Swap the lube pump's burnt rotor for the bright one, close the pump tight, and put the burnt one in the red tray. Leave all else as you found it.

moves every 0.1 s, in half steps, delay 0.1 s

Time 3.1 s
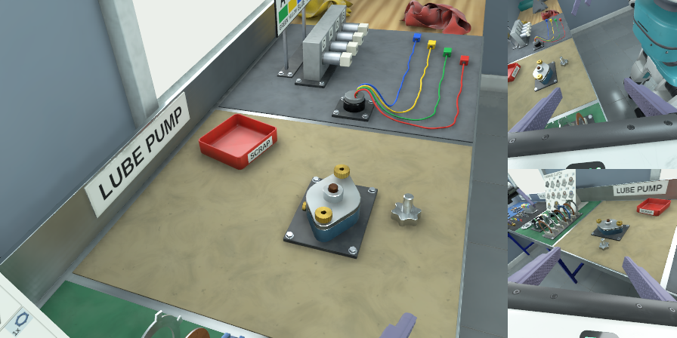C538 R606601398415544470487537592128e705624384 L541597295542557570581512442128e556592197

hold
B505500502
B518500508
B533500516
B545501521
B551501523
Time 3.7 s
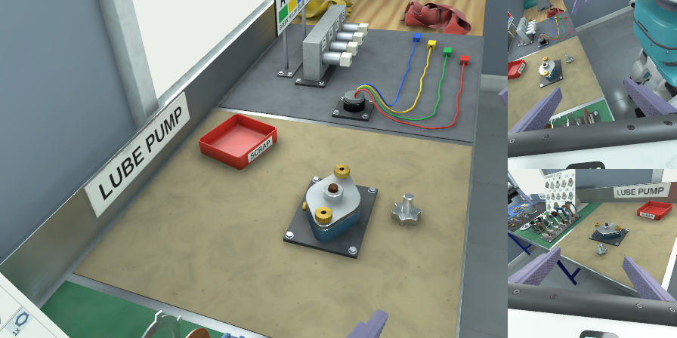C538 R595601402416544468484537591128e697625389 L533597297540557572583512445128e553593199

R498500500 B549501522
B539501519
B524501512
hold
hold
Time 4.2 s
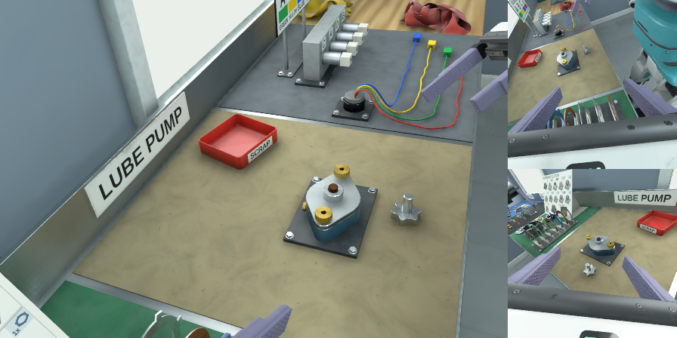C538 R569601409419544462478538590128e670624405 L514597301535557574586512450128e540592204

hold
hold
hold
hold
R488504500491508486460
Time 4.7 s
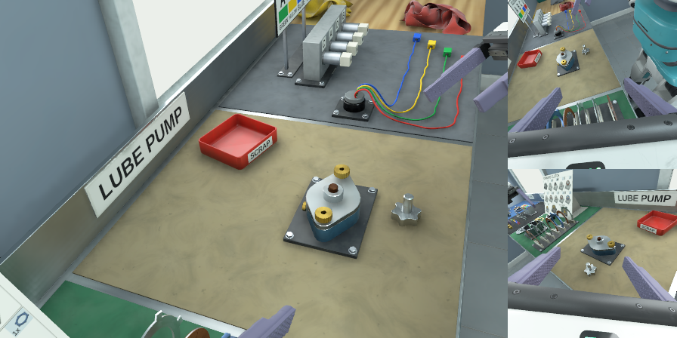C538 R571601409418544462478537590128e670624404 L515597300535557574586512450128e540592204

R472508499480518469460
R456514497468530455460
R446518495460540443500
R454516497467538451460
R467512500478532465460
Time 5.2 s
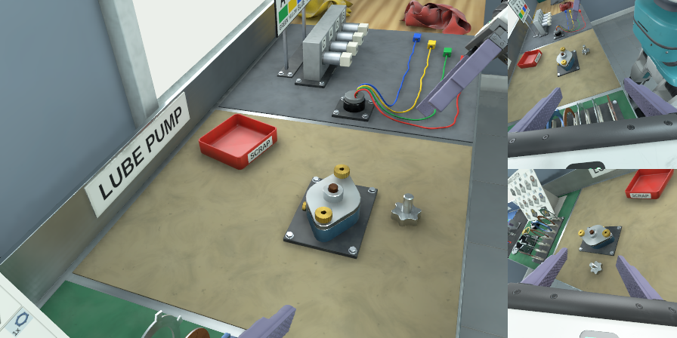C538 R561604408430564467518560578090e668610424 L515597300535557574586512450128e540592204

R474508499485528473460
R474506497485526475460
R474508497485524475460e471428545
R476510499487526475500e455458534
R475508501488530477500e437494522
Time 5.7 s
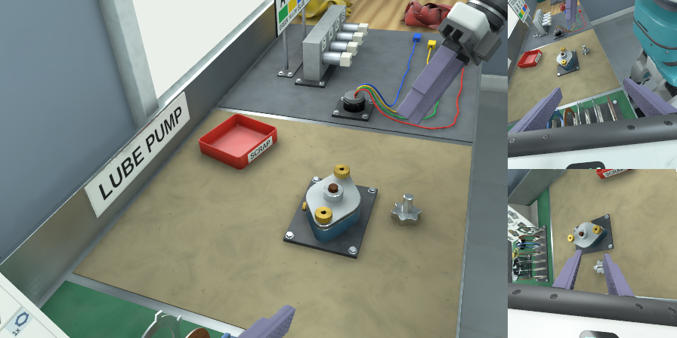C538 R553607408442577473553560559044e660588441 L515597300535557574586512450128e540592204

R476508499488530477500
R476510499489528475500
R476510499489528475500
R470512498489536471500
R456518497488558459500
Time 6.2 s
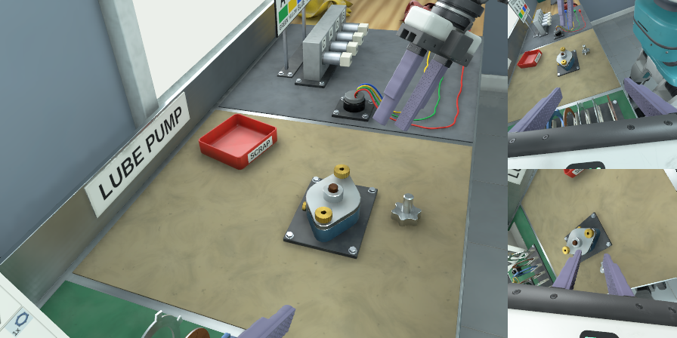C538 R547610408455587479580550534044e639590445 L515597300535557574586512450128e540592204

R442526495488578449500e353476489
R438532494494588446500e365436490
R445532499501588451500e385420483
R459532502506578460500e412432479
R471530500507560473500e439448480
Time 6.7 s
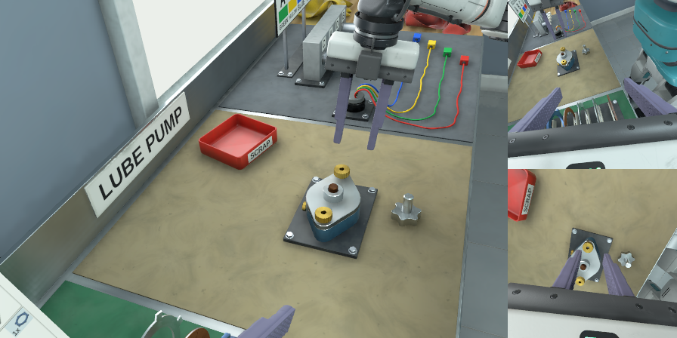C538 R532618407490599495593508463044e604580441 L515597300535557574586512450128e540592204

R482526498505534485500e468470488
R490520500503516495500e485488493
R496514501e500498500
R498508500
R498504500
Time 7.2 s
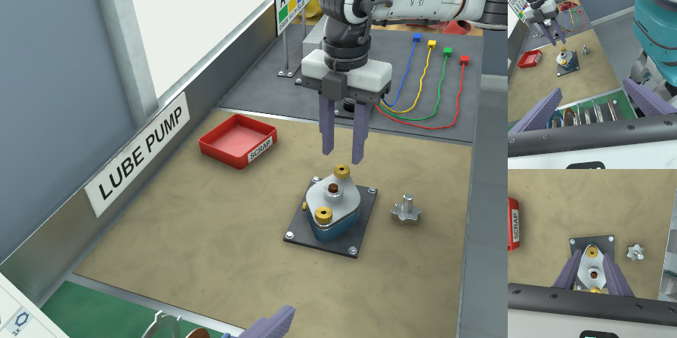C538 R528623407500600501582500442044e594573438 L515597300535557574586512450128e540592204

hold
hold
R500514500
R502528502
R502534502
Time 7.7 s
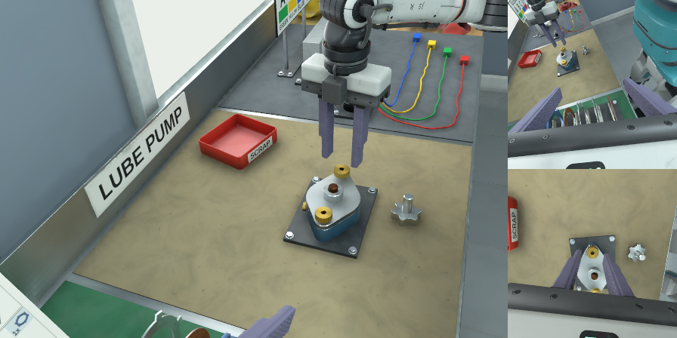C538 R528626407500600500582500443044e595573438 L515597300535557574586512450128e540593204

R500534502
R500528500
R500518500
R500510500
R500506500500500500460
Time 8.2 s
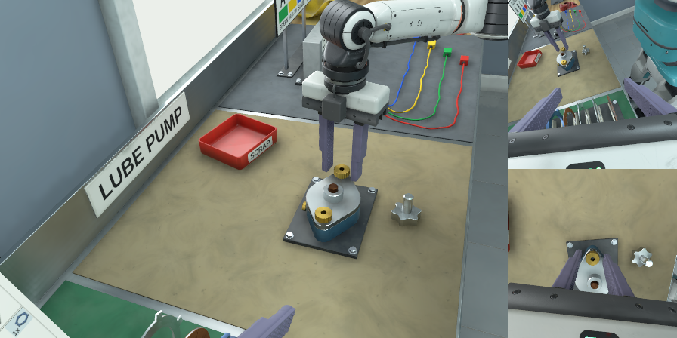C538 R528633407500600500582500443044e596577438 L515597300535557574586512450128e540593204

R500504500500500500460
R500502500500500500460
R500500500
R500498500500500500464
hold
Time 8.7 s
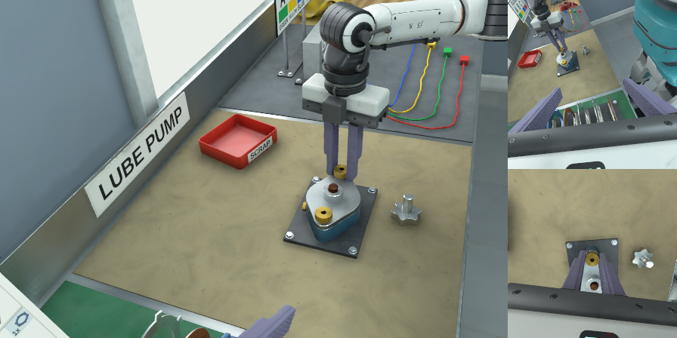C538 R528634407500600500582500443026e596577438 L515597300535557574586512450128e540593204

R498498500500496500500
R498498500500470500500
R498498500500438500500
R500498500500414500500
R500498500500398500500
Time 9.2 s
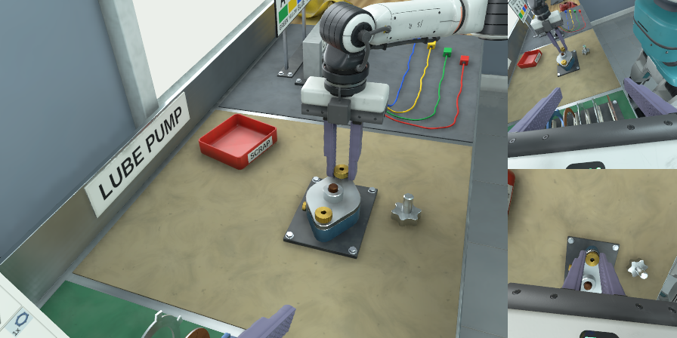C538 R528634407500600500596500471026e596577438 L515597300535557574586512450128e540593204

R500498500500392500500
R500498500500390500500
R500498500500390500500
R500498500500392500500
R500498500500392500500
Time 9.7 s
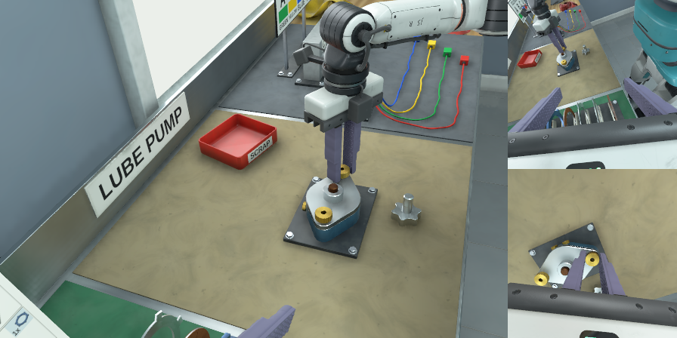C538 R528634407500600500574500567026e596575438 L515597300535557574586512450128e540593204

R500498500500390500500
R500498500500390500500
R500498502500390500500
R500498502500392500500
R500498502500392500500
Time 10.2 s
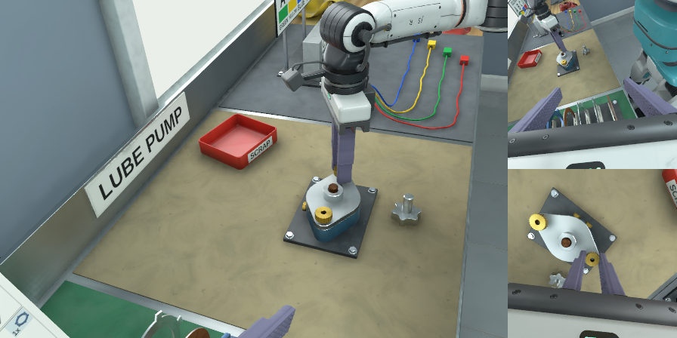C538 R528634407500600500480500598026e596574439 L515597300535557574586512450128e540593204

R500498502500390500500
R500498502500390500500
R500498502500392500500
R500498502500392500500
R500498502500390500500
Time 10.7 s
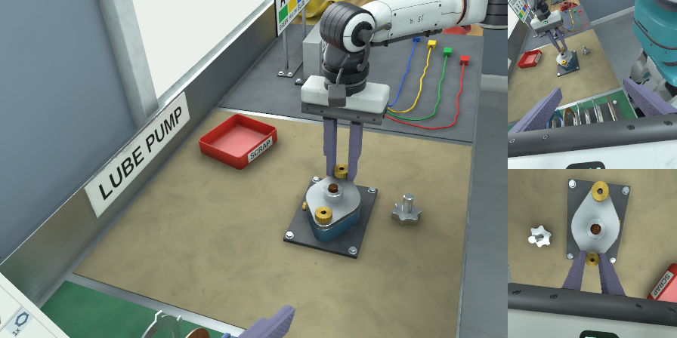C538 R528634407500600500405500533026e596572439 L515597300535557574586512450128e540593204

R500498502500390500500
R500498502500392500500
R499498504500392500500
R500498502500390500500
R500498502500392500500
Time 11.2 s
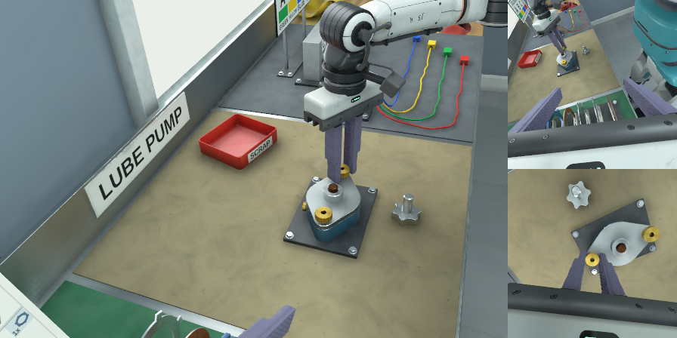C538 R528634407500600500424500435026e596571439 L515597300535557574586512450128e540593204

R498498502500396500500
R498498502500406500510
R498498502500432502500
R498498502500464502500
R498498502500514500500e498494500
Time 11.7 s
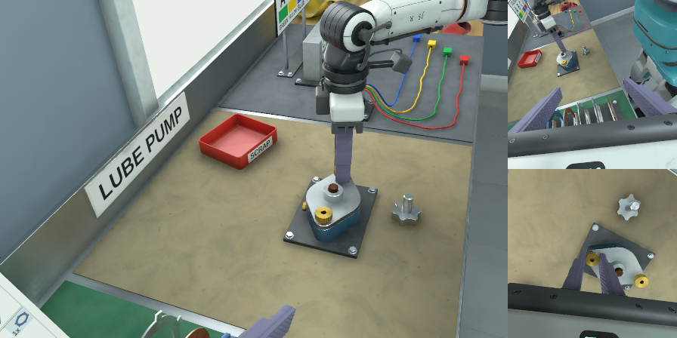C538 R528634407500600500495500400026e596571439 L515597300535557574586512450128e540593204

R498498502500560500500
R500500500500592500500
R502502500500610500500
R502502500500616500500
R500500500500618500500
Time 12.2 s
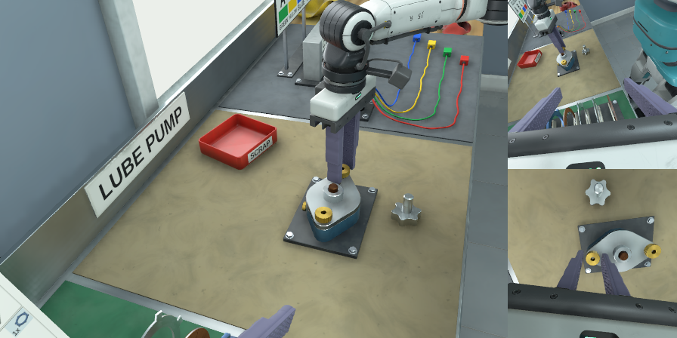C538 R528633407500600500430500428036e596571439 L515597300535557574586512450128e540593204

R500500498500618500500
R500500498500616500500
R500500500500616500500
R500500500500618500500
R500500500500618500500e500500500
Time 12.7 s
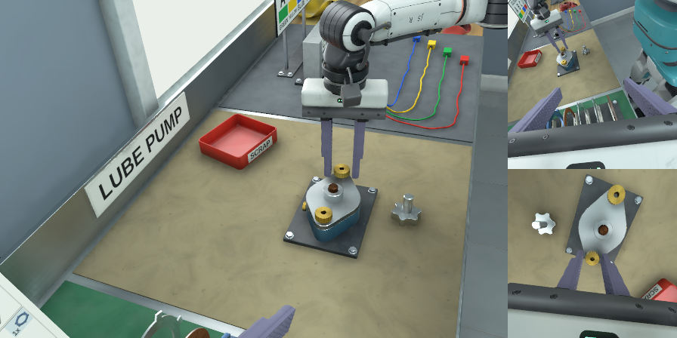C538 R528633407500600500405500531036e596572439 L515597300535557574586512450128e540593204

R500500500500618500500
R500500500500618500500
R500500500500616500500
R498500500500616500500
R498500500500618500500
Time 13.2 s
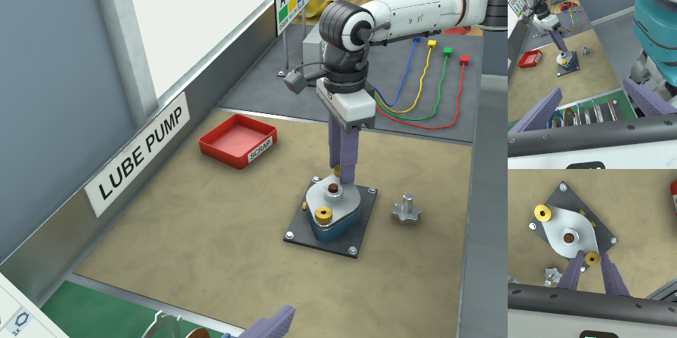C538 R528633407500600500486500599036e596573439 L515597300535557574586512450128e540592204

R500500500500618500500
R502500500500616500500
R502500500502616500500
R500500500502618500500
R498500500500618500500
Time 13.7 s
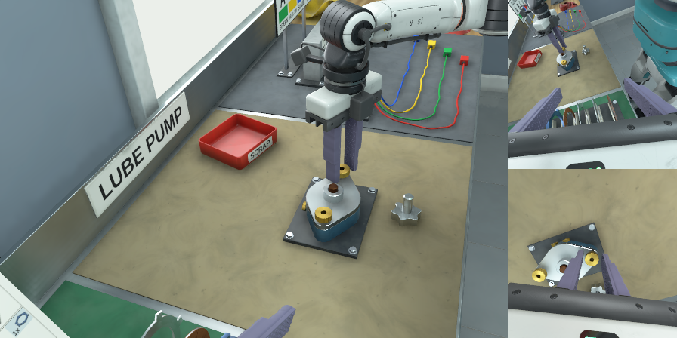C538 R528633407500600500583500556036e596575438 L515597300535557574586512450128e540593204

R500500500500616500500
R500500500500612500500e500500500
R500500500500602500464
R500500502500574500500
R500502500500544500500
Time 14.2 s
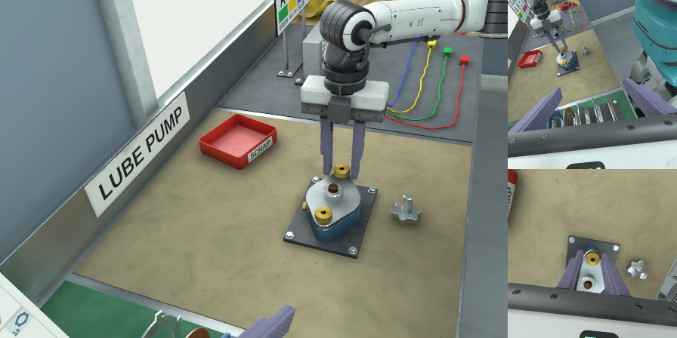C538 R528633407500600500591500459036e596576438 L515597300535557574586512450128e540593204

R500500500500520500500
hold
hold
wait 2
R498500500500466500500
R498500500500430500500
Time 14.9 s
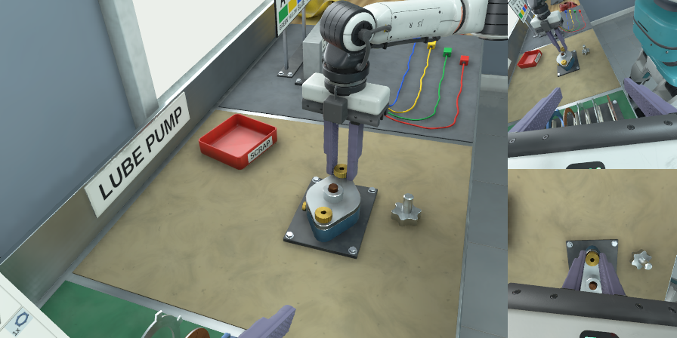C538 R528633407500600500584500446027e596577438 L515597300535557574586512450128e540592204

R498500500500406500500
R498500500500390500500
R500500500500384500500
R500500500500384500500
R500500500500382500500
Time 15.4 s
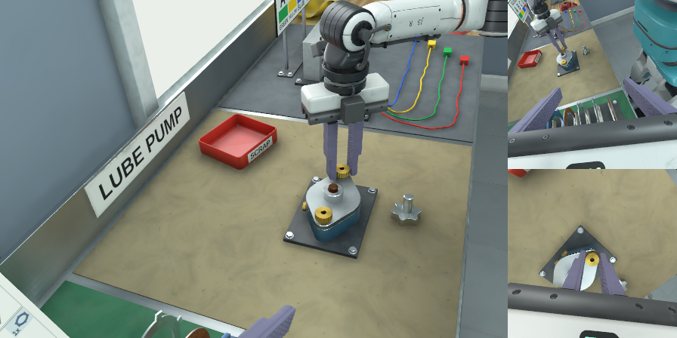C538 R528633407500600500595500532027e596575438 L515597300535557574586512450128e540592204

R500500500500382500500
R500500500500382500500
R500500500500382500500
R500500500500384500500
R502500502500384500500
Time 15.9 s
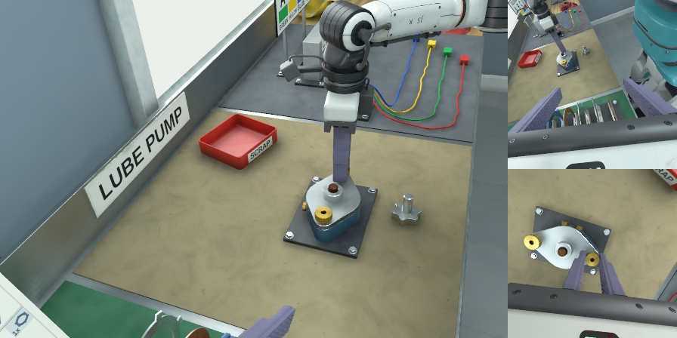C538 R528633407500600500513500599027e596574439 L515597300535557574586512450128e540593204

R502498502500382500500
R502498502500382500500
R500498502500384500500
R500498502500384500500
R500498502500382500500
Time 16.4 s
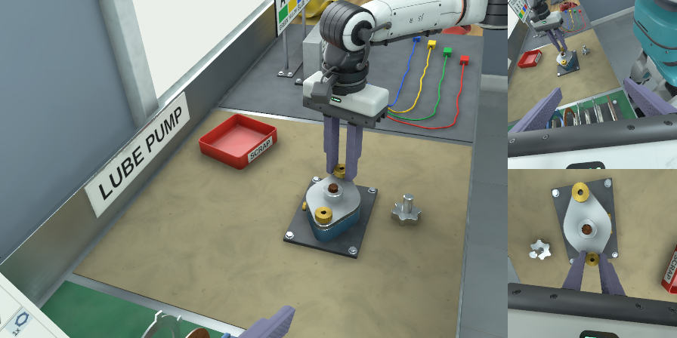C538 R528633407500600500417500556027e596572439 L515597300535557574586512450128e540593204

R499498504500382500500
R499498504500384500500
R499498504500384500500
R499498504500384500500
R499498504500384502500
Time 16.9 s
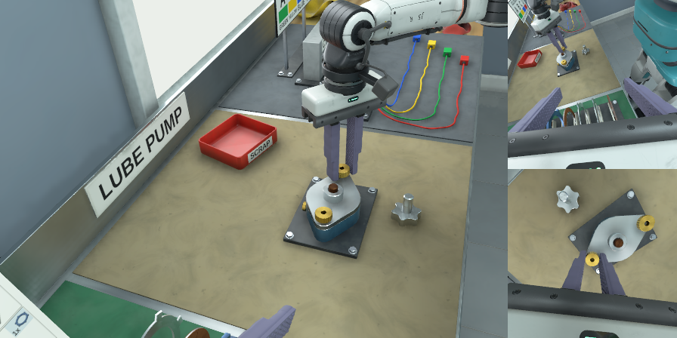C538 R528633407500600500413500450027e596571439 L515597300535557574586512450128e540592204

R497498504500388502500
R498498502502398502510
R498498502502426502509
R498498502500462500500
R500500502500514500500
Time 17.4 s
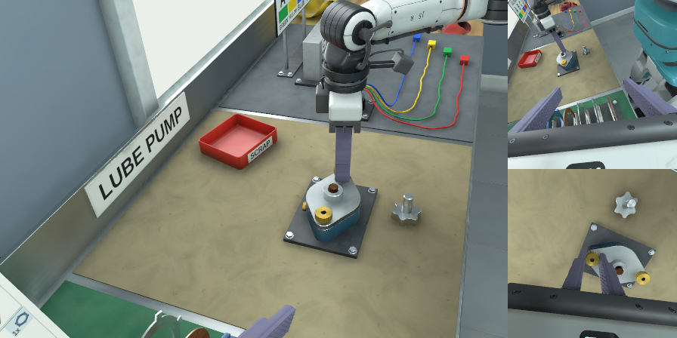C538 R528633407500600500491500400035e596570439 L515597300535557574586512450128e540592204

R500502500500560500500e500498500
R500500500500592500500
R500500498500608500500
R500500498500616500500
R500500500500618500500
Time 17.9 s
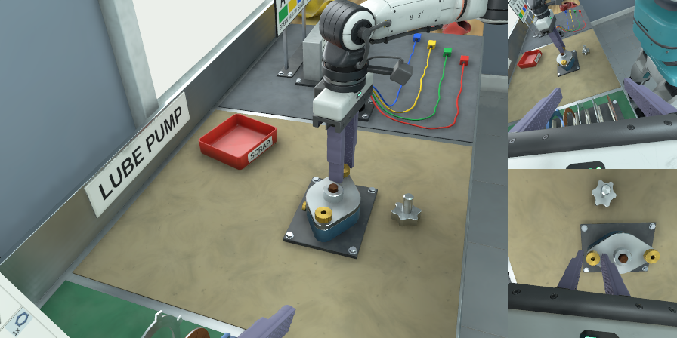C538 R528633407500600500438500422036e596570439 L515597300535557574586512450128e541592204

R500500500500618500500
R500500500500616500500
R500500500500616500500
R500500500500618500500e504498503
R500500500500618500500
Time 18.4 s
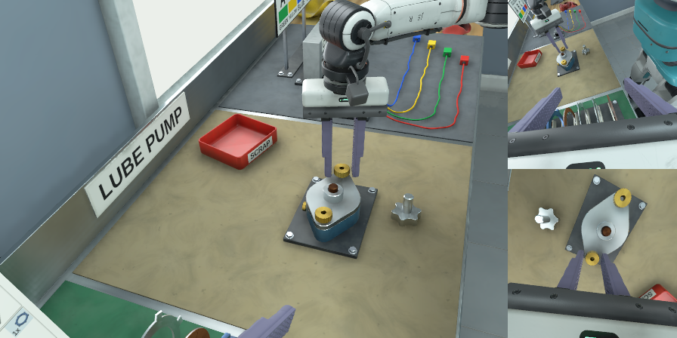C538 R528633407500600500402500521036e596572439 L515597300535557574586512450128e541592204

R500500500500618500500
R500500500500616500500
R500500500500616500500
R500500500500618500500
R500500500500618500500
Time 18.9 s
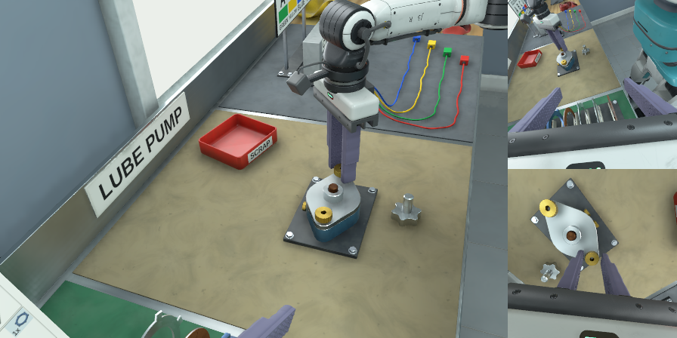C538 R528633407500600500476500597036e596573439 L515597300535557574586512450128e540593204

R500500500500616500500
R500500500500616500500
R500500500500618500500
R500500500500618500500
R500500500500618500500
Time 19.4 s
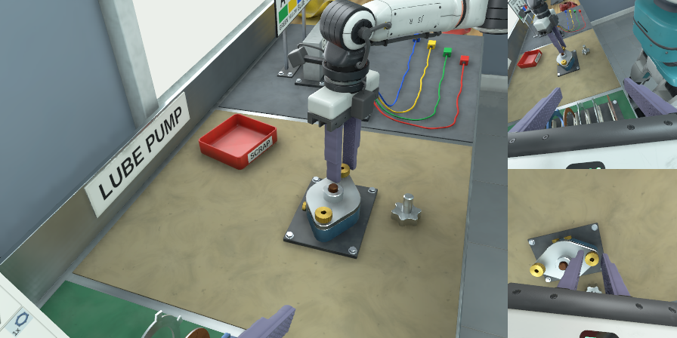C538 R528633407500600500577500564036e596575439 L515597300535557574586512450128e540593204

R500500500500616498500
R500500500500612498500
R500500500500602500464
R500500500500574500500
R500500500500544500500
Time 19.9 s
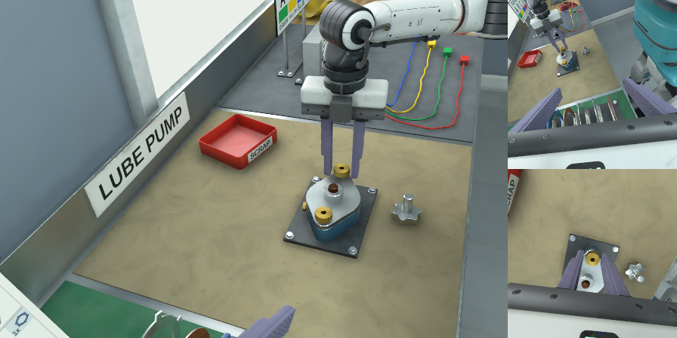C538 R528633407500600500593500464036e596577438 L515597300535557574586512450128e540593204

R500500500500520500500
R500500500
hold
hold
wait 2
R500500502500466500500
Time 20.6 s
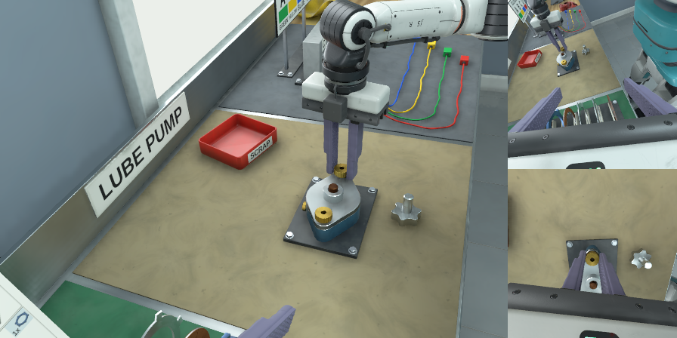C538 R528633407500600500584500446026e596577438 L515597300535557574586512450128e540593204

R500500502500430500500
R500500502500406500500
R500500502500392500500
R500500500500386500500
R500500500500384500500
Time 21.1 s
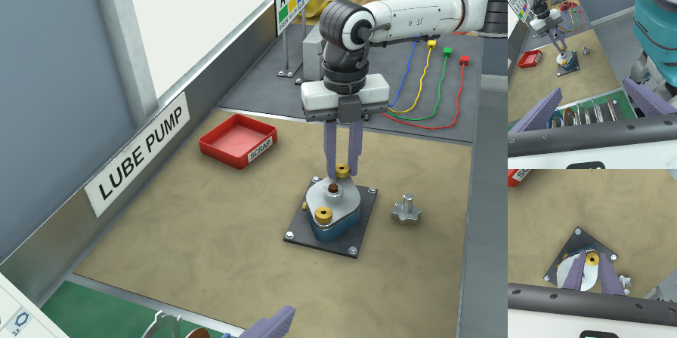C538 R528633407500600500598500520026e596576438 L515597300535557574586512450128e540593204

R500500500500382500500
R500500502500382502500e500486502
R500500502500382502500
R500500502500382500500
R500500502500382500500
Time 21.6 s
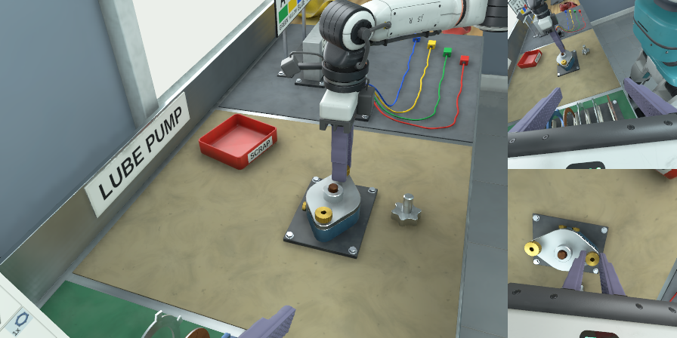C538 R528633407500600500525500597026e596573439 L515597300535557574586512450128e540592204

R500500502500384500500
R500500502500384500500
R500500502500382500500
R500500502500382500500
R500500502500382500500
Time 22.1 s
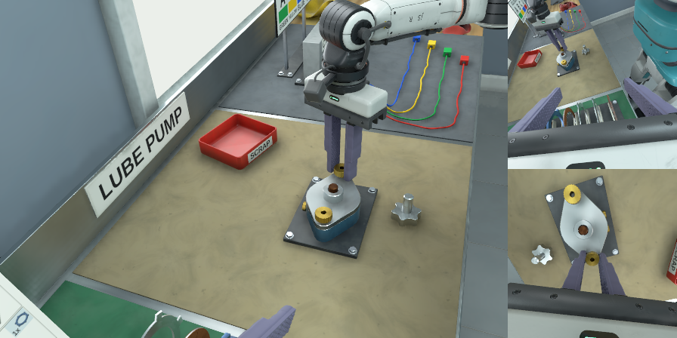C538 R528633407500600500424500565026e596572439 L515597300535557574586512450128e540593204

R500500502500382500500
R500500502500384500500
R500500502500384500500
R500500502500382500500
R500500502500382500500
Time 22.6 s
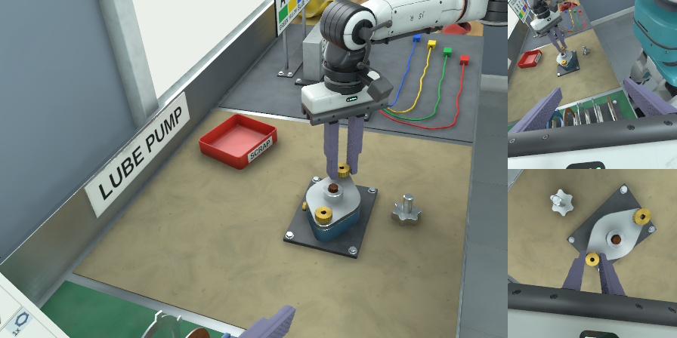C538 R528633407500600500408500460026e596571439 L515597300535557574586512450128e540593204

R500500502500384500500
R500500502500388500500
R500500502500398500510
R498500502500426500500
R498500502500462500500
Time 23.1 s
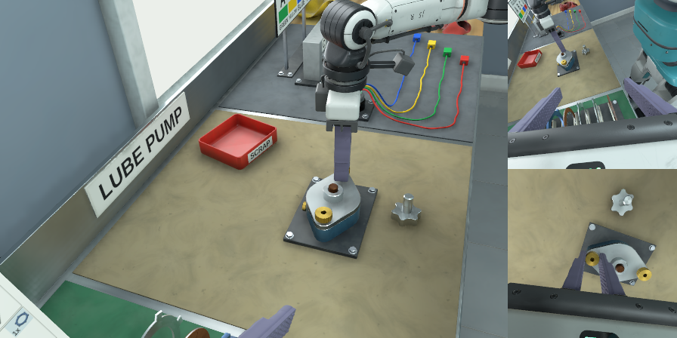C538 R528633407500600500486500401027e596570439 L515597300535557574586512450128e540593204

R500500500500512500500
R500500498500558500500
R500500500500592500500
R500500500500610500500e500498500
R500500500500616500500
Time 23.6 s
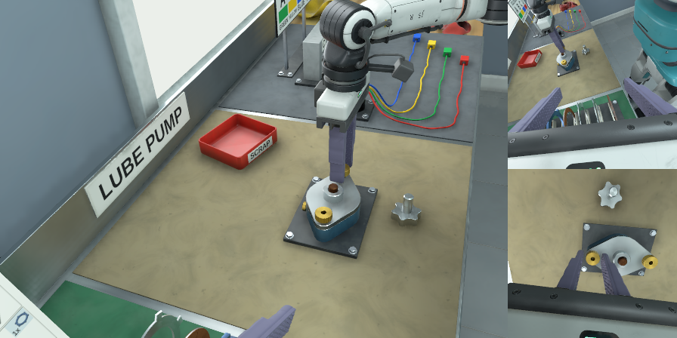C538 R528633407500600500447500415036e596571439 L515597300535557574586512450128e540593204

R500500498500618500500
R500500498498618500500
R500500500498616500500
R500500502500616500500
R500500500500618500500
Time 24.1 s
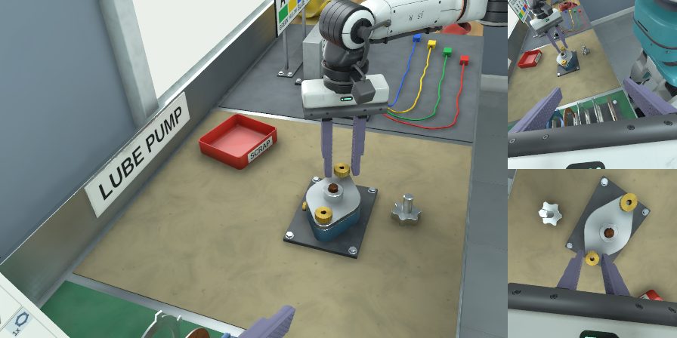C538 R528633407500600500401500510036e596571439 L515597300535557574586512450128e540592204

R500500500500618500500
R500500500500618500500
R500500500500618500500
R500500500500616500500
R500500500500616500500e498498500
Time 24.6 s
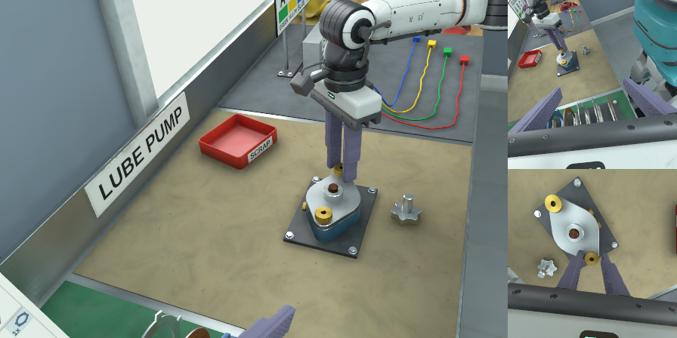C538 R528633407500600500466500594036e596573439 L515597300535557574586512450128e540592204

R500500500500618500500
R500500500500618500500
R500500500500616500500
R500500500500616500500
R500500500500618500500
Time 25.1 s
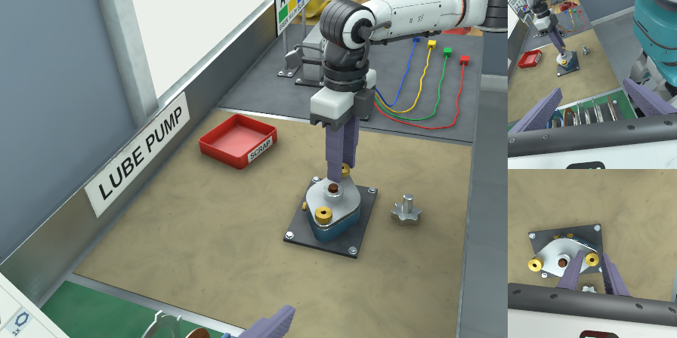C538 R528633407500600500569500572036e596574439 L515597300535557574586512450128e540593204

R500500500500618500500
R500500500500616498500
R500500498500612498500
R500500500500602500464
R500500500500574500500
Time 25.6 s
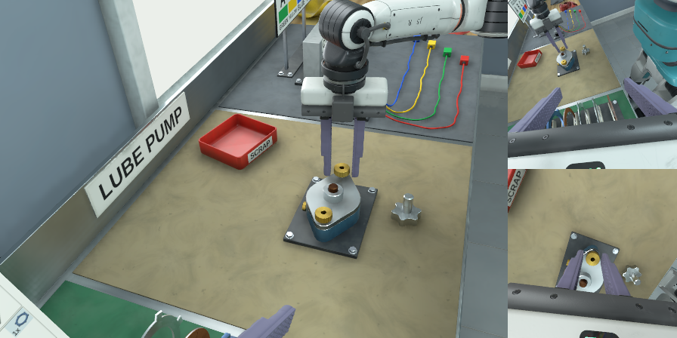C538 R528633407500600500596500472036e596576438 L515597300535557574586512450128e540593204

R502502500500544500500
R500500500500520500500
hold
hold
hold
hold
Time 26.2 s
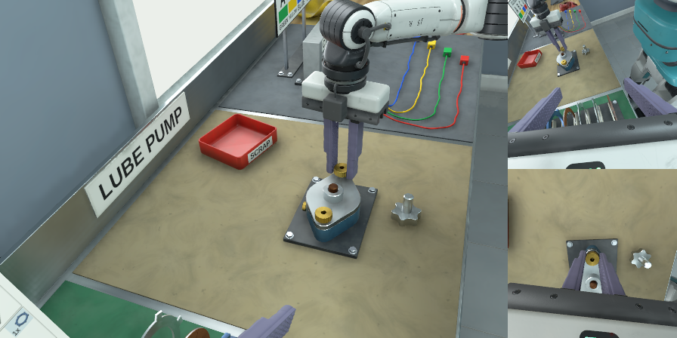C538 R528633407500600500584500446027e596577438 L515597300535557574586512450128e540593204

R498500502500466500500
R498500502500430500500
R500500500500406500500
R500500500500392500500
R500500500500384500500
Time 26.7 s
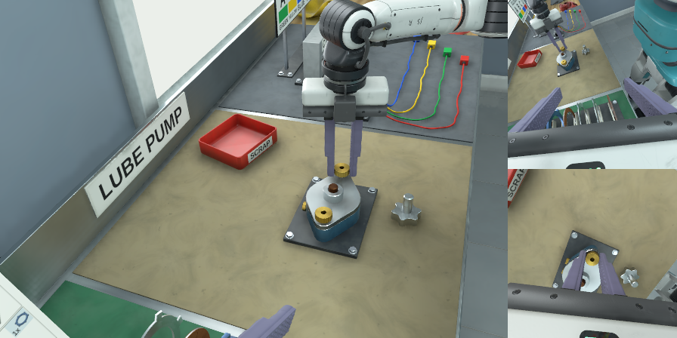C538 R528633407500600500600500498027e596576438 L515597300535557574586512450128e540593204

R500500500500382500500
R500500500500382500500
R500500500500382500500
R500500500500382500500
R500500500500384500500
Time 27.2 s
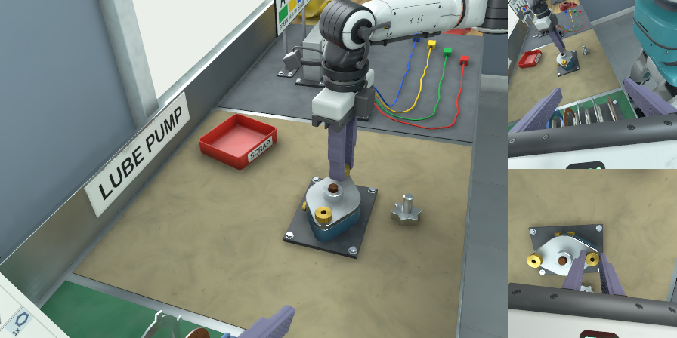C538 R528633407500600500545500589027e596574438 L515597300535557574586512450128e540593204

R500500502500384500500
R500500502500382500500
R500500502500382500500
R500500502500382500500
R500500502500382500500
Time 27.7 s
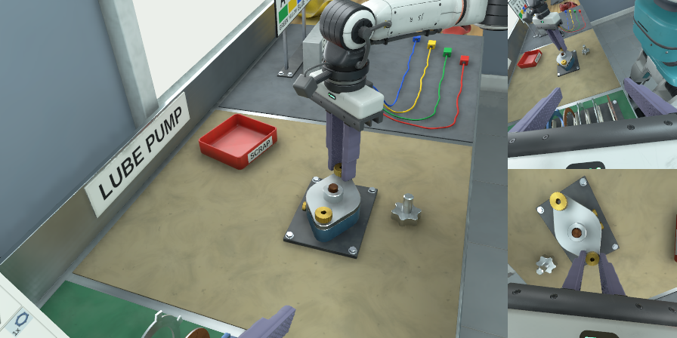C538 R528633407500600500440500580027e596573439 L515597300535557574586512450128e540593204

R500500502500384500500
R500500502500384500500e502488502
R500500502500382500500
R500500502500382500500
R500500502500382500500
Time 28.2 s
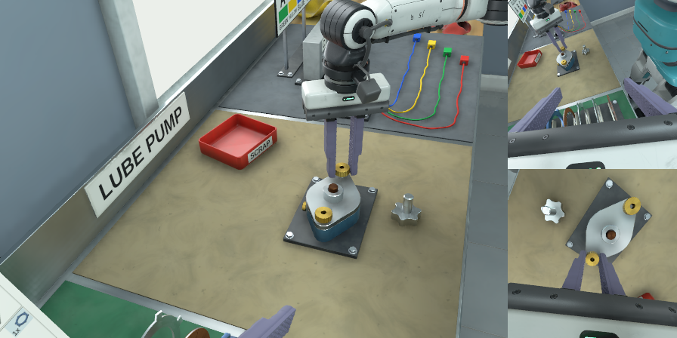C538 R528632407500600500402500481027e596571439 L515597300535557574586512450128e540593204

R500500502500382500500
R500500502500384500500
R500500502500390500500
R498500502500398500510
R498500502500426500509
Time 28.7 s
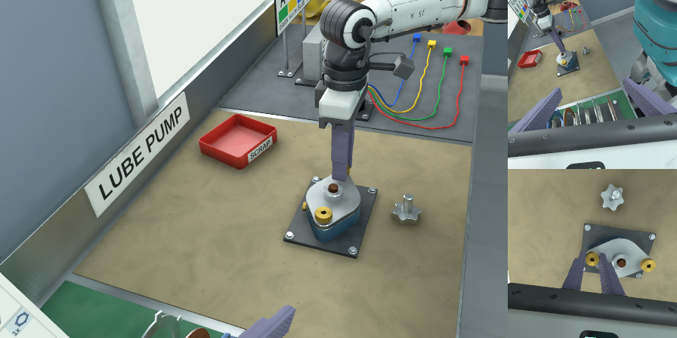C538 R528632407500600500470500405027e596570439 L515597300535557574586512450128e540593204

R498500502500462500500
R498500502500512500500
R500500500500558500500
R500500500500592500500
R500500500500610500500
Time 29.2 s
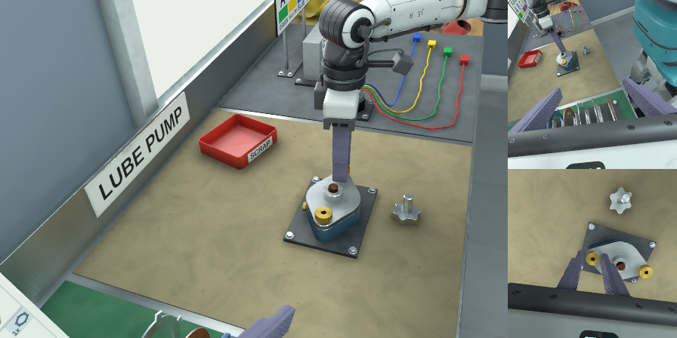C538 R528632407500600500466500406036e596570439 L515597300535557574586512450128e540593204

R500500498500616500500
R500500498500618500500
R500502500500618500500
R500502500500616500500e500500500
R500500500500616500500
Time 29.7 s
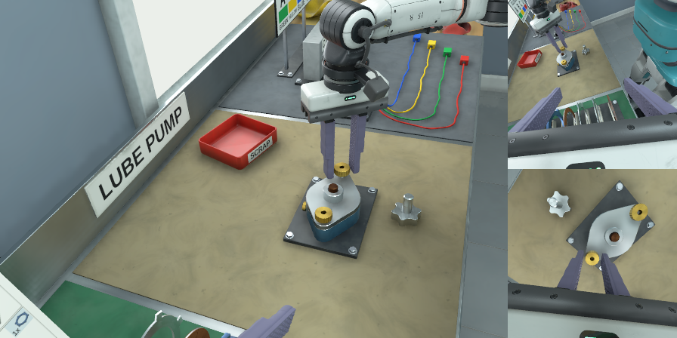C538 R528633407500600500401500488036e596571439 L515597300535557574586512450128e540593204

R500498500500618500500
R502500500500618500500
R500500500500618500500
R500500500500618500500
R500500500500616500500
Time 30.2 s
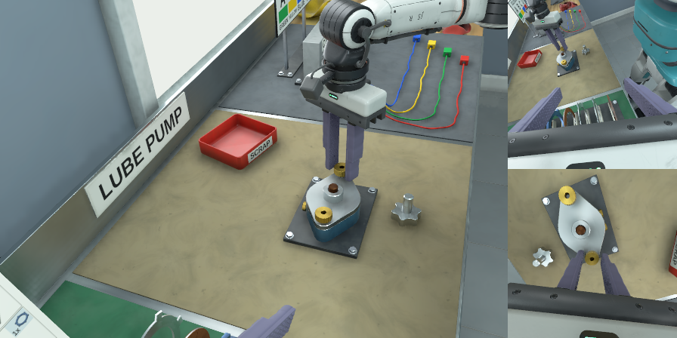C538 R528632407500600500446500584036e596572439 L515597300535557574586512450128e540593204

R500500500500616500500
R500500500500618500500
R500500500500618500500
R500500500500616500500e500500500
R500500500500616500500
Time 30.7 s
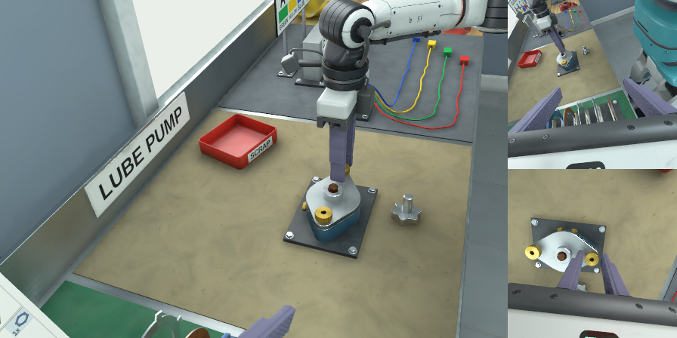C538 R528632407500600500552500586036e596574439 L515597300535557574586512450128e540593204

R500500500500618500500
R500500500500618500500
R500500500500616500500
R500500500500612500500
R500500500500602500464
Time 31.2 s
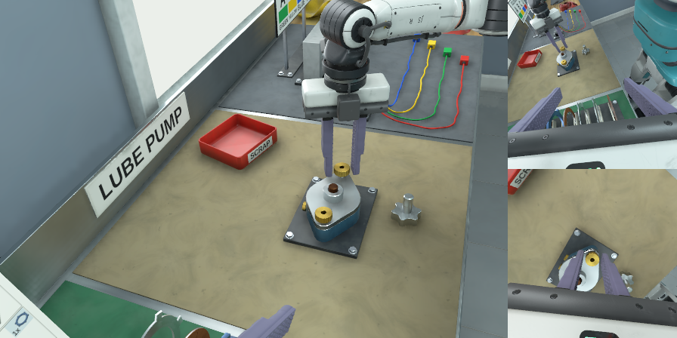C538 R528632407500600500600500492036e596575438 L515597300535557574586512450128e540593204

R500500498500574498500
R500502498500544498500
R498500500500520500500
hold
hold
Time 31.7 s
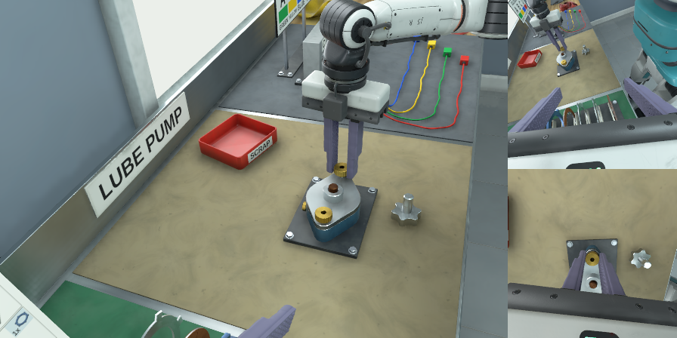C538 R528632407500600500584500446026e596577438 L515597300535557574586512450128e540593204

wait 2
R498500500500468500500
R498500500500434500500
R498500500500410502500
R498500500500396502500
R500500500500390500500
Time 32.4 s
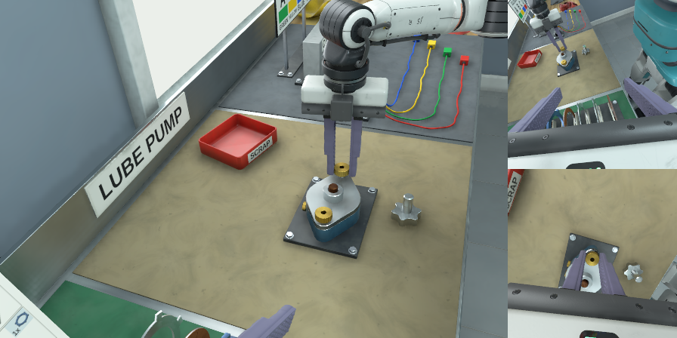C538 R528632407500600500599500485026e596576438 L515597300535557574586512450128e540593204

R500500500500390500500
R500500500500388500500
R500500500500388500500
R500500500500390500500
R500500500500390500500
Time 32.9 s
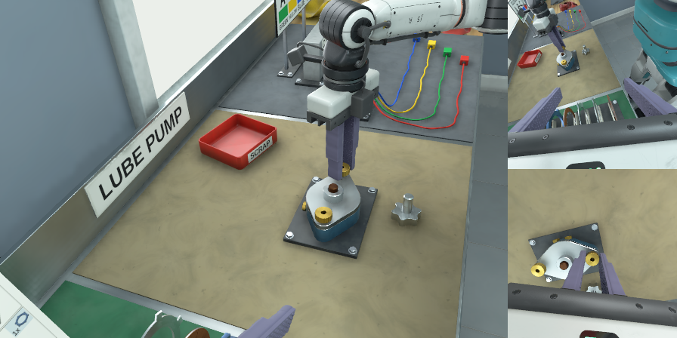C538 R528632407500600500562500579026e596574438 L515597300535557574586512450128e540593204

R500500500500388500500
R500500502500388500500
R500500502500390500500
R500500502500390500500
R500500502500388500500
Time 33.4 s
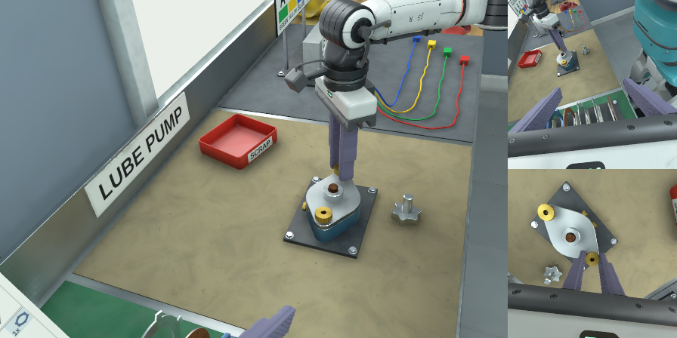C538 R528632407500600500462500593026e596573439 L515597300535557574586512450128e540593204

R500500502500388500500
R500500502500390500500
R500500502500390500500
R500500502500388500500e502488502
R499500504500388500500
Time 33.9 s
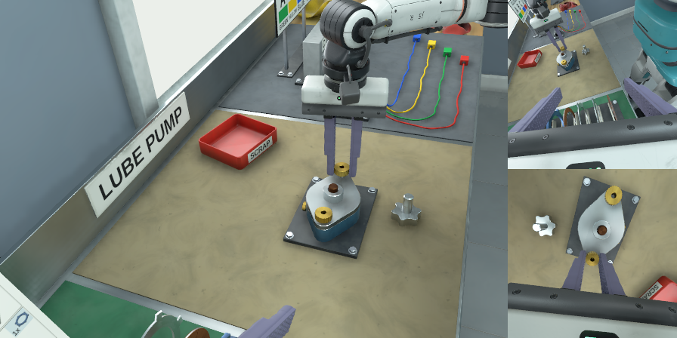C538 R528632407500600500401500513026e596572439 L515597300535557574586512450128e540593204

R499500504500390500500
R499500504500390500500
R499500504500390500500
R498500502500390500500
R498498502500394500500
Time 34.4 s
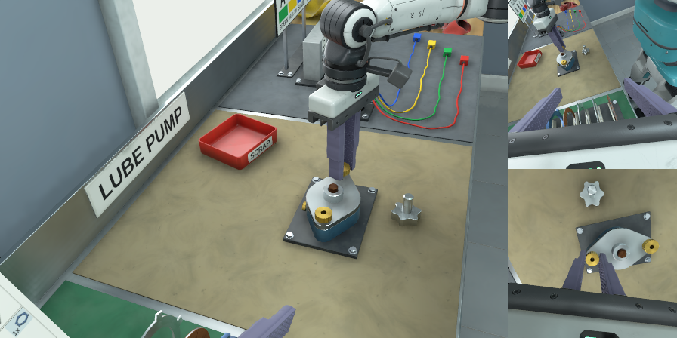C538 R528632407500600500440500420026e596570439 L515597300535557574586512450128e540593204

R498498502502404500500
R498496502502430502500
R498494502500458502500
R498494502500480500500
R500496500
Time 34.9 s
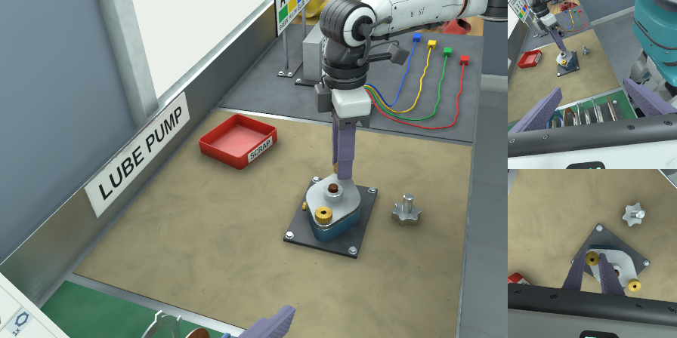C538 R528631407500600500511500401026e596569439 L515597300535557574586512450128e540593204

hold
hold
hold
hold
R502488509500520500500
R509480518500542500500
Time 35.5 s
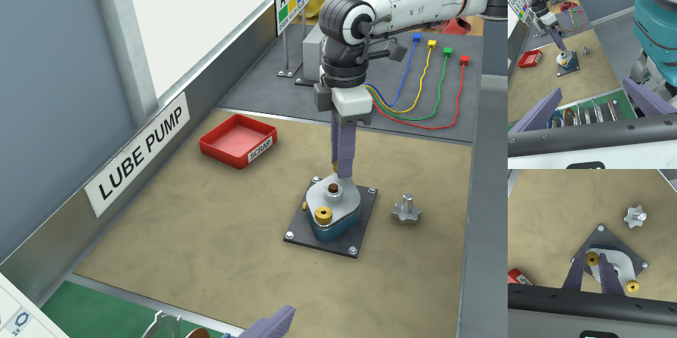C538 R528631407500600500514500401026e596569439 L515597300535557574586512450128e540593204

R514482531500570500500
R517492540500594500500
R516502542500606500500
R515510538500608500500
R514518533500610500500
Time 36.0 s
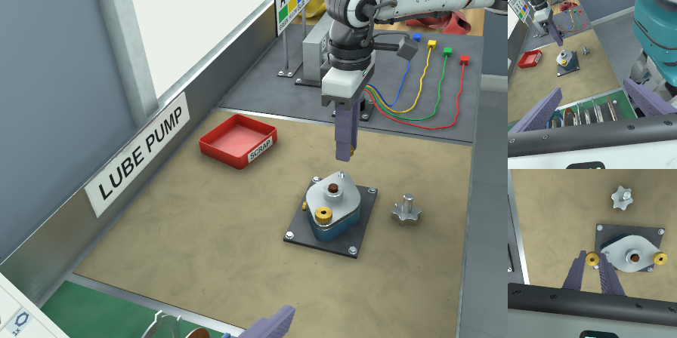C538 R532628416500600500445500416026e602568442 L515597300535557574586512450128e540593204

R513526527500610500500e521506508
R510534522500610500500
R507540518500608500500
R504542511500598500500
R501540506500582500500
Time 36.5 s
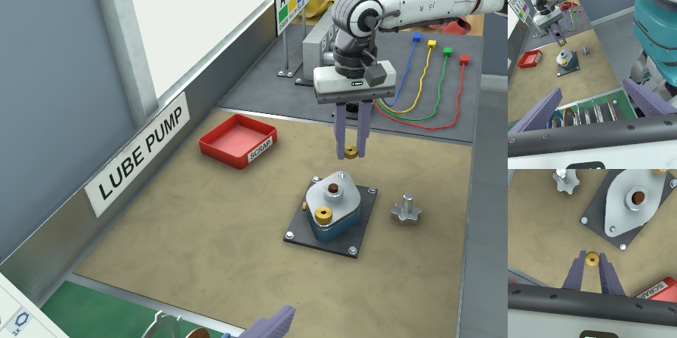C538 R535636423500600500400500505026e607571444 L515597300535557574586512450128e540593204

R501534504502552500500
R500526500500526500500
R500516498
R500510500500502500518
R500506500
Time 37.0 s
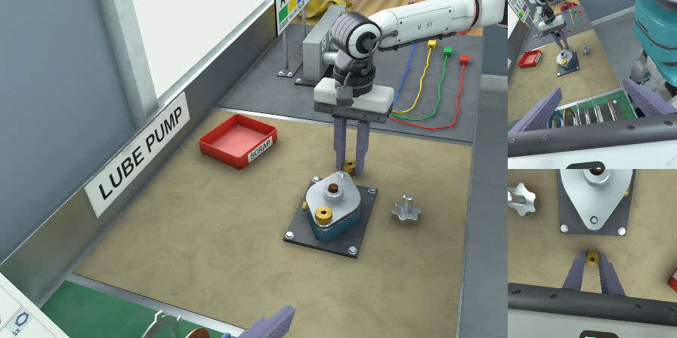C538 R535644424500600500412500547026e607575444 L515597300535557574586512450128e540593204

R500504500
R500504500500500500500
hold
hold
hold
R500486500500518500500
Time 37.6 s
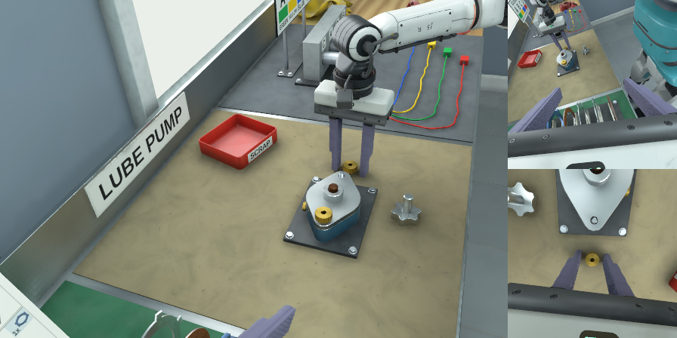C538 R535645424500600500412500547044e607576444 L515597300535557574586512450128e540593204

R500470500500540500500
R499450496500562500500
R494434487500580500500
R487428471500594500500
R481434453500600500500e467470490
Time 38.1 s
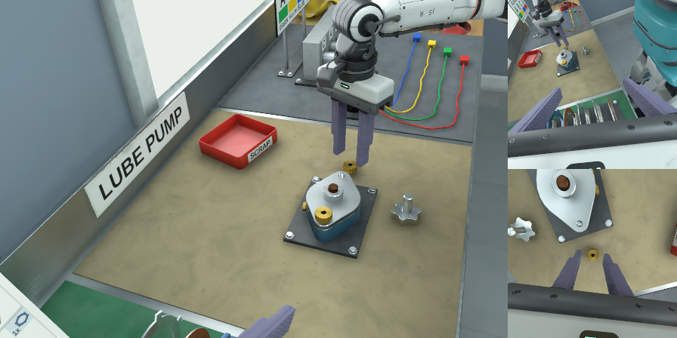C538 R534635423500600500441500581044e606572444 L515597300535557574586512450128e540592204

R475446440500604500500e453478481
R471458429500604498500e444486473
R468474422498604500500e441492468
R467486420500604500500e445494467
R467498420500604500500
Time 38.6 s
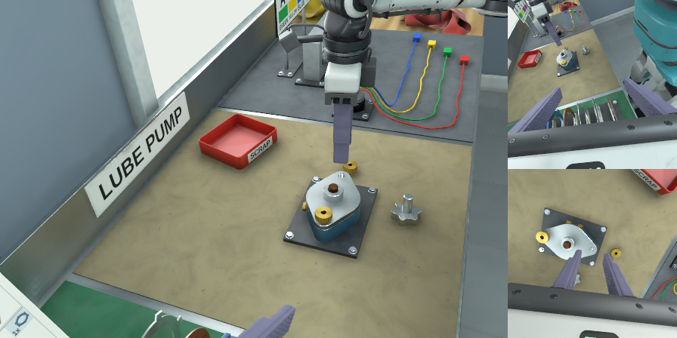C538 R527621405500600500533500594044e594567438 L515597300535557574586512450128e541592204

R465504420500604500500
R468520422500602500500
R471532431500596500500
R479538451500582502500
R487538471500568502500
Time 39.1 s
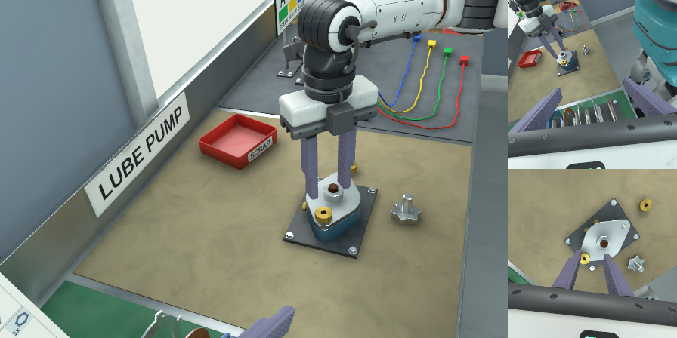C538 R519625384501600501596499527044e579569426 L515597300535557574586512450128e540593204

R496532489498560502500
R498524498500556500500
R500518500500544500500
R500512500500530500500
R500506500500516500500
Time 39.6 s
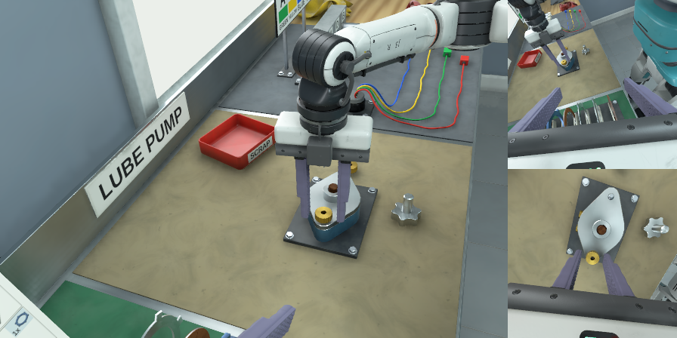C538 R517633380500600500596500472044e577574424 L515597300535557574586512450128e540593204

R500502500500508500460
R500500500500504500460
R500500500500502500460
R502502500500500500462
hold
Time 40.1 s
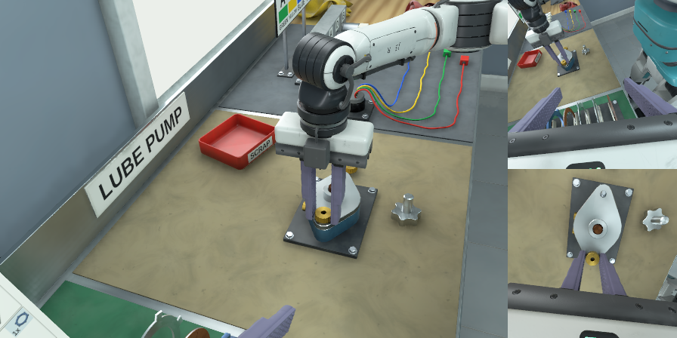C538 R517633380500600500593500463027e578574424 L515597300535557574586512450128e540593204

hold
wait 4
R500502502500466500500
R500502502500430500500
R500500502500406500500
R500500502500392500500
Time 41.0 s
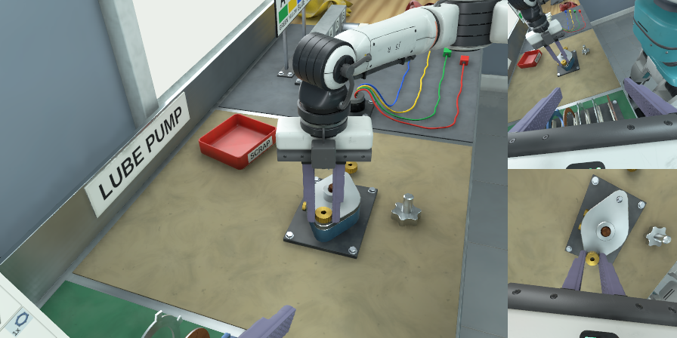C538 R517633380500600500600500497027e578574424 L515597300535557574586512450128e540593204

R500500502500384500500
R500500502500382500500
R500500502500382500500
R500500502500384500500
R500500502500384500500
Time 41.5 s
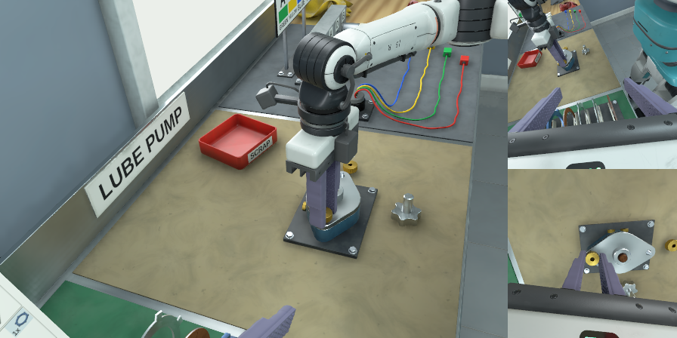C538 R517633380500600500548500588027e578572424 L515597300535557574586512450128e540593204

R500500502500382500500
R500500502500382500500
R500500502500382500500
R500500502500382500500
R500500502500384500500
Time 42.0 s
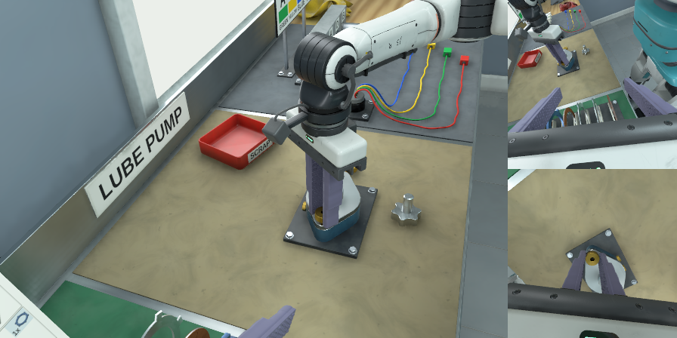C538 R517633380500600500442500581027e578570425 L515597300535557574586512450128e540593204

R500500502500384500500
R500500502500382500500
R500500502500382500500
R500500502500384500500
R500500502500384500500
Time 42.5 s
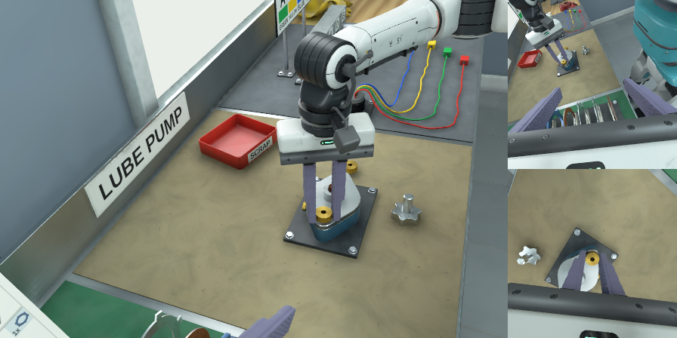C538 R517633380500600500401500484027e578569425 L515597300535557574586512450128e540593204

R500500502500382500500
R500500502500382500500
R500500502500384500500
R500500502500388500500
R500500502500398500510
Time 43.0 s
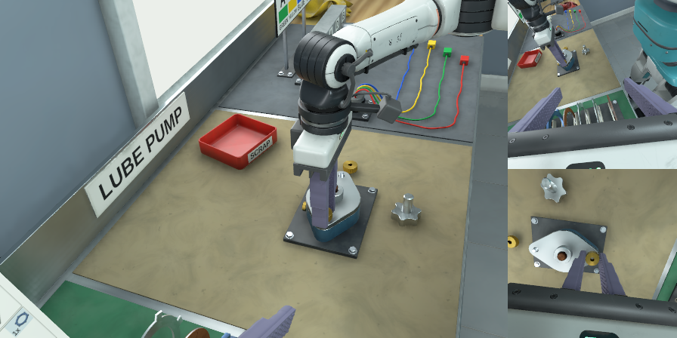C538 R517633380500600500470500405027e578568425 L515597300535557574586512450128e540593204

R500500502500426500509
R500500502500462500500
R500500502500512500500
R498500500500560500500
R498500498500592500500
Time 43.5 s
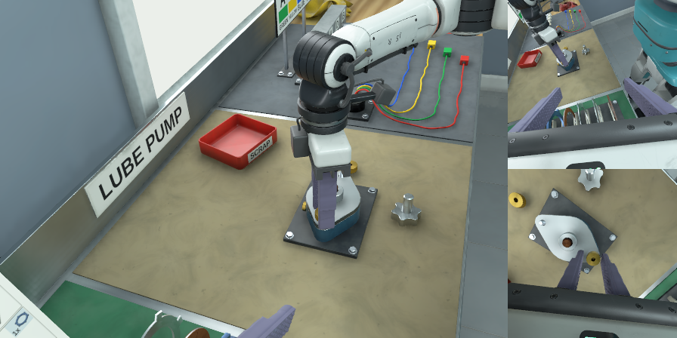C538 R517633381500600500502500400036e578568425 L515597300535557574586512450128e540593204

R500500498500610500500
R502500498500616500500
R500500500500616500500
R500500500500616500500
R500500500500618500500
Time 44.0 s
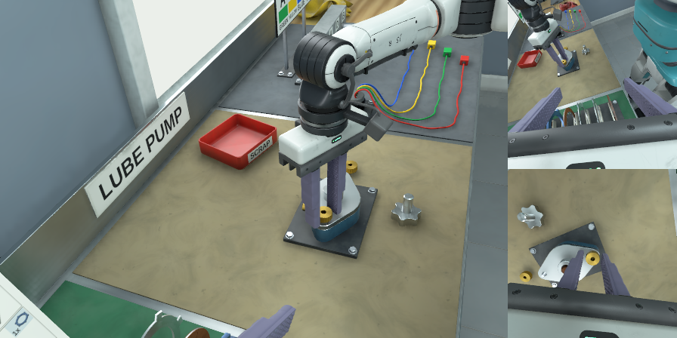C538 R517633380500600500414500448036e578569425 L515597300535557574586512450128e540593204

R500500500500618500500
R498500500500618500500
R500500500500618500500
R500500500500616500500
R500500500500616500500
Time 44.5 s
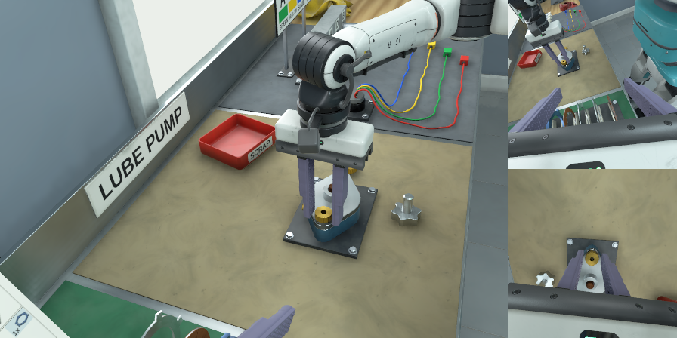C538 R517633380500600500416500555036e578570425 L515597300535557574586512450128e540593204

R500500500500618500500
R500500500500618500500
R500500500500618500500
R500500500500616500500
R500500500500616500500
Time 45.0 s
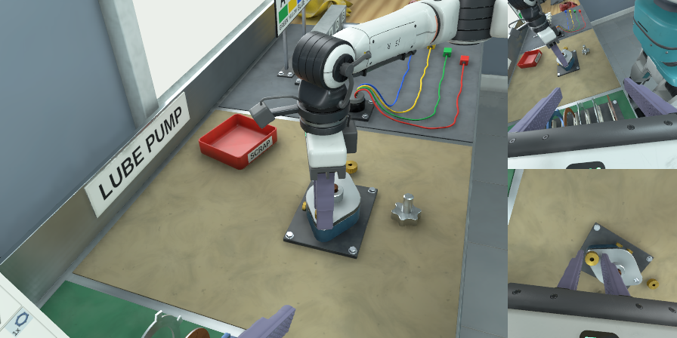C538 R517633380500600500513500599036e578571424 L515597300535557574586512450128e540593204

R500500500500618500500
R500500500500618500500
R500500500500616500500
R500500500500616500500
R500500500500612498500
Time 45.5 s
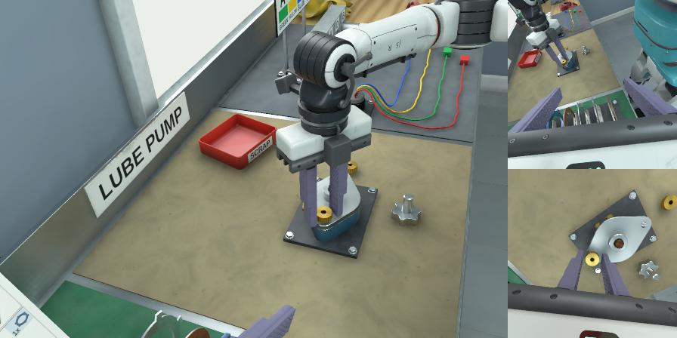C538 R517633380500600500594501533036e578573424 L515597300535557574586512450128e540593204

R500500500500602498464
R500502500500574500500
R500502500500544500500
R500500500500520500500
hold
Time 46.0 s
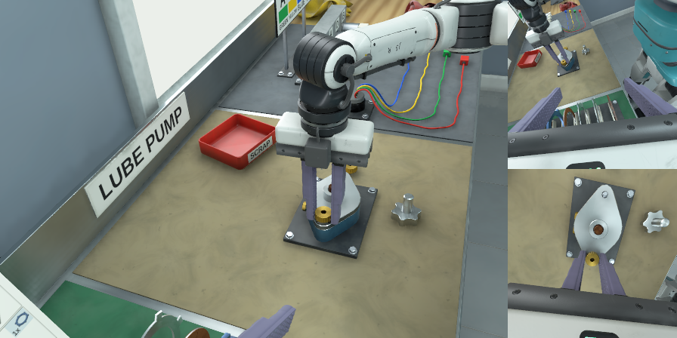C538 R517633380500600500593500464027e578575424 L515597300535557574586512450128e540593204

hold
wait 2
R498498500500468500500
R498498500500432500500
R500498500500406500500
R500498500500390500500
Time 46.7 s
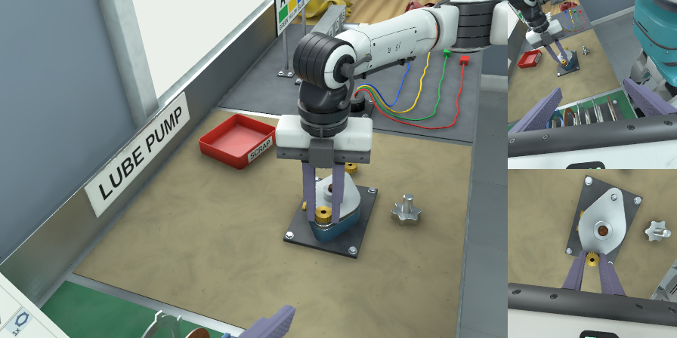C538 R517633380500600500599500487026e578574424 L515597300535557574586512450128e540593204

R500498500500382500500
R500498500500382500500
R500498500500382502500
R500498500500382502500
R500498500500384500500
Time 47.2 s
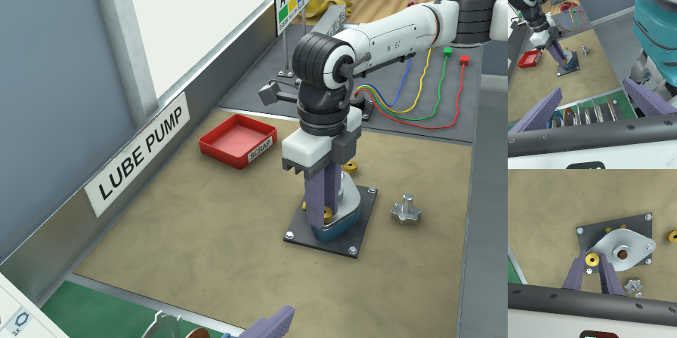C538 R517633380500600500558500582026e578572424 L515597300535557574586512450128e540593204

R500498500500384500500
R500498500500382500500
R502498502500382500500
R502498502500382500500
R500498502500382500500
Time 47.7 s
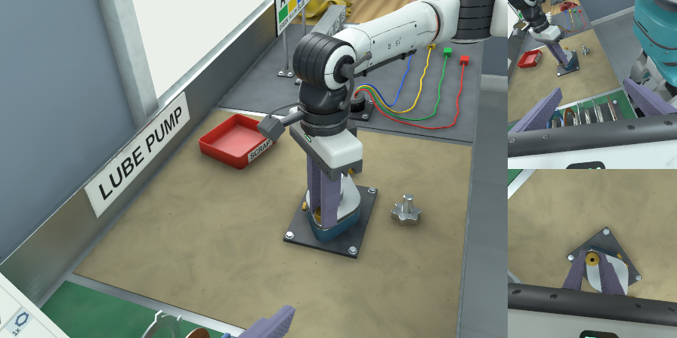C538 R517633380500600500452500588026e578571424 L515597300535557574586512450128e540593204

R500498502500384500500
R500498502500384500500
R500498502500382500500
R500498502500382500500
R500498502500384500500
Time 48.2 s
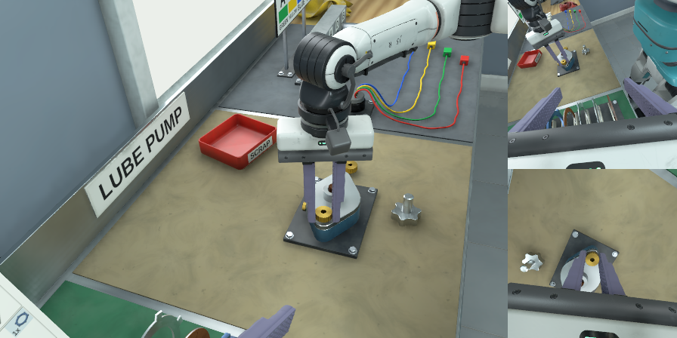C538 R517633380500600500400500495026e578569425 L515597300535557574586512450128e540593204

R500498502500384500500
R500498502500382500500
R498498502500384500500
R498498502500388500500
R498498502500398500510
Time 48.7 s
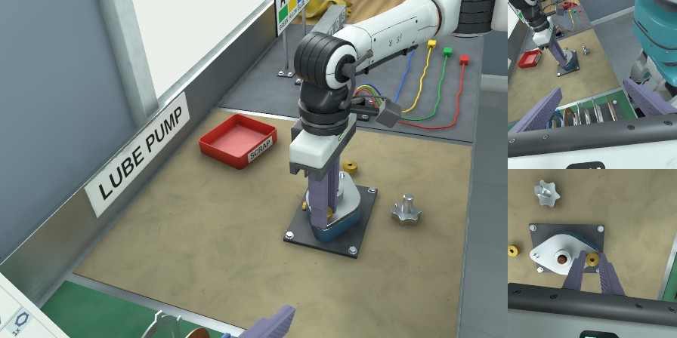C538 R517633380500600500460500408026e578568425 L515597300535557574586512450128e540593204

R498498502500426500500
R498498502500462500500
R500498500500512500500
R500502498500560500500
R500502500500592500500
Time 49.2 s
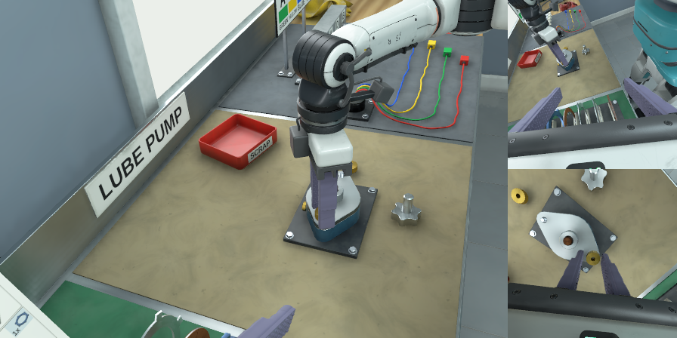C538 R517633380500600500508500400036e578568425 L515597300535557574586512450128e540593204

R500500500500610500500
R500500500500616500500
R500500498500616500500
R500500500500616500500
R500500500500618500500
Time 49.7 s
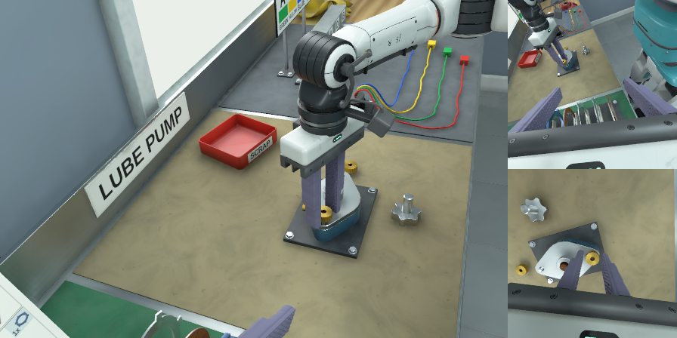C538 R517633380500600500420500440036e577569425 L515597300535557574586512450128e540593204

R500500500500618500500
R500500500500618500500
R500500500500618500500
R500500500500616500500
R500500500500616502500
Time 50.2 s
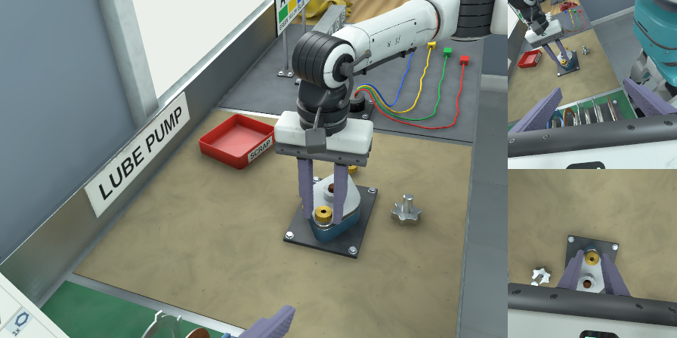C538 R517633380500600500411500545036e577570424 L515597300535557574586512450128e540593204

R500500500500618502500
R500500500500618500500
R500500500500616500500e500498500
R500500500500616500500
R500500500500618500500
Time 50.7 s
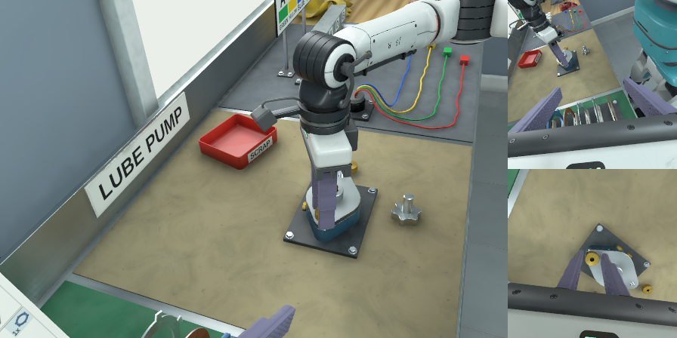C538 R517633380500600500501500600036e578571424 L515597300535557574586512450128e540593204

R500500500500618500500
R500500500500618500500
R500500500500618500500
R502500500500616500500
R500500500500610500500
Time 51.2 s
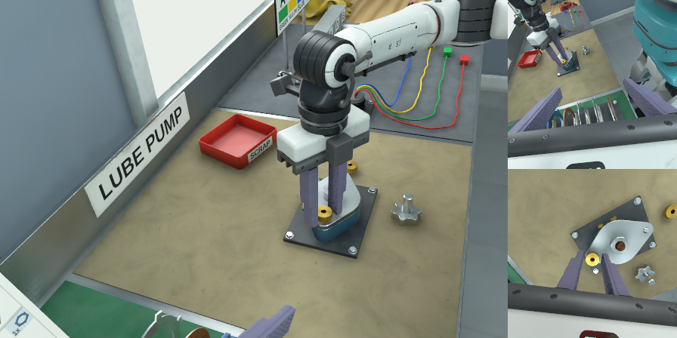C538 R517633380500600500591500542036e578572424 L515597300535557574586512450128e540593204

R500500500500602500464
R500500500500574500500
R500500500500544500500
R500500500500520500500
R500500500500506500500
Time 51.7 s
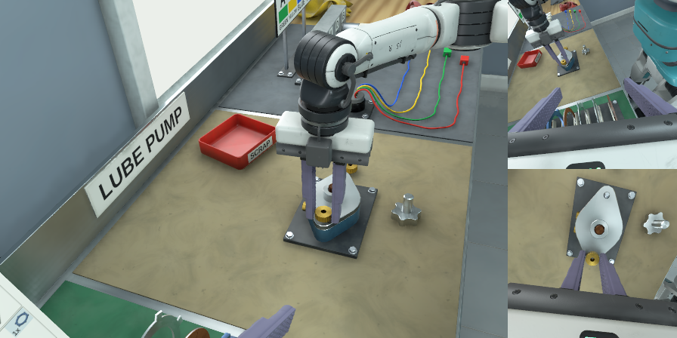C538 R517633380500600500594500465027e578574424 L515597300535557574586512450128e540593204

hold
hold
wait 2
R500500500500466500500
R500500500500430500500
R500500500500406500500
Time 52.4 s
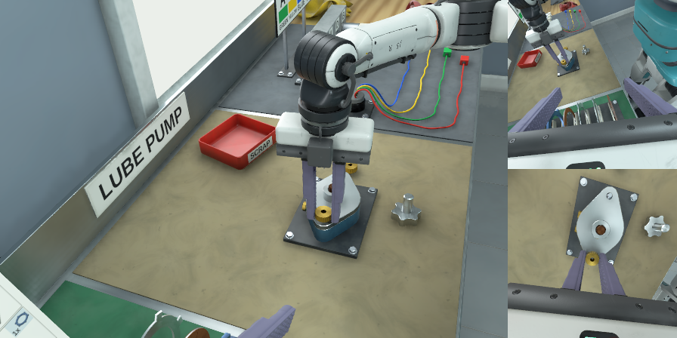C538 R517633380500600500598500480027e578574424 L515597300535557574586512450128e540593204

R500500500500392500500
R500500500500384500500
R500500500500382500500
R500500500500382500500
R500500500500382500500
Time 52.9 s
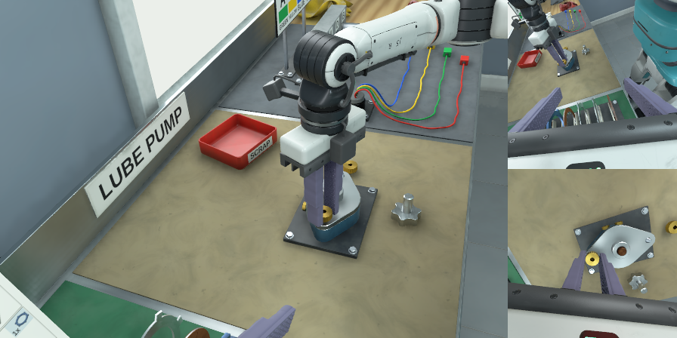C538 R517633380500600500566500575027e578572424 L515597300535557574586512450128e540593204

R500500500500382500500
R500500500500384500500
R500500502500384500500
R500500502500382500500
R500500502500382500500
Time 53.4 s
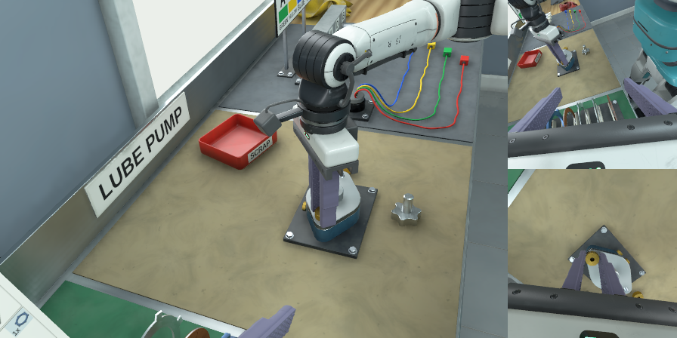C538 R517633380500600500462500593027e578570425 L515597300535557574586512450128e540593204

R500500502500382500500
R500500502500382500500
R500500502500382500500
R500500502500382500500
R500500502500382500500
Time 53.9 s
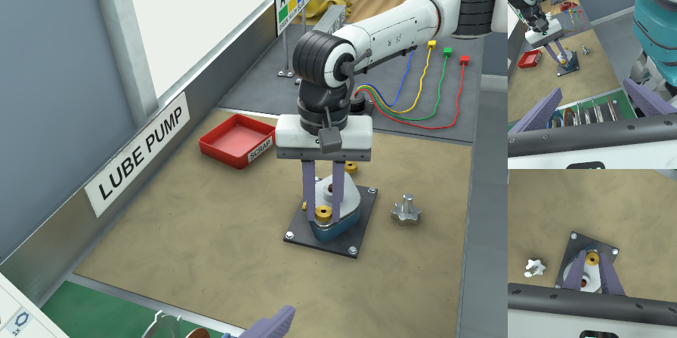C538 R517633380500600500400500506027e577569425 L515597300535557574586512450128e540593204

R500500502500384500500
R500500502500384500500
R500500502500382500500
R500500502500382500500
R498500502500388500500
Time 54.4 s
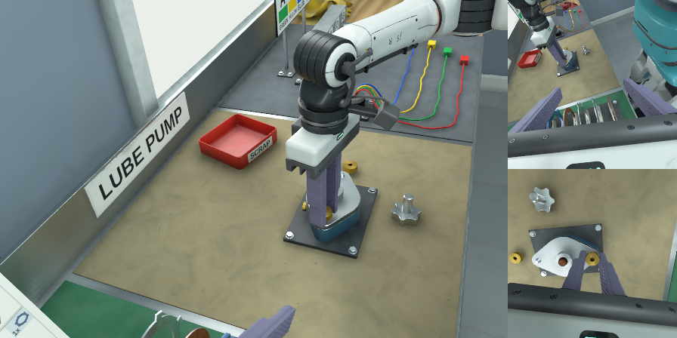C538 R517633380500600500451500413027e578568425 L515597300535557574586512450128e540593204

R498500502500398500510
R498500502500426500509
R498500502500462500500
R498500502500512500500
R498500502500560500500
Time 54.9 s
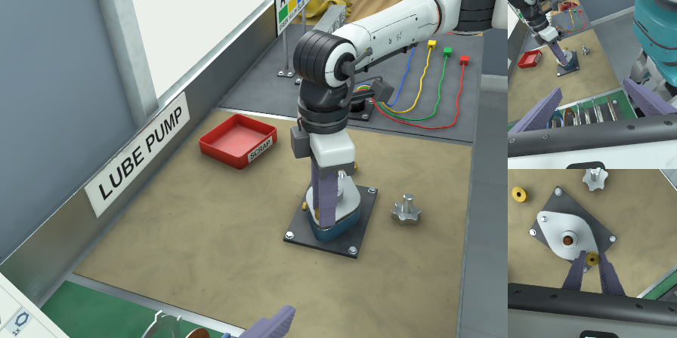C538 R517633380500600500514500401036e578567425 L515597300535557574586512450128e540593204

R500500498500592500500
R500500498500610500500
R500500498500616500500
R500500500500616500500
R500500500500616500500
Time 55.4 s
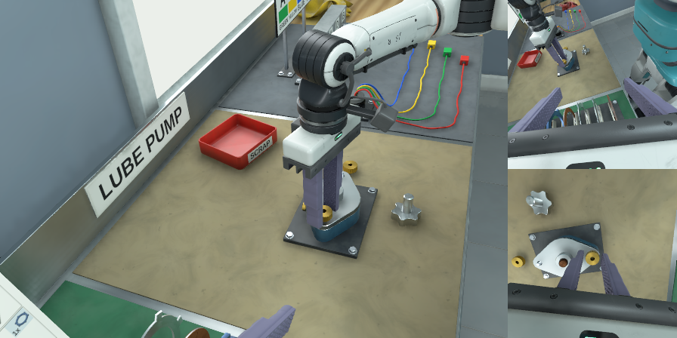C538 R517633380500600500428500431036e577568425 L515597300535557574586512450128e540593204

R500500500500618500500
R500500500500618500500
R500500500500618500500
R500500500500618500500
R500500500500616500500
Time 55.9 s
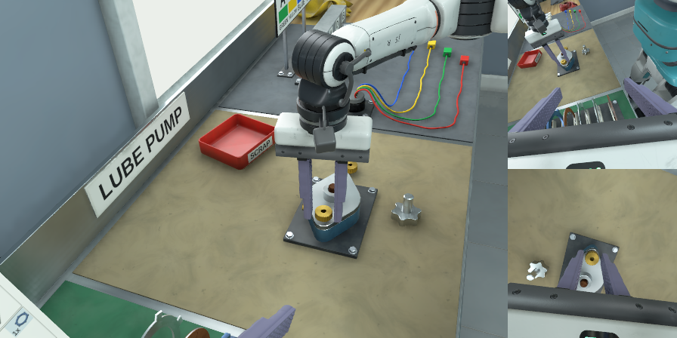C538 R517632380500600500406500534036e577569424 L515597300535557574586512450128e540593204

R500500500500616500500
R500500500500618500500
R500500500500618500500
R500500500500618500500
R500500500502618500500
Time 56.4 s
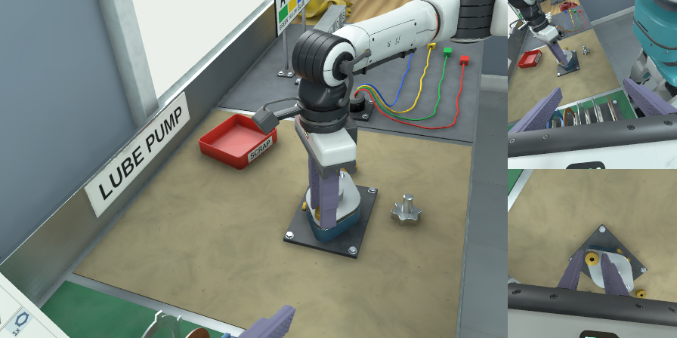C538 R517632380500600500490500599036e578571424 L515597300535557574586512450128e540593204

R500500500502616500500
R500500500500616500500
R500500500500618500500
R500502500500618500500
R500502500500616500500
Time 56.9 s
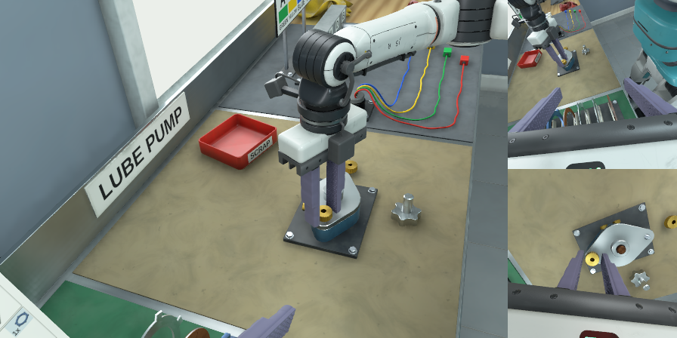C538 R517632380500600500585500553036e578572424 L515597300535557574586512450128e540593204

R500500500500612500500
R500498500500602500464e500500500
R502500500500574500500
R500500500500544500500
R500500500500520500500
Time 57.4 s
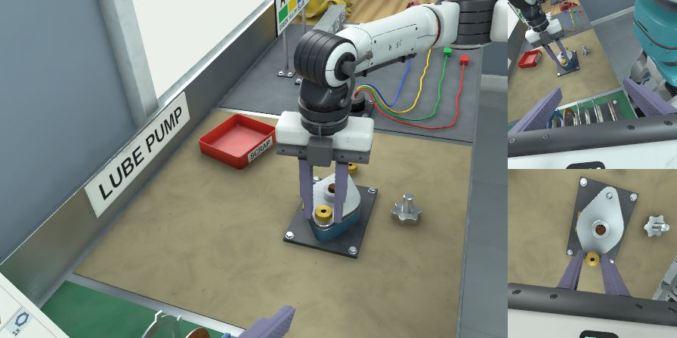C538 R517633380500600500595500468030e578573424 L515597300535557574586512450128e540592204

hold
hold
hold
hold
R498500500500466500500
R498500500500430500500
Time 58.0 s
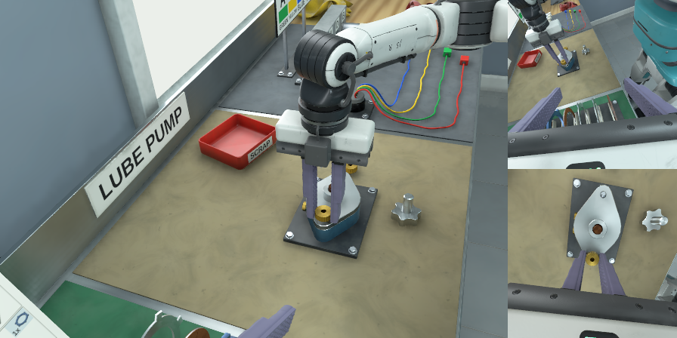C538 R517633380500600500594500467026e578574424 L515597300535557574586512450128e540593204

R500500500500406500500
R500500500500392500500
R500500500500384500500
R500500500500382500500
R500500500500382500500
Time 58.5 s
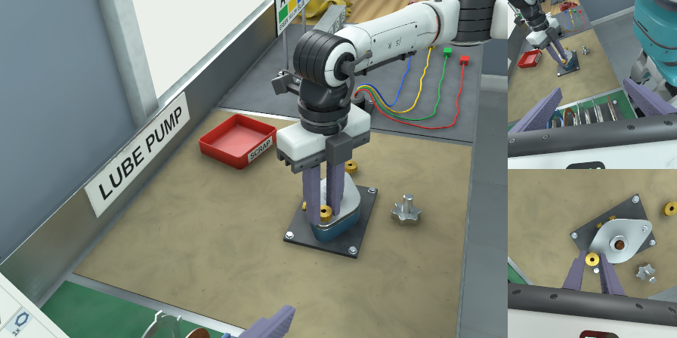C538 R517633380500600500581500559026e578572424 L515597300535557574586512450128e540593204

R500500500500382500500
R500500500500384500500
R500500500500384500500
R500500500500382500500
R500500502500382500500
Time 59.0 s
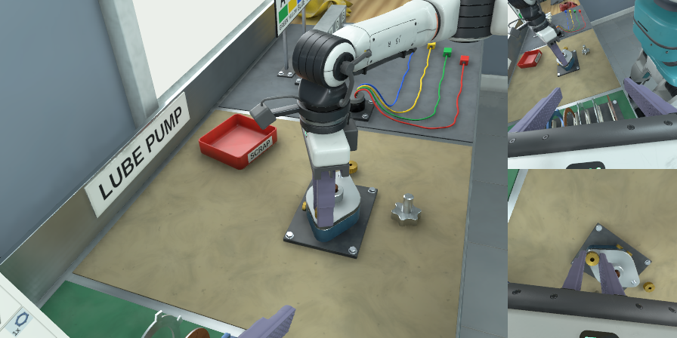C538 R517633380500600500483500599026e578570424 L515597300535557574586512450128e540593204

R500500502500382500500
R500500502500382500500
R500500502500384500500
R500500502500384500500
R500500502500382500500
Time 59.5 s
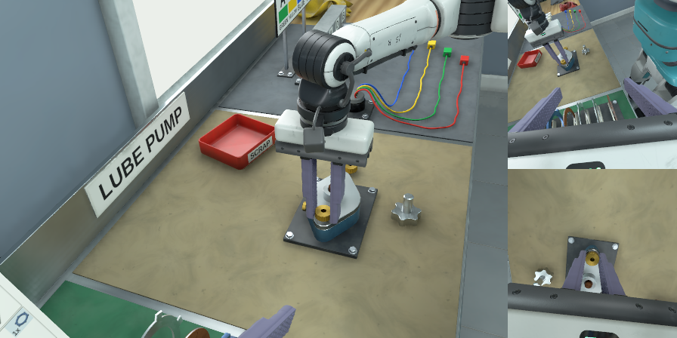C538 R517632380500600500404500528026e577569424 L515597300535557574586512450128e540592204

R500500502500382500500
R500500502500382500500
R500500502500384500500
R500500502500384500500
R498500502500384500500
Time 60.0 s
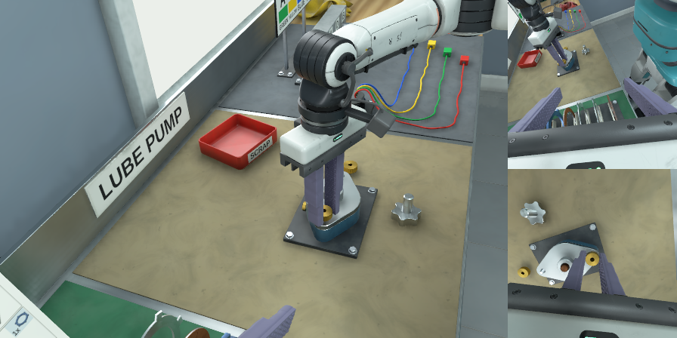C538 R517632380500600500433500426026e578568425 L515597300535557574586512450128e540592204

R498500502500388500500
R498500502500398500510
R498500502500426500500
R498500502500462500500
R500500500500512500500
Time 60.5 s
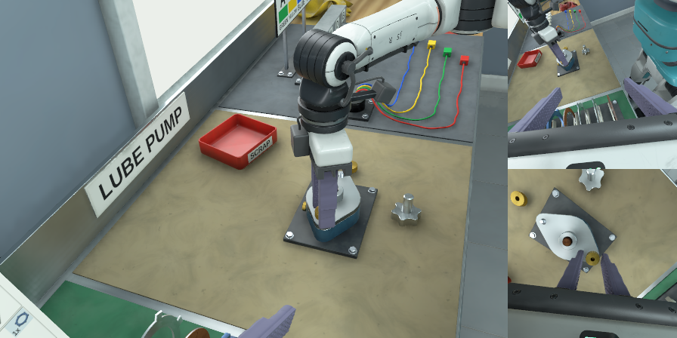C538 R517632380500600500513500401036e578567425 L515597300535557574586512450128e540593204

R500500498500558500500
R500500500500592500500
R500500500500610500500
R500500500498616500500
R500500498498618500500
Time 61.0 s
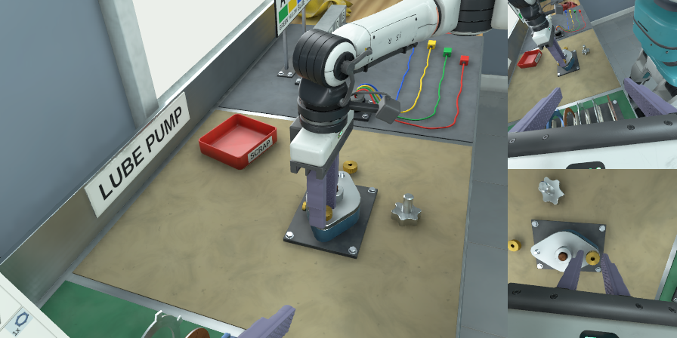C538 R517632380500600500445500416036e578567425 L515597300535557574586512450128e540592204

R500500500500618500500
R500500500500616500500
R500500500500616500500
R500500500500618500500
R500500500500618500500
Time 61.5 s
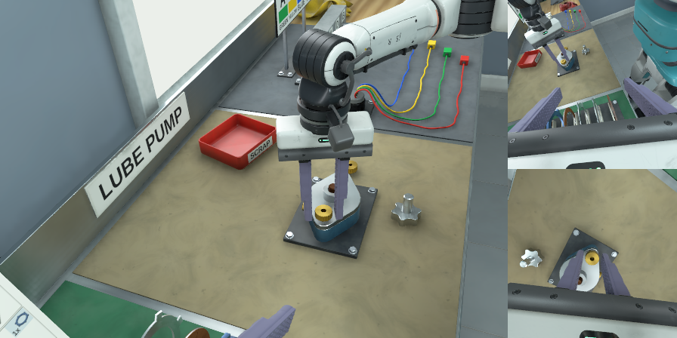C538 R517632380500600500401500513036e578569425 L515597300535557574586512450128e540592204

R500500500500616500500
R500500500500616500500
R500500500500618500500
R500500500500618500500
R500500500500618500500
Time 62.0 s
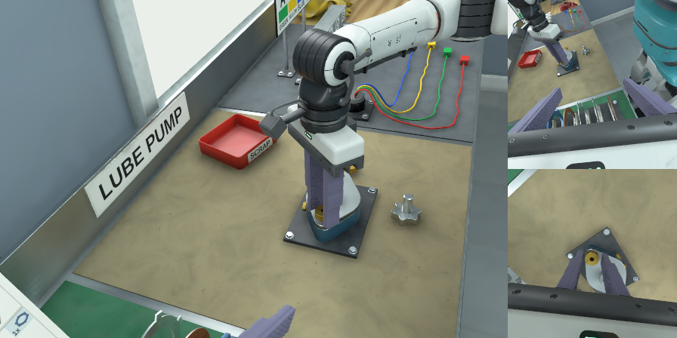C538 R517632380500600500468500595036e578570425 L515597300535557574586512450128e540592204

R500500500500618500500
R500500500500616500500
R500500500500616500500
R500500500500618500500
R500500500500618500500
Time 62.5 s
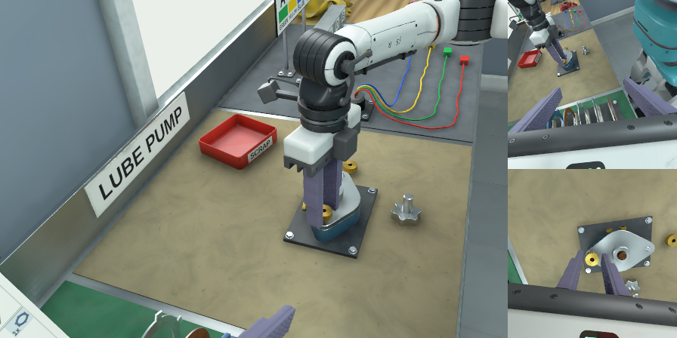C538 R517632380500600500571500570036e578572424 L515597300535557574586512450128e540592204

R500500500500616498500e500496500
R500500500500612498500
R500500500500602500464
R500500500500574500500
R500500500500544500500
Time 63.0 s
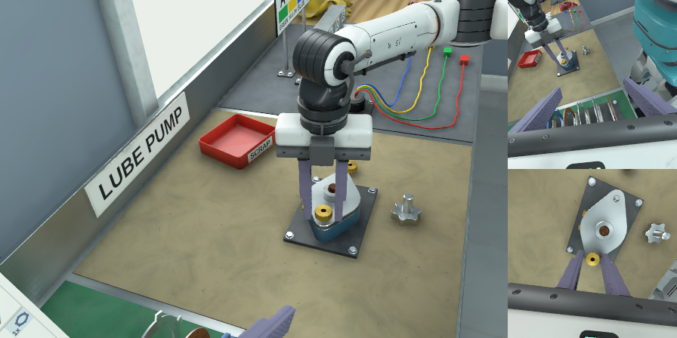C538 R517632380500600500597500476036e578572424 L515597300535557574586512450128e540593204

R500500500500520500500
hold
hold
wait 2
R498500500500468500500
R498500500500434500500
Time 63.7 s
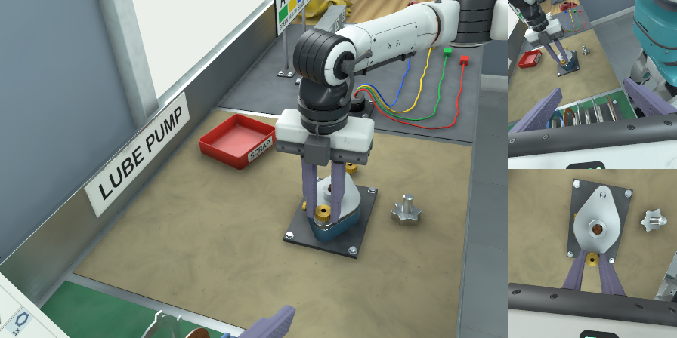C538 R517632380500600500593500463026e578573424 L515597300535557574586512450128e540593204

R498500500500410500500
R500500500500396500500
R500500500500390500500
R500500500500388500500
R500500500500388500500
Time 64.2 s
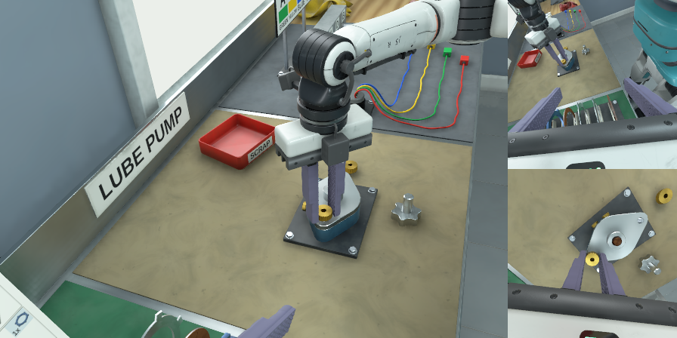C538 R517632380500600500589500545026e578571424 L515597300535557574586512450128e540593204

R500500500500388500500
R500500500500388500500
R502500500500388500500
R502500500500388500500
R502500500500388500500
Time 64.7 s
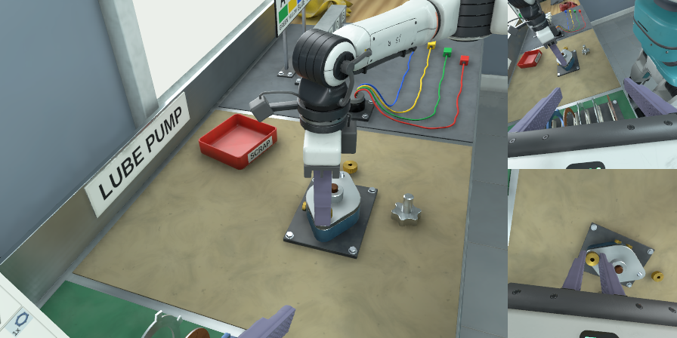C538 R517632380500600500504500600026e577570424 L515597300535557574586512450128e540593204

R502500502500388500500
R502500502500388500500
R502500502500388500500
R502500502500388500500
R500500502500388500500
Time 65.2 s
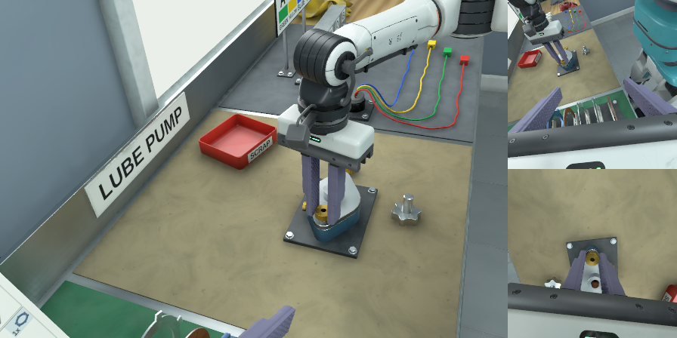C538 R517632380500600500414500551026e578569425 L515597300535557574586512450128e540593204

R499500504500388500500
R499500504500388500500
R499500504500388500500
R499500504500390500500
R499500504500390500500
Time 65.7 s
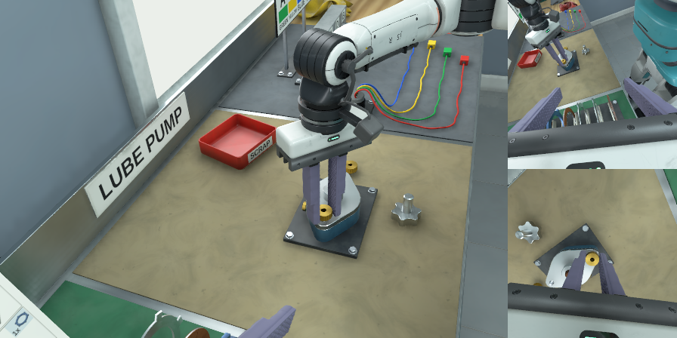C538 R517632380500600500414500450026e578568425 L515597300535557574586512450128e540593204

R497500504502388500500
R497500504500388502500
R498498502500394502500
R498498502502404502500
R498496502502430500500
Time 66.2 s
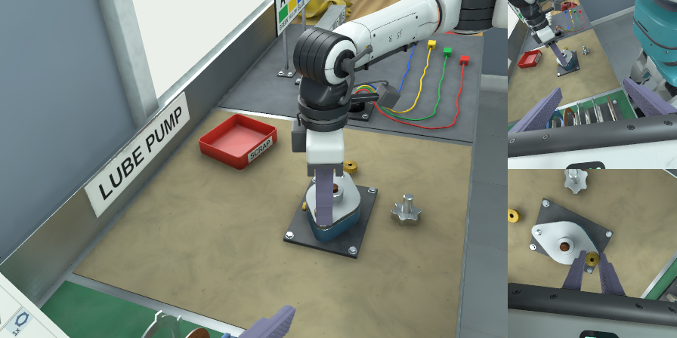C538 R517632380500600499500499400026e578567425 L515597300535557574586512450128e540593204

R498494502500458500500
R498494500500480500500
R500496500
hold
R500498500
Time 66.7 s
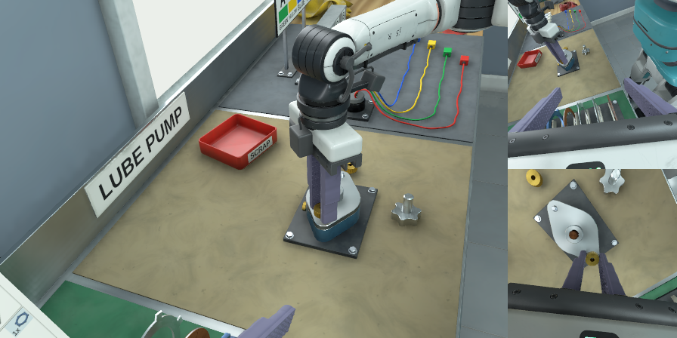C538 R517631380500600500537500407026e578566425 L515597300535557574586512450128e540593204

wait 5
R502500498
hold
hold
hold
R495490493500514500500
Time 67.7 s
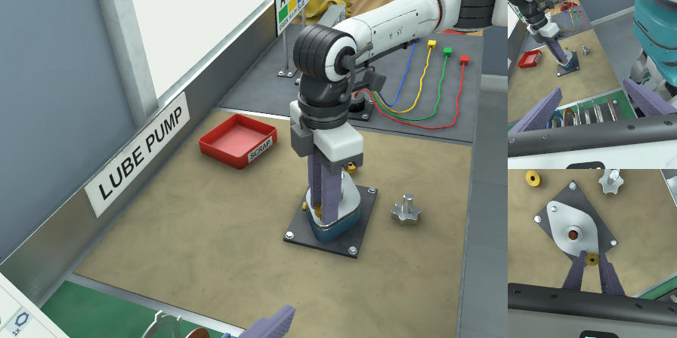C538 R517631380500600500537500407026e578566425 L515597300535557574586512450128e540593204

R493482482500532500500
R488482469500558500500
R483490460500580500500
R482502458500594500500
R483512460500598500500
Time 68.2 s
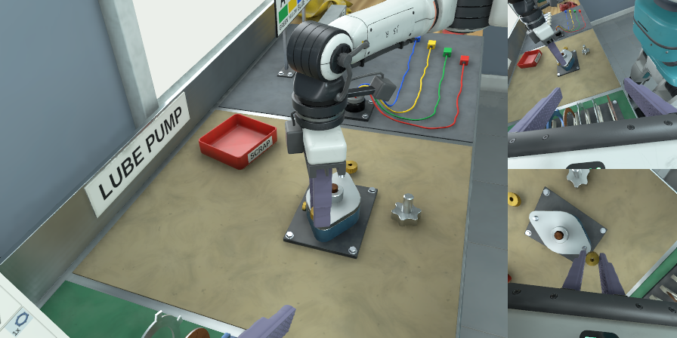C538 R515628374500600500496500400026e574565420 L515597300535557574586512450128e540593204

R487522465500600500500
R487530471500600502500
R490538478500600502500
R493542484500596500500
R496542489500580500500
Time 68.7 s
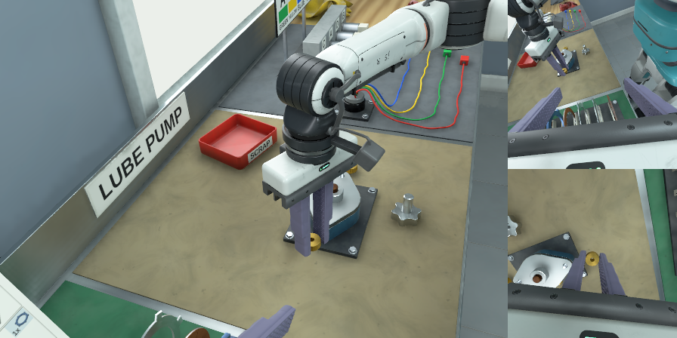C538 R511634365500600500416500445026e569568413 L515597300535557574586512450128e540592204

R497536493500560502500
R500530498500534502500
R500522500500514500500
R500516500
R500510500500502500518
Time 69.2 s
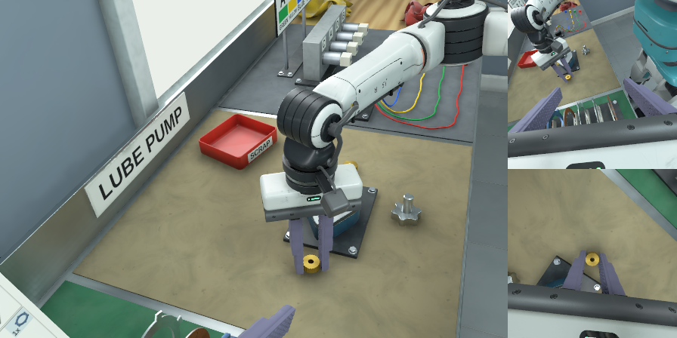C538 R511644364500600500401500490026e568573412 L515597300535557574586512450128e540592204

hold
hold
hold
hold
hold
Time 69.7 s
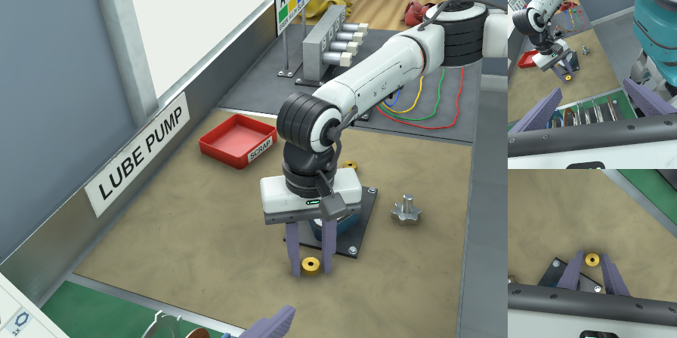C538 R511645364500600500400500491044e568574411 L515597300535557574586512450128e540593204

hold
hold
R500484500500518500507
R500466502500538500500
R501446506499556506500
R505432515500574510500
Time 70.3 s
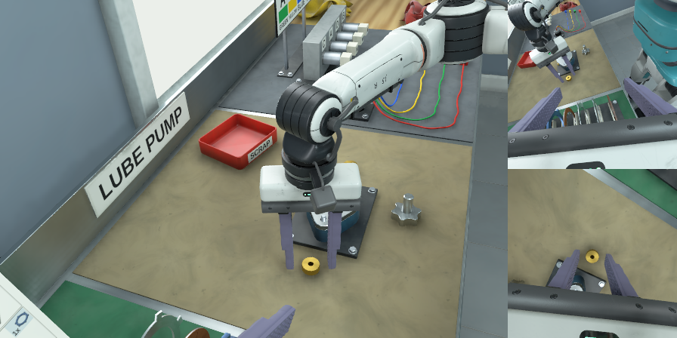C538 R510640364499600500401499510051e568573412 L515597300535557574586512450128e540593204

R513424535499588516500
R522426555494598521500
R528442575491602527500
R532464584486600528500
R536492587481598525500
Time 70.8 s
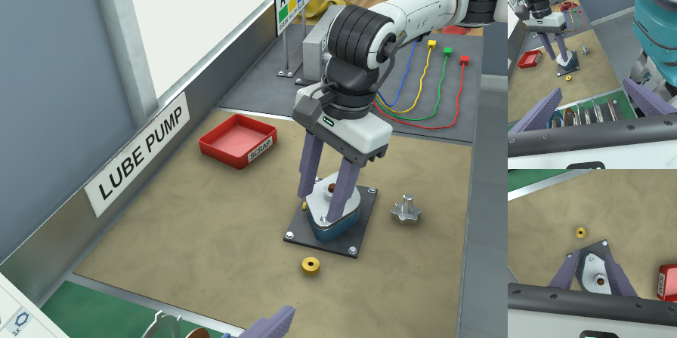C538 R516622378480598504446486583051e579565427 L515597300535557574586512450128e540593204

R535516582479594524500
R523536558480578518500
R513546529483558513500
R504542511491534506500
R502530502496512501500
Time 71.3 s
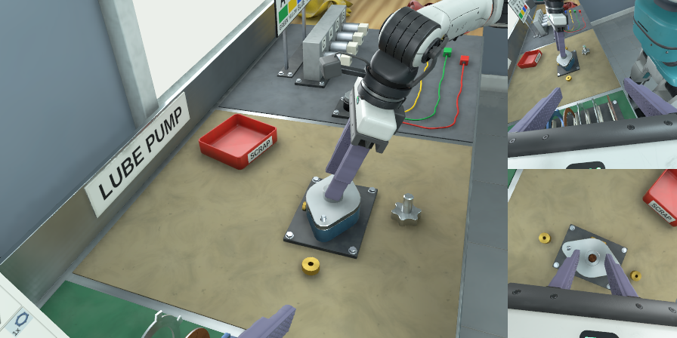C538 R522629394465594506516499599051e599573441 L515597300535557574586512450128e540593204

R500516500
R500510502500500500460
R500504500502500500460
R500502500500500500460
hold
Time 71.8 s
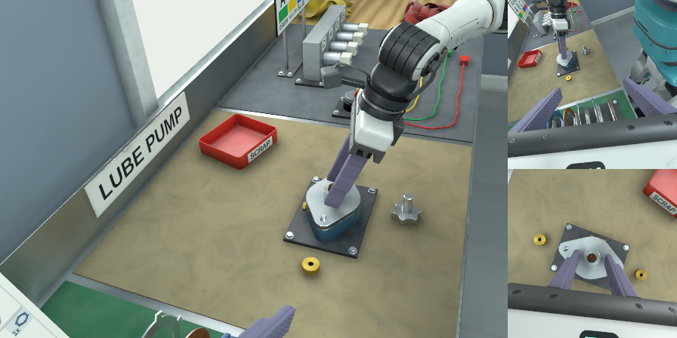C538 R522632394465593507519500598045e600575441 L515597300535557574586512450128e540593204

R500500500500500500465
hold
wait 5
R500486500
R500470500
R500456500
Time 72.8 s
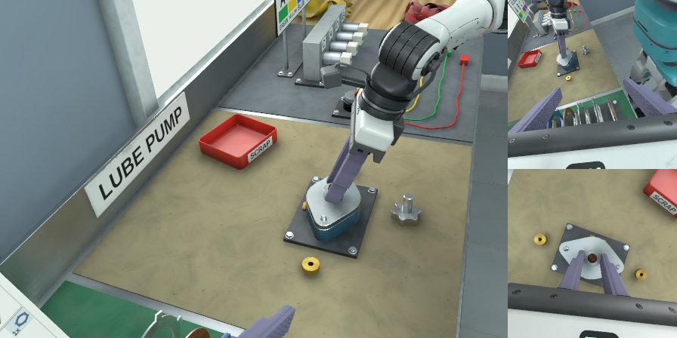C538 R522631394465594506519500598033e600575441 L515597300535557574586512450128e540593204

R498452500
R478454506
R455458513
R432472523
R415490530
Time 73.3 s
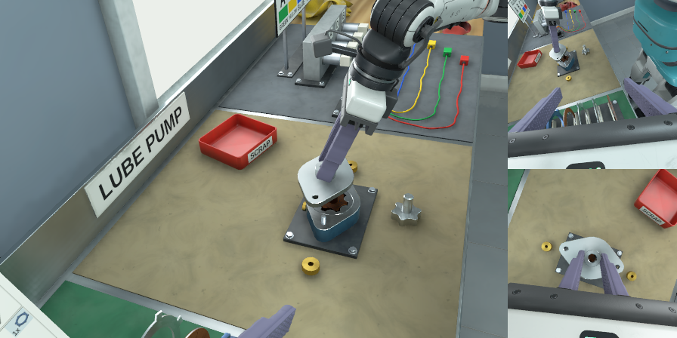C538 R517620395466594506519500598033e597570440 L515597300535557574586512450128e540593204

R408510531
R411530529
R424554526
R439570521
R463572513
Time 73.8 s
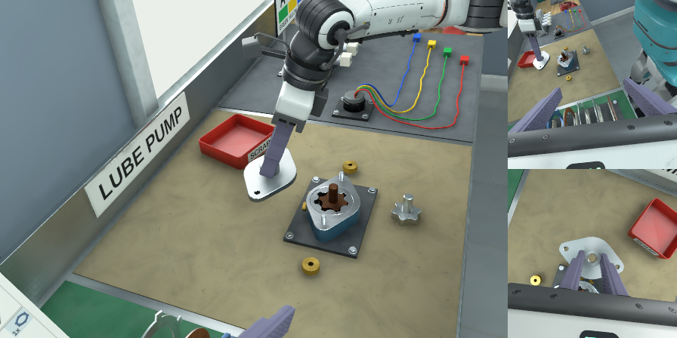C538 R494625403466594506519500598033e585571431 L515597300535557574586512450128e540592204

R482562507
R495546503
R500530500
R500516500
R500510500500500500519
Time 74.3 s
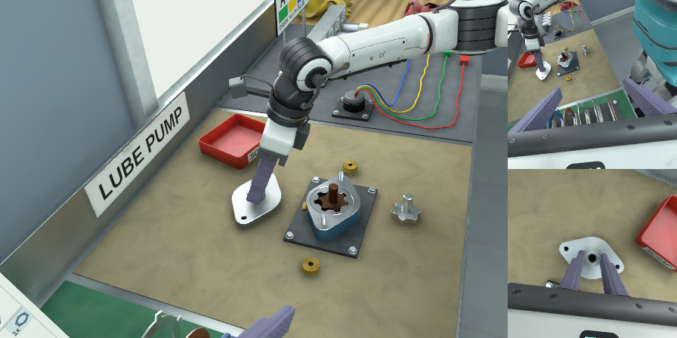C538 R489640405465594507519500598033e583578428 L515597300535557574586512450128e540592204

hold
hold
hold
hold
hold
R502480500
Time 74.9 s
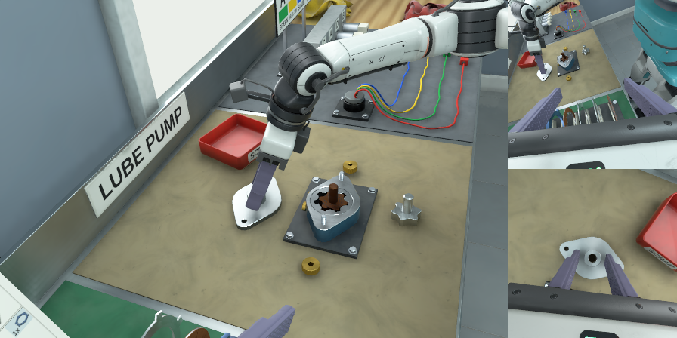C538 R489641405465593507519500598052e582579428 L515597300535557574586512450128e540593204

R504458499
R522438492500500502500
R544432484501500504484
R565442478501500504500
R579456473501500504500e548480538
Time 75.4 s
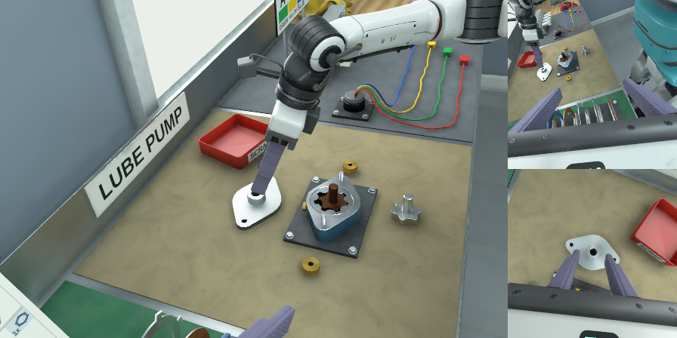C538 R494629403463593507519500598052e586574432 L515597300535557574586512450128e540593204

R587474470501500504500e552486537
R589490471501500504500
R581512473500500502500
R565530478500500502500
R539542487
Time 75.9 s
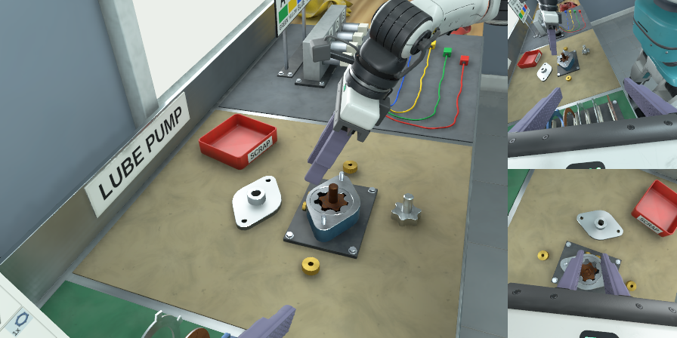C538 R516623396458590508519500598036e599572441 L515597300535557574586512450128e540593204

R515544495
R502536498
R500524500
R500514500
R500508500500500500464
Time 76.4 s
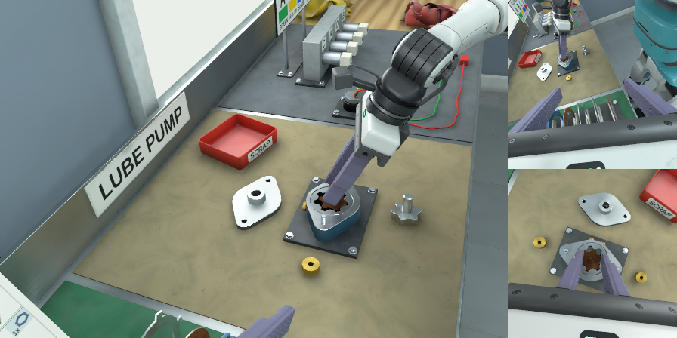C538 R522633394458590508519500598036e603577442 L515597300535557574586512450128e540593204

hold
R500502500
hold
hold
hold
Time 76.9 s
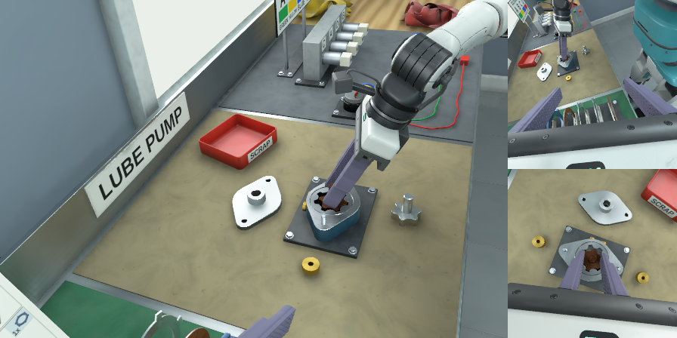C538 R522634394458590508519500598021e603577442 L515597300535557574586512450128e540593204

R500500500
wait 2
R500482500
R497462504
R489444516500502500500
R477438532500506500500
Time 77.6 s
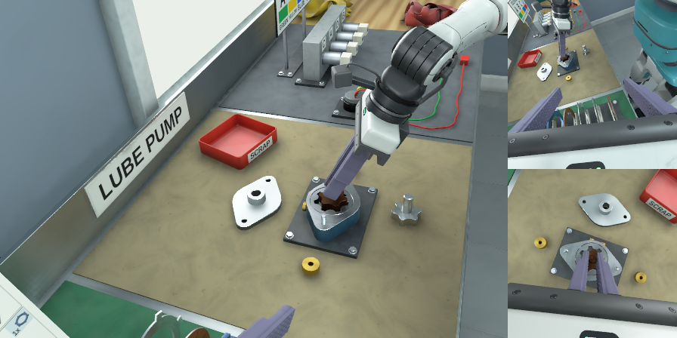C538 R521630394458590508519500598015e603576442 L515597300535557574586512450128e540593204

R461448553500508500500
R449462572500510500500
R444476579500512500500e492480498
R443482583500512502500
R443490583502512502500
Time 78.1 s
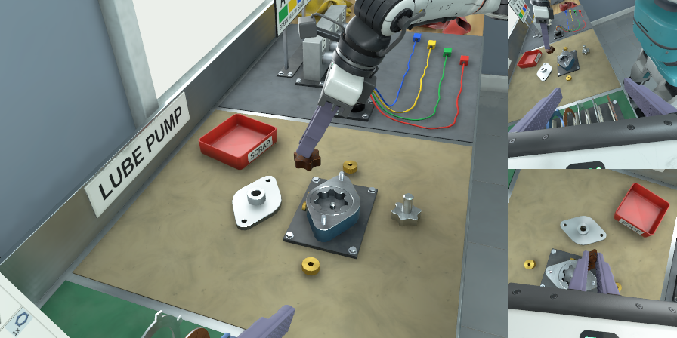C538 R510618410460591511527500596015e600569442 L515597300535557574586512450128e540593204

R441496582502512502500
R441502582502514500500
R441506582502514500500
R443512583502512502500
R444518579502510502500
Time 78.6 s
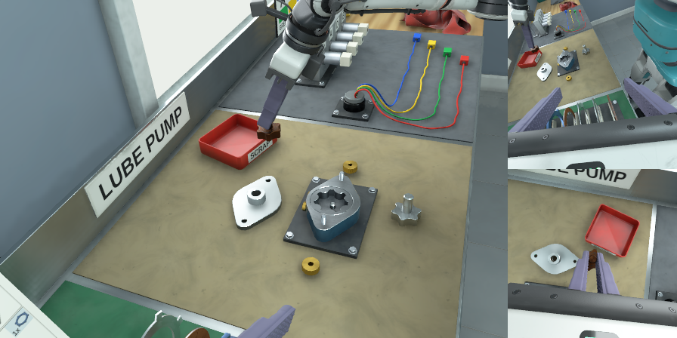C538 R494618432462591516538500592015e593568437 L515597300535557574586512450128e540593204

R452524568502508502500
R463526552504506503500
R477526532504504503500
R489522514
R495514503500502500500
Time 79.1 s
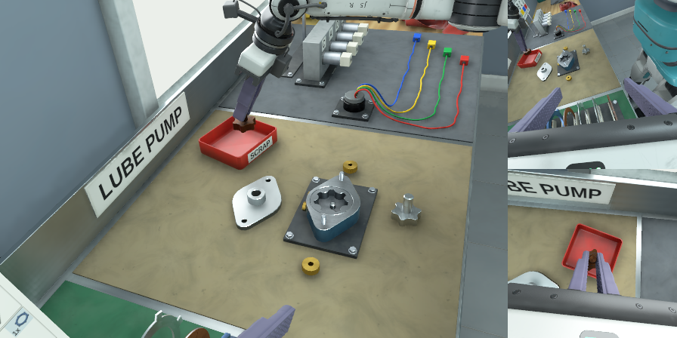C538 R483625449462590519545500590015e583569430 L515597300535557574586512450128e540593204

R498508500
R500502500
hold
hold
hold
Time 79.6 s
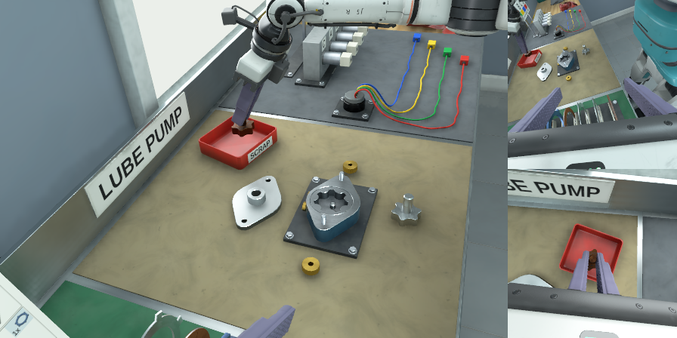C538 R482627449462591519545500589015e582570429 L515597300535557574586512450128e540593204

R500514500
R498530500
R498538500
R500536500
R500526500
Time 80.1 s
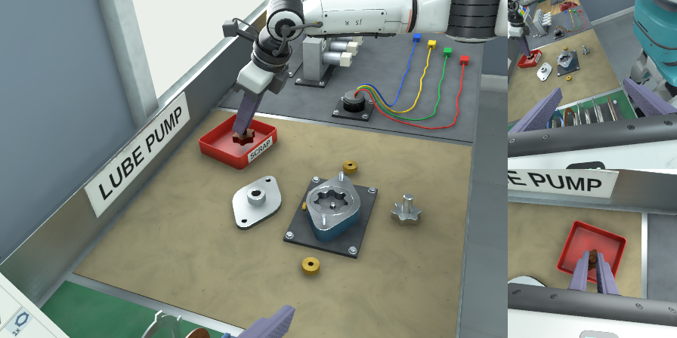C538 R482634449462591519545500589015e582573429 L515597300535557574586512450128e540593204

R500518500
R500510500
R500508500500500500521
hold
hold
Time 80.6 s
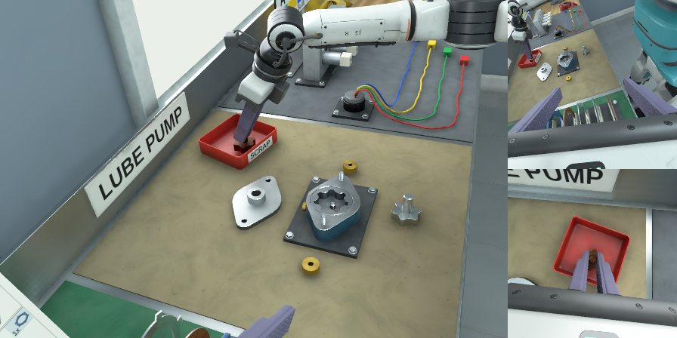C538 R482638450462591519545500589015e582575428 L515597300535557574586512450128e540593204

hold
hold
hold
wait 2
R500476500
R503454496
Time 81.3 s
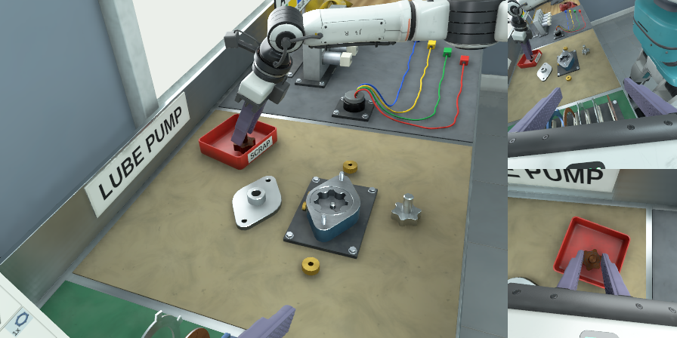C538 R482638450462591519545500589036e582575428 L515597300535557574586512450128e540593204

R515446487500498500500
R531456476500494498500
R553466457501492496500
R574476437499488496500
R585484429499486496500
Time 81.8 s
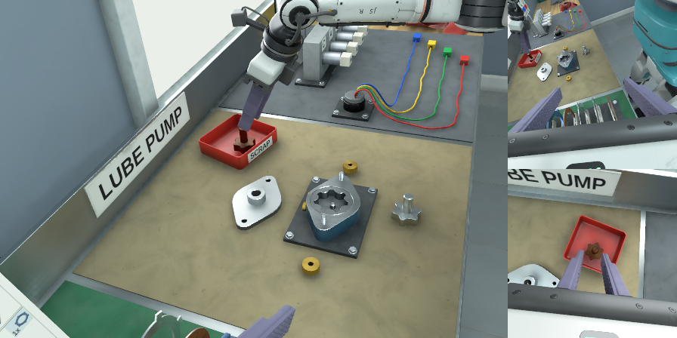C538 R489626444462591518542499591036e589571435 L515597300535557574586512450128e540593204

R588492428497484493500
R588496426498484491500
R588498424498482491500
R588498424497482493500
R588500426495482493500e546492517
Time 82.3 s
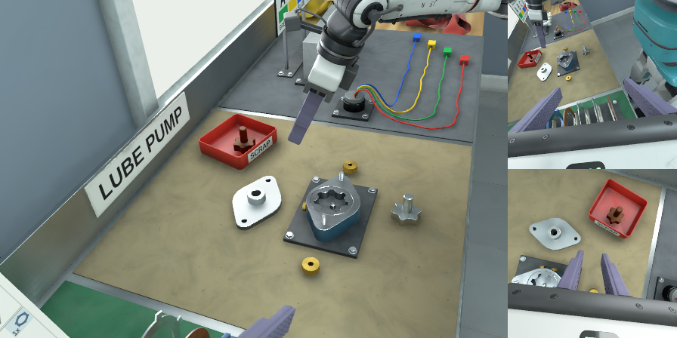C538 R512623424464592513528498596036e606571444 L515597300535557574586512450128e540593204

R588504426496482491500
R586506425497482493500
R586508425497482493500
R586510427497484493500
R579514432497486495500
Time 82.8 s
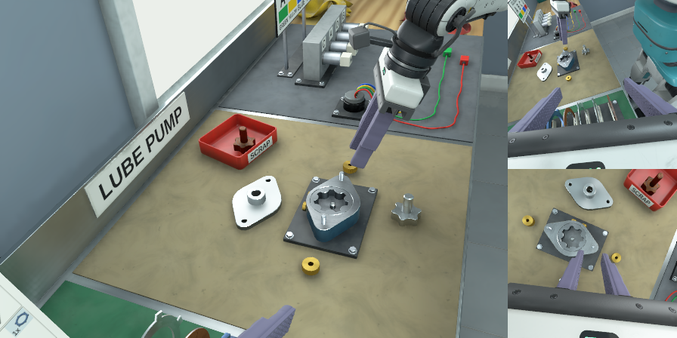C538 R536624404467594505512498599036e617570447 L515597300535557574586512450128e540593204

R569518440496490497500
R547520458496494497500
R527518477498496498500
R510514490
R503510496
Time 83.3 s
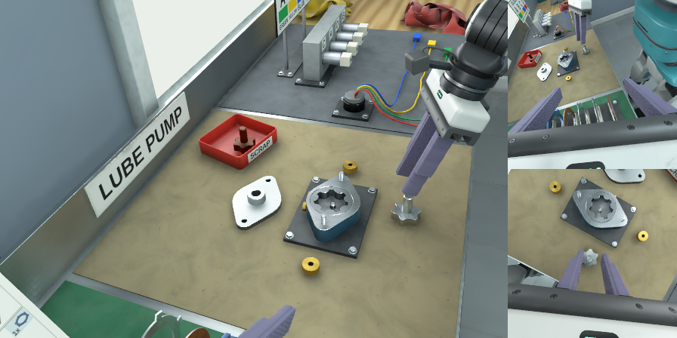C538 R552628391468595501503500600036e620573448 L515597300535557574586512450128e540593204

R500506498
hold
hold
R500514500
R500528500500498498500
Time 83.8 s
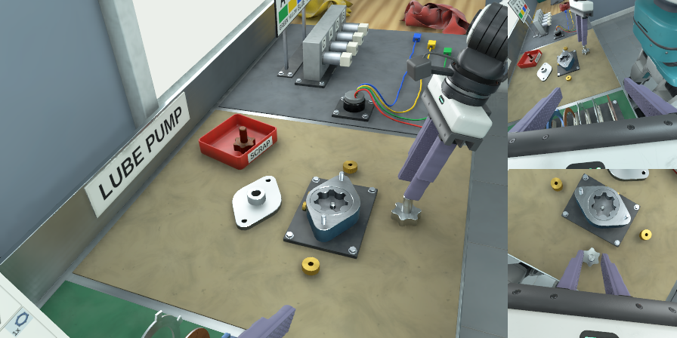C538 R553629390469595501503500600036e620573448 L515597300535557574586512450128e540593204

R500536500
R498534500
R500526500
R500518500e504500501
R500510500
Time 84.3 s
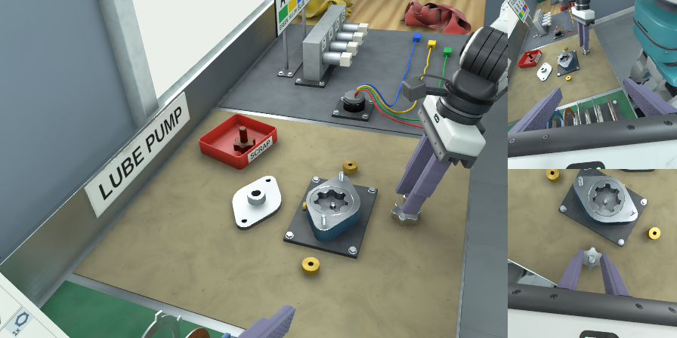C538 R552637390470595501502500600036e621577447 L515597300535557574586512450128e540593204

R500504500500500502464
R500504500
hold
hold
hold
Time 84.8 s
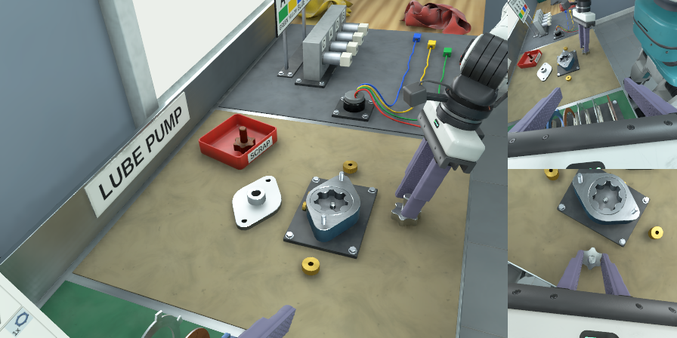C538 R552639390469595501502500600036e622577447 L515597300535557574586512450128e540593204

hold
hold
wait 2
R498478502500504500500
R489456502500508498500
R462442505500516498500
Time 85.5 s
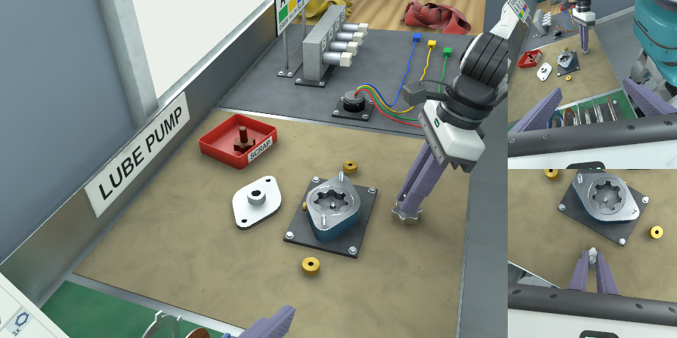C538 R552638390469595501503500600015e621576447 L515597300535557574586512450128e540593204

R435440510500524500500
R414450512500530500500
R406468512500532502500
R410488511502528502500
R423498509502522502500
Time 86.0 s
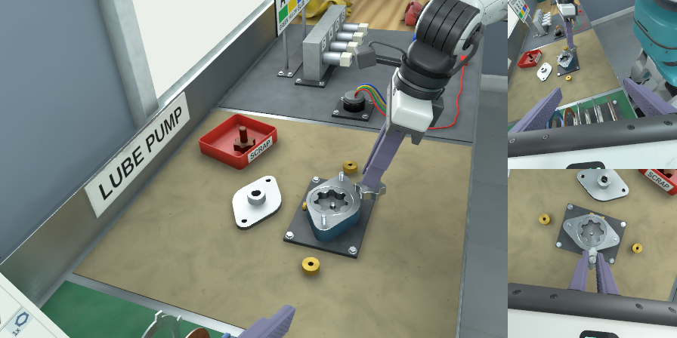C538 R534625393471596507526500597015e603572443 L515597300535557574586512450128e540592204

R448508506502514502500
R473514505
R491514502500502502500
R498508502
hold
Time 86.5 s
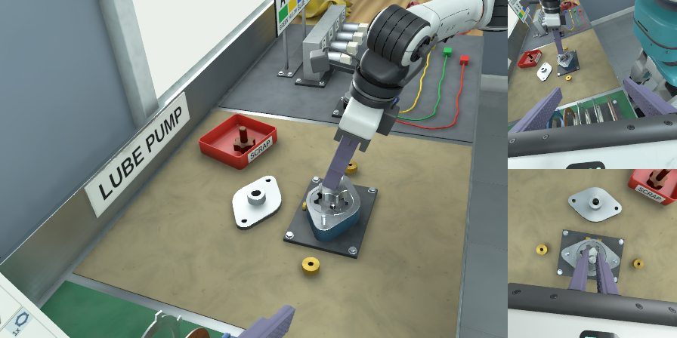C538 R522627394472595512537500593015e594573438 L515597300535557574586512450128e540592204

hold
hold
R500510500
R500518498e500500500
R500520498
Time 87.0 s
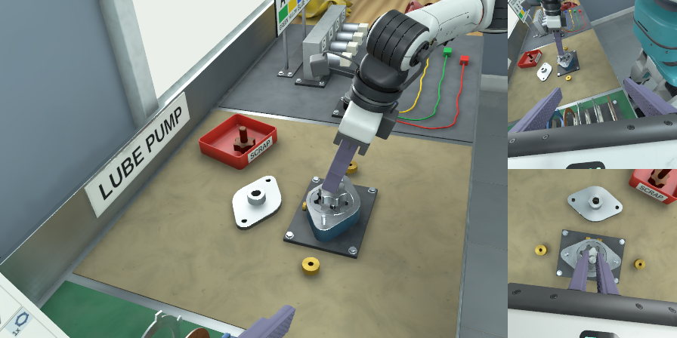C538 R522629394472595511537500593015e595574438 L515597300535557574586512450128e540592204

R500518500
R502518500
R502516500
R500512500
R500506500
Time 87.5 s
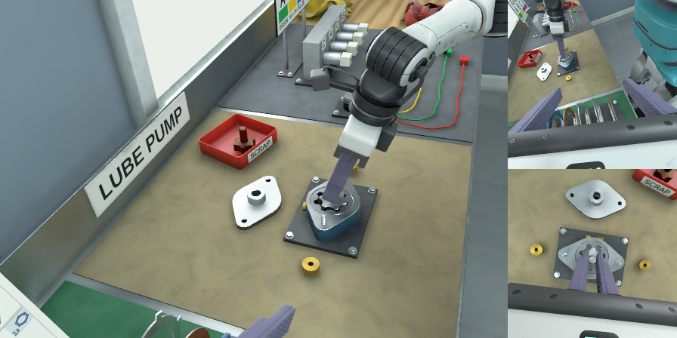C538 R522634394472595511537500593015e595575438 L515597300535557574586512450128e540593204

R500502500
hold
hold
R500502500500500500521
hold
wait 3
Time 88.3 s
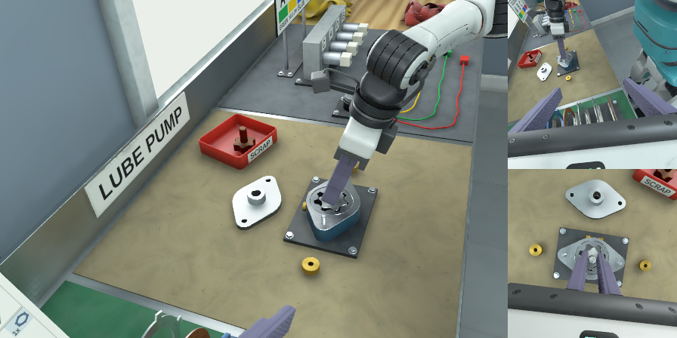C538 R522634394471595512537500593030e595576438 L515597300535557574586512450128e540593204

R500500500
R500488500500500500516
R500466500
R491452502500498500500
R478450506500496500500
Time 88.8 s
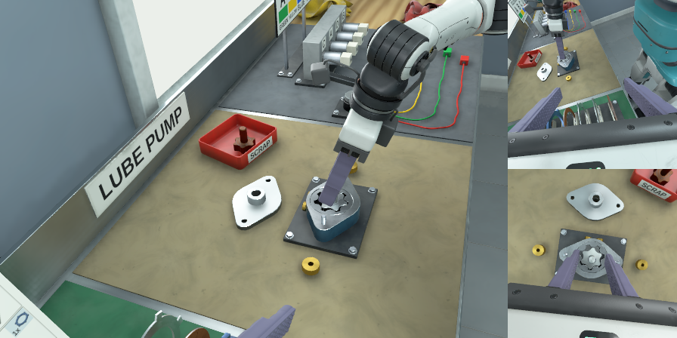C538 R522630394471595512537500593052e595574438 L515597300535557574586512450128e540593204

R454462515500492502500
R426484524502488502500
R406504530501486504500
R402518532501486504500
R413528530501486504500
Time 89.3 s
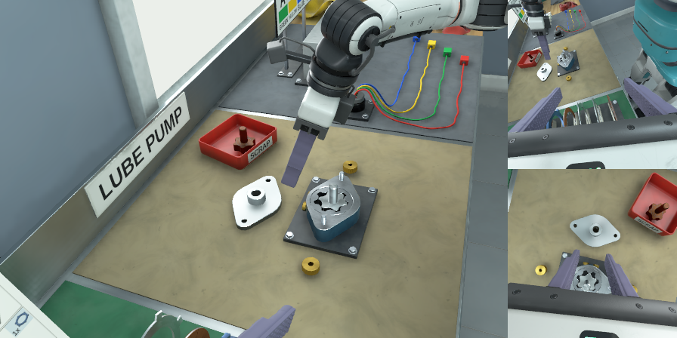C538 R504624400469595509528500596052e589571434 L515597300535557574586512450128e540593204

R428536525501488504500
R449536519501492504500
R471528511501496504500
R489520504
R498514500
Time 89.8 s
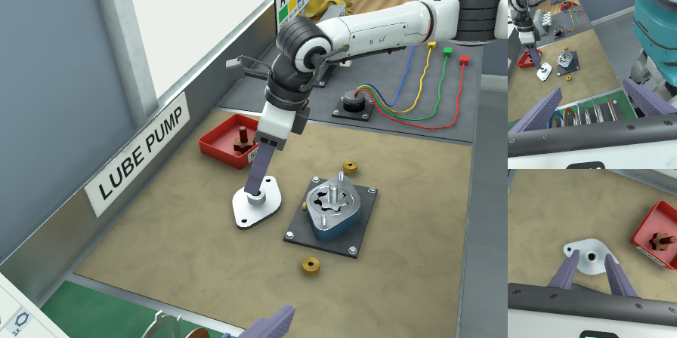C538 R489632405466594507520500598052e582574428 L515597300535557574586512450128e540593204

R500508500
hold
hold
hold
R498516500
R498532500
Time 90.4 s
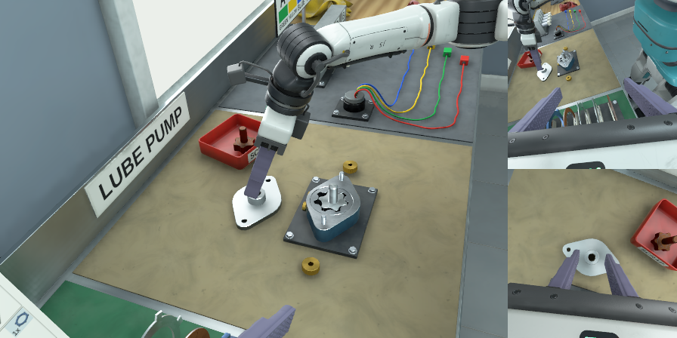C538 R489634405465594507520500598052e582575428 L515597300535557574586512450128e540593204

R500532500
R500524500
R500516500
R500508500500500500460
R500504500500500500460
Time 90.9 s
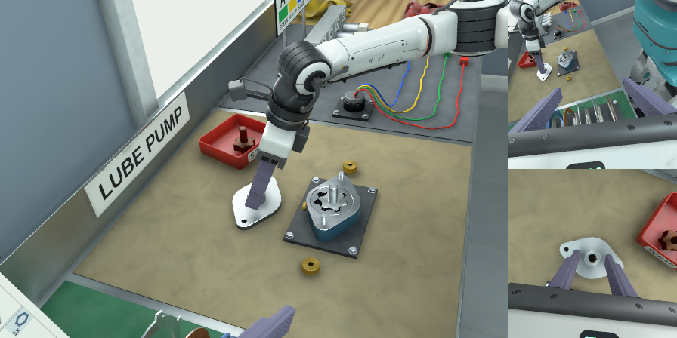C538 R489641405466594507520500598052e582578428 L515597300535557574586512450128e540593204

R500502500500500500460
hold
R500500500500500500465
hold
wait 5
R502478498
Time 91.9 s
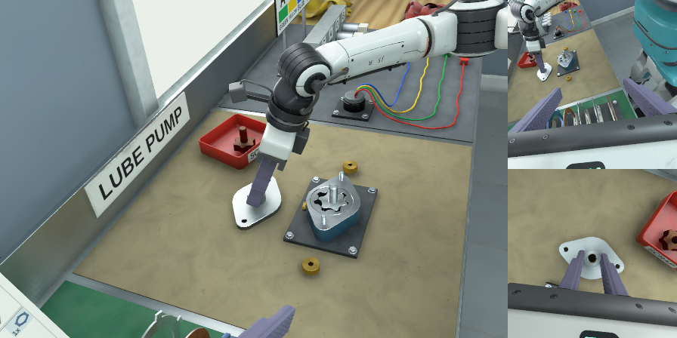C538 R489641405466594507520500598033e582578427 L515597300535557574586512450128e540593204

R504452499
R515424495
R533412488
R554418482
R574436476
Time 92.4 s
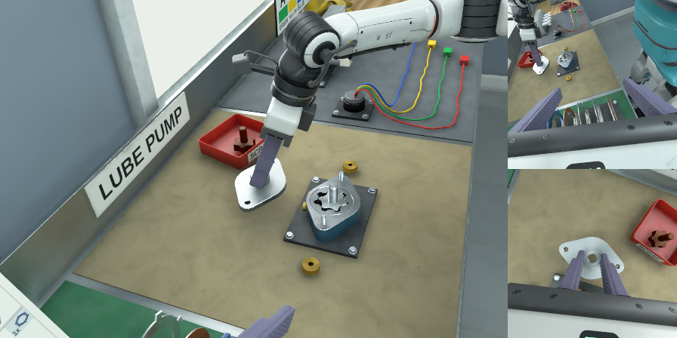C538 R493627403465593507520500598033e584572430 L515597300535557574586512450128e540593204

R587458472
R592476469
R587496470e542494527
R574510474
R548518483
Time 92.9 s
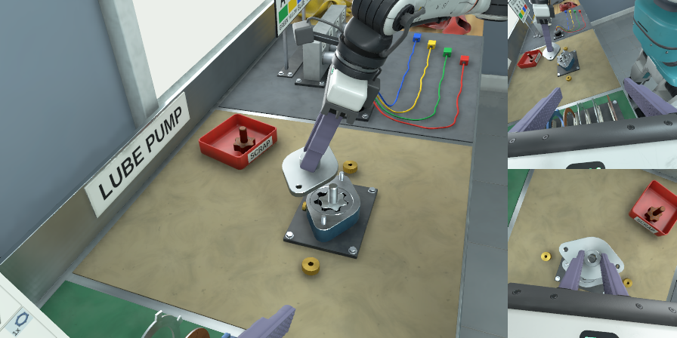C538 R515617396465593507520500598033e595568439 L515597300535557574586512450128e540593204

R526518491
R511514496
R502508498
R500504500
hold
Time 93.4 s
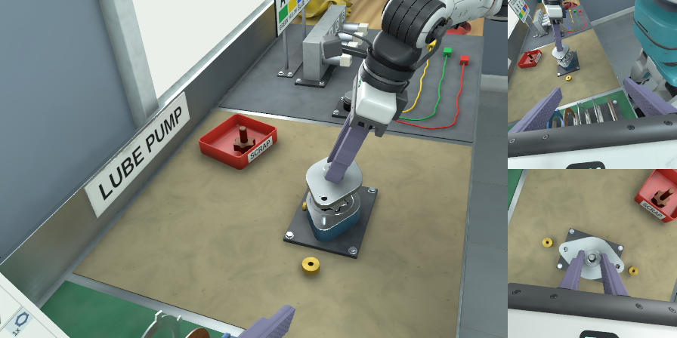C538 R522621394466594507520500598033e599570441 L515597300535557574586512450128e540593204

hold
hold
R500506500
R500516500
R500522500
R500524498
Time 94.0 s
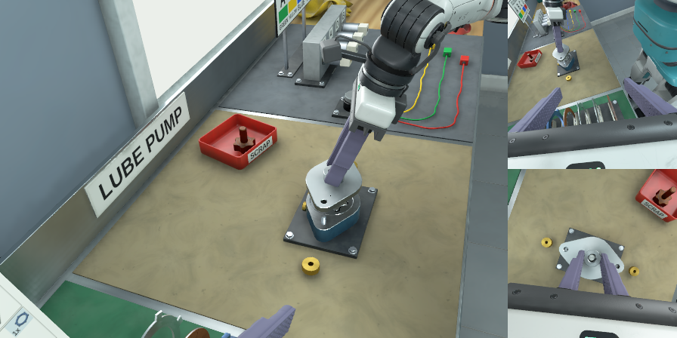C538 R522623394466594507520500598033e599571441 L515597300535557574586512450128e540593204

R500526500
R500528500
R500524500
R500518500
R500510500
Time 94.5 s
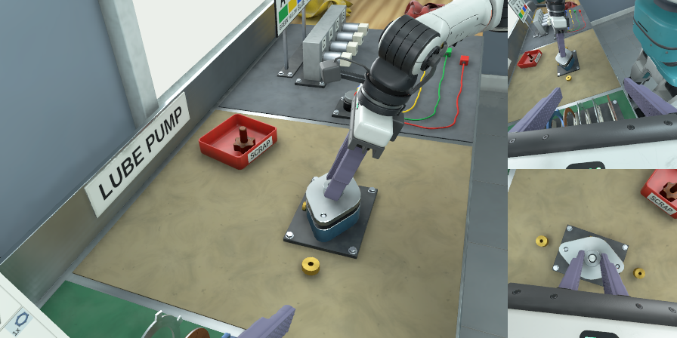C538 R522631394466594507520500598033e600575441 L515597300535557574586512450128e540593204

R500506500
hold
hold
R500502500500500500519
hold
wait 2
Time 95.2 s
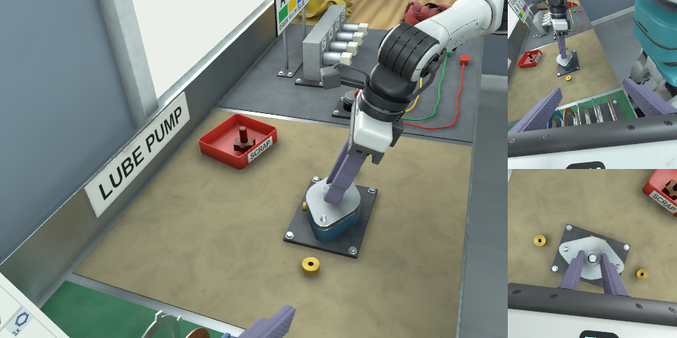C538 R522632394465594507520500598033e600576440 L515597300535557574586512450128e540593204

hold
hold
R500496500
R500480498502496500500
R501464496504490499500
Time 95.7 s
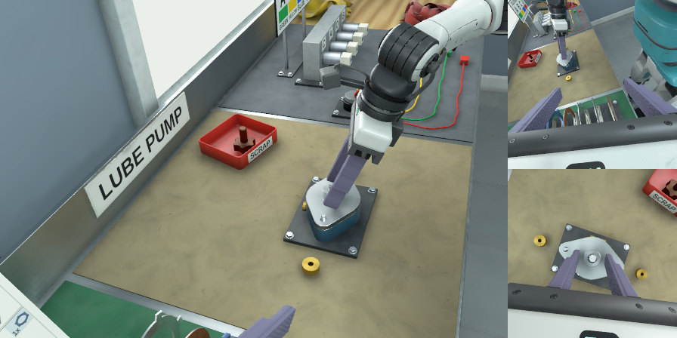C538 R522632394466594507520500598052e600576440 L515597300535557574586512450128e540593204

R495456485510466492500
R487458471517440485492
R477472449522420480500
R473488431521406474500
R470504425518400473500
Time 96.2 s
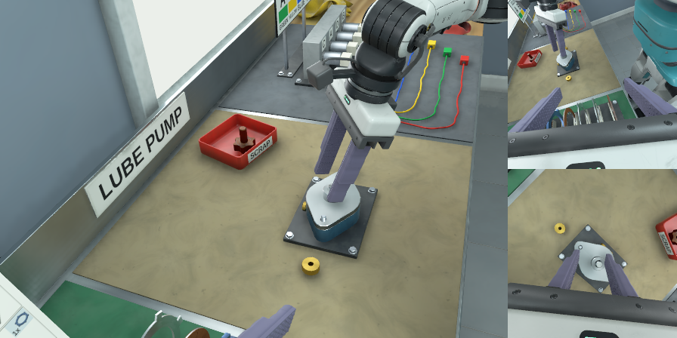C538 R519622385474597505469487594044e591568436 L515597300535557574586512450128e540593204

R470518425513398474500
R473534429509398475500
R476544438506400479500
R482548456503412484500
R491546474500430490500
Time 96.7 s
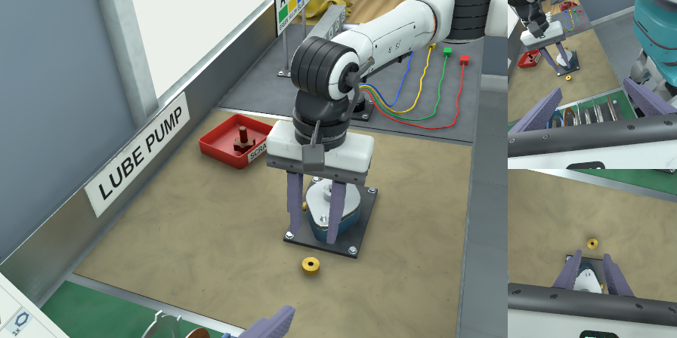C538 R511630366496600501404496527044e571567417 L515597300535557574586512450128e540593204

R496534489497452493500
R498520498498470498500
R500510500500482502500
R500504500500490502500
hold
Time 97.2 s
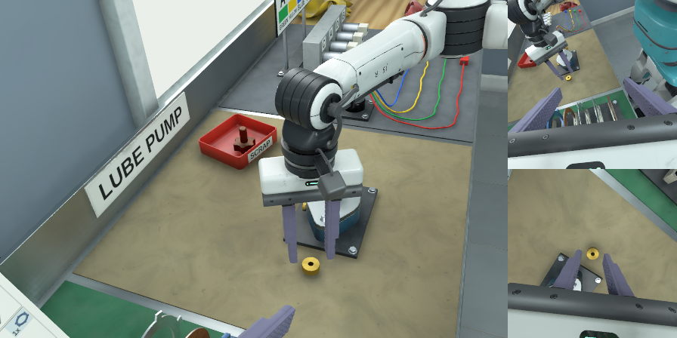C538 R511637364500600500400500492044e568570412 L515597300535557574586512450128e540593204

R500500500
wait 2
R500516500
R500532500
R500534500
R500524500
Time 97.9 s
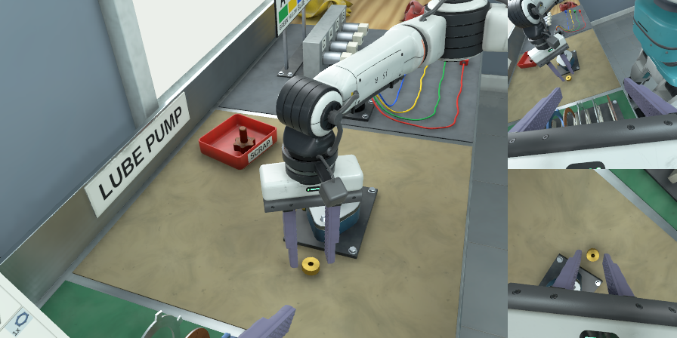C538 R511641364500600500400500492044e569572412 L515597300535557574586512450128e540593204

R500514500
R500508500500500500460
R500504500500500500460
R500502500500500500460
hold
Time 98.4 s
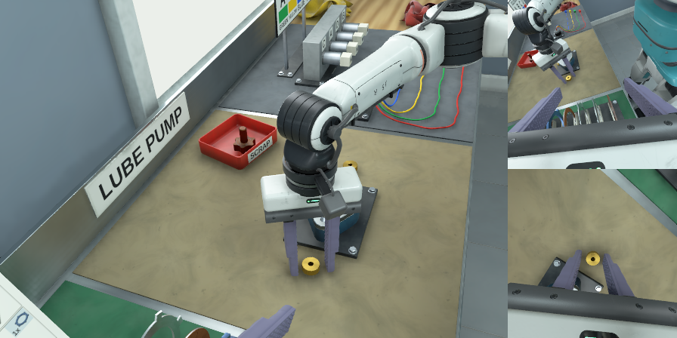C538 R511644364500600500400500492044e569574412 L515597300535557574586512450128e540593204

R500500500500500500471
hold
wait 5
R500484500500488500500
R500468502500470500500
R501458504500444500500
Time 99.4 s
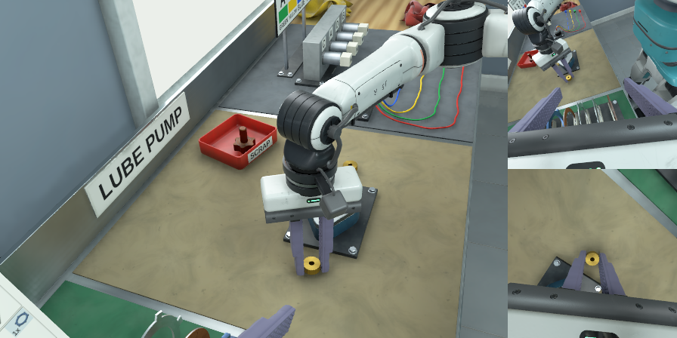C538 R511643364500600500401500488026e569573412 L515597300535557574586512450128e540593204

R504454509500422500500
R507454516500410500500
R508460520500404500500
R509466524500400498500
R513472529502400498500
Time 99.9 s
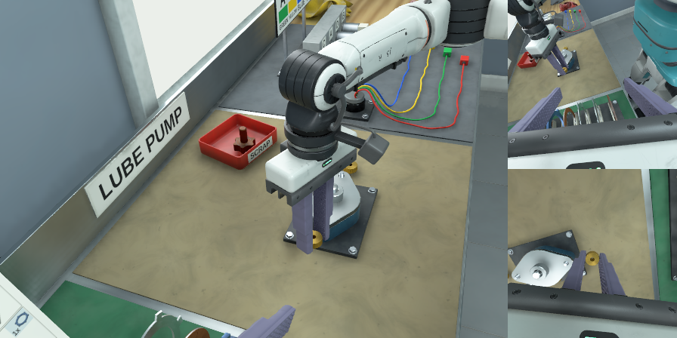C538 R512632367499600499434499425026e570567415 L515597300535557574586512450128e540593204

R516478534502402500500
R517486540500404500500
R517494540500418500500
R514502533500436500500
R510506522500458498500
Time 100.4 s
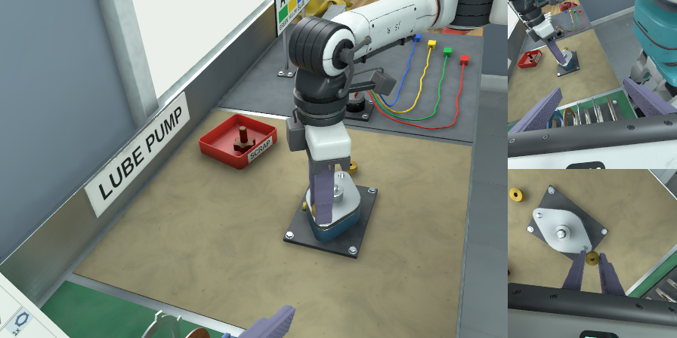C538 R516627377500600500517500401026e576564423 L515597300535557574586512450128e540593204

R506508513500476498500
R503508507502488500500
R502508502
R500504500500498500500
hold
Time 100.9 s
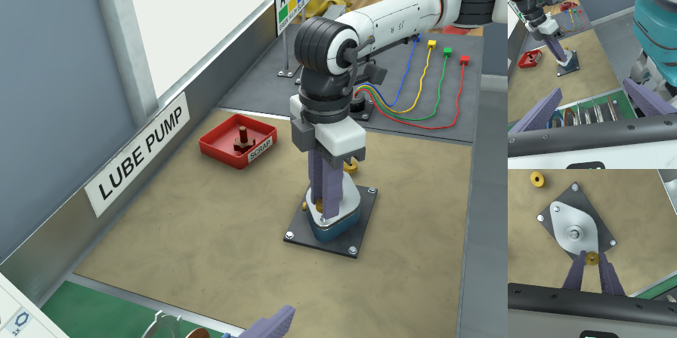C538 R518628380500600501539501408026e578565425 L515597300535557574586512450128e540593204

hold
R500500500
hold
R500508500
R500516500
R500516500
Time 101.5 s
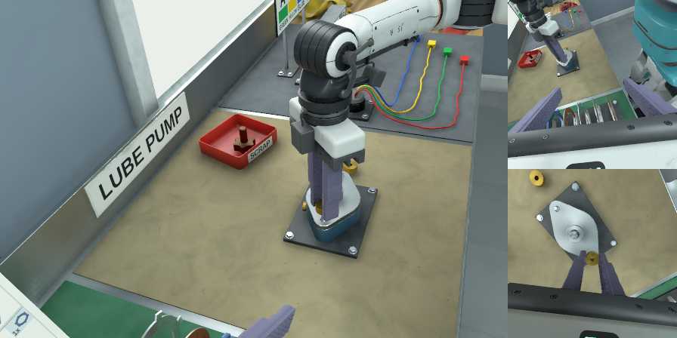C538 R518630380500600500539500408026e578565425 L515597300535557574586512450128e540593204

R500512500
R500508500
hold
R500502500
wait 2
R500502500500532500500
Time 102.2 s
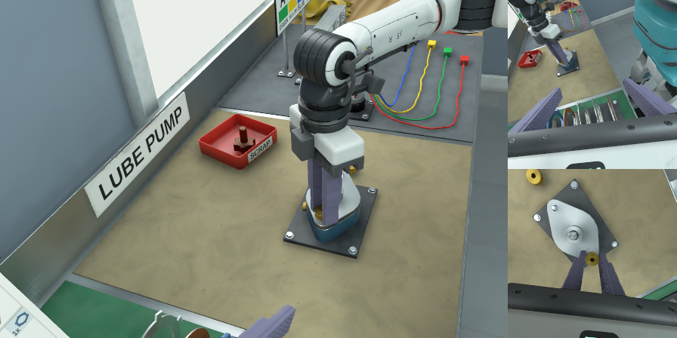C538 R517632380500600500539500408026e578567425 L515597300535557574586512450128e540593204

R500502500500566500500
R500502500500590502500
R500502500500606502500
R500502500500612500500
R500502502500612500500
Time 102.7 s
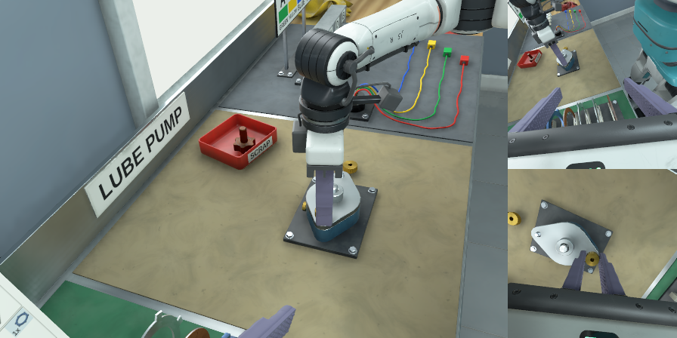C538 R517632380499600500477500403026e578567425 L515597300535557574586512450128e540593204

R500502502500612500500
R502502502500612500500
R502502502500612500500
R502502502500612500500
R502502502500612500500
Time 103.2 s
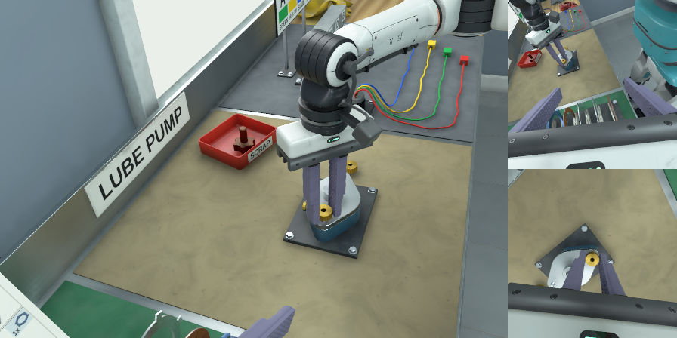C538 R517632380500600500404500473026e578568425 L515597300535557574586512450128e540593204

R502502502498614500500
R502502502500614500500
R504502503500612500500
R504502503500612500500
R504500503500612500500
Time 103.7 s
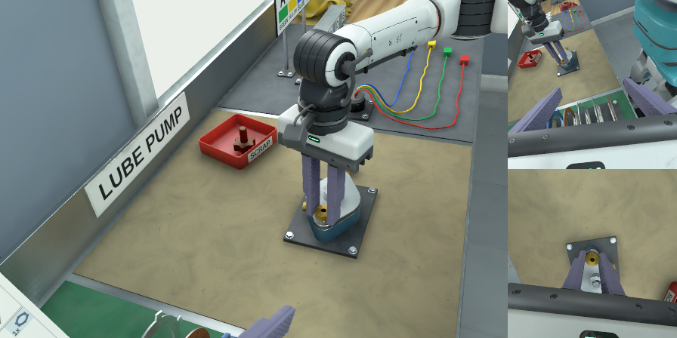C538 R517632380499600500430500572026e578569425 L515597300535557574586512450128e540593204

R504500501500612498500
R504500501500612498500
R504500501500612500500
R504500501500612500500
R504500499498612498500
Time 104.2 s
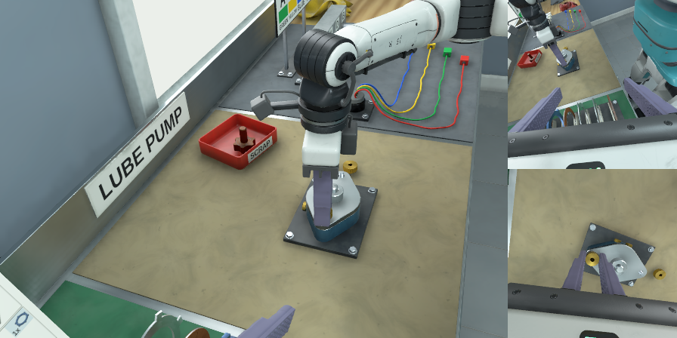C538 R517632380499600500529500596026e578571425 L515597300535557574586512450128e540593204

R504500499498612498500
R502500498498612500500
R502500498500612500500
R502500498500608500500
R502500498498598500510e500500500
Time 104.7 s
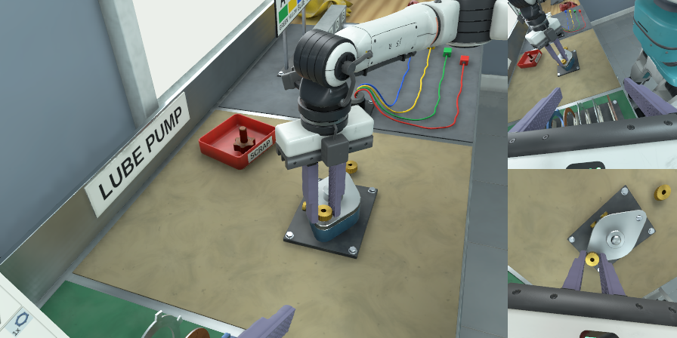C538 R517632380500600501598500521026e578573424 L515597300535557574586512450128e540593204

R500500498498570500500
R500500498500536500500
R500500498500486500500
R500500498500440500500
R500498500500408500500
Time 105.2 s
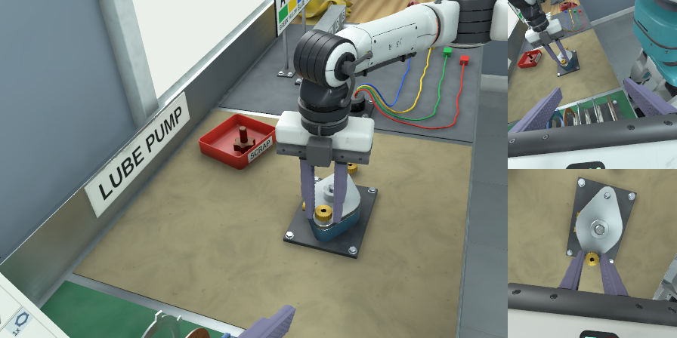C538 R517633380500600500597500475036e578573424 L515597300535557574586512450128e540593204

R500498500500390500500
R500500500500384500500
R500500500500384500500
R500500500500384500500
R500500502500382500500
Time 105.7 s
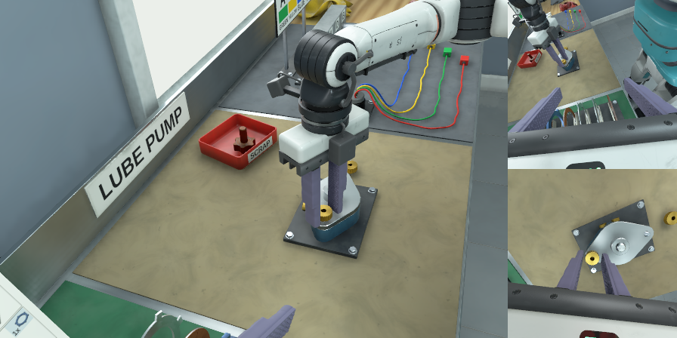C538 R517632380500600500573500568036e578571424 L515597300535557574586512450128e540593204

R500500502500382500500
R500500500500382500500
R500500498500382500500
R500500500500384500500
R500500500500384500500
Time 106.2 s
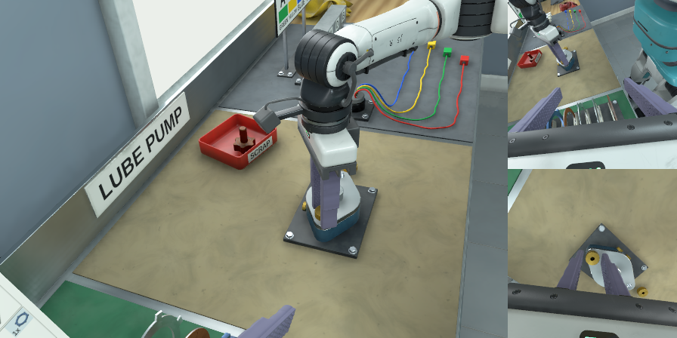C538 R517632380500600501471499596036e578569425 L515597300535557574586512450128e540592204

R500500500500382500500
R500500500500382500500
R500500500500384498500
R500500500500384498500
R500500500500382500500
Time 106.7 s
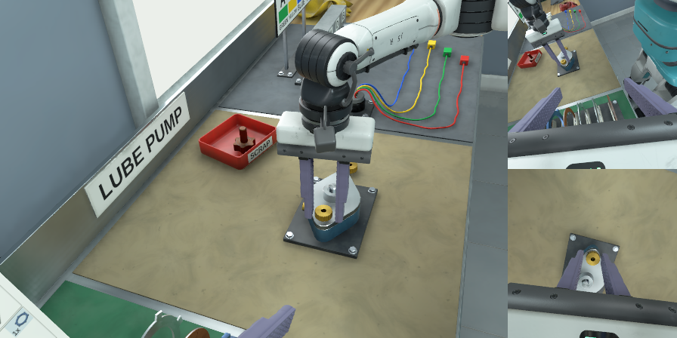C538 R517632380500600500401500516036e578568425 L515597300535557574586512450128e540592204

R500500500500382500500
R500500500500382500500
R500500500500382500500
R500500500500384500500
R500500500500388500500
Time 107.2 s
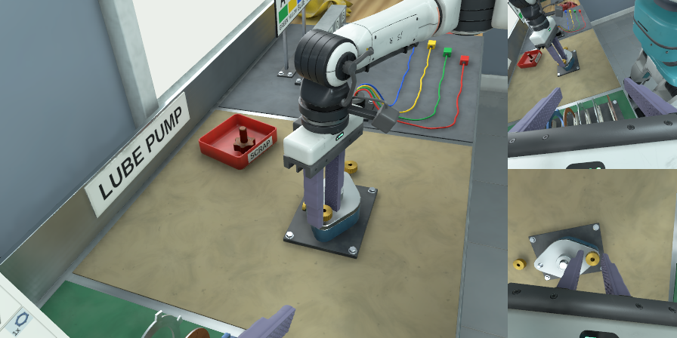C538 R517632380500600500443500418036e578567425 L515597300535557574586512450128e540592204

R500500500500398500464
R500500500500426500500
R500500500500456500500
R500500500500480500500
hold
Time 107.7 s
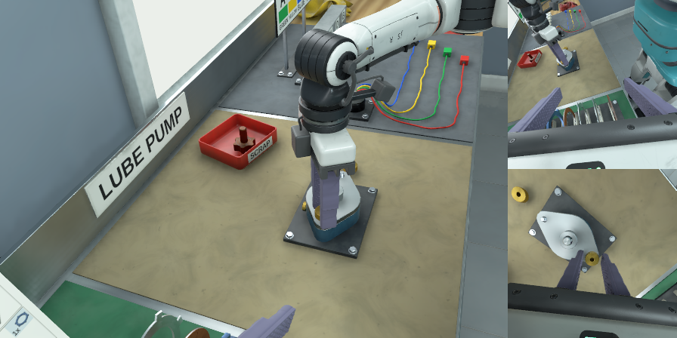C538 R517632380500600500518500402035e578567425 L515597300535557574586512450128e540592204

hold
hold
hold
R500500500500534500500
R500500500500570500500
R500500500500594500500
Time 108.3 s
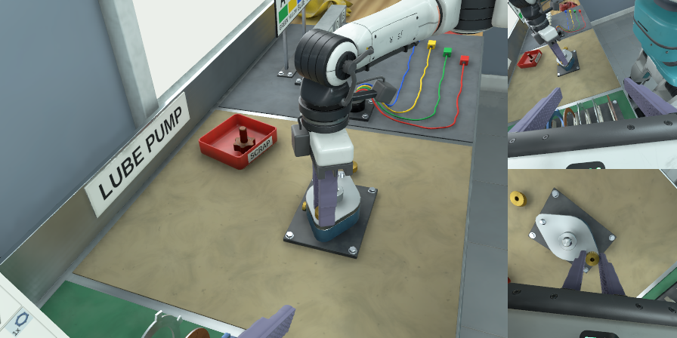C538 R517632380500600500503500400026e578567425 L515597300535557574586512450128e540592204

R500500500500608500500
R500500500500616500500
R500500500500618500500
R500500500500618500500
R500500502500618500500
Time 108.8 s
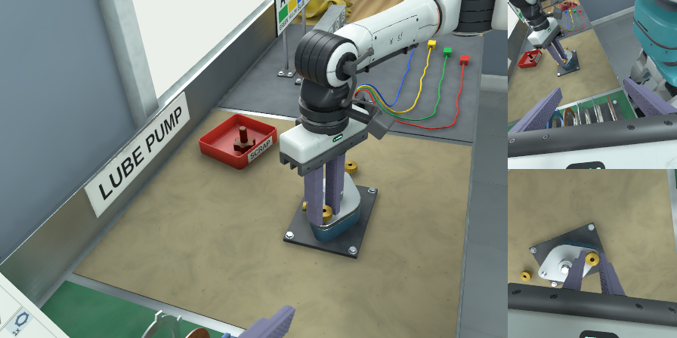C538 R517632380500600500415500448026e578568425 L515597300535557574586512450128e540592204

R500500502500618500500
R502500502500616500500
R502500502500616500500
R502500500500618500500
R502500500500618500500
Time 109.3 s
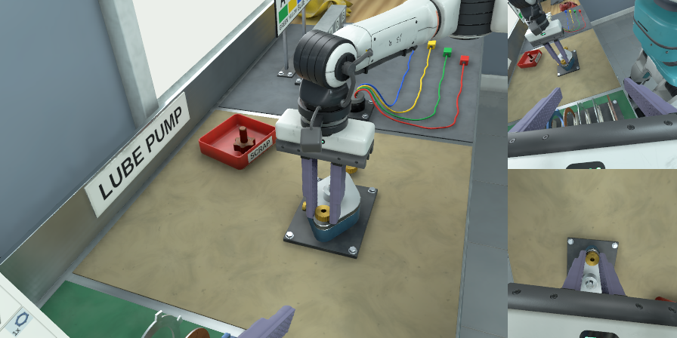C538 R517632380500600500415500553026e578569425 L515597300535557574586512450128e540592204

R502500500500618500500
R502500500500618500500
R502500500500618500500
R502500500500616500500
R502500500500616500500
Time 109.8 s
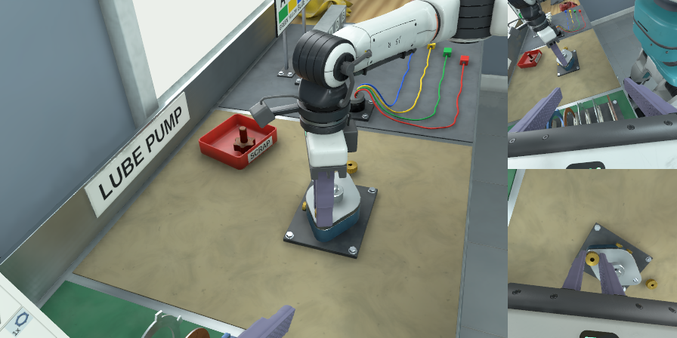C538 R517632380500600500511500599026e577571424 L515597300535557574586512450128e540592204

R502500500500618500500
R502500498500618500500
R502500498500618500500e504502503
R502500498500616500500
R502500498500612500500
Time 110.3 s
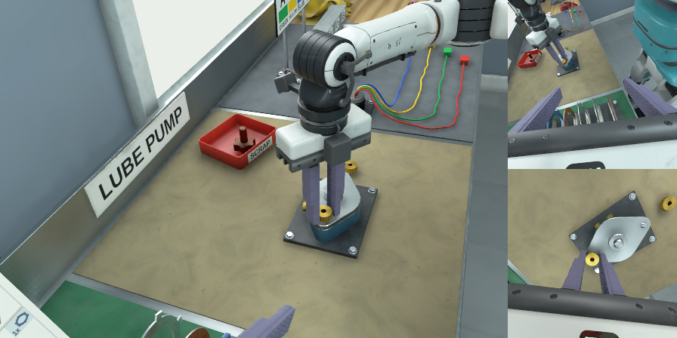C538 R517633380500600500594500534026e578572424 L515597300535557574586512450128e540592204

R502500498500602500510
R500500498500574500500
R500500498500538500500
R500500498500486500500
R500500500500440500500
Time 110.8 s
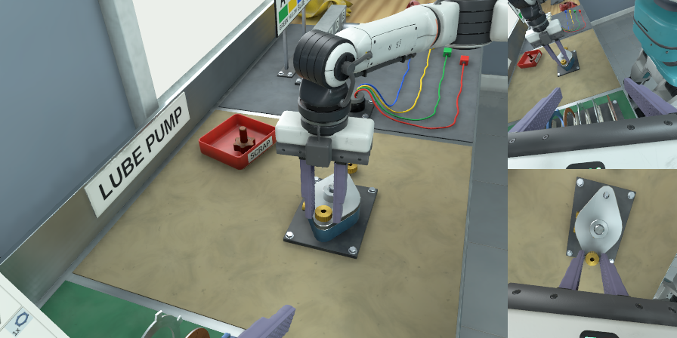C538 R517633380500600500595500470036e578573424 L515597300535557574586512450128e540592204

R500500500500408500500
R500500500500390500500
R500500500500384500500
R500500500500384500500
R500500500500384500500
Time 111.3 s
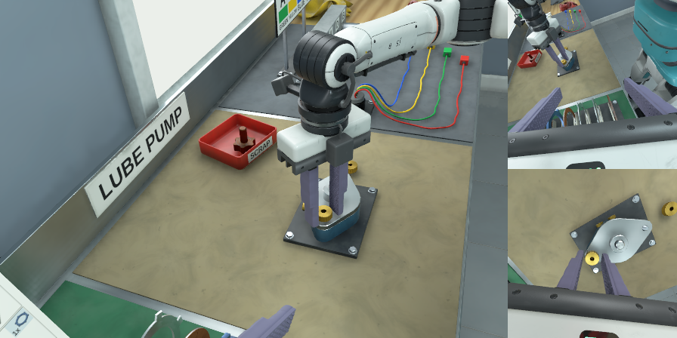C538 R517633380500600500580500559036e578572424 L515597300535557574586512450128e540592204

R500500500500382500500
R500500502500382500500
R500500502500382500500
R500500500498382500500
R500500498498384500500
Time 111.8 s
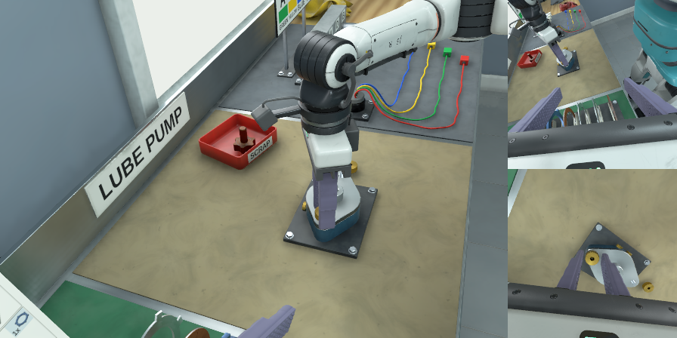C538 R517633380500600501482499598036e578570424 L515597300535557574586512450128e540592204

R500500500500384500500
R500500500500382500500
R500500500500382500500
R500500500500384500500
R500500500500384500500
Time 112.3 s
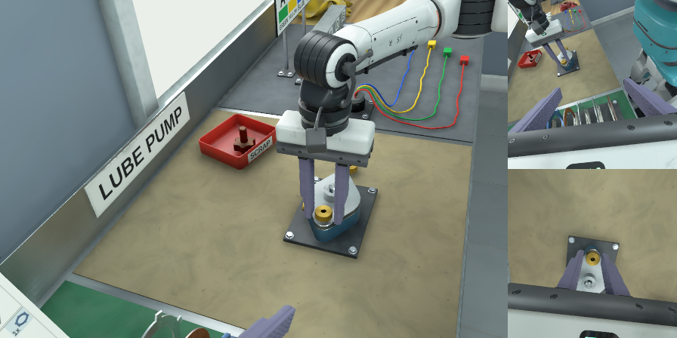C538 R517633380500600500404500527036e578569425 L515597300535557574586512450128e540592204

R500500500500382500500
R500500500500382500500
R500498500500382500500
R500500500500382500500
R500500500500384500500
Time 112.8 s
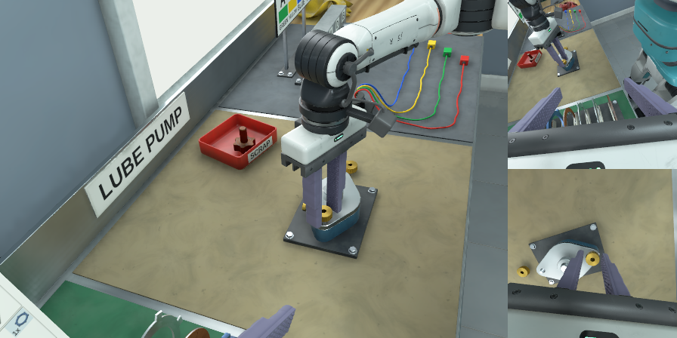C538 R517632380500600500434500425036e578568425 L515597300535557574586512450128e540592204

R500500500500390500500
R500500500500398500464
R500500500500426500500
R500500500500456500500
R500500500500480500500
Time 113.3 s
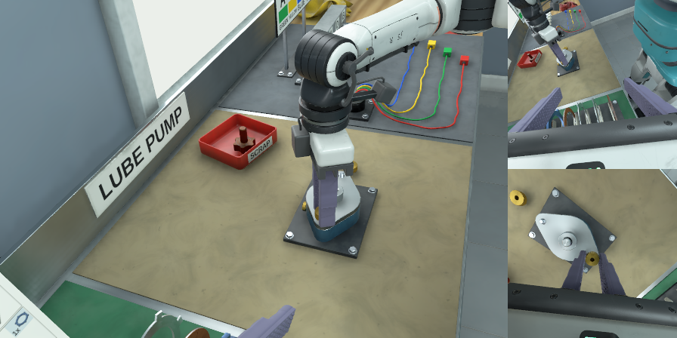C538 R517633380500600500515500401027e578567425 L515597300535557574586512450128e540592204

hold
hold
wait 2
R500500500500532500500
R500500500500568500500
R500500500500594500500
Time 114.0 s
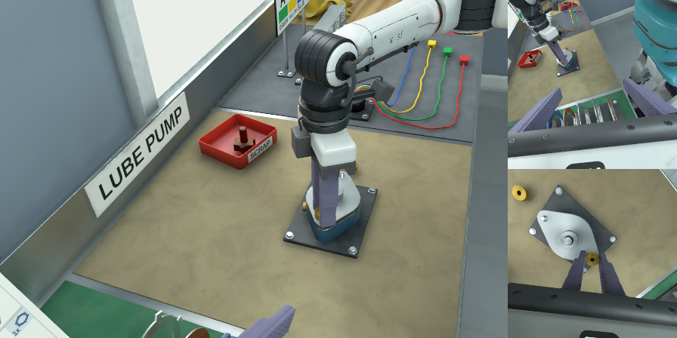C538 R517633380500600500511500401027e578567425 L515597300535557574586512450128e540592204

R500500500500610498500
R500500500500616498500
R500500500500618500500
R500500500500618500500
R500500502500618500500
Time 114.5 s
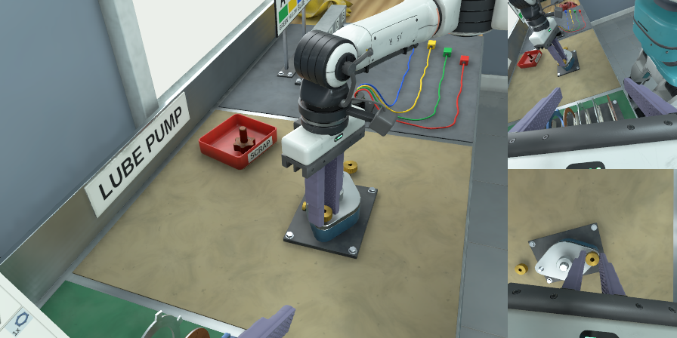C538 R517633380500600500421500438027e578568425 L515597300535557574586512450128e540592204

R500500502500618500500
R502500502500616500500
R502500502500616500500
R502500502500618500500
R502500500500618500500
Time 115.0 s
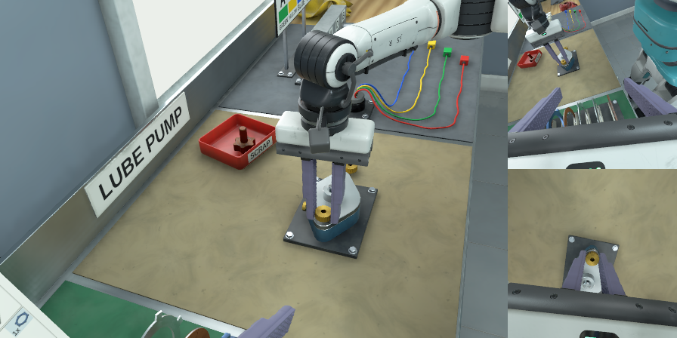C538 R517633380500600500410500543027e578569425 L515597300535557574586512450128e540592204

R502500500500618500500
R502500500500618500500
R502500500500618500500
R502500500500618500500
R502500500500616500500e504502503
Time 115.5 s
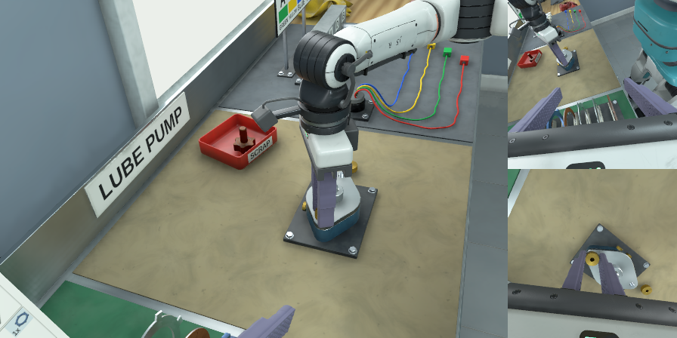C538 R517633380500600500500500600027e578571424 L515597300535557574586512450128e540592204

R502500500500616500500
R502500498500618500500
R502502498498618500500
R502502498498616500500
R502502498500612500500
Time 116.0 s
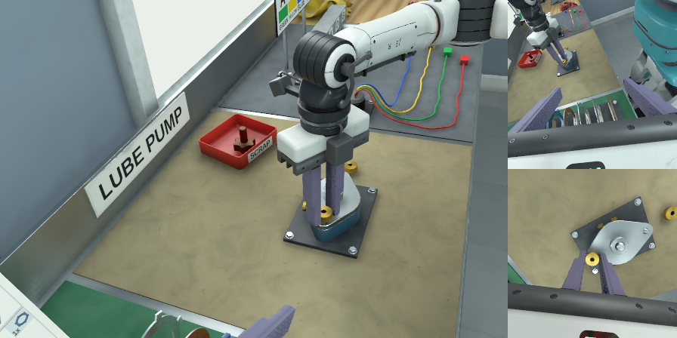C538 R517633380500600500590500544027e578572424 L515597300535557574586512450128e540593204

R502502498500602500510
R500500498500574500509
R500500498500538500500
R500500498500486500500
R500500500500440500500
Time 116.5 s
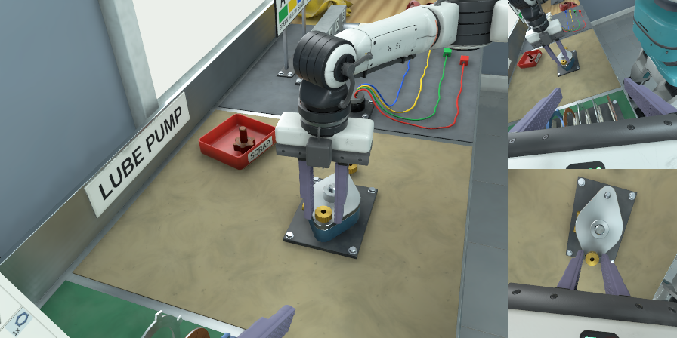C538 R517633380500600500595500468037e578573424 L515597300535557574586512450128e540593204

R500500500500408500500
R500500502500392500500
R500500500500384500500
R500500500500382500500
R500500500498382500500
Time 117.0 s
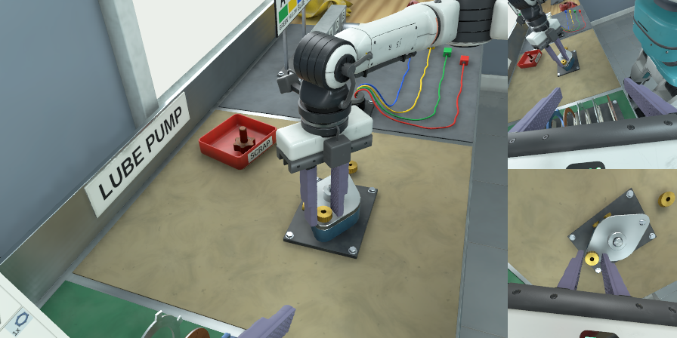C538 R517633380500600501587500550036e578572424 L515597300535557574586512450128e540593204

R500500500498384500500
R500500500500384500500
R500500500500382502500
R500500500500382500500
R500500500500384500500
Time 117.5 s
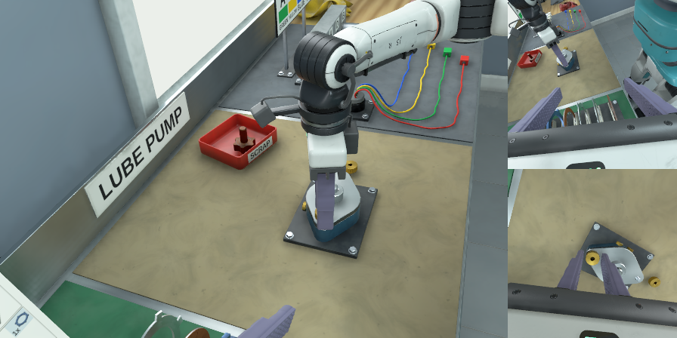C538 R517633380500600500493500600036e578570425 L515597300535557574586512450128e540593204

R498500500500384500500
R500500500500382500500
R500500500500382500500
R500500500500382500500
R500500500500382500500
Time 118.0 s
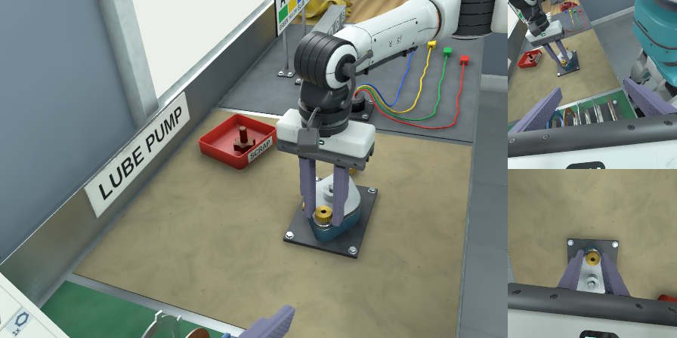C538 R517633380500600500407500538036e578569425 L515597300535557574586512450128e540593204

R500500500500384500500
R500500500500384500500
R500500500500382500500
R500500500500382500500
R500500500500384500500
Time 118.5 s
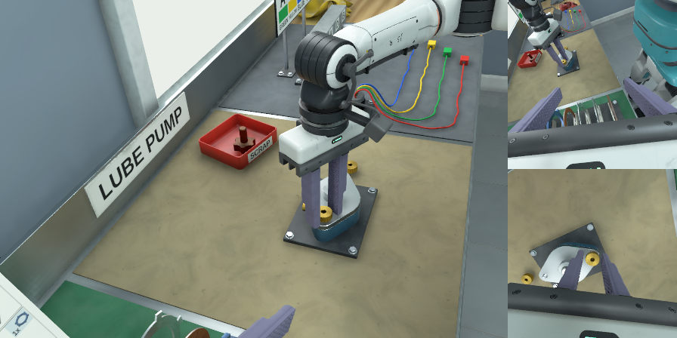C538 R517633380500600500426500433036e578568425 L515597300535557574586512450128e540593204

R500500500500388500500
R500500500500398500464
R500500500500426500500
R500500500502456500500
R500500500502480500500
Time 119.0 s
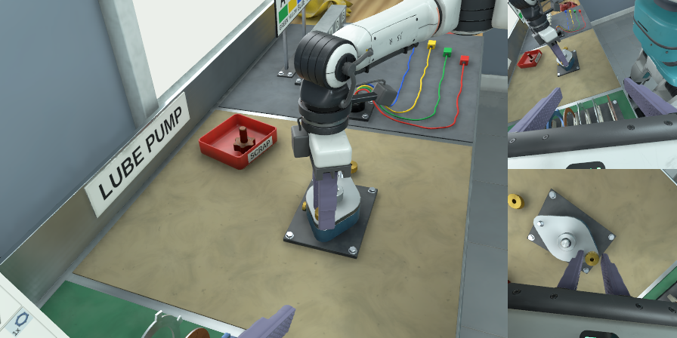C538 R517633380500600500512500401034e578567425 L515597300535557574586512450128e540593204

R500500500
hold
hold
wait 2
R500500500500534500500
R500500500500570500500
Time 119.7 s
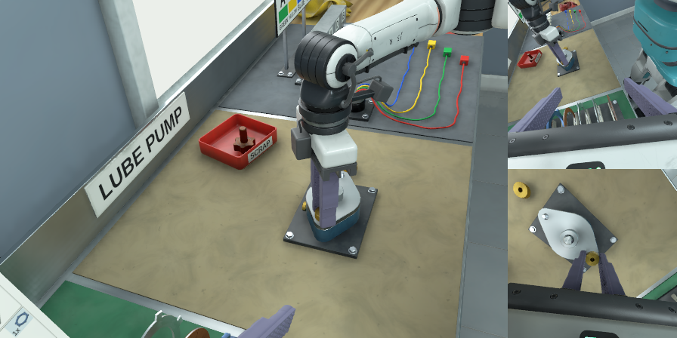C538 R517633380500600500517500401026e578567425 L515597300535557574586512450128e540593204

R500500500500594500500
R500500500500608500500
R500500500500616500500
R500500500500618500500
R500500500500618500500
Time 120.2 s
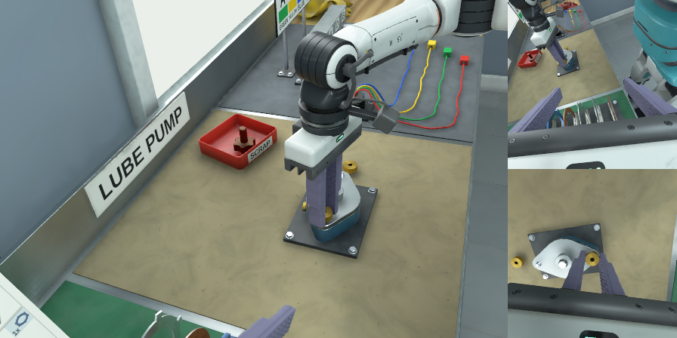C538 R517633380500600500428500430026e578568425 L515597300535557574586512450128e540593204

R500500500500616500500
R500500500500616500500
R502500500500618500500
R502500500500618500500
R502500500500618500500
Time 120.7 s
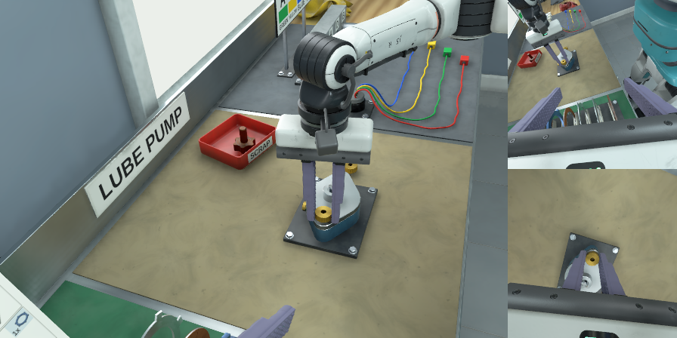C538 R517633380500600500406500534026e578569425 L515597300535557574586512450128e540593204

R502500500500618500500e504500503
R502500500500616500500
R502500500500616500500
R502500500500618500500
R502500500500618500500
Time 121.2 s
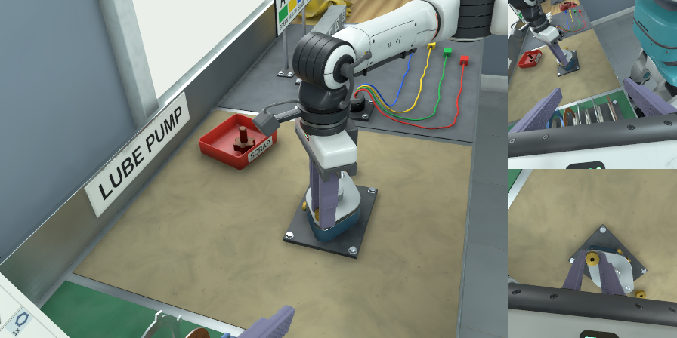C538 R517633380500600500488500599026e577570424 L515597300535557574586512450128e541592204

R502500500500618500500
R502500500500618500500
R502500500500616500500
R502500500500616500500
R502500498500616500500
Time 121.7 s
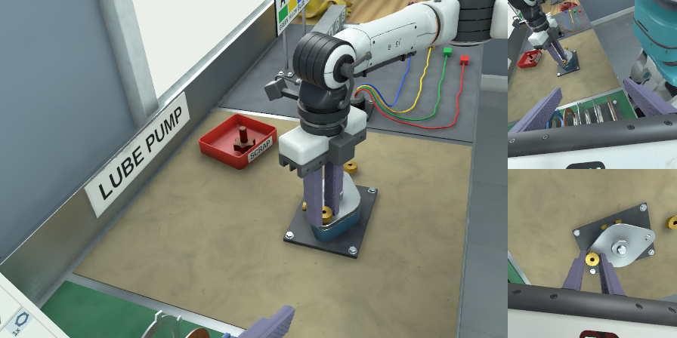C538 R517633380500600500584500554026e578572424 L515597300535557574586512450128e541592204

R502500498500612500500
R502500498500602500510
R502500498500574500500
R500500498500538500500
R500500498500488500500
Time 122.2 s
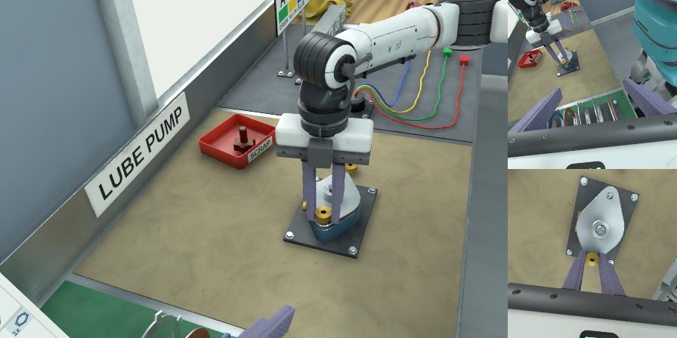C538 R517633380500600500595500470026e578574424 L515597300535557574586512450128e541592204

R500500500500440500500
R500500502500408500500
R500500500500392500500
R500500500500384502500
R500500500500382502500
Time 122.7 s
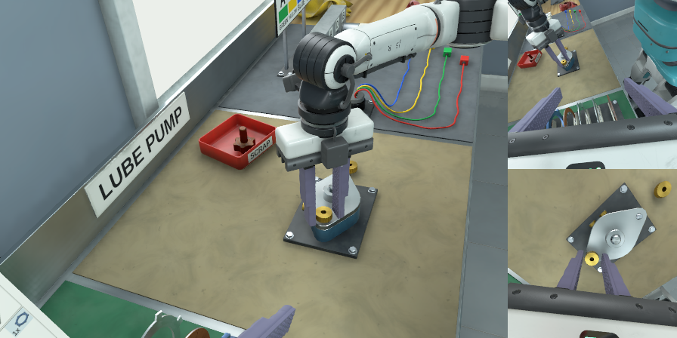C538 R517633380500600500592500540036e578573424 L515597300535557574586512450128e541592204

R500500500500382500500
R500498500500382500500
R500500500500384500500
R500500500500384500500
R498500500500382500500
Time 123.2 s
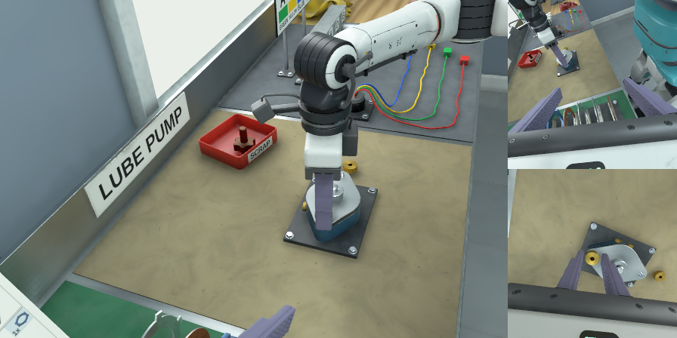C538 R518633380500600500504500600036e578571425 L515597300535557574586512450128e541592204

R498500500500382500500
R500500500500382500500
R502500500500384500500
R502500500500384500500
R500500500500382500500
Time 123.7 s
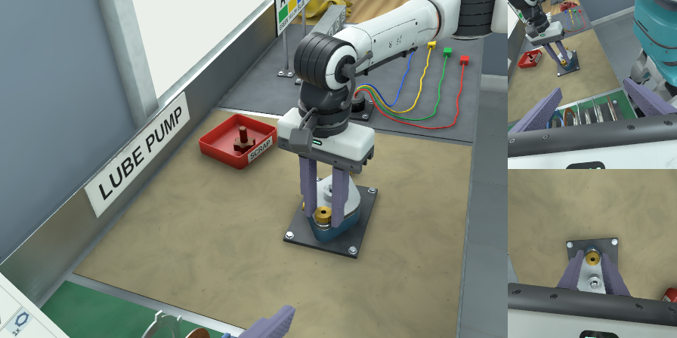C538 R517633380500600500412500548036e578569425 L515597300535557574586512450128e541592204

R500500500500382500500
R500500500500384500500
R498500500500384500500
R498500500500382500500
R500500500500382500500
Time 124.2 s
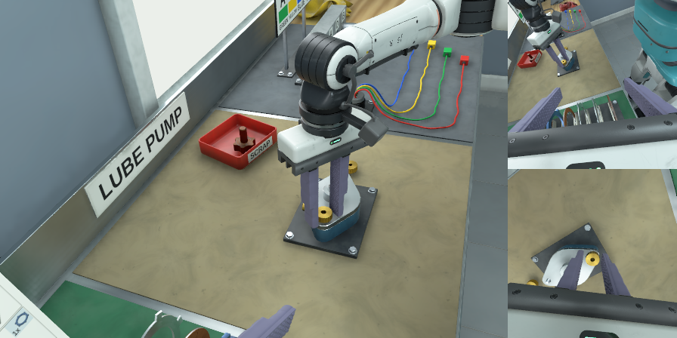C538 R517633380500600500418500442036e578568425 L515597300535557574586512450128e541592204

R502500500500384500500
R500500500500388500500
R500500500500398498464
R500500500500426498500
R500500500500456500500
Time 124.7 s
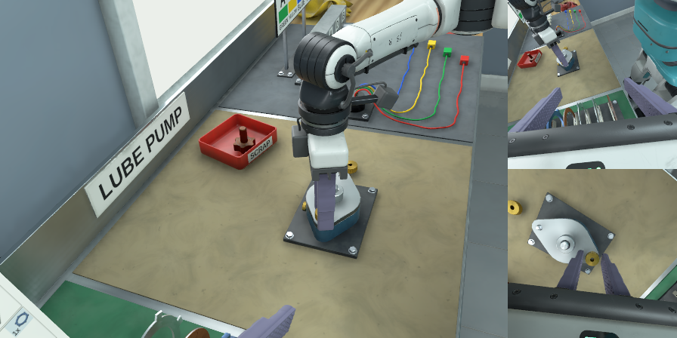C538 R517633380500600500507500400036e578567425 L515597300535557574586512450128e541592204

R500500500500480502500
hold
R500500500500500500500
hold
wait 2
R500500500500532500500
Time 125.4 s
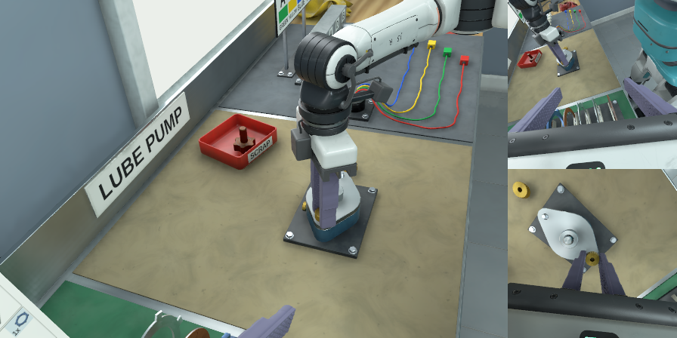C538 R517633380500600500520500402027e578567425 L515597300535557574586512450128e541592204

R500500500500566500500
R500500500500590500500
R500500500500604500500
R500500500500610500500
R500500500500612500500
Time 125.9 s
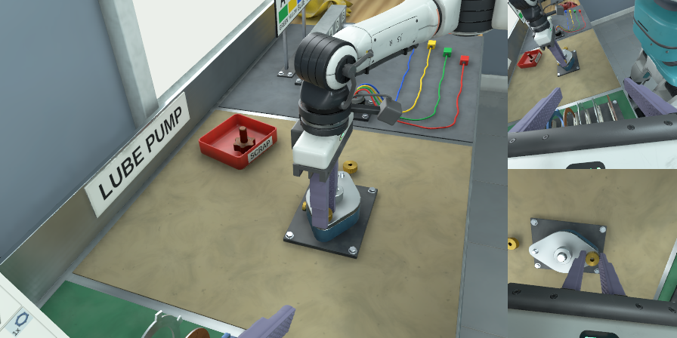C538 R517633380500600500449500414027e578568425 L515597300535557574586512450128e541592204

R500500500500612500500
R500500500500612500500
R500500500500612500500
R502500500500612500500
R502500500500614500500
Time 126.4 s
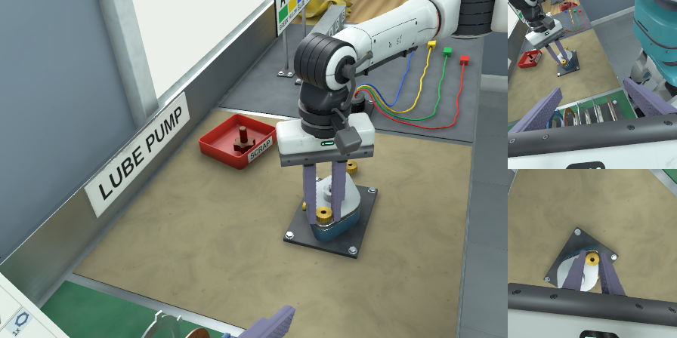C538 R517633380500600500400500503027e578569425 L515597300535557574586512450128e541592204

R502500500500614500500
R502500500500612500500
R502500500500612500500
R502500500500612500500e502496502
R502500500500612500500
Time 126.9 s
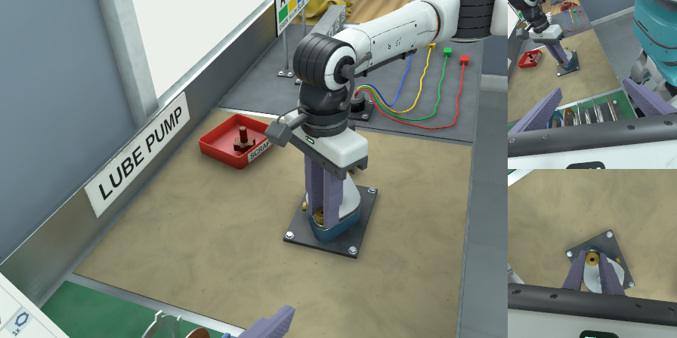C538 R517633380500600500455500589027e578570424 L515597300535557574586512450128e541592204

R502500500500612500500
R502500500500612500500
R502500500500612500500
R502500500500612500500
R502500498500612500500
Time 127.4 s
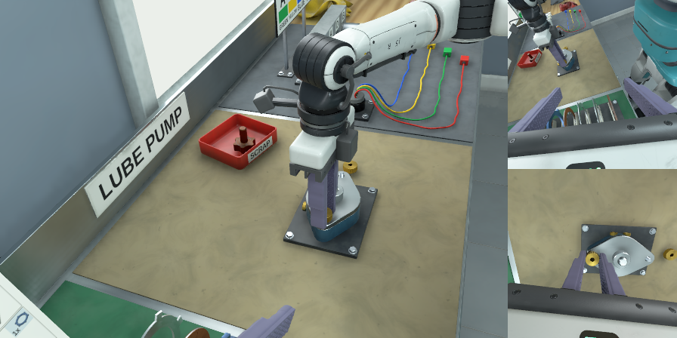C538 R517633380500600500556500583027e578571424 L515597300535557574586512450128e540593204

R502500498500612500500
R502500498500612500500
R500500502500614500500
R502500502500610500500
R502500500500602500500
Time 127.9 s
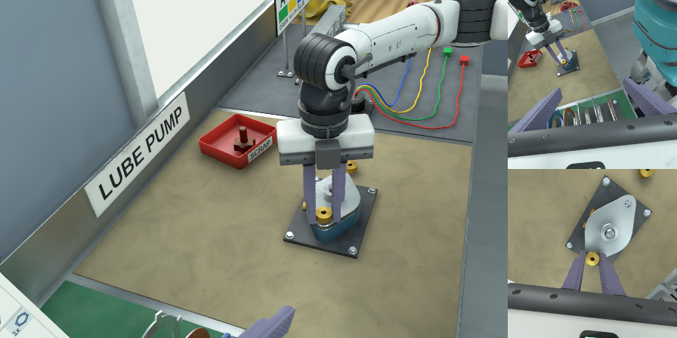C538 R517633380500600500600500492027e578572424 L515597300535557574586512450128e540593204

R502500500500574500500
R502500500500544498500
R502500500500522498500
R500500498
hold
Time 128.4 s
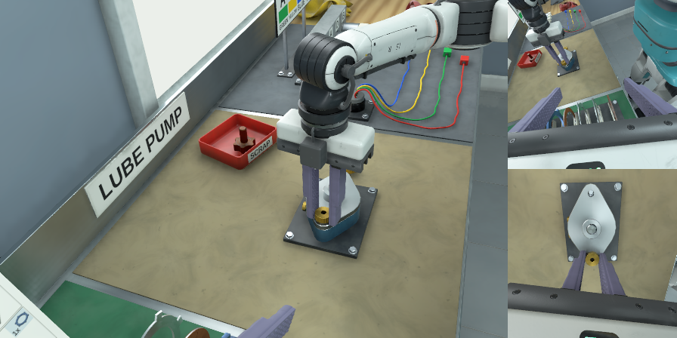C538 R517633380500600500585500447026e578573424 L515597300535557574586512450128e540593204

hold
R500500498500500500518
hold
hold
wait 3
R500494502500490500500
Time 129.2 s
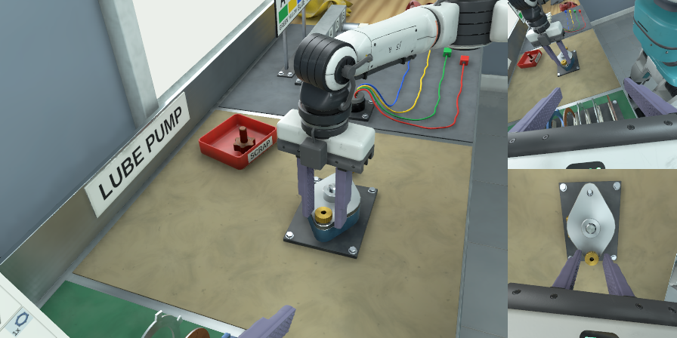C538 R517633380500600501585500447044e578573424 L515597300535557574586512450128e540593204

R500482500500470500500
R503468507500448500500
R507456518500430500500
R515456538500414500500
R522466555498402500500
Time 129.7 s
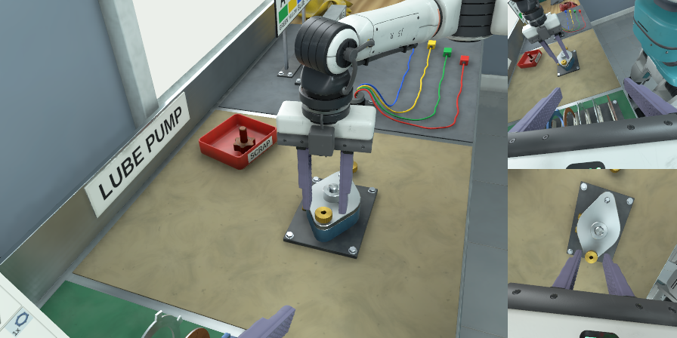C538 R518627382500600501598500481044e578570425 L515597300535557574586512450128e540593204

R529480569500396500500
R530490573500392500500
R530500573500392500500
R528506573500394500500
R530512573500392500500
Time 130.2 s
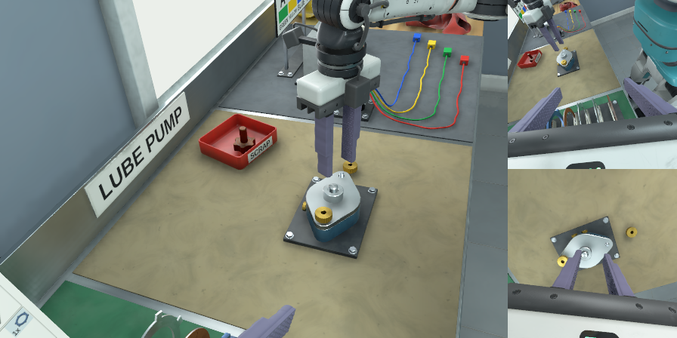C538 R525622400499600500571500571044e591567436 L515597300535557574586512450128e540593204

R531518571502392500500
R527528569502394500500
R524538564500394498500
R521544551500402498500
R514546533502418500500
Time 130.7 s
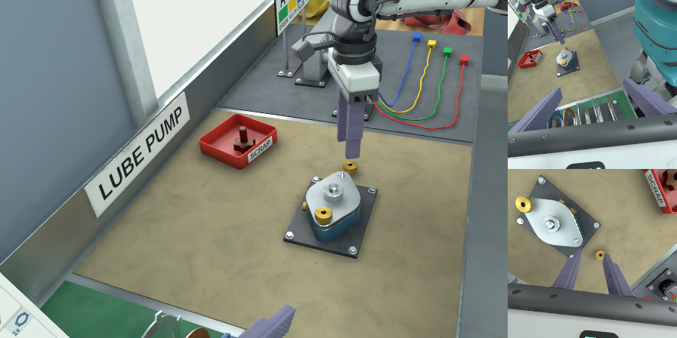C538 R533628419500600500477500597044e604569443 L515597300535557574586512450128e540593204

R509538518502438500500
R503524507500458500500
R500512502500476500500
R500506500500488500500
R500502500500494500500
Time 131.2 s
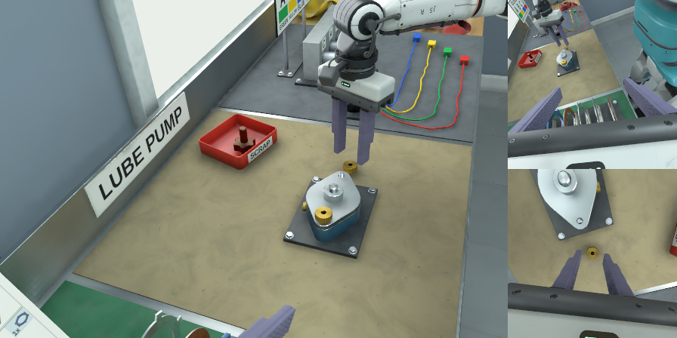C538 R535637424500600500432500573044e608572444 L515597300535557574586512450128e540593204

hold
hold
R500516500500500500500
R500532498
R500534498
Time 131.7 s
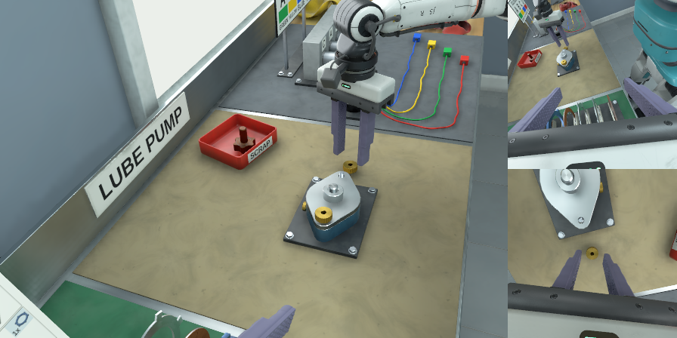C538 R535638424500600500429500571044e608573444 L515597300535557574586512450128e540593204

R500524500
R498514500
R500508500500500500460
R500504500500500500460
R500502500500500500460
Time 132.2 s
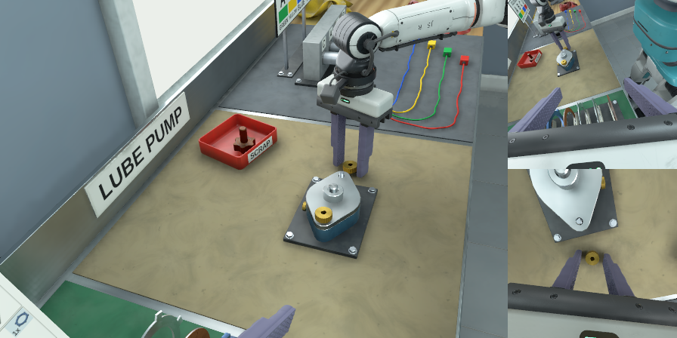C538 R535644424500600500429500571044e608575444 L515597300535557574586512450128e540593204

hold
hold
hold
R500500500500500500470
hold
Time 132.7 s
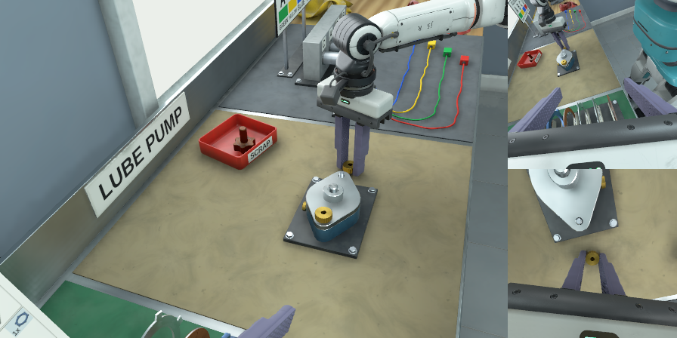C538 R535645424500600500429500571026e608575444 L515597300535557574586512450128e540593204

hold
R500484500500484500500
R500470498500464500500
R499460496500436500500
R495458493500410500500
R494460489500398500500
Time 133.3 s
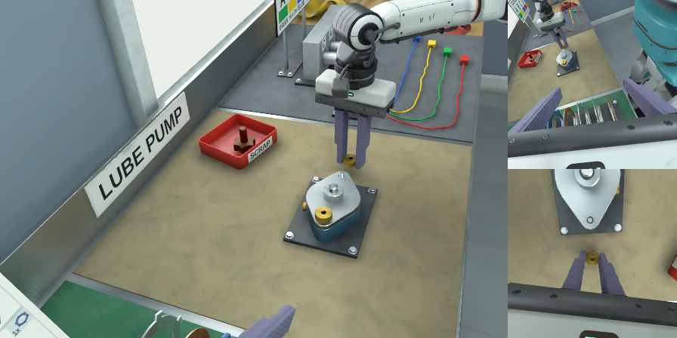C538 R535639424500600500413500549026e607573444 L515597300535557574586512450128e540593204

R494464487500394500500e488478498
R493468482500392500500e490476498
R492472478500392500500
R491478476500392498500
R489482473500392498500
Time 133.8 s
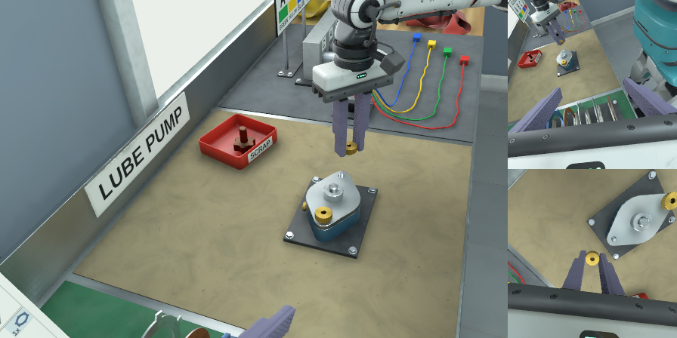C538 R533630419500600500412500452026e605568444 L515597300535557574586512450128e540593204

R486486469500394500500
R487492465500396502500
R487498465500406500500
R486502469500422500500
R490508478500446500500
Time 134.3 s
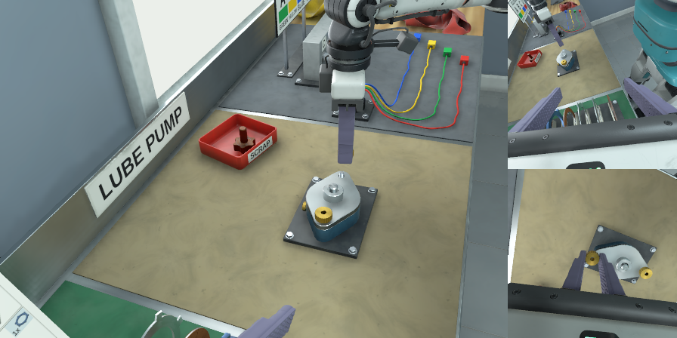C538 R530627411500600500491500400026e598566441 L515597300535557574586512450128e540593204

R494510487500468500500
R497508493500484500500
R498506498500494500500
R500504500500498500500
hold
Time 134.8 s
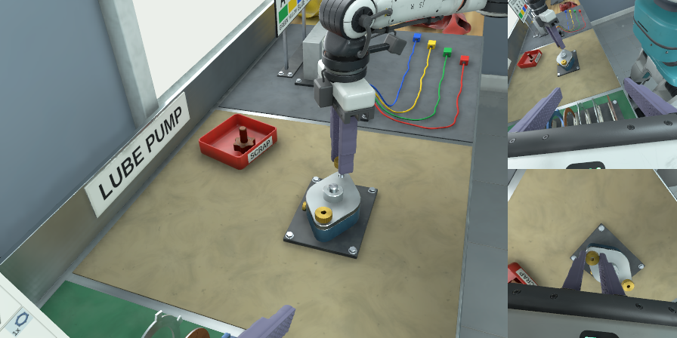C538 R528629407500600500520500402026e596567439 L515597300535557574586512450128e540593204

hold
hold
R500506500
R500514500
R500514500
R500510500
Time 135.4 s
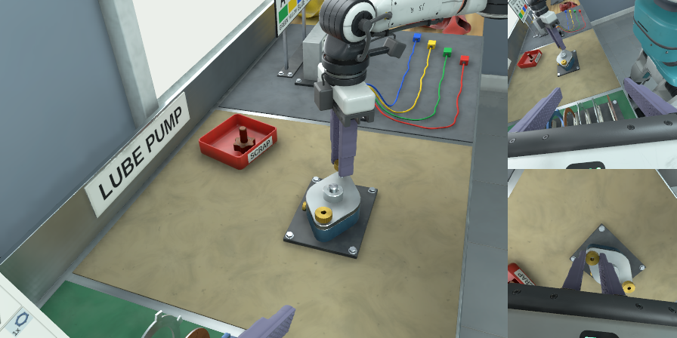C538 R528630407500600500521500402026e596568439 L515597300535557574586512450128e540593204

R500508500
R500506500
hold
R502502500
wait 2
R502502500500530500500
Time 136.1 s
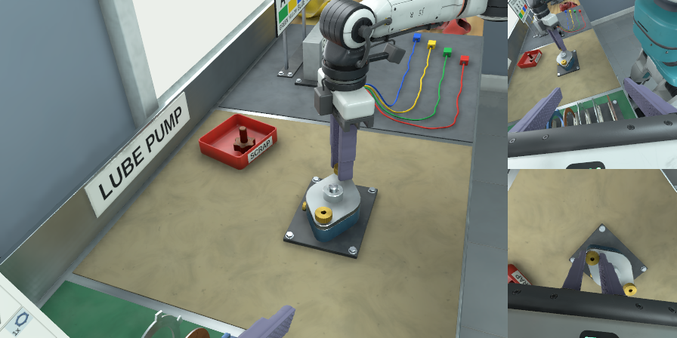C538 R528632407500600500521500402026e596569439 L515597300535557574586512450128e540593204

R502502500500566500500
R502502500500590500500
R502502500500604500500
R502502500500612500500
R502502500500614500500
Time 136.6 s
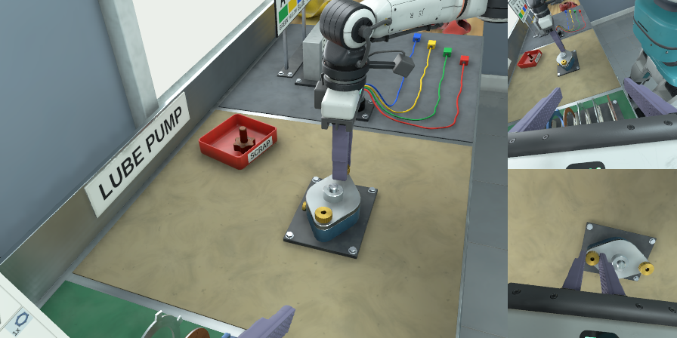C538 R528632407500600500459500409026e596570439 L515597300535557574586512450128e540593204

R500502500500612500500e500498500
R500502500500612500500
R500502500500614500500
R500502500500612500500
R500502500500612500500
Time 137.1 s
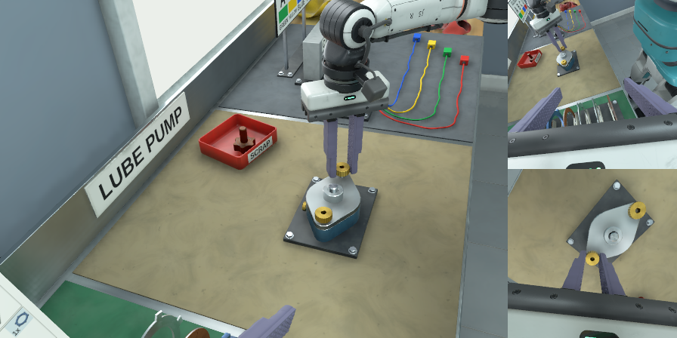C538 R528632407500600500400500492026e596570439 L515597300535557574586512450128e540592204

R500502500500612500500
R500502500500612500500
R500502500500612500500
R500500500500612500500
R500500500500612500500
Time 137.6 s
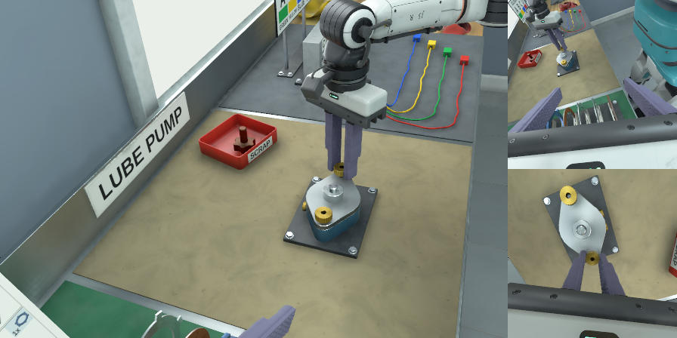C538 R528632407500600500445500583026e596572439 L515597300535557574586512450128e540593204

R500500500500614500500
R500500500500614500500
R500500500500612500500
R500500500500612500500e498498500
R500500500500612500500
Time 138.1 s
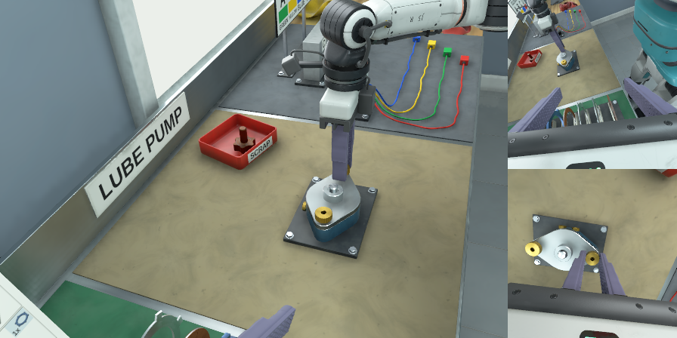C538 R528632407500600500547500588026e596574439 L515597300535557574586512450128e540592204

R500500502500612500500
R500500502500612500500
R500500502500612500500
R500500502500608500500
R500500502500598500510
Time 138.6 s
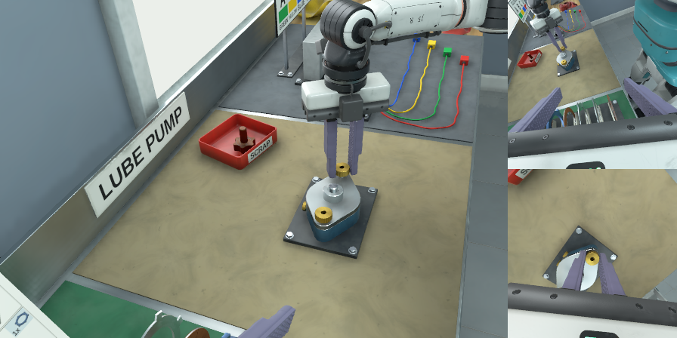C538 R528632407500600500600500502026e596574439 L515597300535557574586512450128e540593204

R500500502500570500500
R500500502500536500500
R502500502500486500500
R500500500500440500500
R500498498500408500500
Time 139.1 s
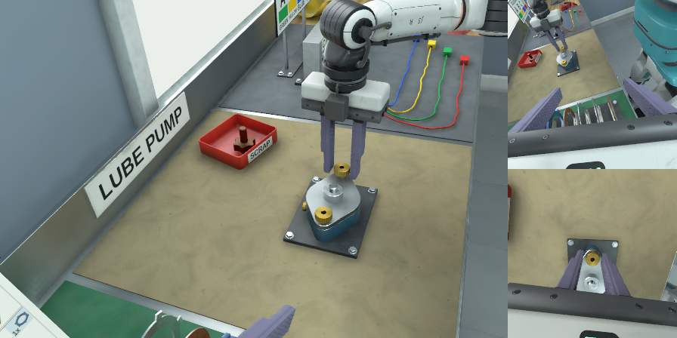C538 R528633407500600500590500457036e596576438 L515597300535557574586512450128e540593204

R500498498500390500500
R500500500500384500500
R500502500500384500500
R500500500500384500500
R500500500500382500500
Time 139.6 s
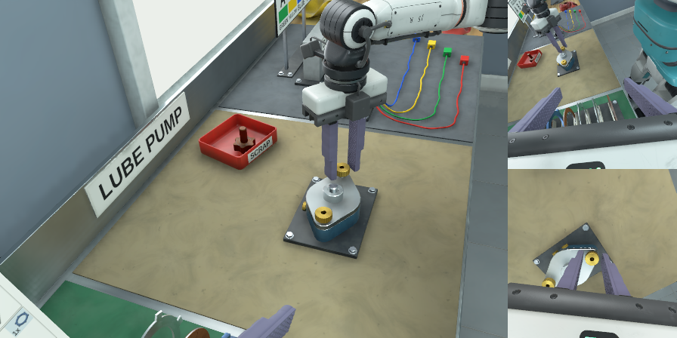C538 R528632407500600500585500553036e596574439 L515597300535557574586512450128e540593204

R500500500500382500500
R500500500500382500500
R500500500500382500500
R500500500500384500500
R500500500500384500500
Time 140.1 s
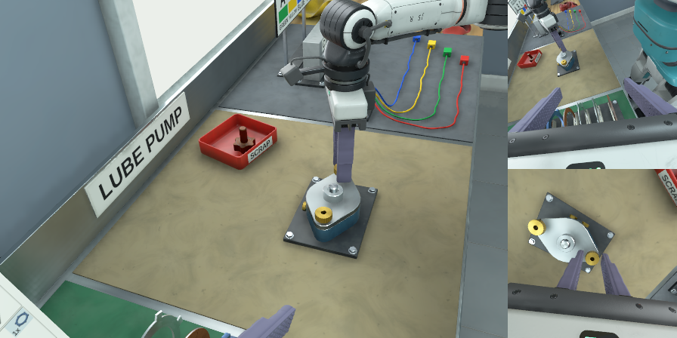C538 R528632407500600500490500599036e596573439 L515597300535557574586512450128e540593204

R500500500500382500500
R500500500500382500500e502488502
R500500500500384500500
R500500500500384500500
R500500500500382500500
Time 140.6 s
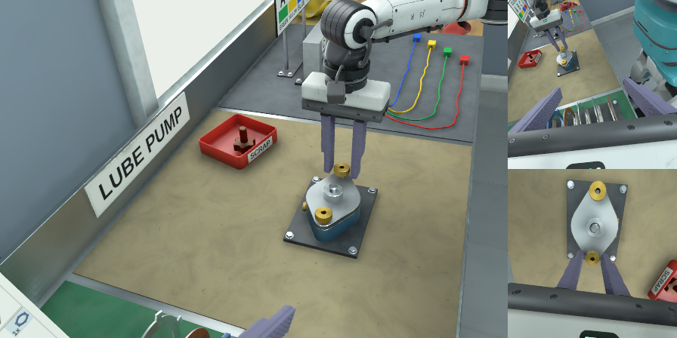C538 R528632407500600501406499535036e596570439 L515597300535557574586512450128e540593204

R500500500500382500500
R500500500500382500500
R500500500500382498500
R500500500500384498500
R498500500500390500500
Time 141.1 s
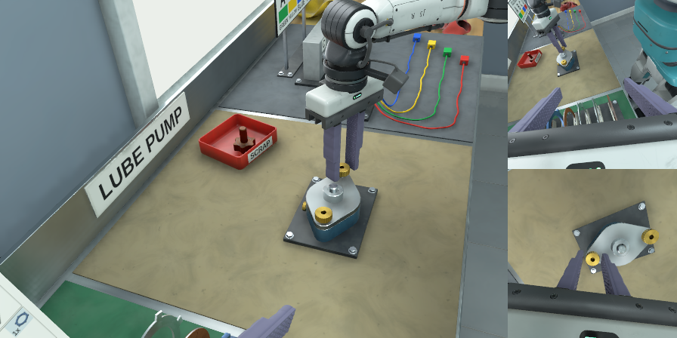C538 R528632407500600500428500431036e596570439 L515597300535557574586512450128e540593204

R500500500500398500464
R500500500500426500500
R500500500500456500500
R500500500500480500500
hold
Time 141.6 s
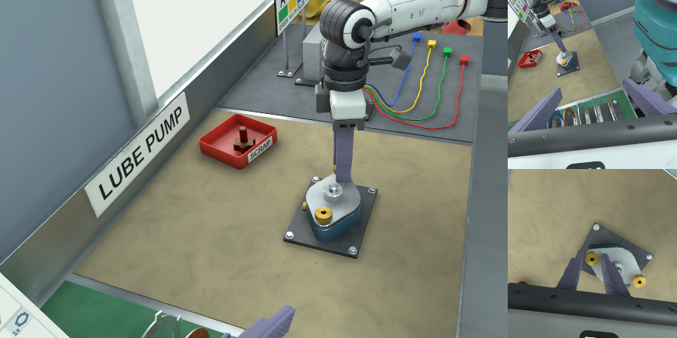C538 R528632407500600500499500400028e596569439 L515597300535557574586512450128e540593204

hold
hold
hold
R500500500500534500500
R500500500500568500500
R500500500500594500500
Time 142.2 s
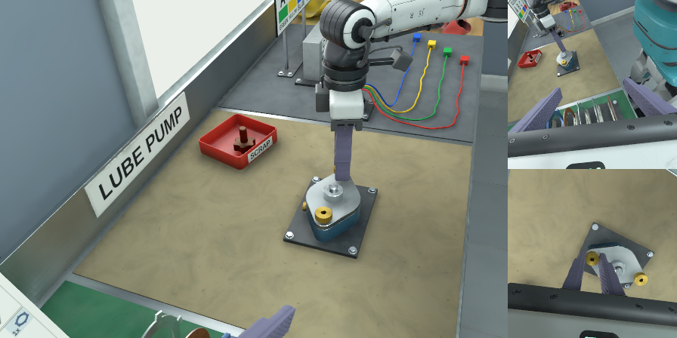C538 R528632407500600500484500401026e596569439 L515597300535557574586512450128e540593204

R500500500500610500500
R500500500500616500500e500498500
R500500500500616500500
R500500500500616500500
R500500500500618500500
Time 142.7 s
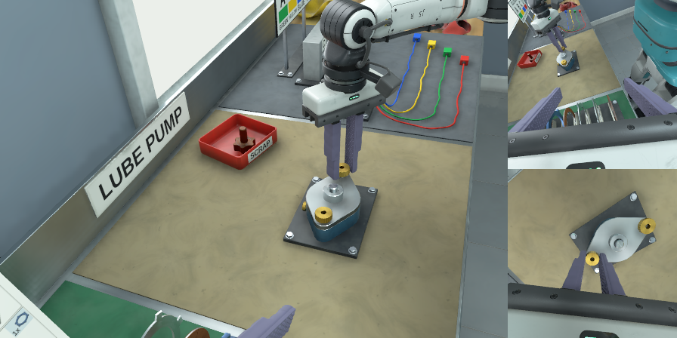C538 R528632407500600500407500464026e596570439 L515597300535557574586512450128e540592204

R500500500500618500500
R500500500500618500500
R500500500500618500500
R500500500500616500500
R500500500500616500500
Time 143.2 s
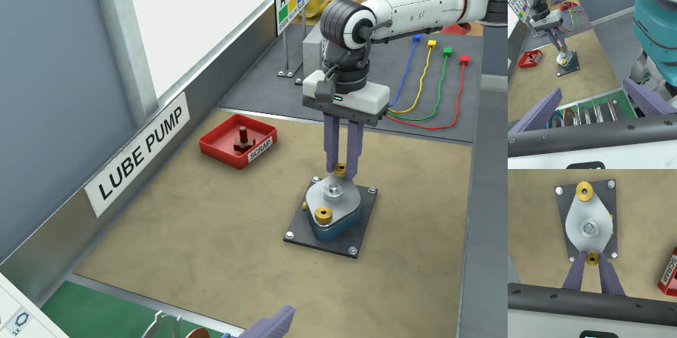C538 R528633407500600500427500569026e596571439 L515597300535557574586512450128e540593204

R500500500500618500500
R500500500500618500500e500500500
R500500500500618500500
R500500500500618500500
R500500500500618500500
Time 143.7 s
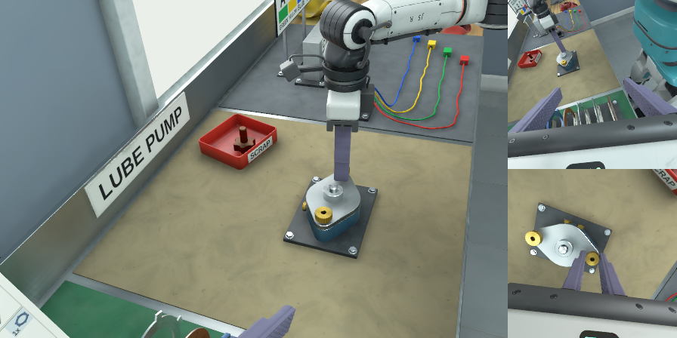C538 R528633407500600500530500595026e596572439 L515597300535557574586512450128e540593204

R500500500500618500500
R500500500500616500500
R500500500500616500500
R500500500500616500500
R500500500500612500500
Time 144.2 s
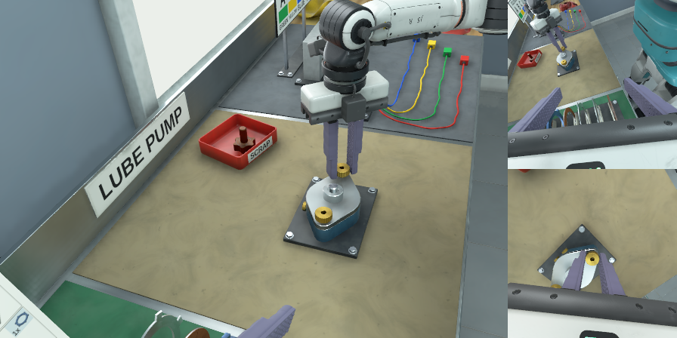C538 R528633407500600500599500516026e596574438 L515597300535557574586512450128e540593204

R500500500500602500510
R500500500500576500500
R500500500500540500500
R500500500500486500500
R500500500500440500500e505488505
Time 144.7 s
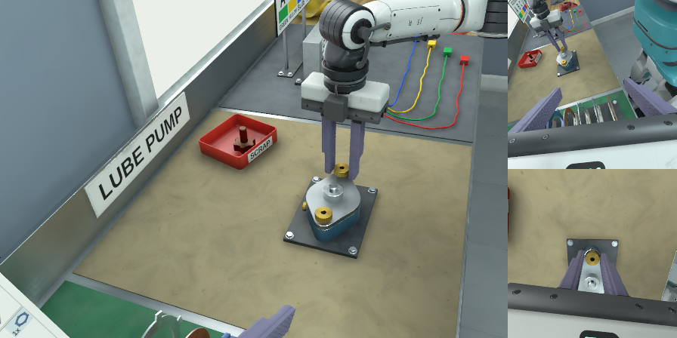C538 R528633407500600500588500452036e596576438 L515597300535557574586512450128e540593204

R500500500500408500500
R500500500500390500500
R500500500500384502500
R500500500500384502500
R500500500500384500500
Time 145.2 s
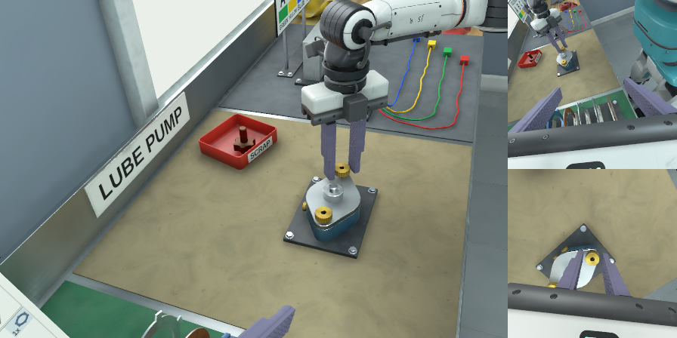C538 R528633407500600500590500543036e596574439 L515597300535557574586512450128e540593204

R500500500500382500500
R500500500500382500500
R500500500500382500500
R500500500500382500500
R500500500500384500500
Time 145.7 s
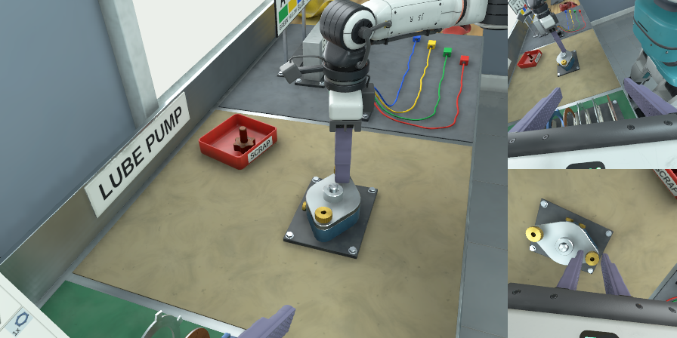C538 R528633407500600500501500600036e596573439 L515597300535557574586512450128e540593204

R500500500500384500500
R500500500500382500500
R500500500500382500500
R500500500500382500500
R500500500500384500500
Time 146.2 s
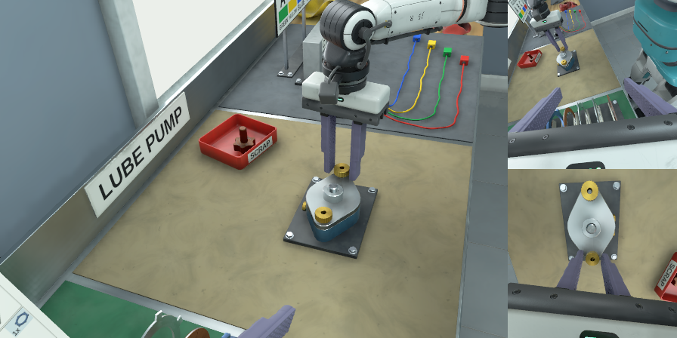C538 R528633407500600500411500545036e596571439 L515597300535557574586512450128e540593204

R500500500500384500500
R500500500500382500500
R500500500500382500500
R500500500500382500500
R500500500500384500500
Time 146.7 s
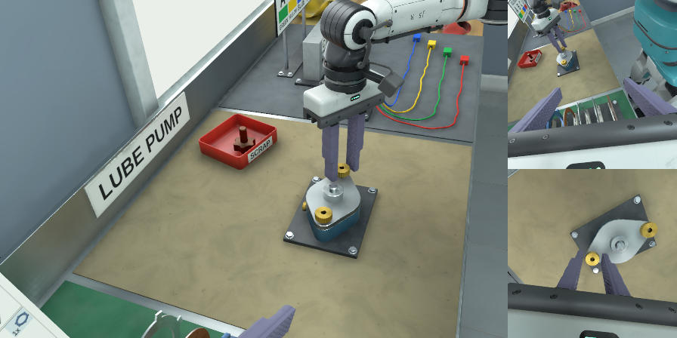C538 R528633407500600500421500439036e596571439 L515597300535557574586512450128e540593204

R500500500500388500500e498490500
R500500500500398500463
R500500502500426500500
R500500500500456500500
R500498500502480500500
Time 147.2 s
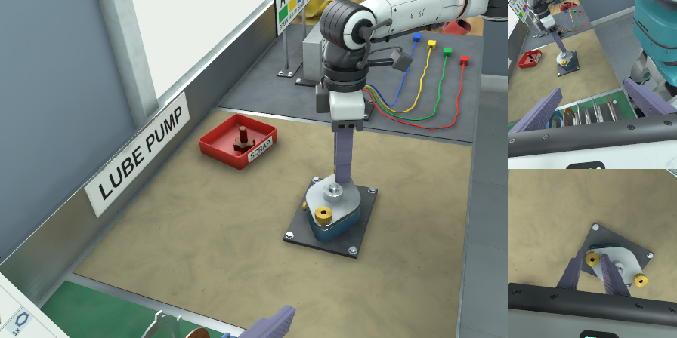C538 R528633407500600500496500400028e596569439 L515597300535557574586512450128e541592204

hold
hold
hold
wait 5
R500498500500534500500
R500498500500570500500
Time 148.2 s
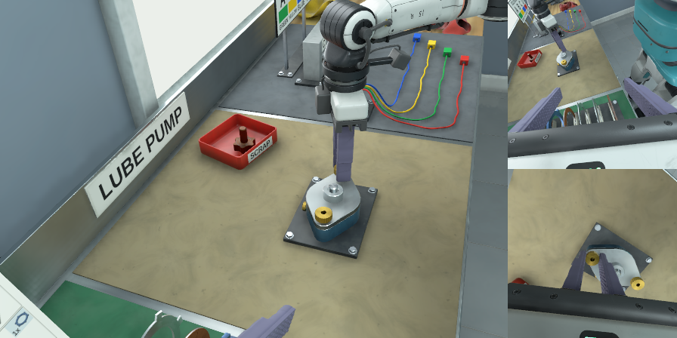C538 R528633407500600500498500400026e596569439 L515597300535557574586512450128e541592204

R500498500500594500500
R500498500500608500500
R500498500500616500500
R500498500500618500500
R500498500500618500500
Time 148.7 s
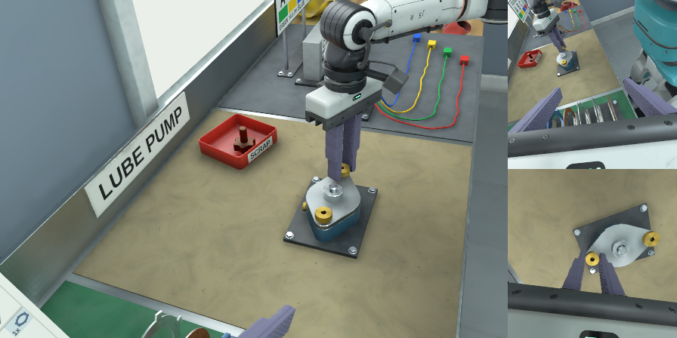C538 R528633407500600500416500445026e596570439 L515597300535557574586512450128e541592204

R500498500500616500500
R500498500500616500500e498498500
R500498500500618500500
R500498500500618500500
R500498500500618500500
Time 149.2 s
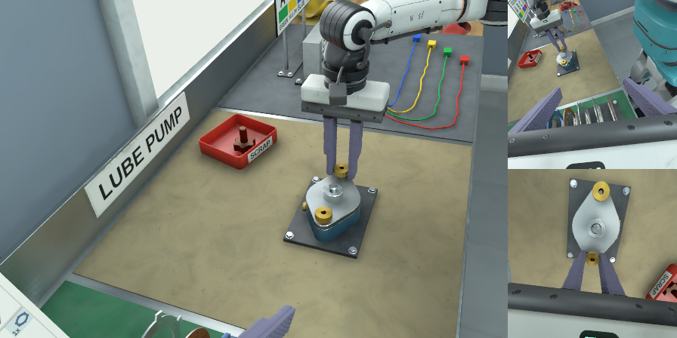C538 R528633407500600500414500551026e596571439 L515597300535557574586512450128e540593204

R500498500500618500500
R500498500500618500500
R500498500500618500500
R500498500500616500500
R500498500500616500500
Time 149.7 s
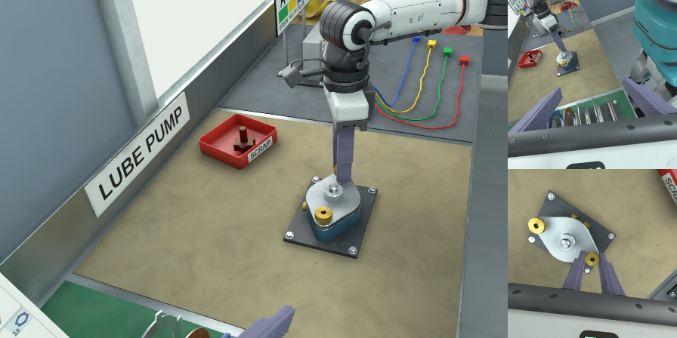C538 R528633407500600500508500600026e596573439 L515597300535557574586512450128e540593204

R500498500500618500500
R500498502500618500500e500500500
R500498502500618500500
R500498502500618500500
R500498502500616500500
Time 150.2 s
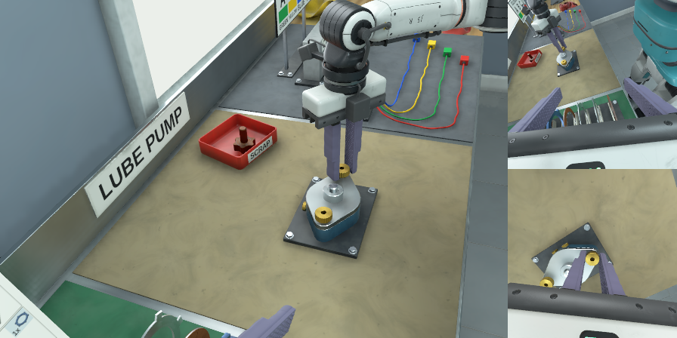C538 R528633407500600500593500537026e596574439 L515597300535557574586512450128e540593204

R500498502500612500500
R500498502500602500510
R500498502500574500500
R500498502500540500500
R500498502500488500500
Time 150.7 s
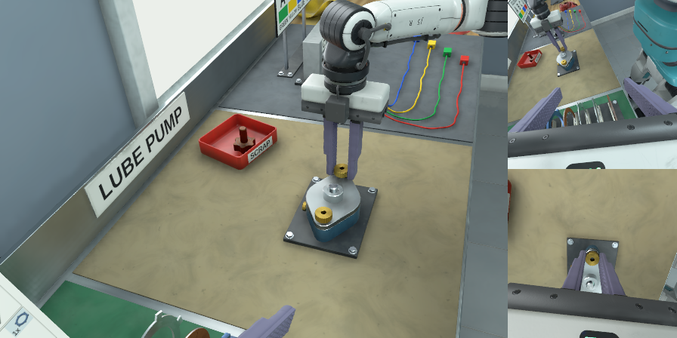C538 R528633407500600500588500453026e596576438 L515597300535557574586512450128e540593204

R500498500500440500500
R502500498500408500500
R502500500500390500500
R500500500500384500500
R500502500500382500500
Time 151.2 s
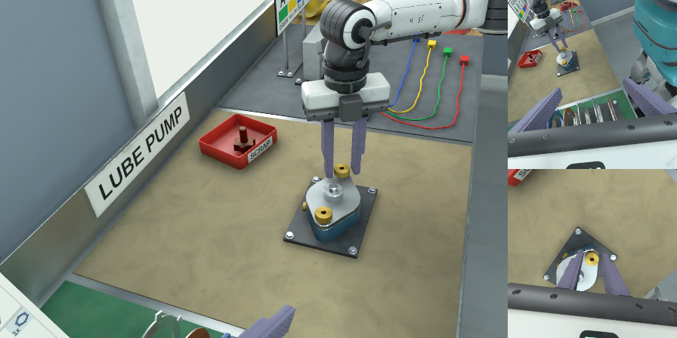C538 R528633407500600500598500522036e596575439 L515597300535557574586512450128e540593204

R500502500500382500500
R500500500500384500500
R500500500500384500500
R500500500500382500500e502488502
R500498500500382500500
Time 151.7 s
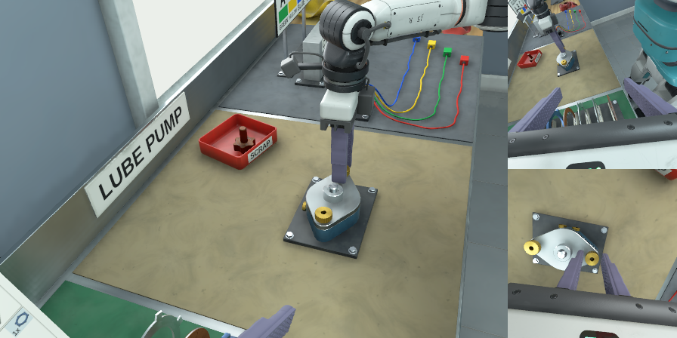C538 R528633407500600500523500597036e596573439 L515597300535557574586512450128e540593204

R500498500500382502500
R500500500500382500500
R500500500500384500500
R500500500500384500500
R500500500500382500500
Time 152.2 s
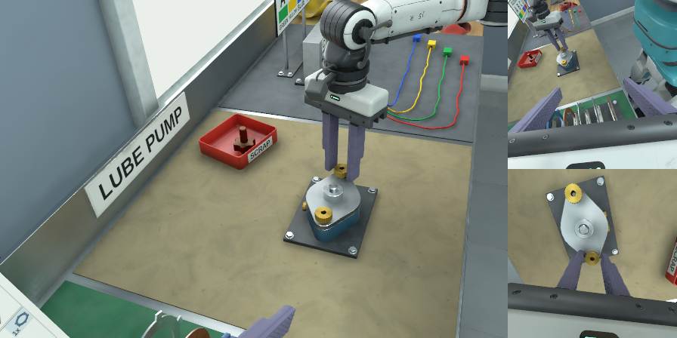C538 R528633407500600500423500564036e596571439 L515597300535557574586512450128e540593204

R500500500500382500500
R500500500500384500500
R500500500500384500500
R500500500500382500500
R500500500500382500500
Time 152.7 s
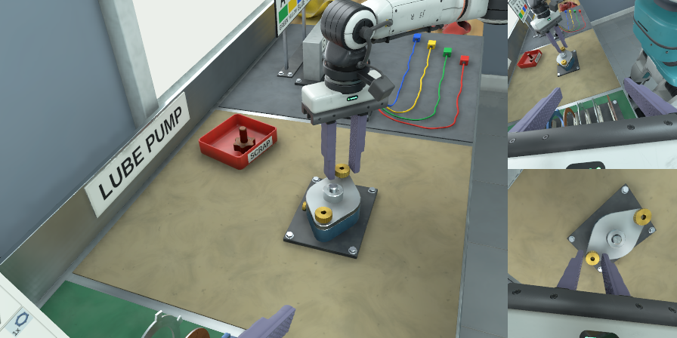C538 R528633407499600500409500459036e596570439 L515597300535557574586512450128e540593204

R500500500500384500500
R500500500500388500500
R500500500502398500464
R500500500502426500500
R500500500500456500500
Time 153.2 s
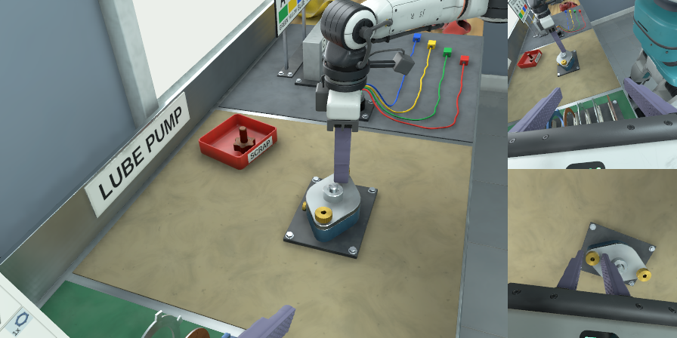C538 R528633407499600500488500401036e596570439 L515597300535557574586512450128e540593204

R500500500500480498500
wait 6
R500502502
hold
hold
R500502502500534500500
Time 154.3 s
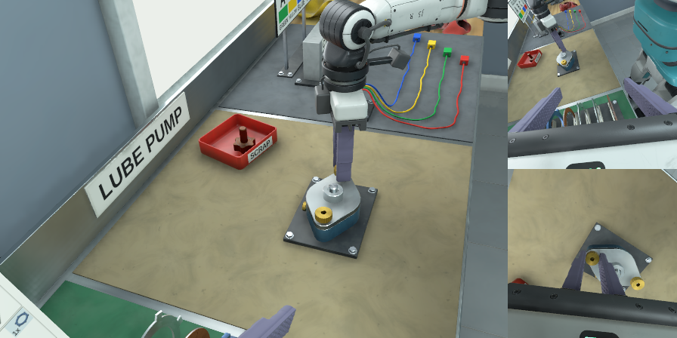C538 R528633407500600500501500400027e596570439 L515597300535557574586512450128e540593204

R500502502500570500500
R500502502500594500500e500498500
R500502502500610500500
R500502502500616500500
R500502502500618500500
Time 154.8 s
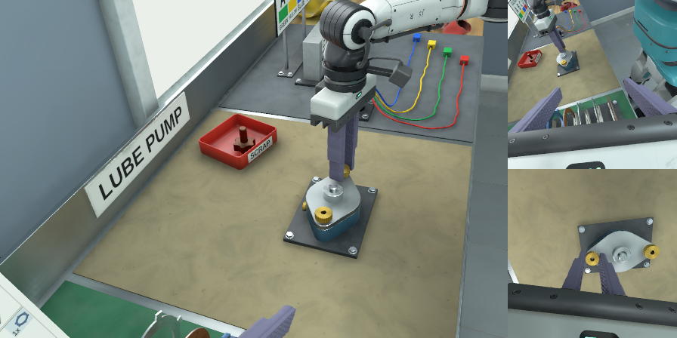C538 R528633407500600500431500428027e596570439 L515597300535557574586512450128e541592204

R500502502500618500500
R500502502500618500500
R500502502500618500500
R500502502500620500500
R500502502500620500500
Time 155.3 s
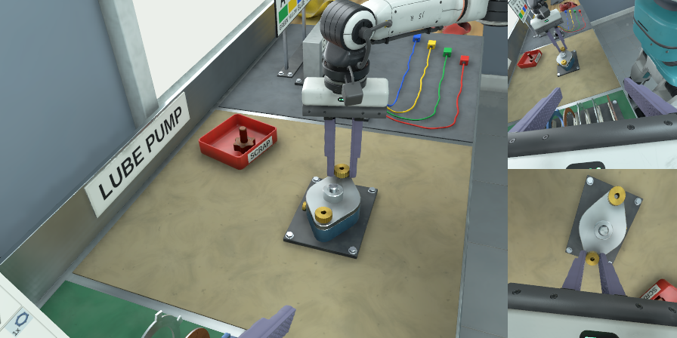C538 R528633407500600500405500530027e596571439 L515597300535557574586512450128e541592204

R500502502500618500500e498500500
R500502502500618500500
R500502502500618500500
R500502502500618500500
R500502502500618500500
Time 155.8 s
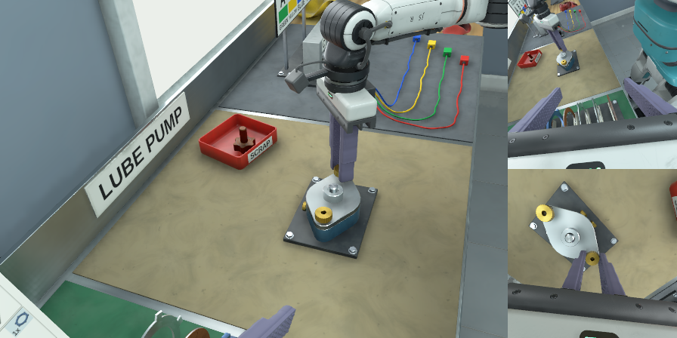C538 R528633407500600500485500599027e596572439 L515597300535557574586512450128e540593204

R500502502500618500500
R500502502500618500500
R500502502500620500500
R500502502500620500500
R500502502500618500500
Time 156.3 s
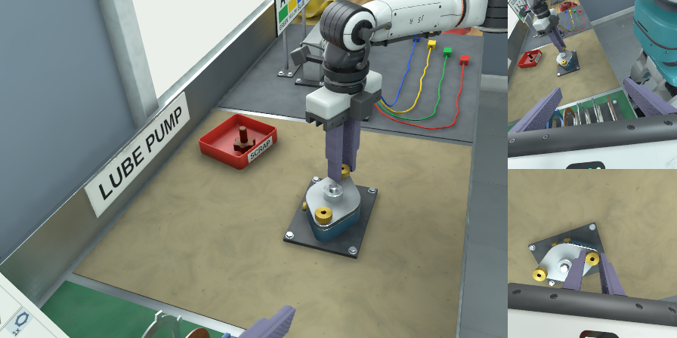C538 R528633407500600500583500556027e596574439 L515597300535557574586512450128e540593204

R500502502500616500500e502502500
R500502502500614500500
R500502502500604500510
R500502502500574500509
R500502502500540500500
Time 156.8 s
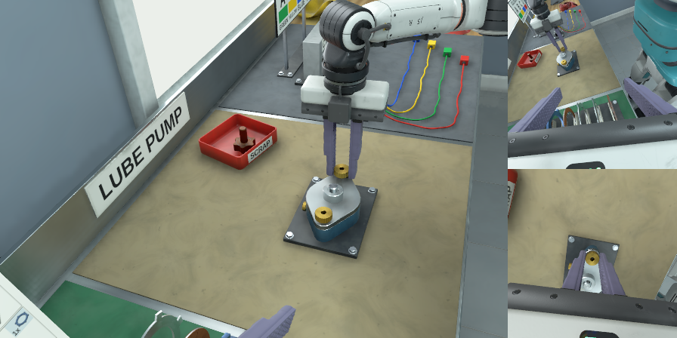C538 R528633407500600500591500460027e596575438 L515597300535557574586512450128e540593204

R500502502500488500500
R500502502500442500500
R500500500500408500500
R500500498500390502500
R500500498500384502500
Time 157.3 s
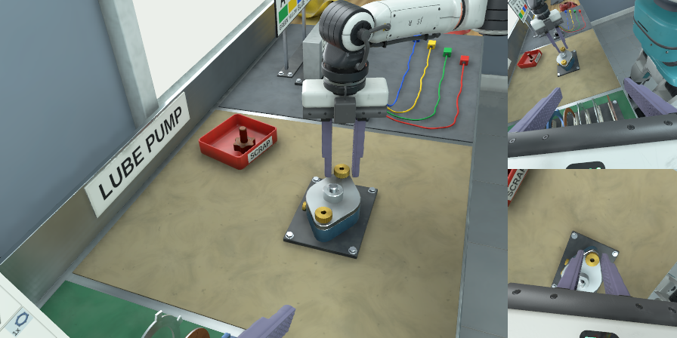C538 R528633407500600500600500500036e596575438 L515597300535557574586512450128e540593204

R500500500500384500500
R500500500500382500500
R500500498500382500500
R500500500500382500500
R500500500500382500500
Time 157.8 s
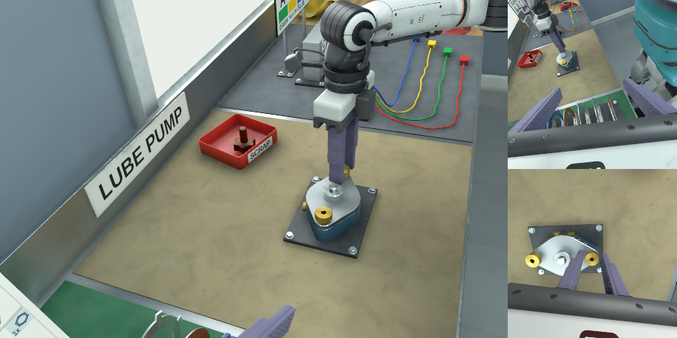C538 R528633407500600500544500590036e596574439 L515597300535557574586512450128e540593204

R500500500500384500500
R500498500500384500500
R500500500500382500500
R500500500500382500500
R500500500500384500500
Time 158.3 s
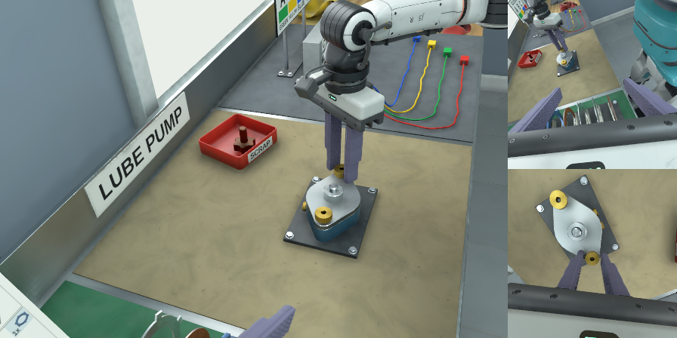C538 R528633407500600500439500579036e596572439 L515597300535557574586512450128e540593204

R500500500500384500500
R500500500500382500500
R500500500500382500500e502486502
R500500500500382500500
R500500500500384500500
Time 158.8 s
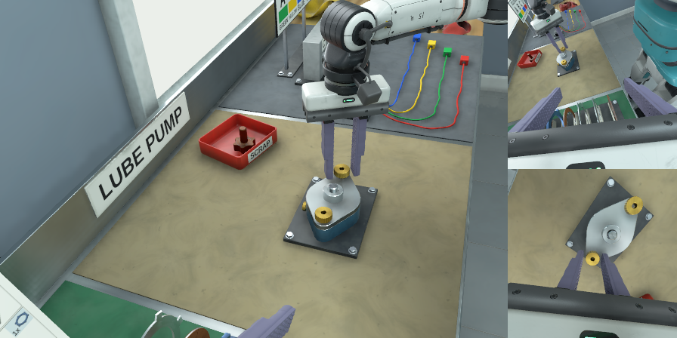C538 R528633407500600500402500480036e596570439 L515597300535557574586512450128e540593204

R500500500500384500500
R500500500500384500500
R500500500500388500500
R500500502500398500464
R500500502502426500500
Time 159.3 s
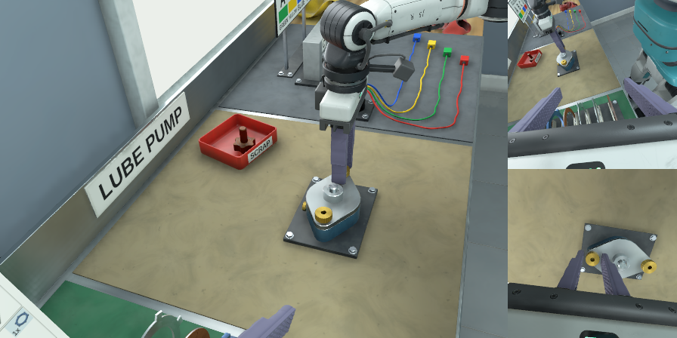C538 R528633407500600500472500404036e596569439 L515597300535557574586512450128e540593204

R500500500502456500500
R500500498500480500500
hold
R500500502
R500500502500500500500
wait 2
R500500502500532500500
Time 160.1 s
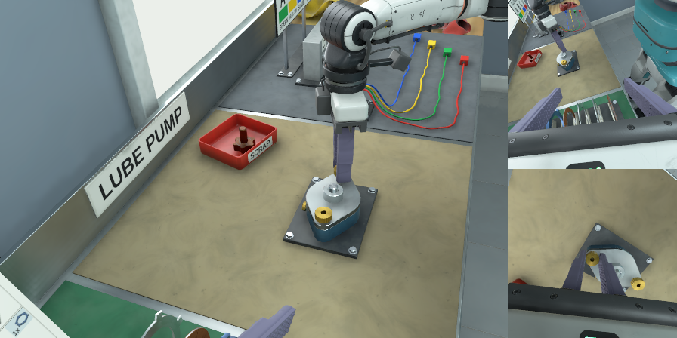C538 R528633407500600500501500400026e596569439 L515597300535557574586512450128e540593204

R500500502500566500500
R500500502500590500500
R500500502500606500500
R500500502500612500500
R500500502500614500500
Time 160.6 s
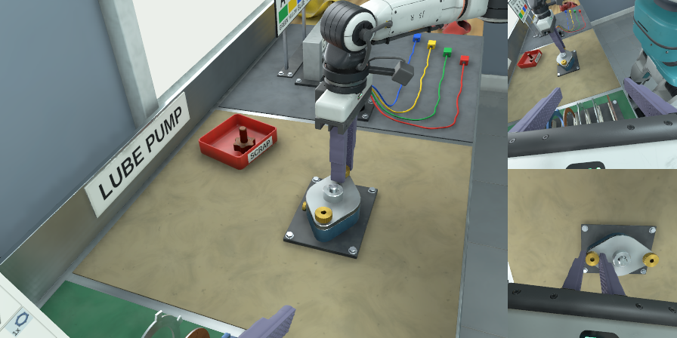C538 R528633407500600500442500419026e596570439 L515597300535557574586512450128e540593204

R500500502500614500500
R500500502500614500500
R500500502500614500500
R500500502500614500500e500500500
R500500502500614500500
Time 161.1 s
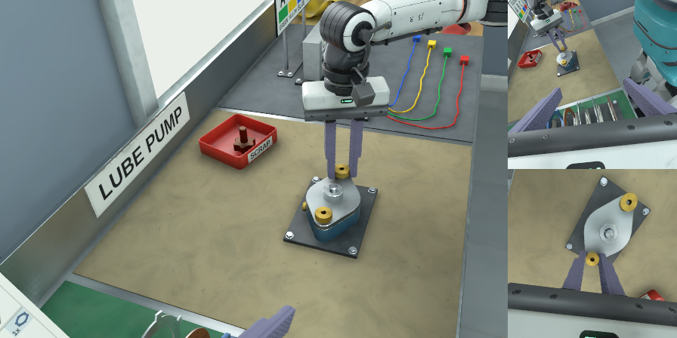C538 R528633407500600500401500511026e596571439 L515597300535557574586512450128e540593204

R500500502500614500500
R500500502500614500500
R500500502500614500500
R502500502500614500500
R502500502500614500500
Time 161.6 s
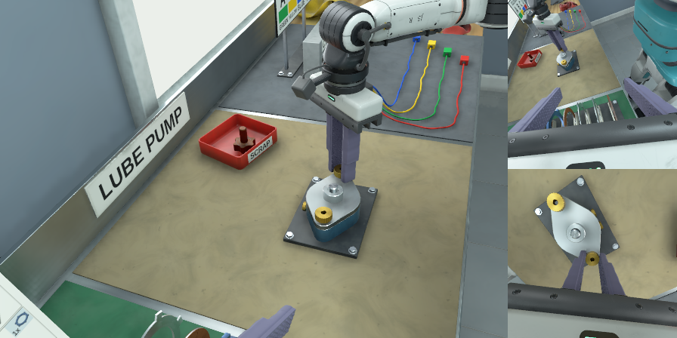C538 R528633407500600500462500593026e596572439 L515597300535557574586512450128e540593204

R502500502500614500500
R500500502500614500500e500502500
R500500500500614500500
R500500500500612500500
R500500500500612500500
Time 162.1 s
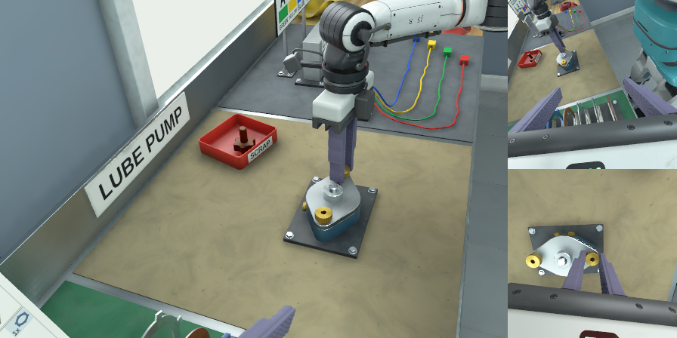C538 R528634407500600500563500577026e596574439 L515597300535557574586512450128e540593204

R500500500500612500500
R500500500500614500500
R500500500500614500500
R500500500500610500500
R500500500500602500500
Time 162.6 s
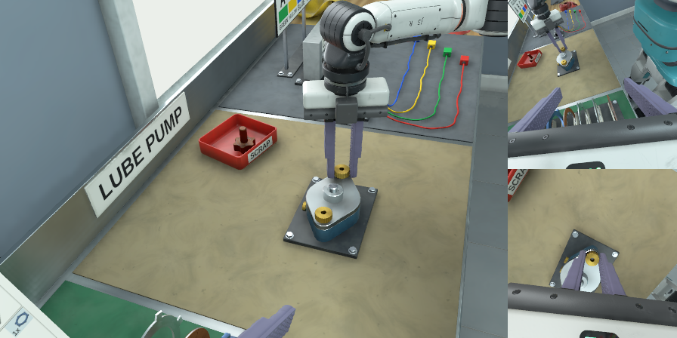C538 R528634407500600500599500484027e596576438 L515597300535557574586512450128e540593204

R500500500500572500500e498498500
R500500500500544500500
R500500500500522500500
hold
hold
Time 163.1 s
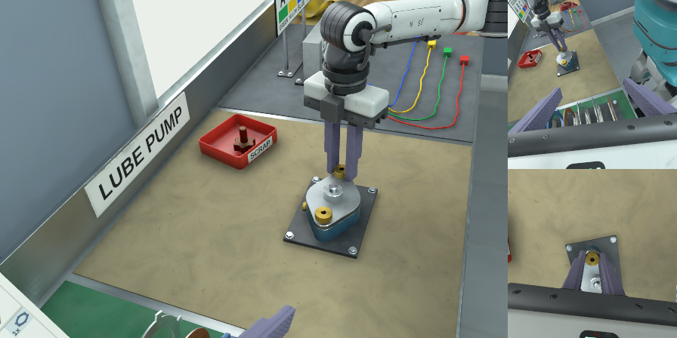C538 R528633407500600500574500432026e596576438 L515597300535557574586512450128e540593204

R500500500500502500518
hold
hold
hold
hold
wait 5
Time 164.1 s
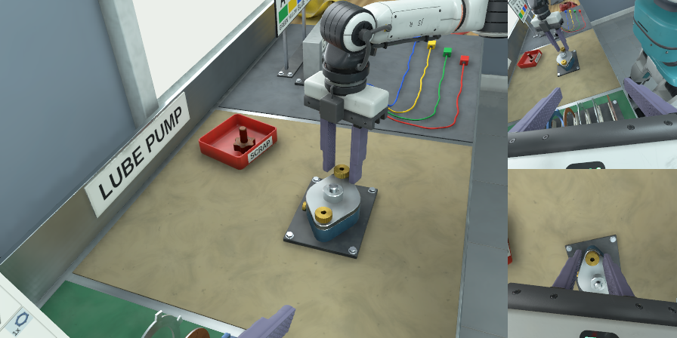C538 R528633407500600500573500432044e596576438 L515597300535557574586512450128e540593204

R500498500
R500480500
R500458500502496502500
R507442497504484509500
R517436495507470518540
R530434492510462522540
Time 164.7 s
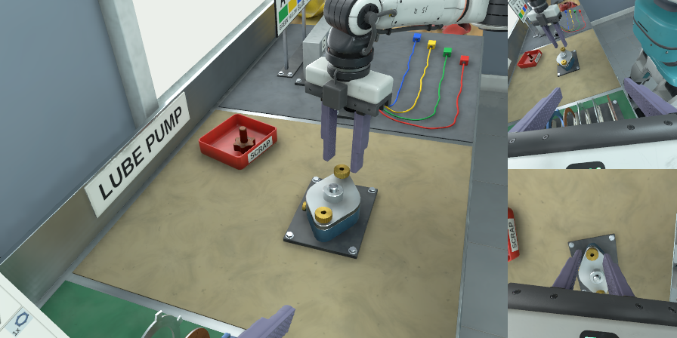C538 R529626407497600502576504436044e597573439 L515597300535557574586512450128e540593204

R543436486514460523540
R548442485514462521540
R543452486515468517540
R531466490512476513540
R518478493507484507540
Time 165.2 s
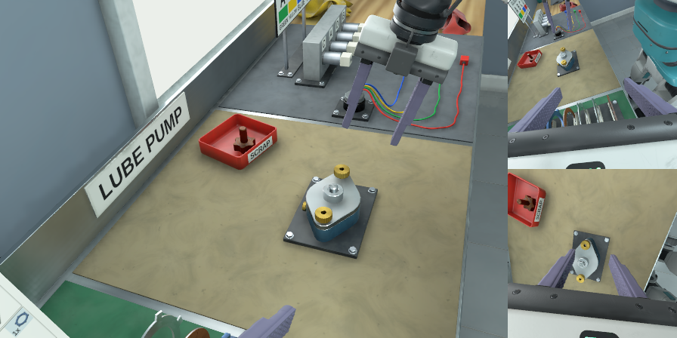C538 R540609404474596509590528467081e610567446 L515597300535557574586512450128e540593204

R509488496504490503529
R504494499
R500498500500498500500
R500500500
hold
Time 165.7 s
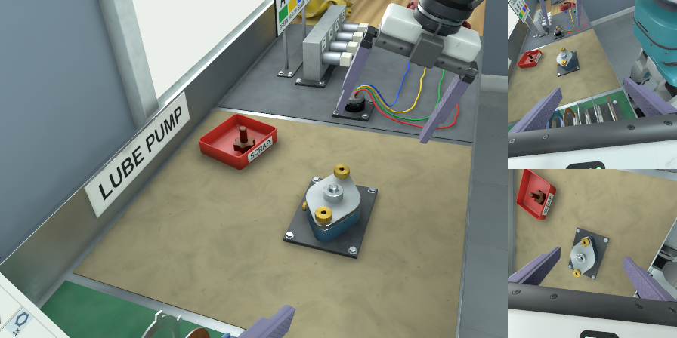C538 R542606403469595510592532477128e613566447 L515597300535557574586512450128e540593204

hold
hold
hold
hold
hold
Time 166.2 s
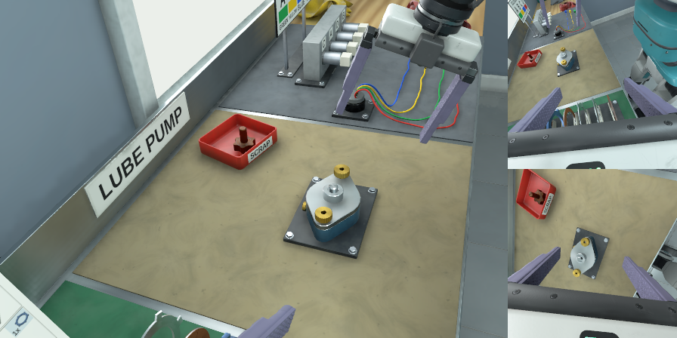C538 R542606403469595510592532477128e613566447 L515597300535557574586512450128e540593204

hold
hold
hold
hold
hold
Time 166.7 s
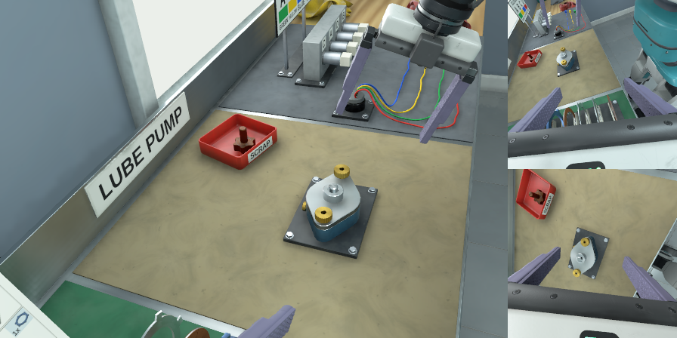C538 R542606403469595510592532477128e613566447 L515597300535557574586512450128e540593204

done
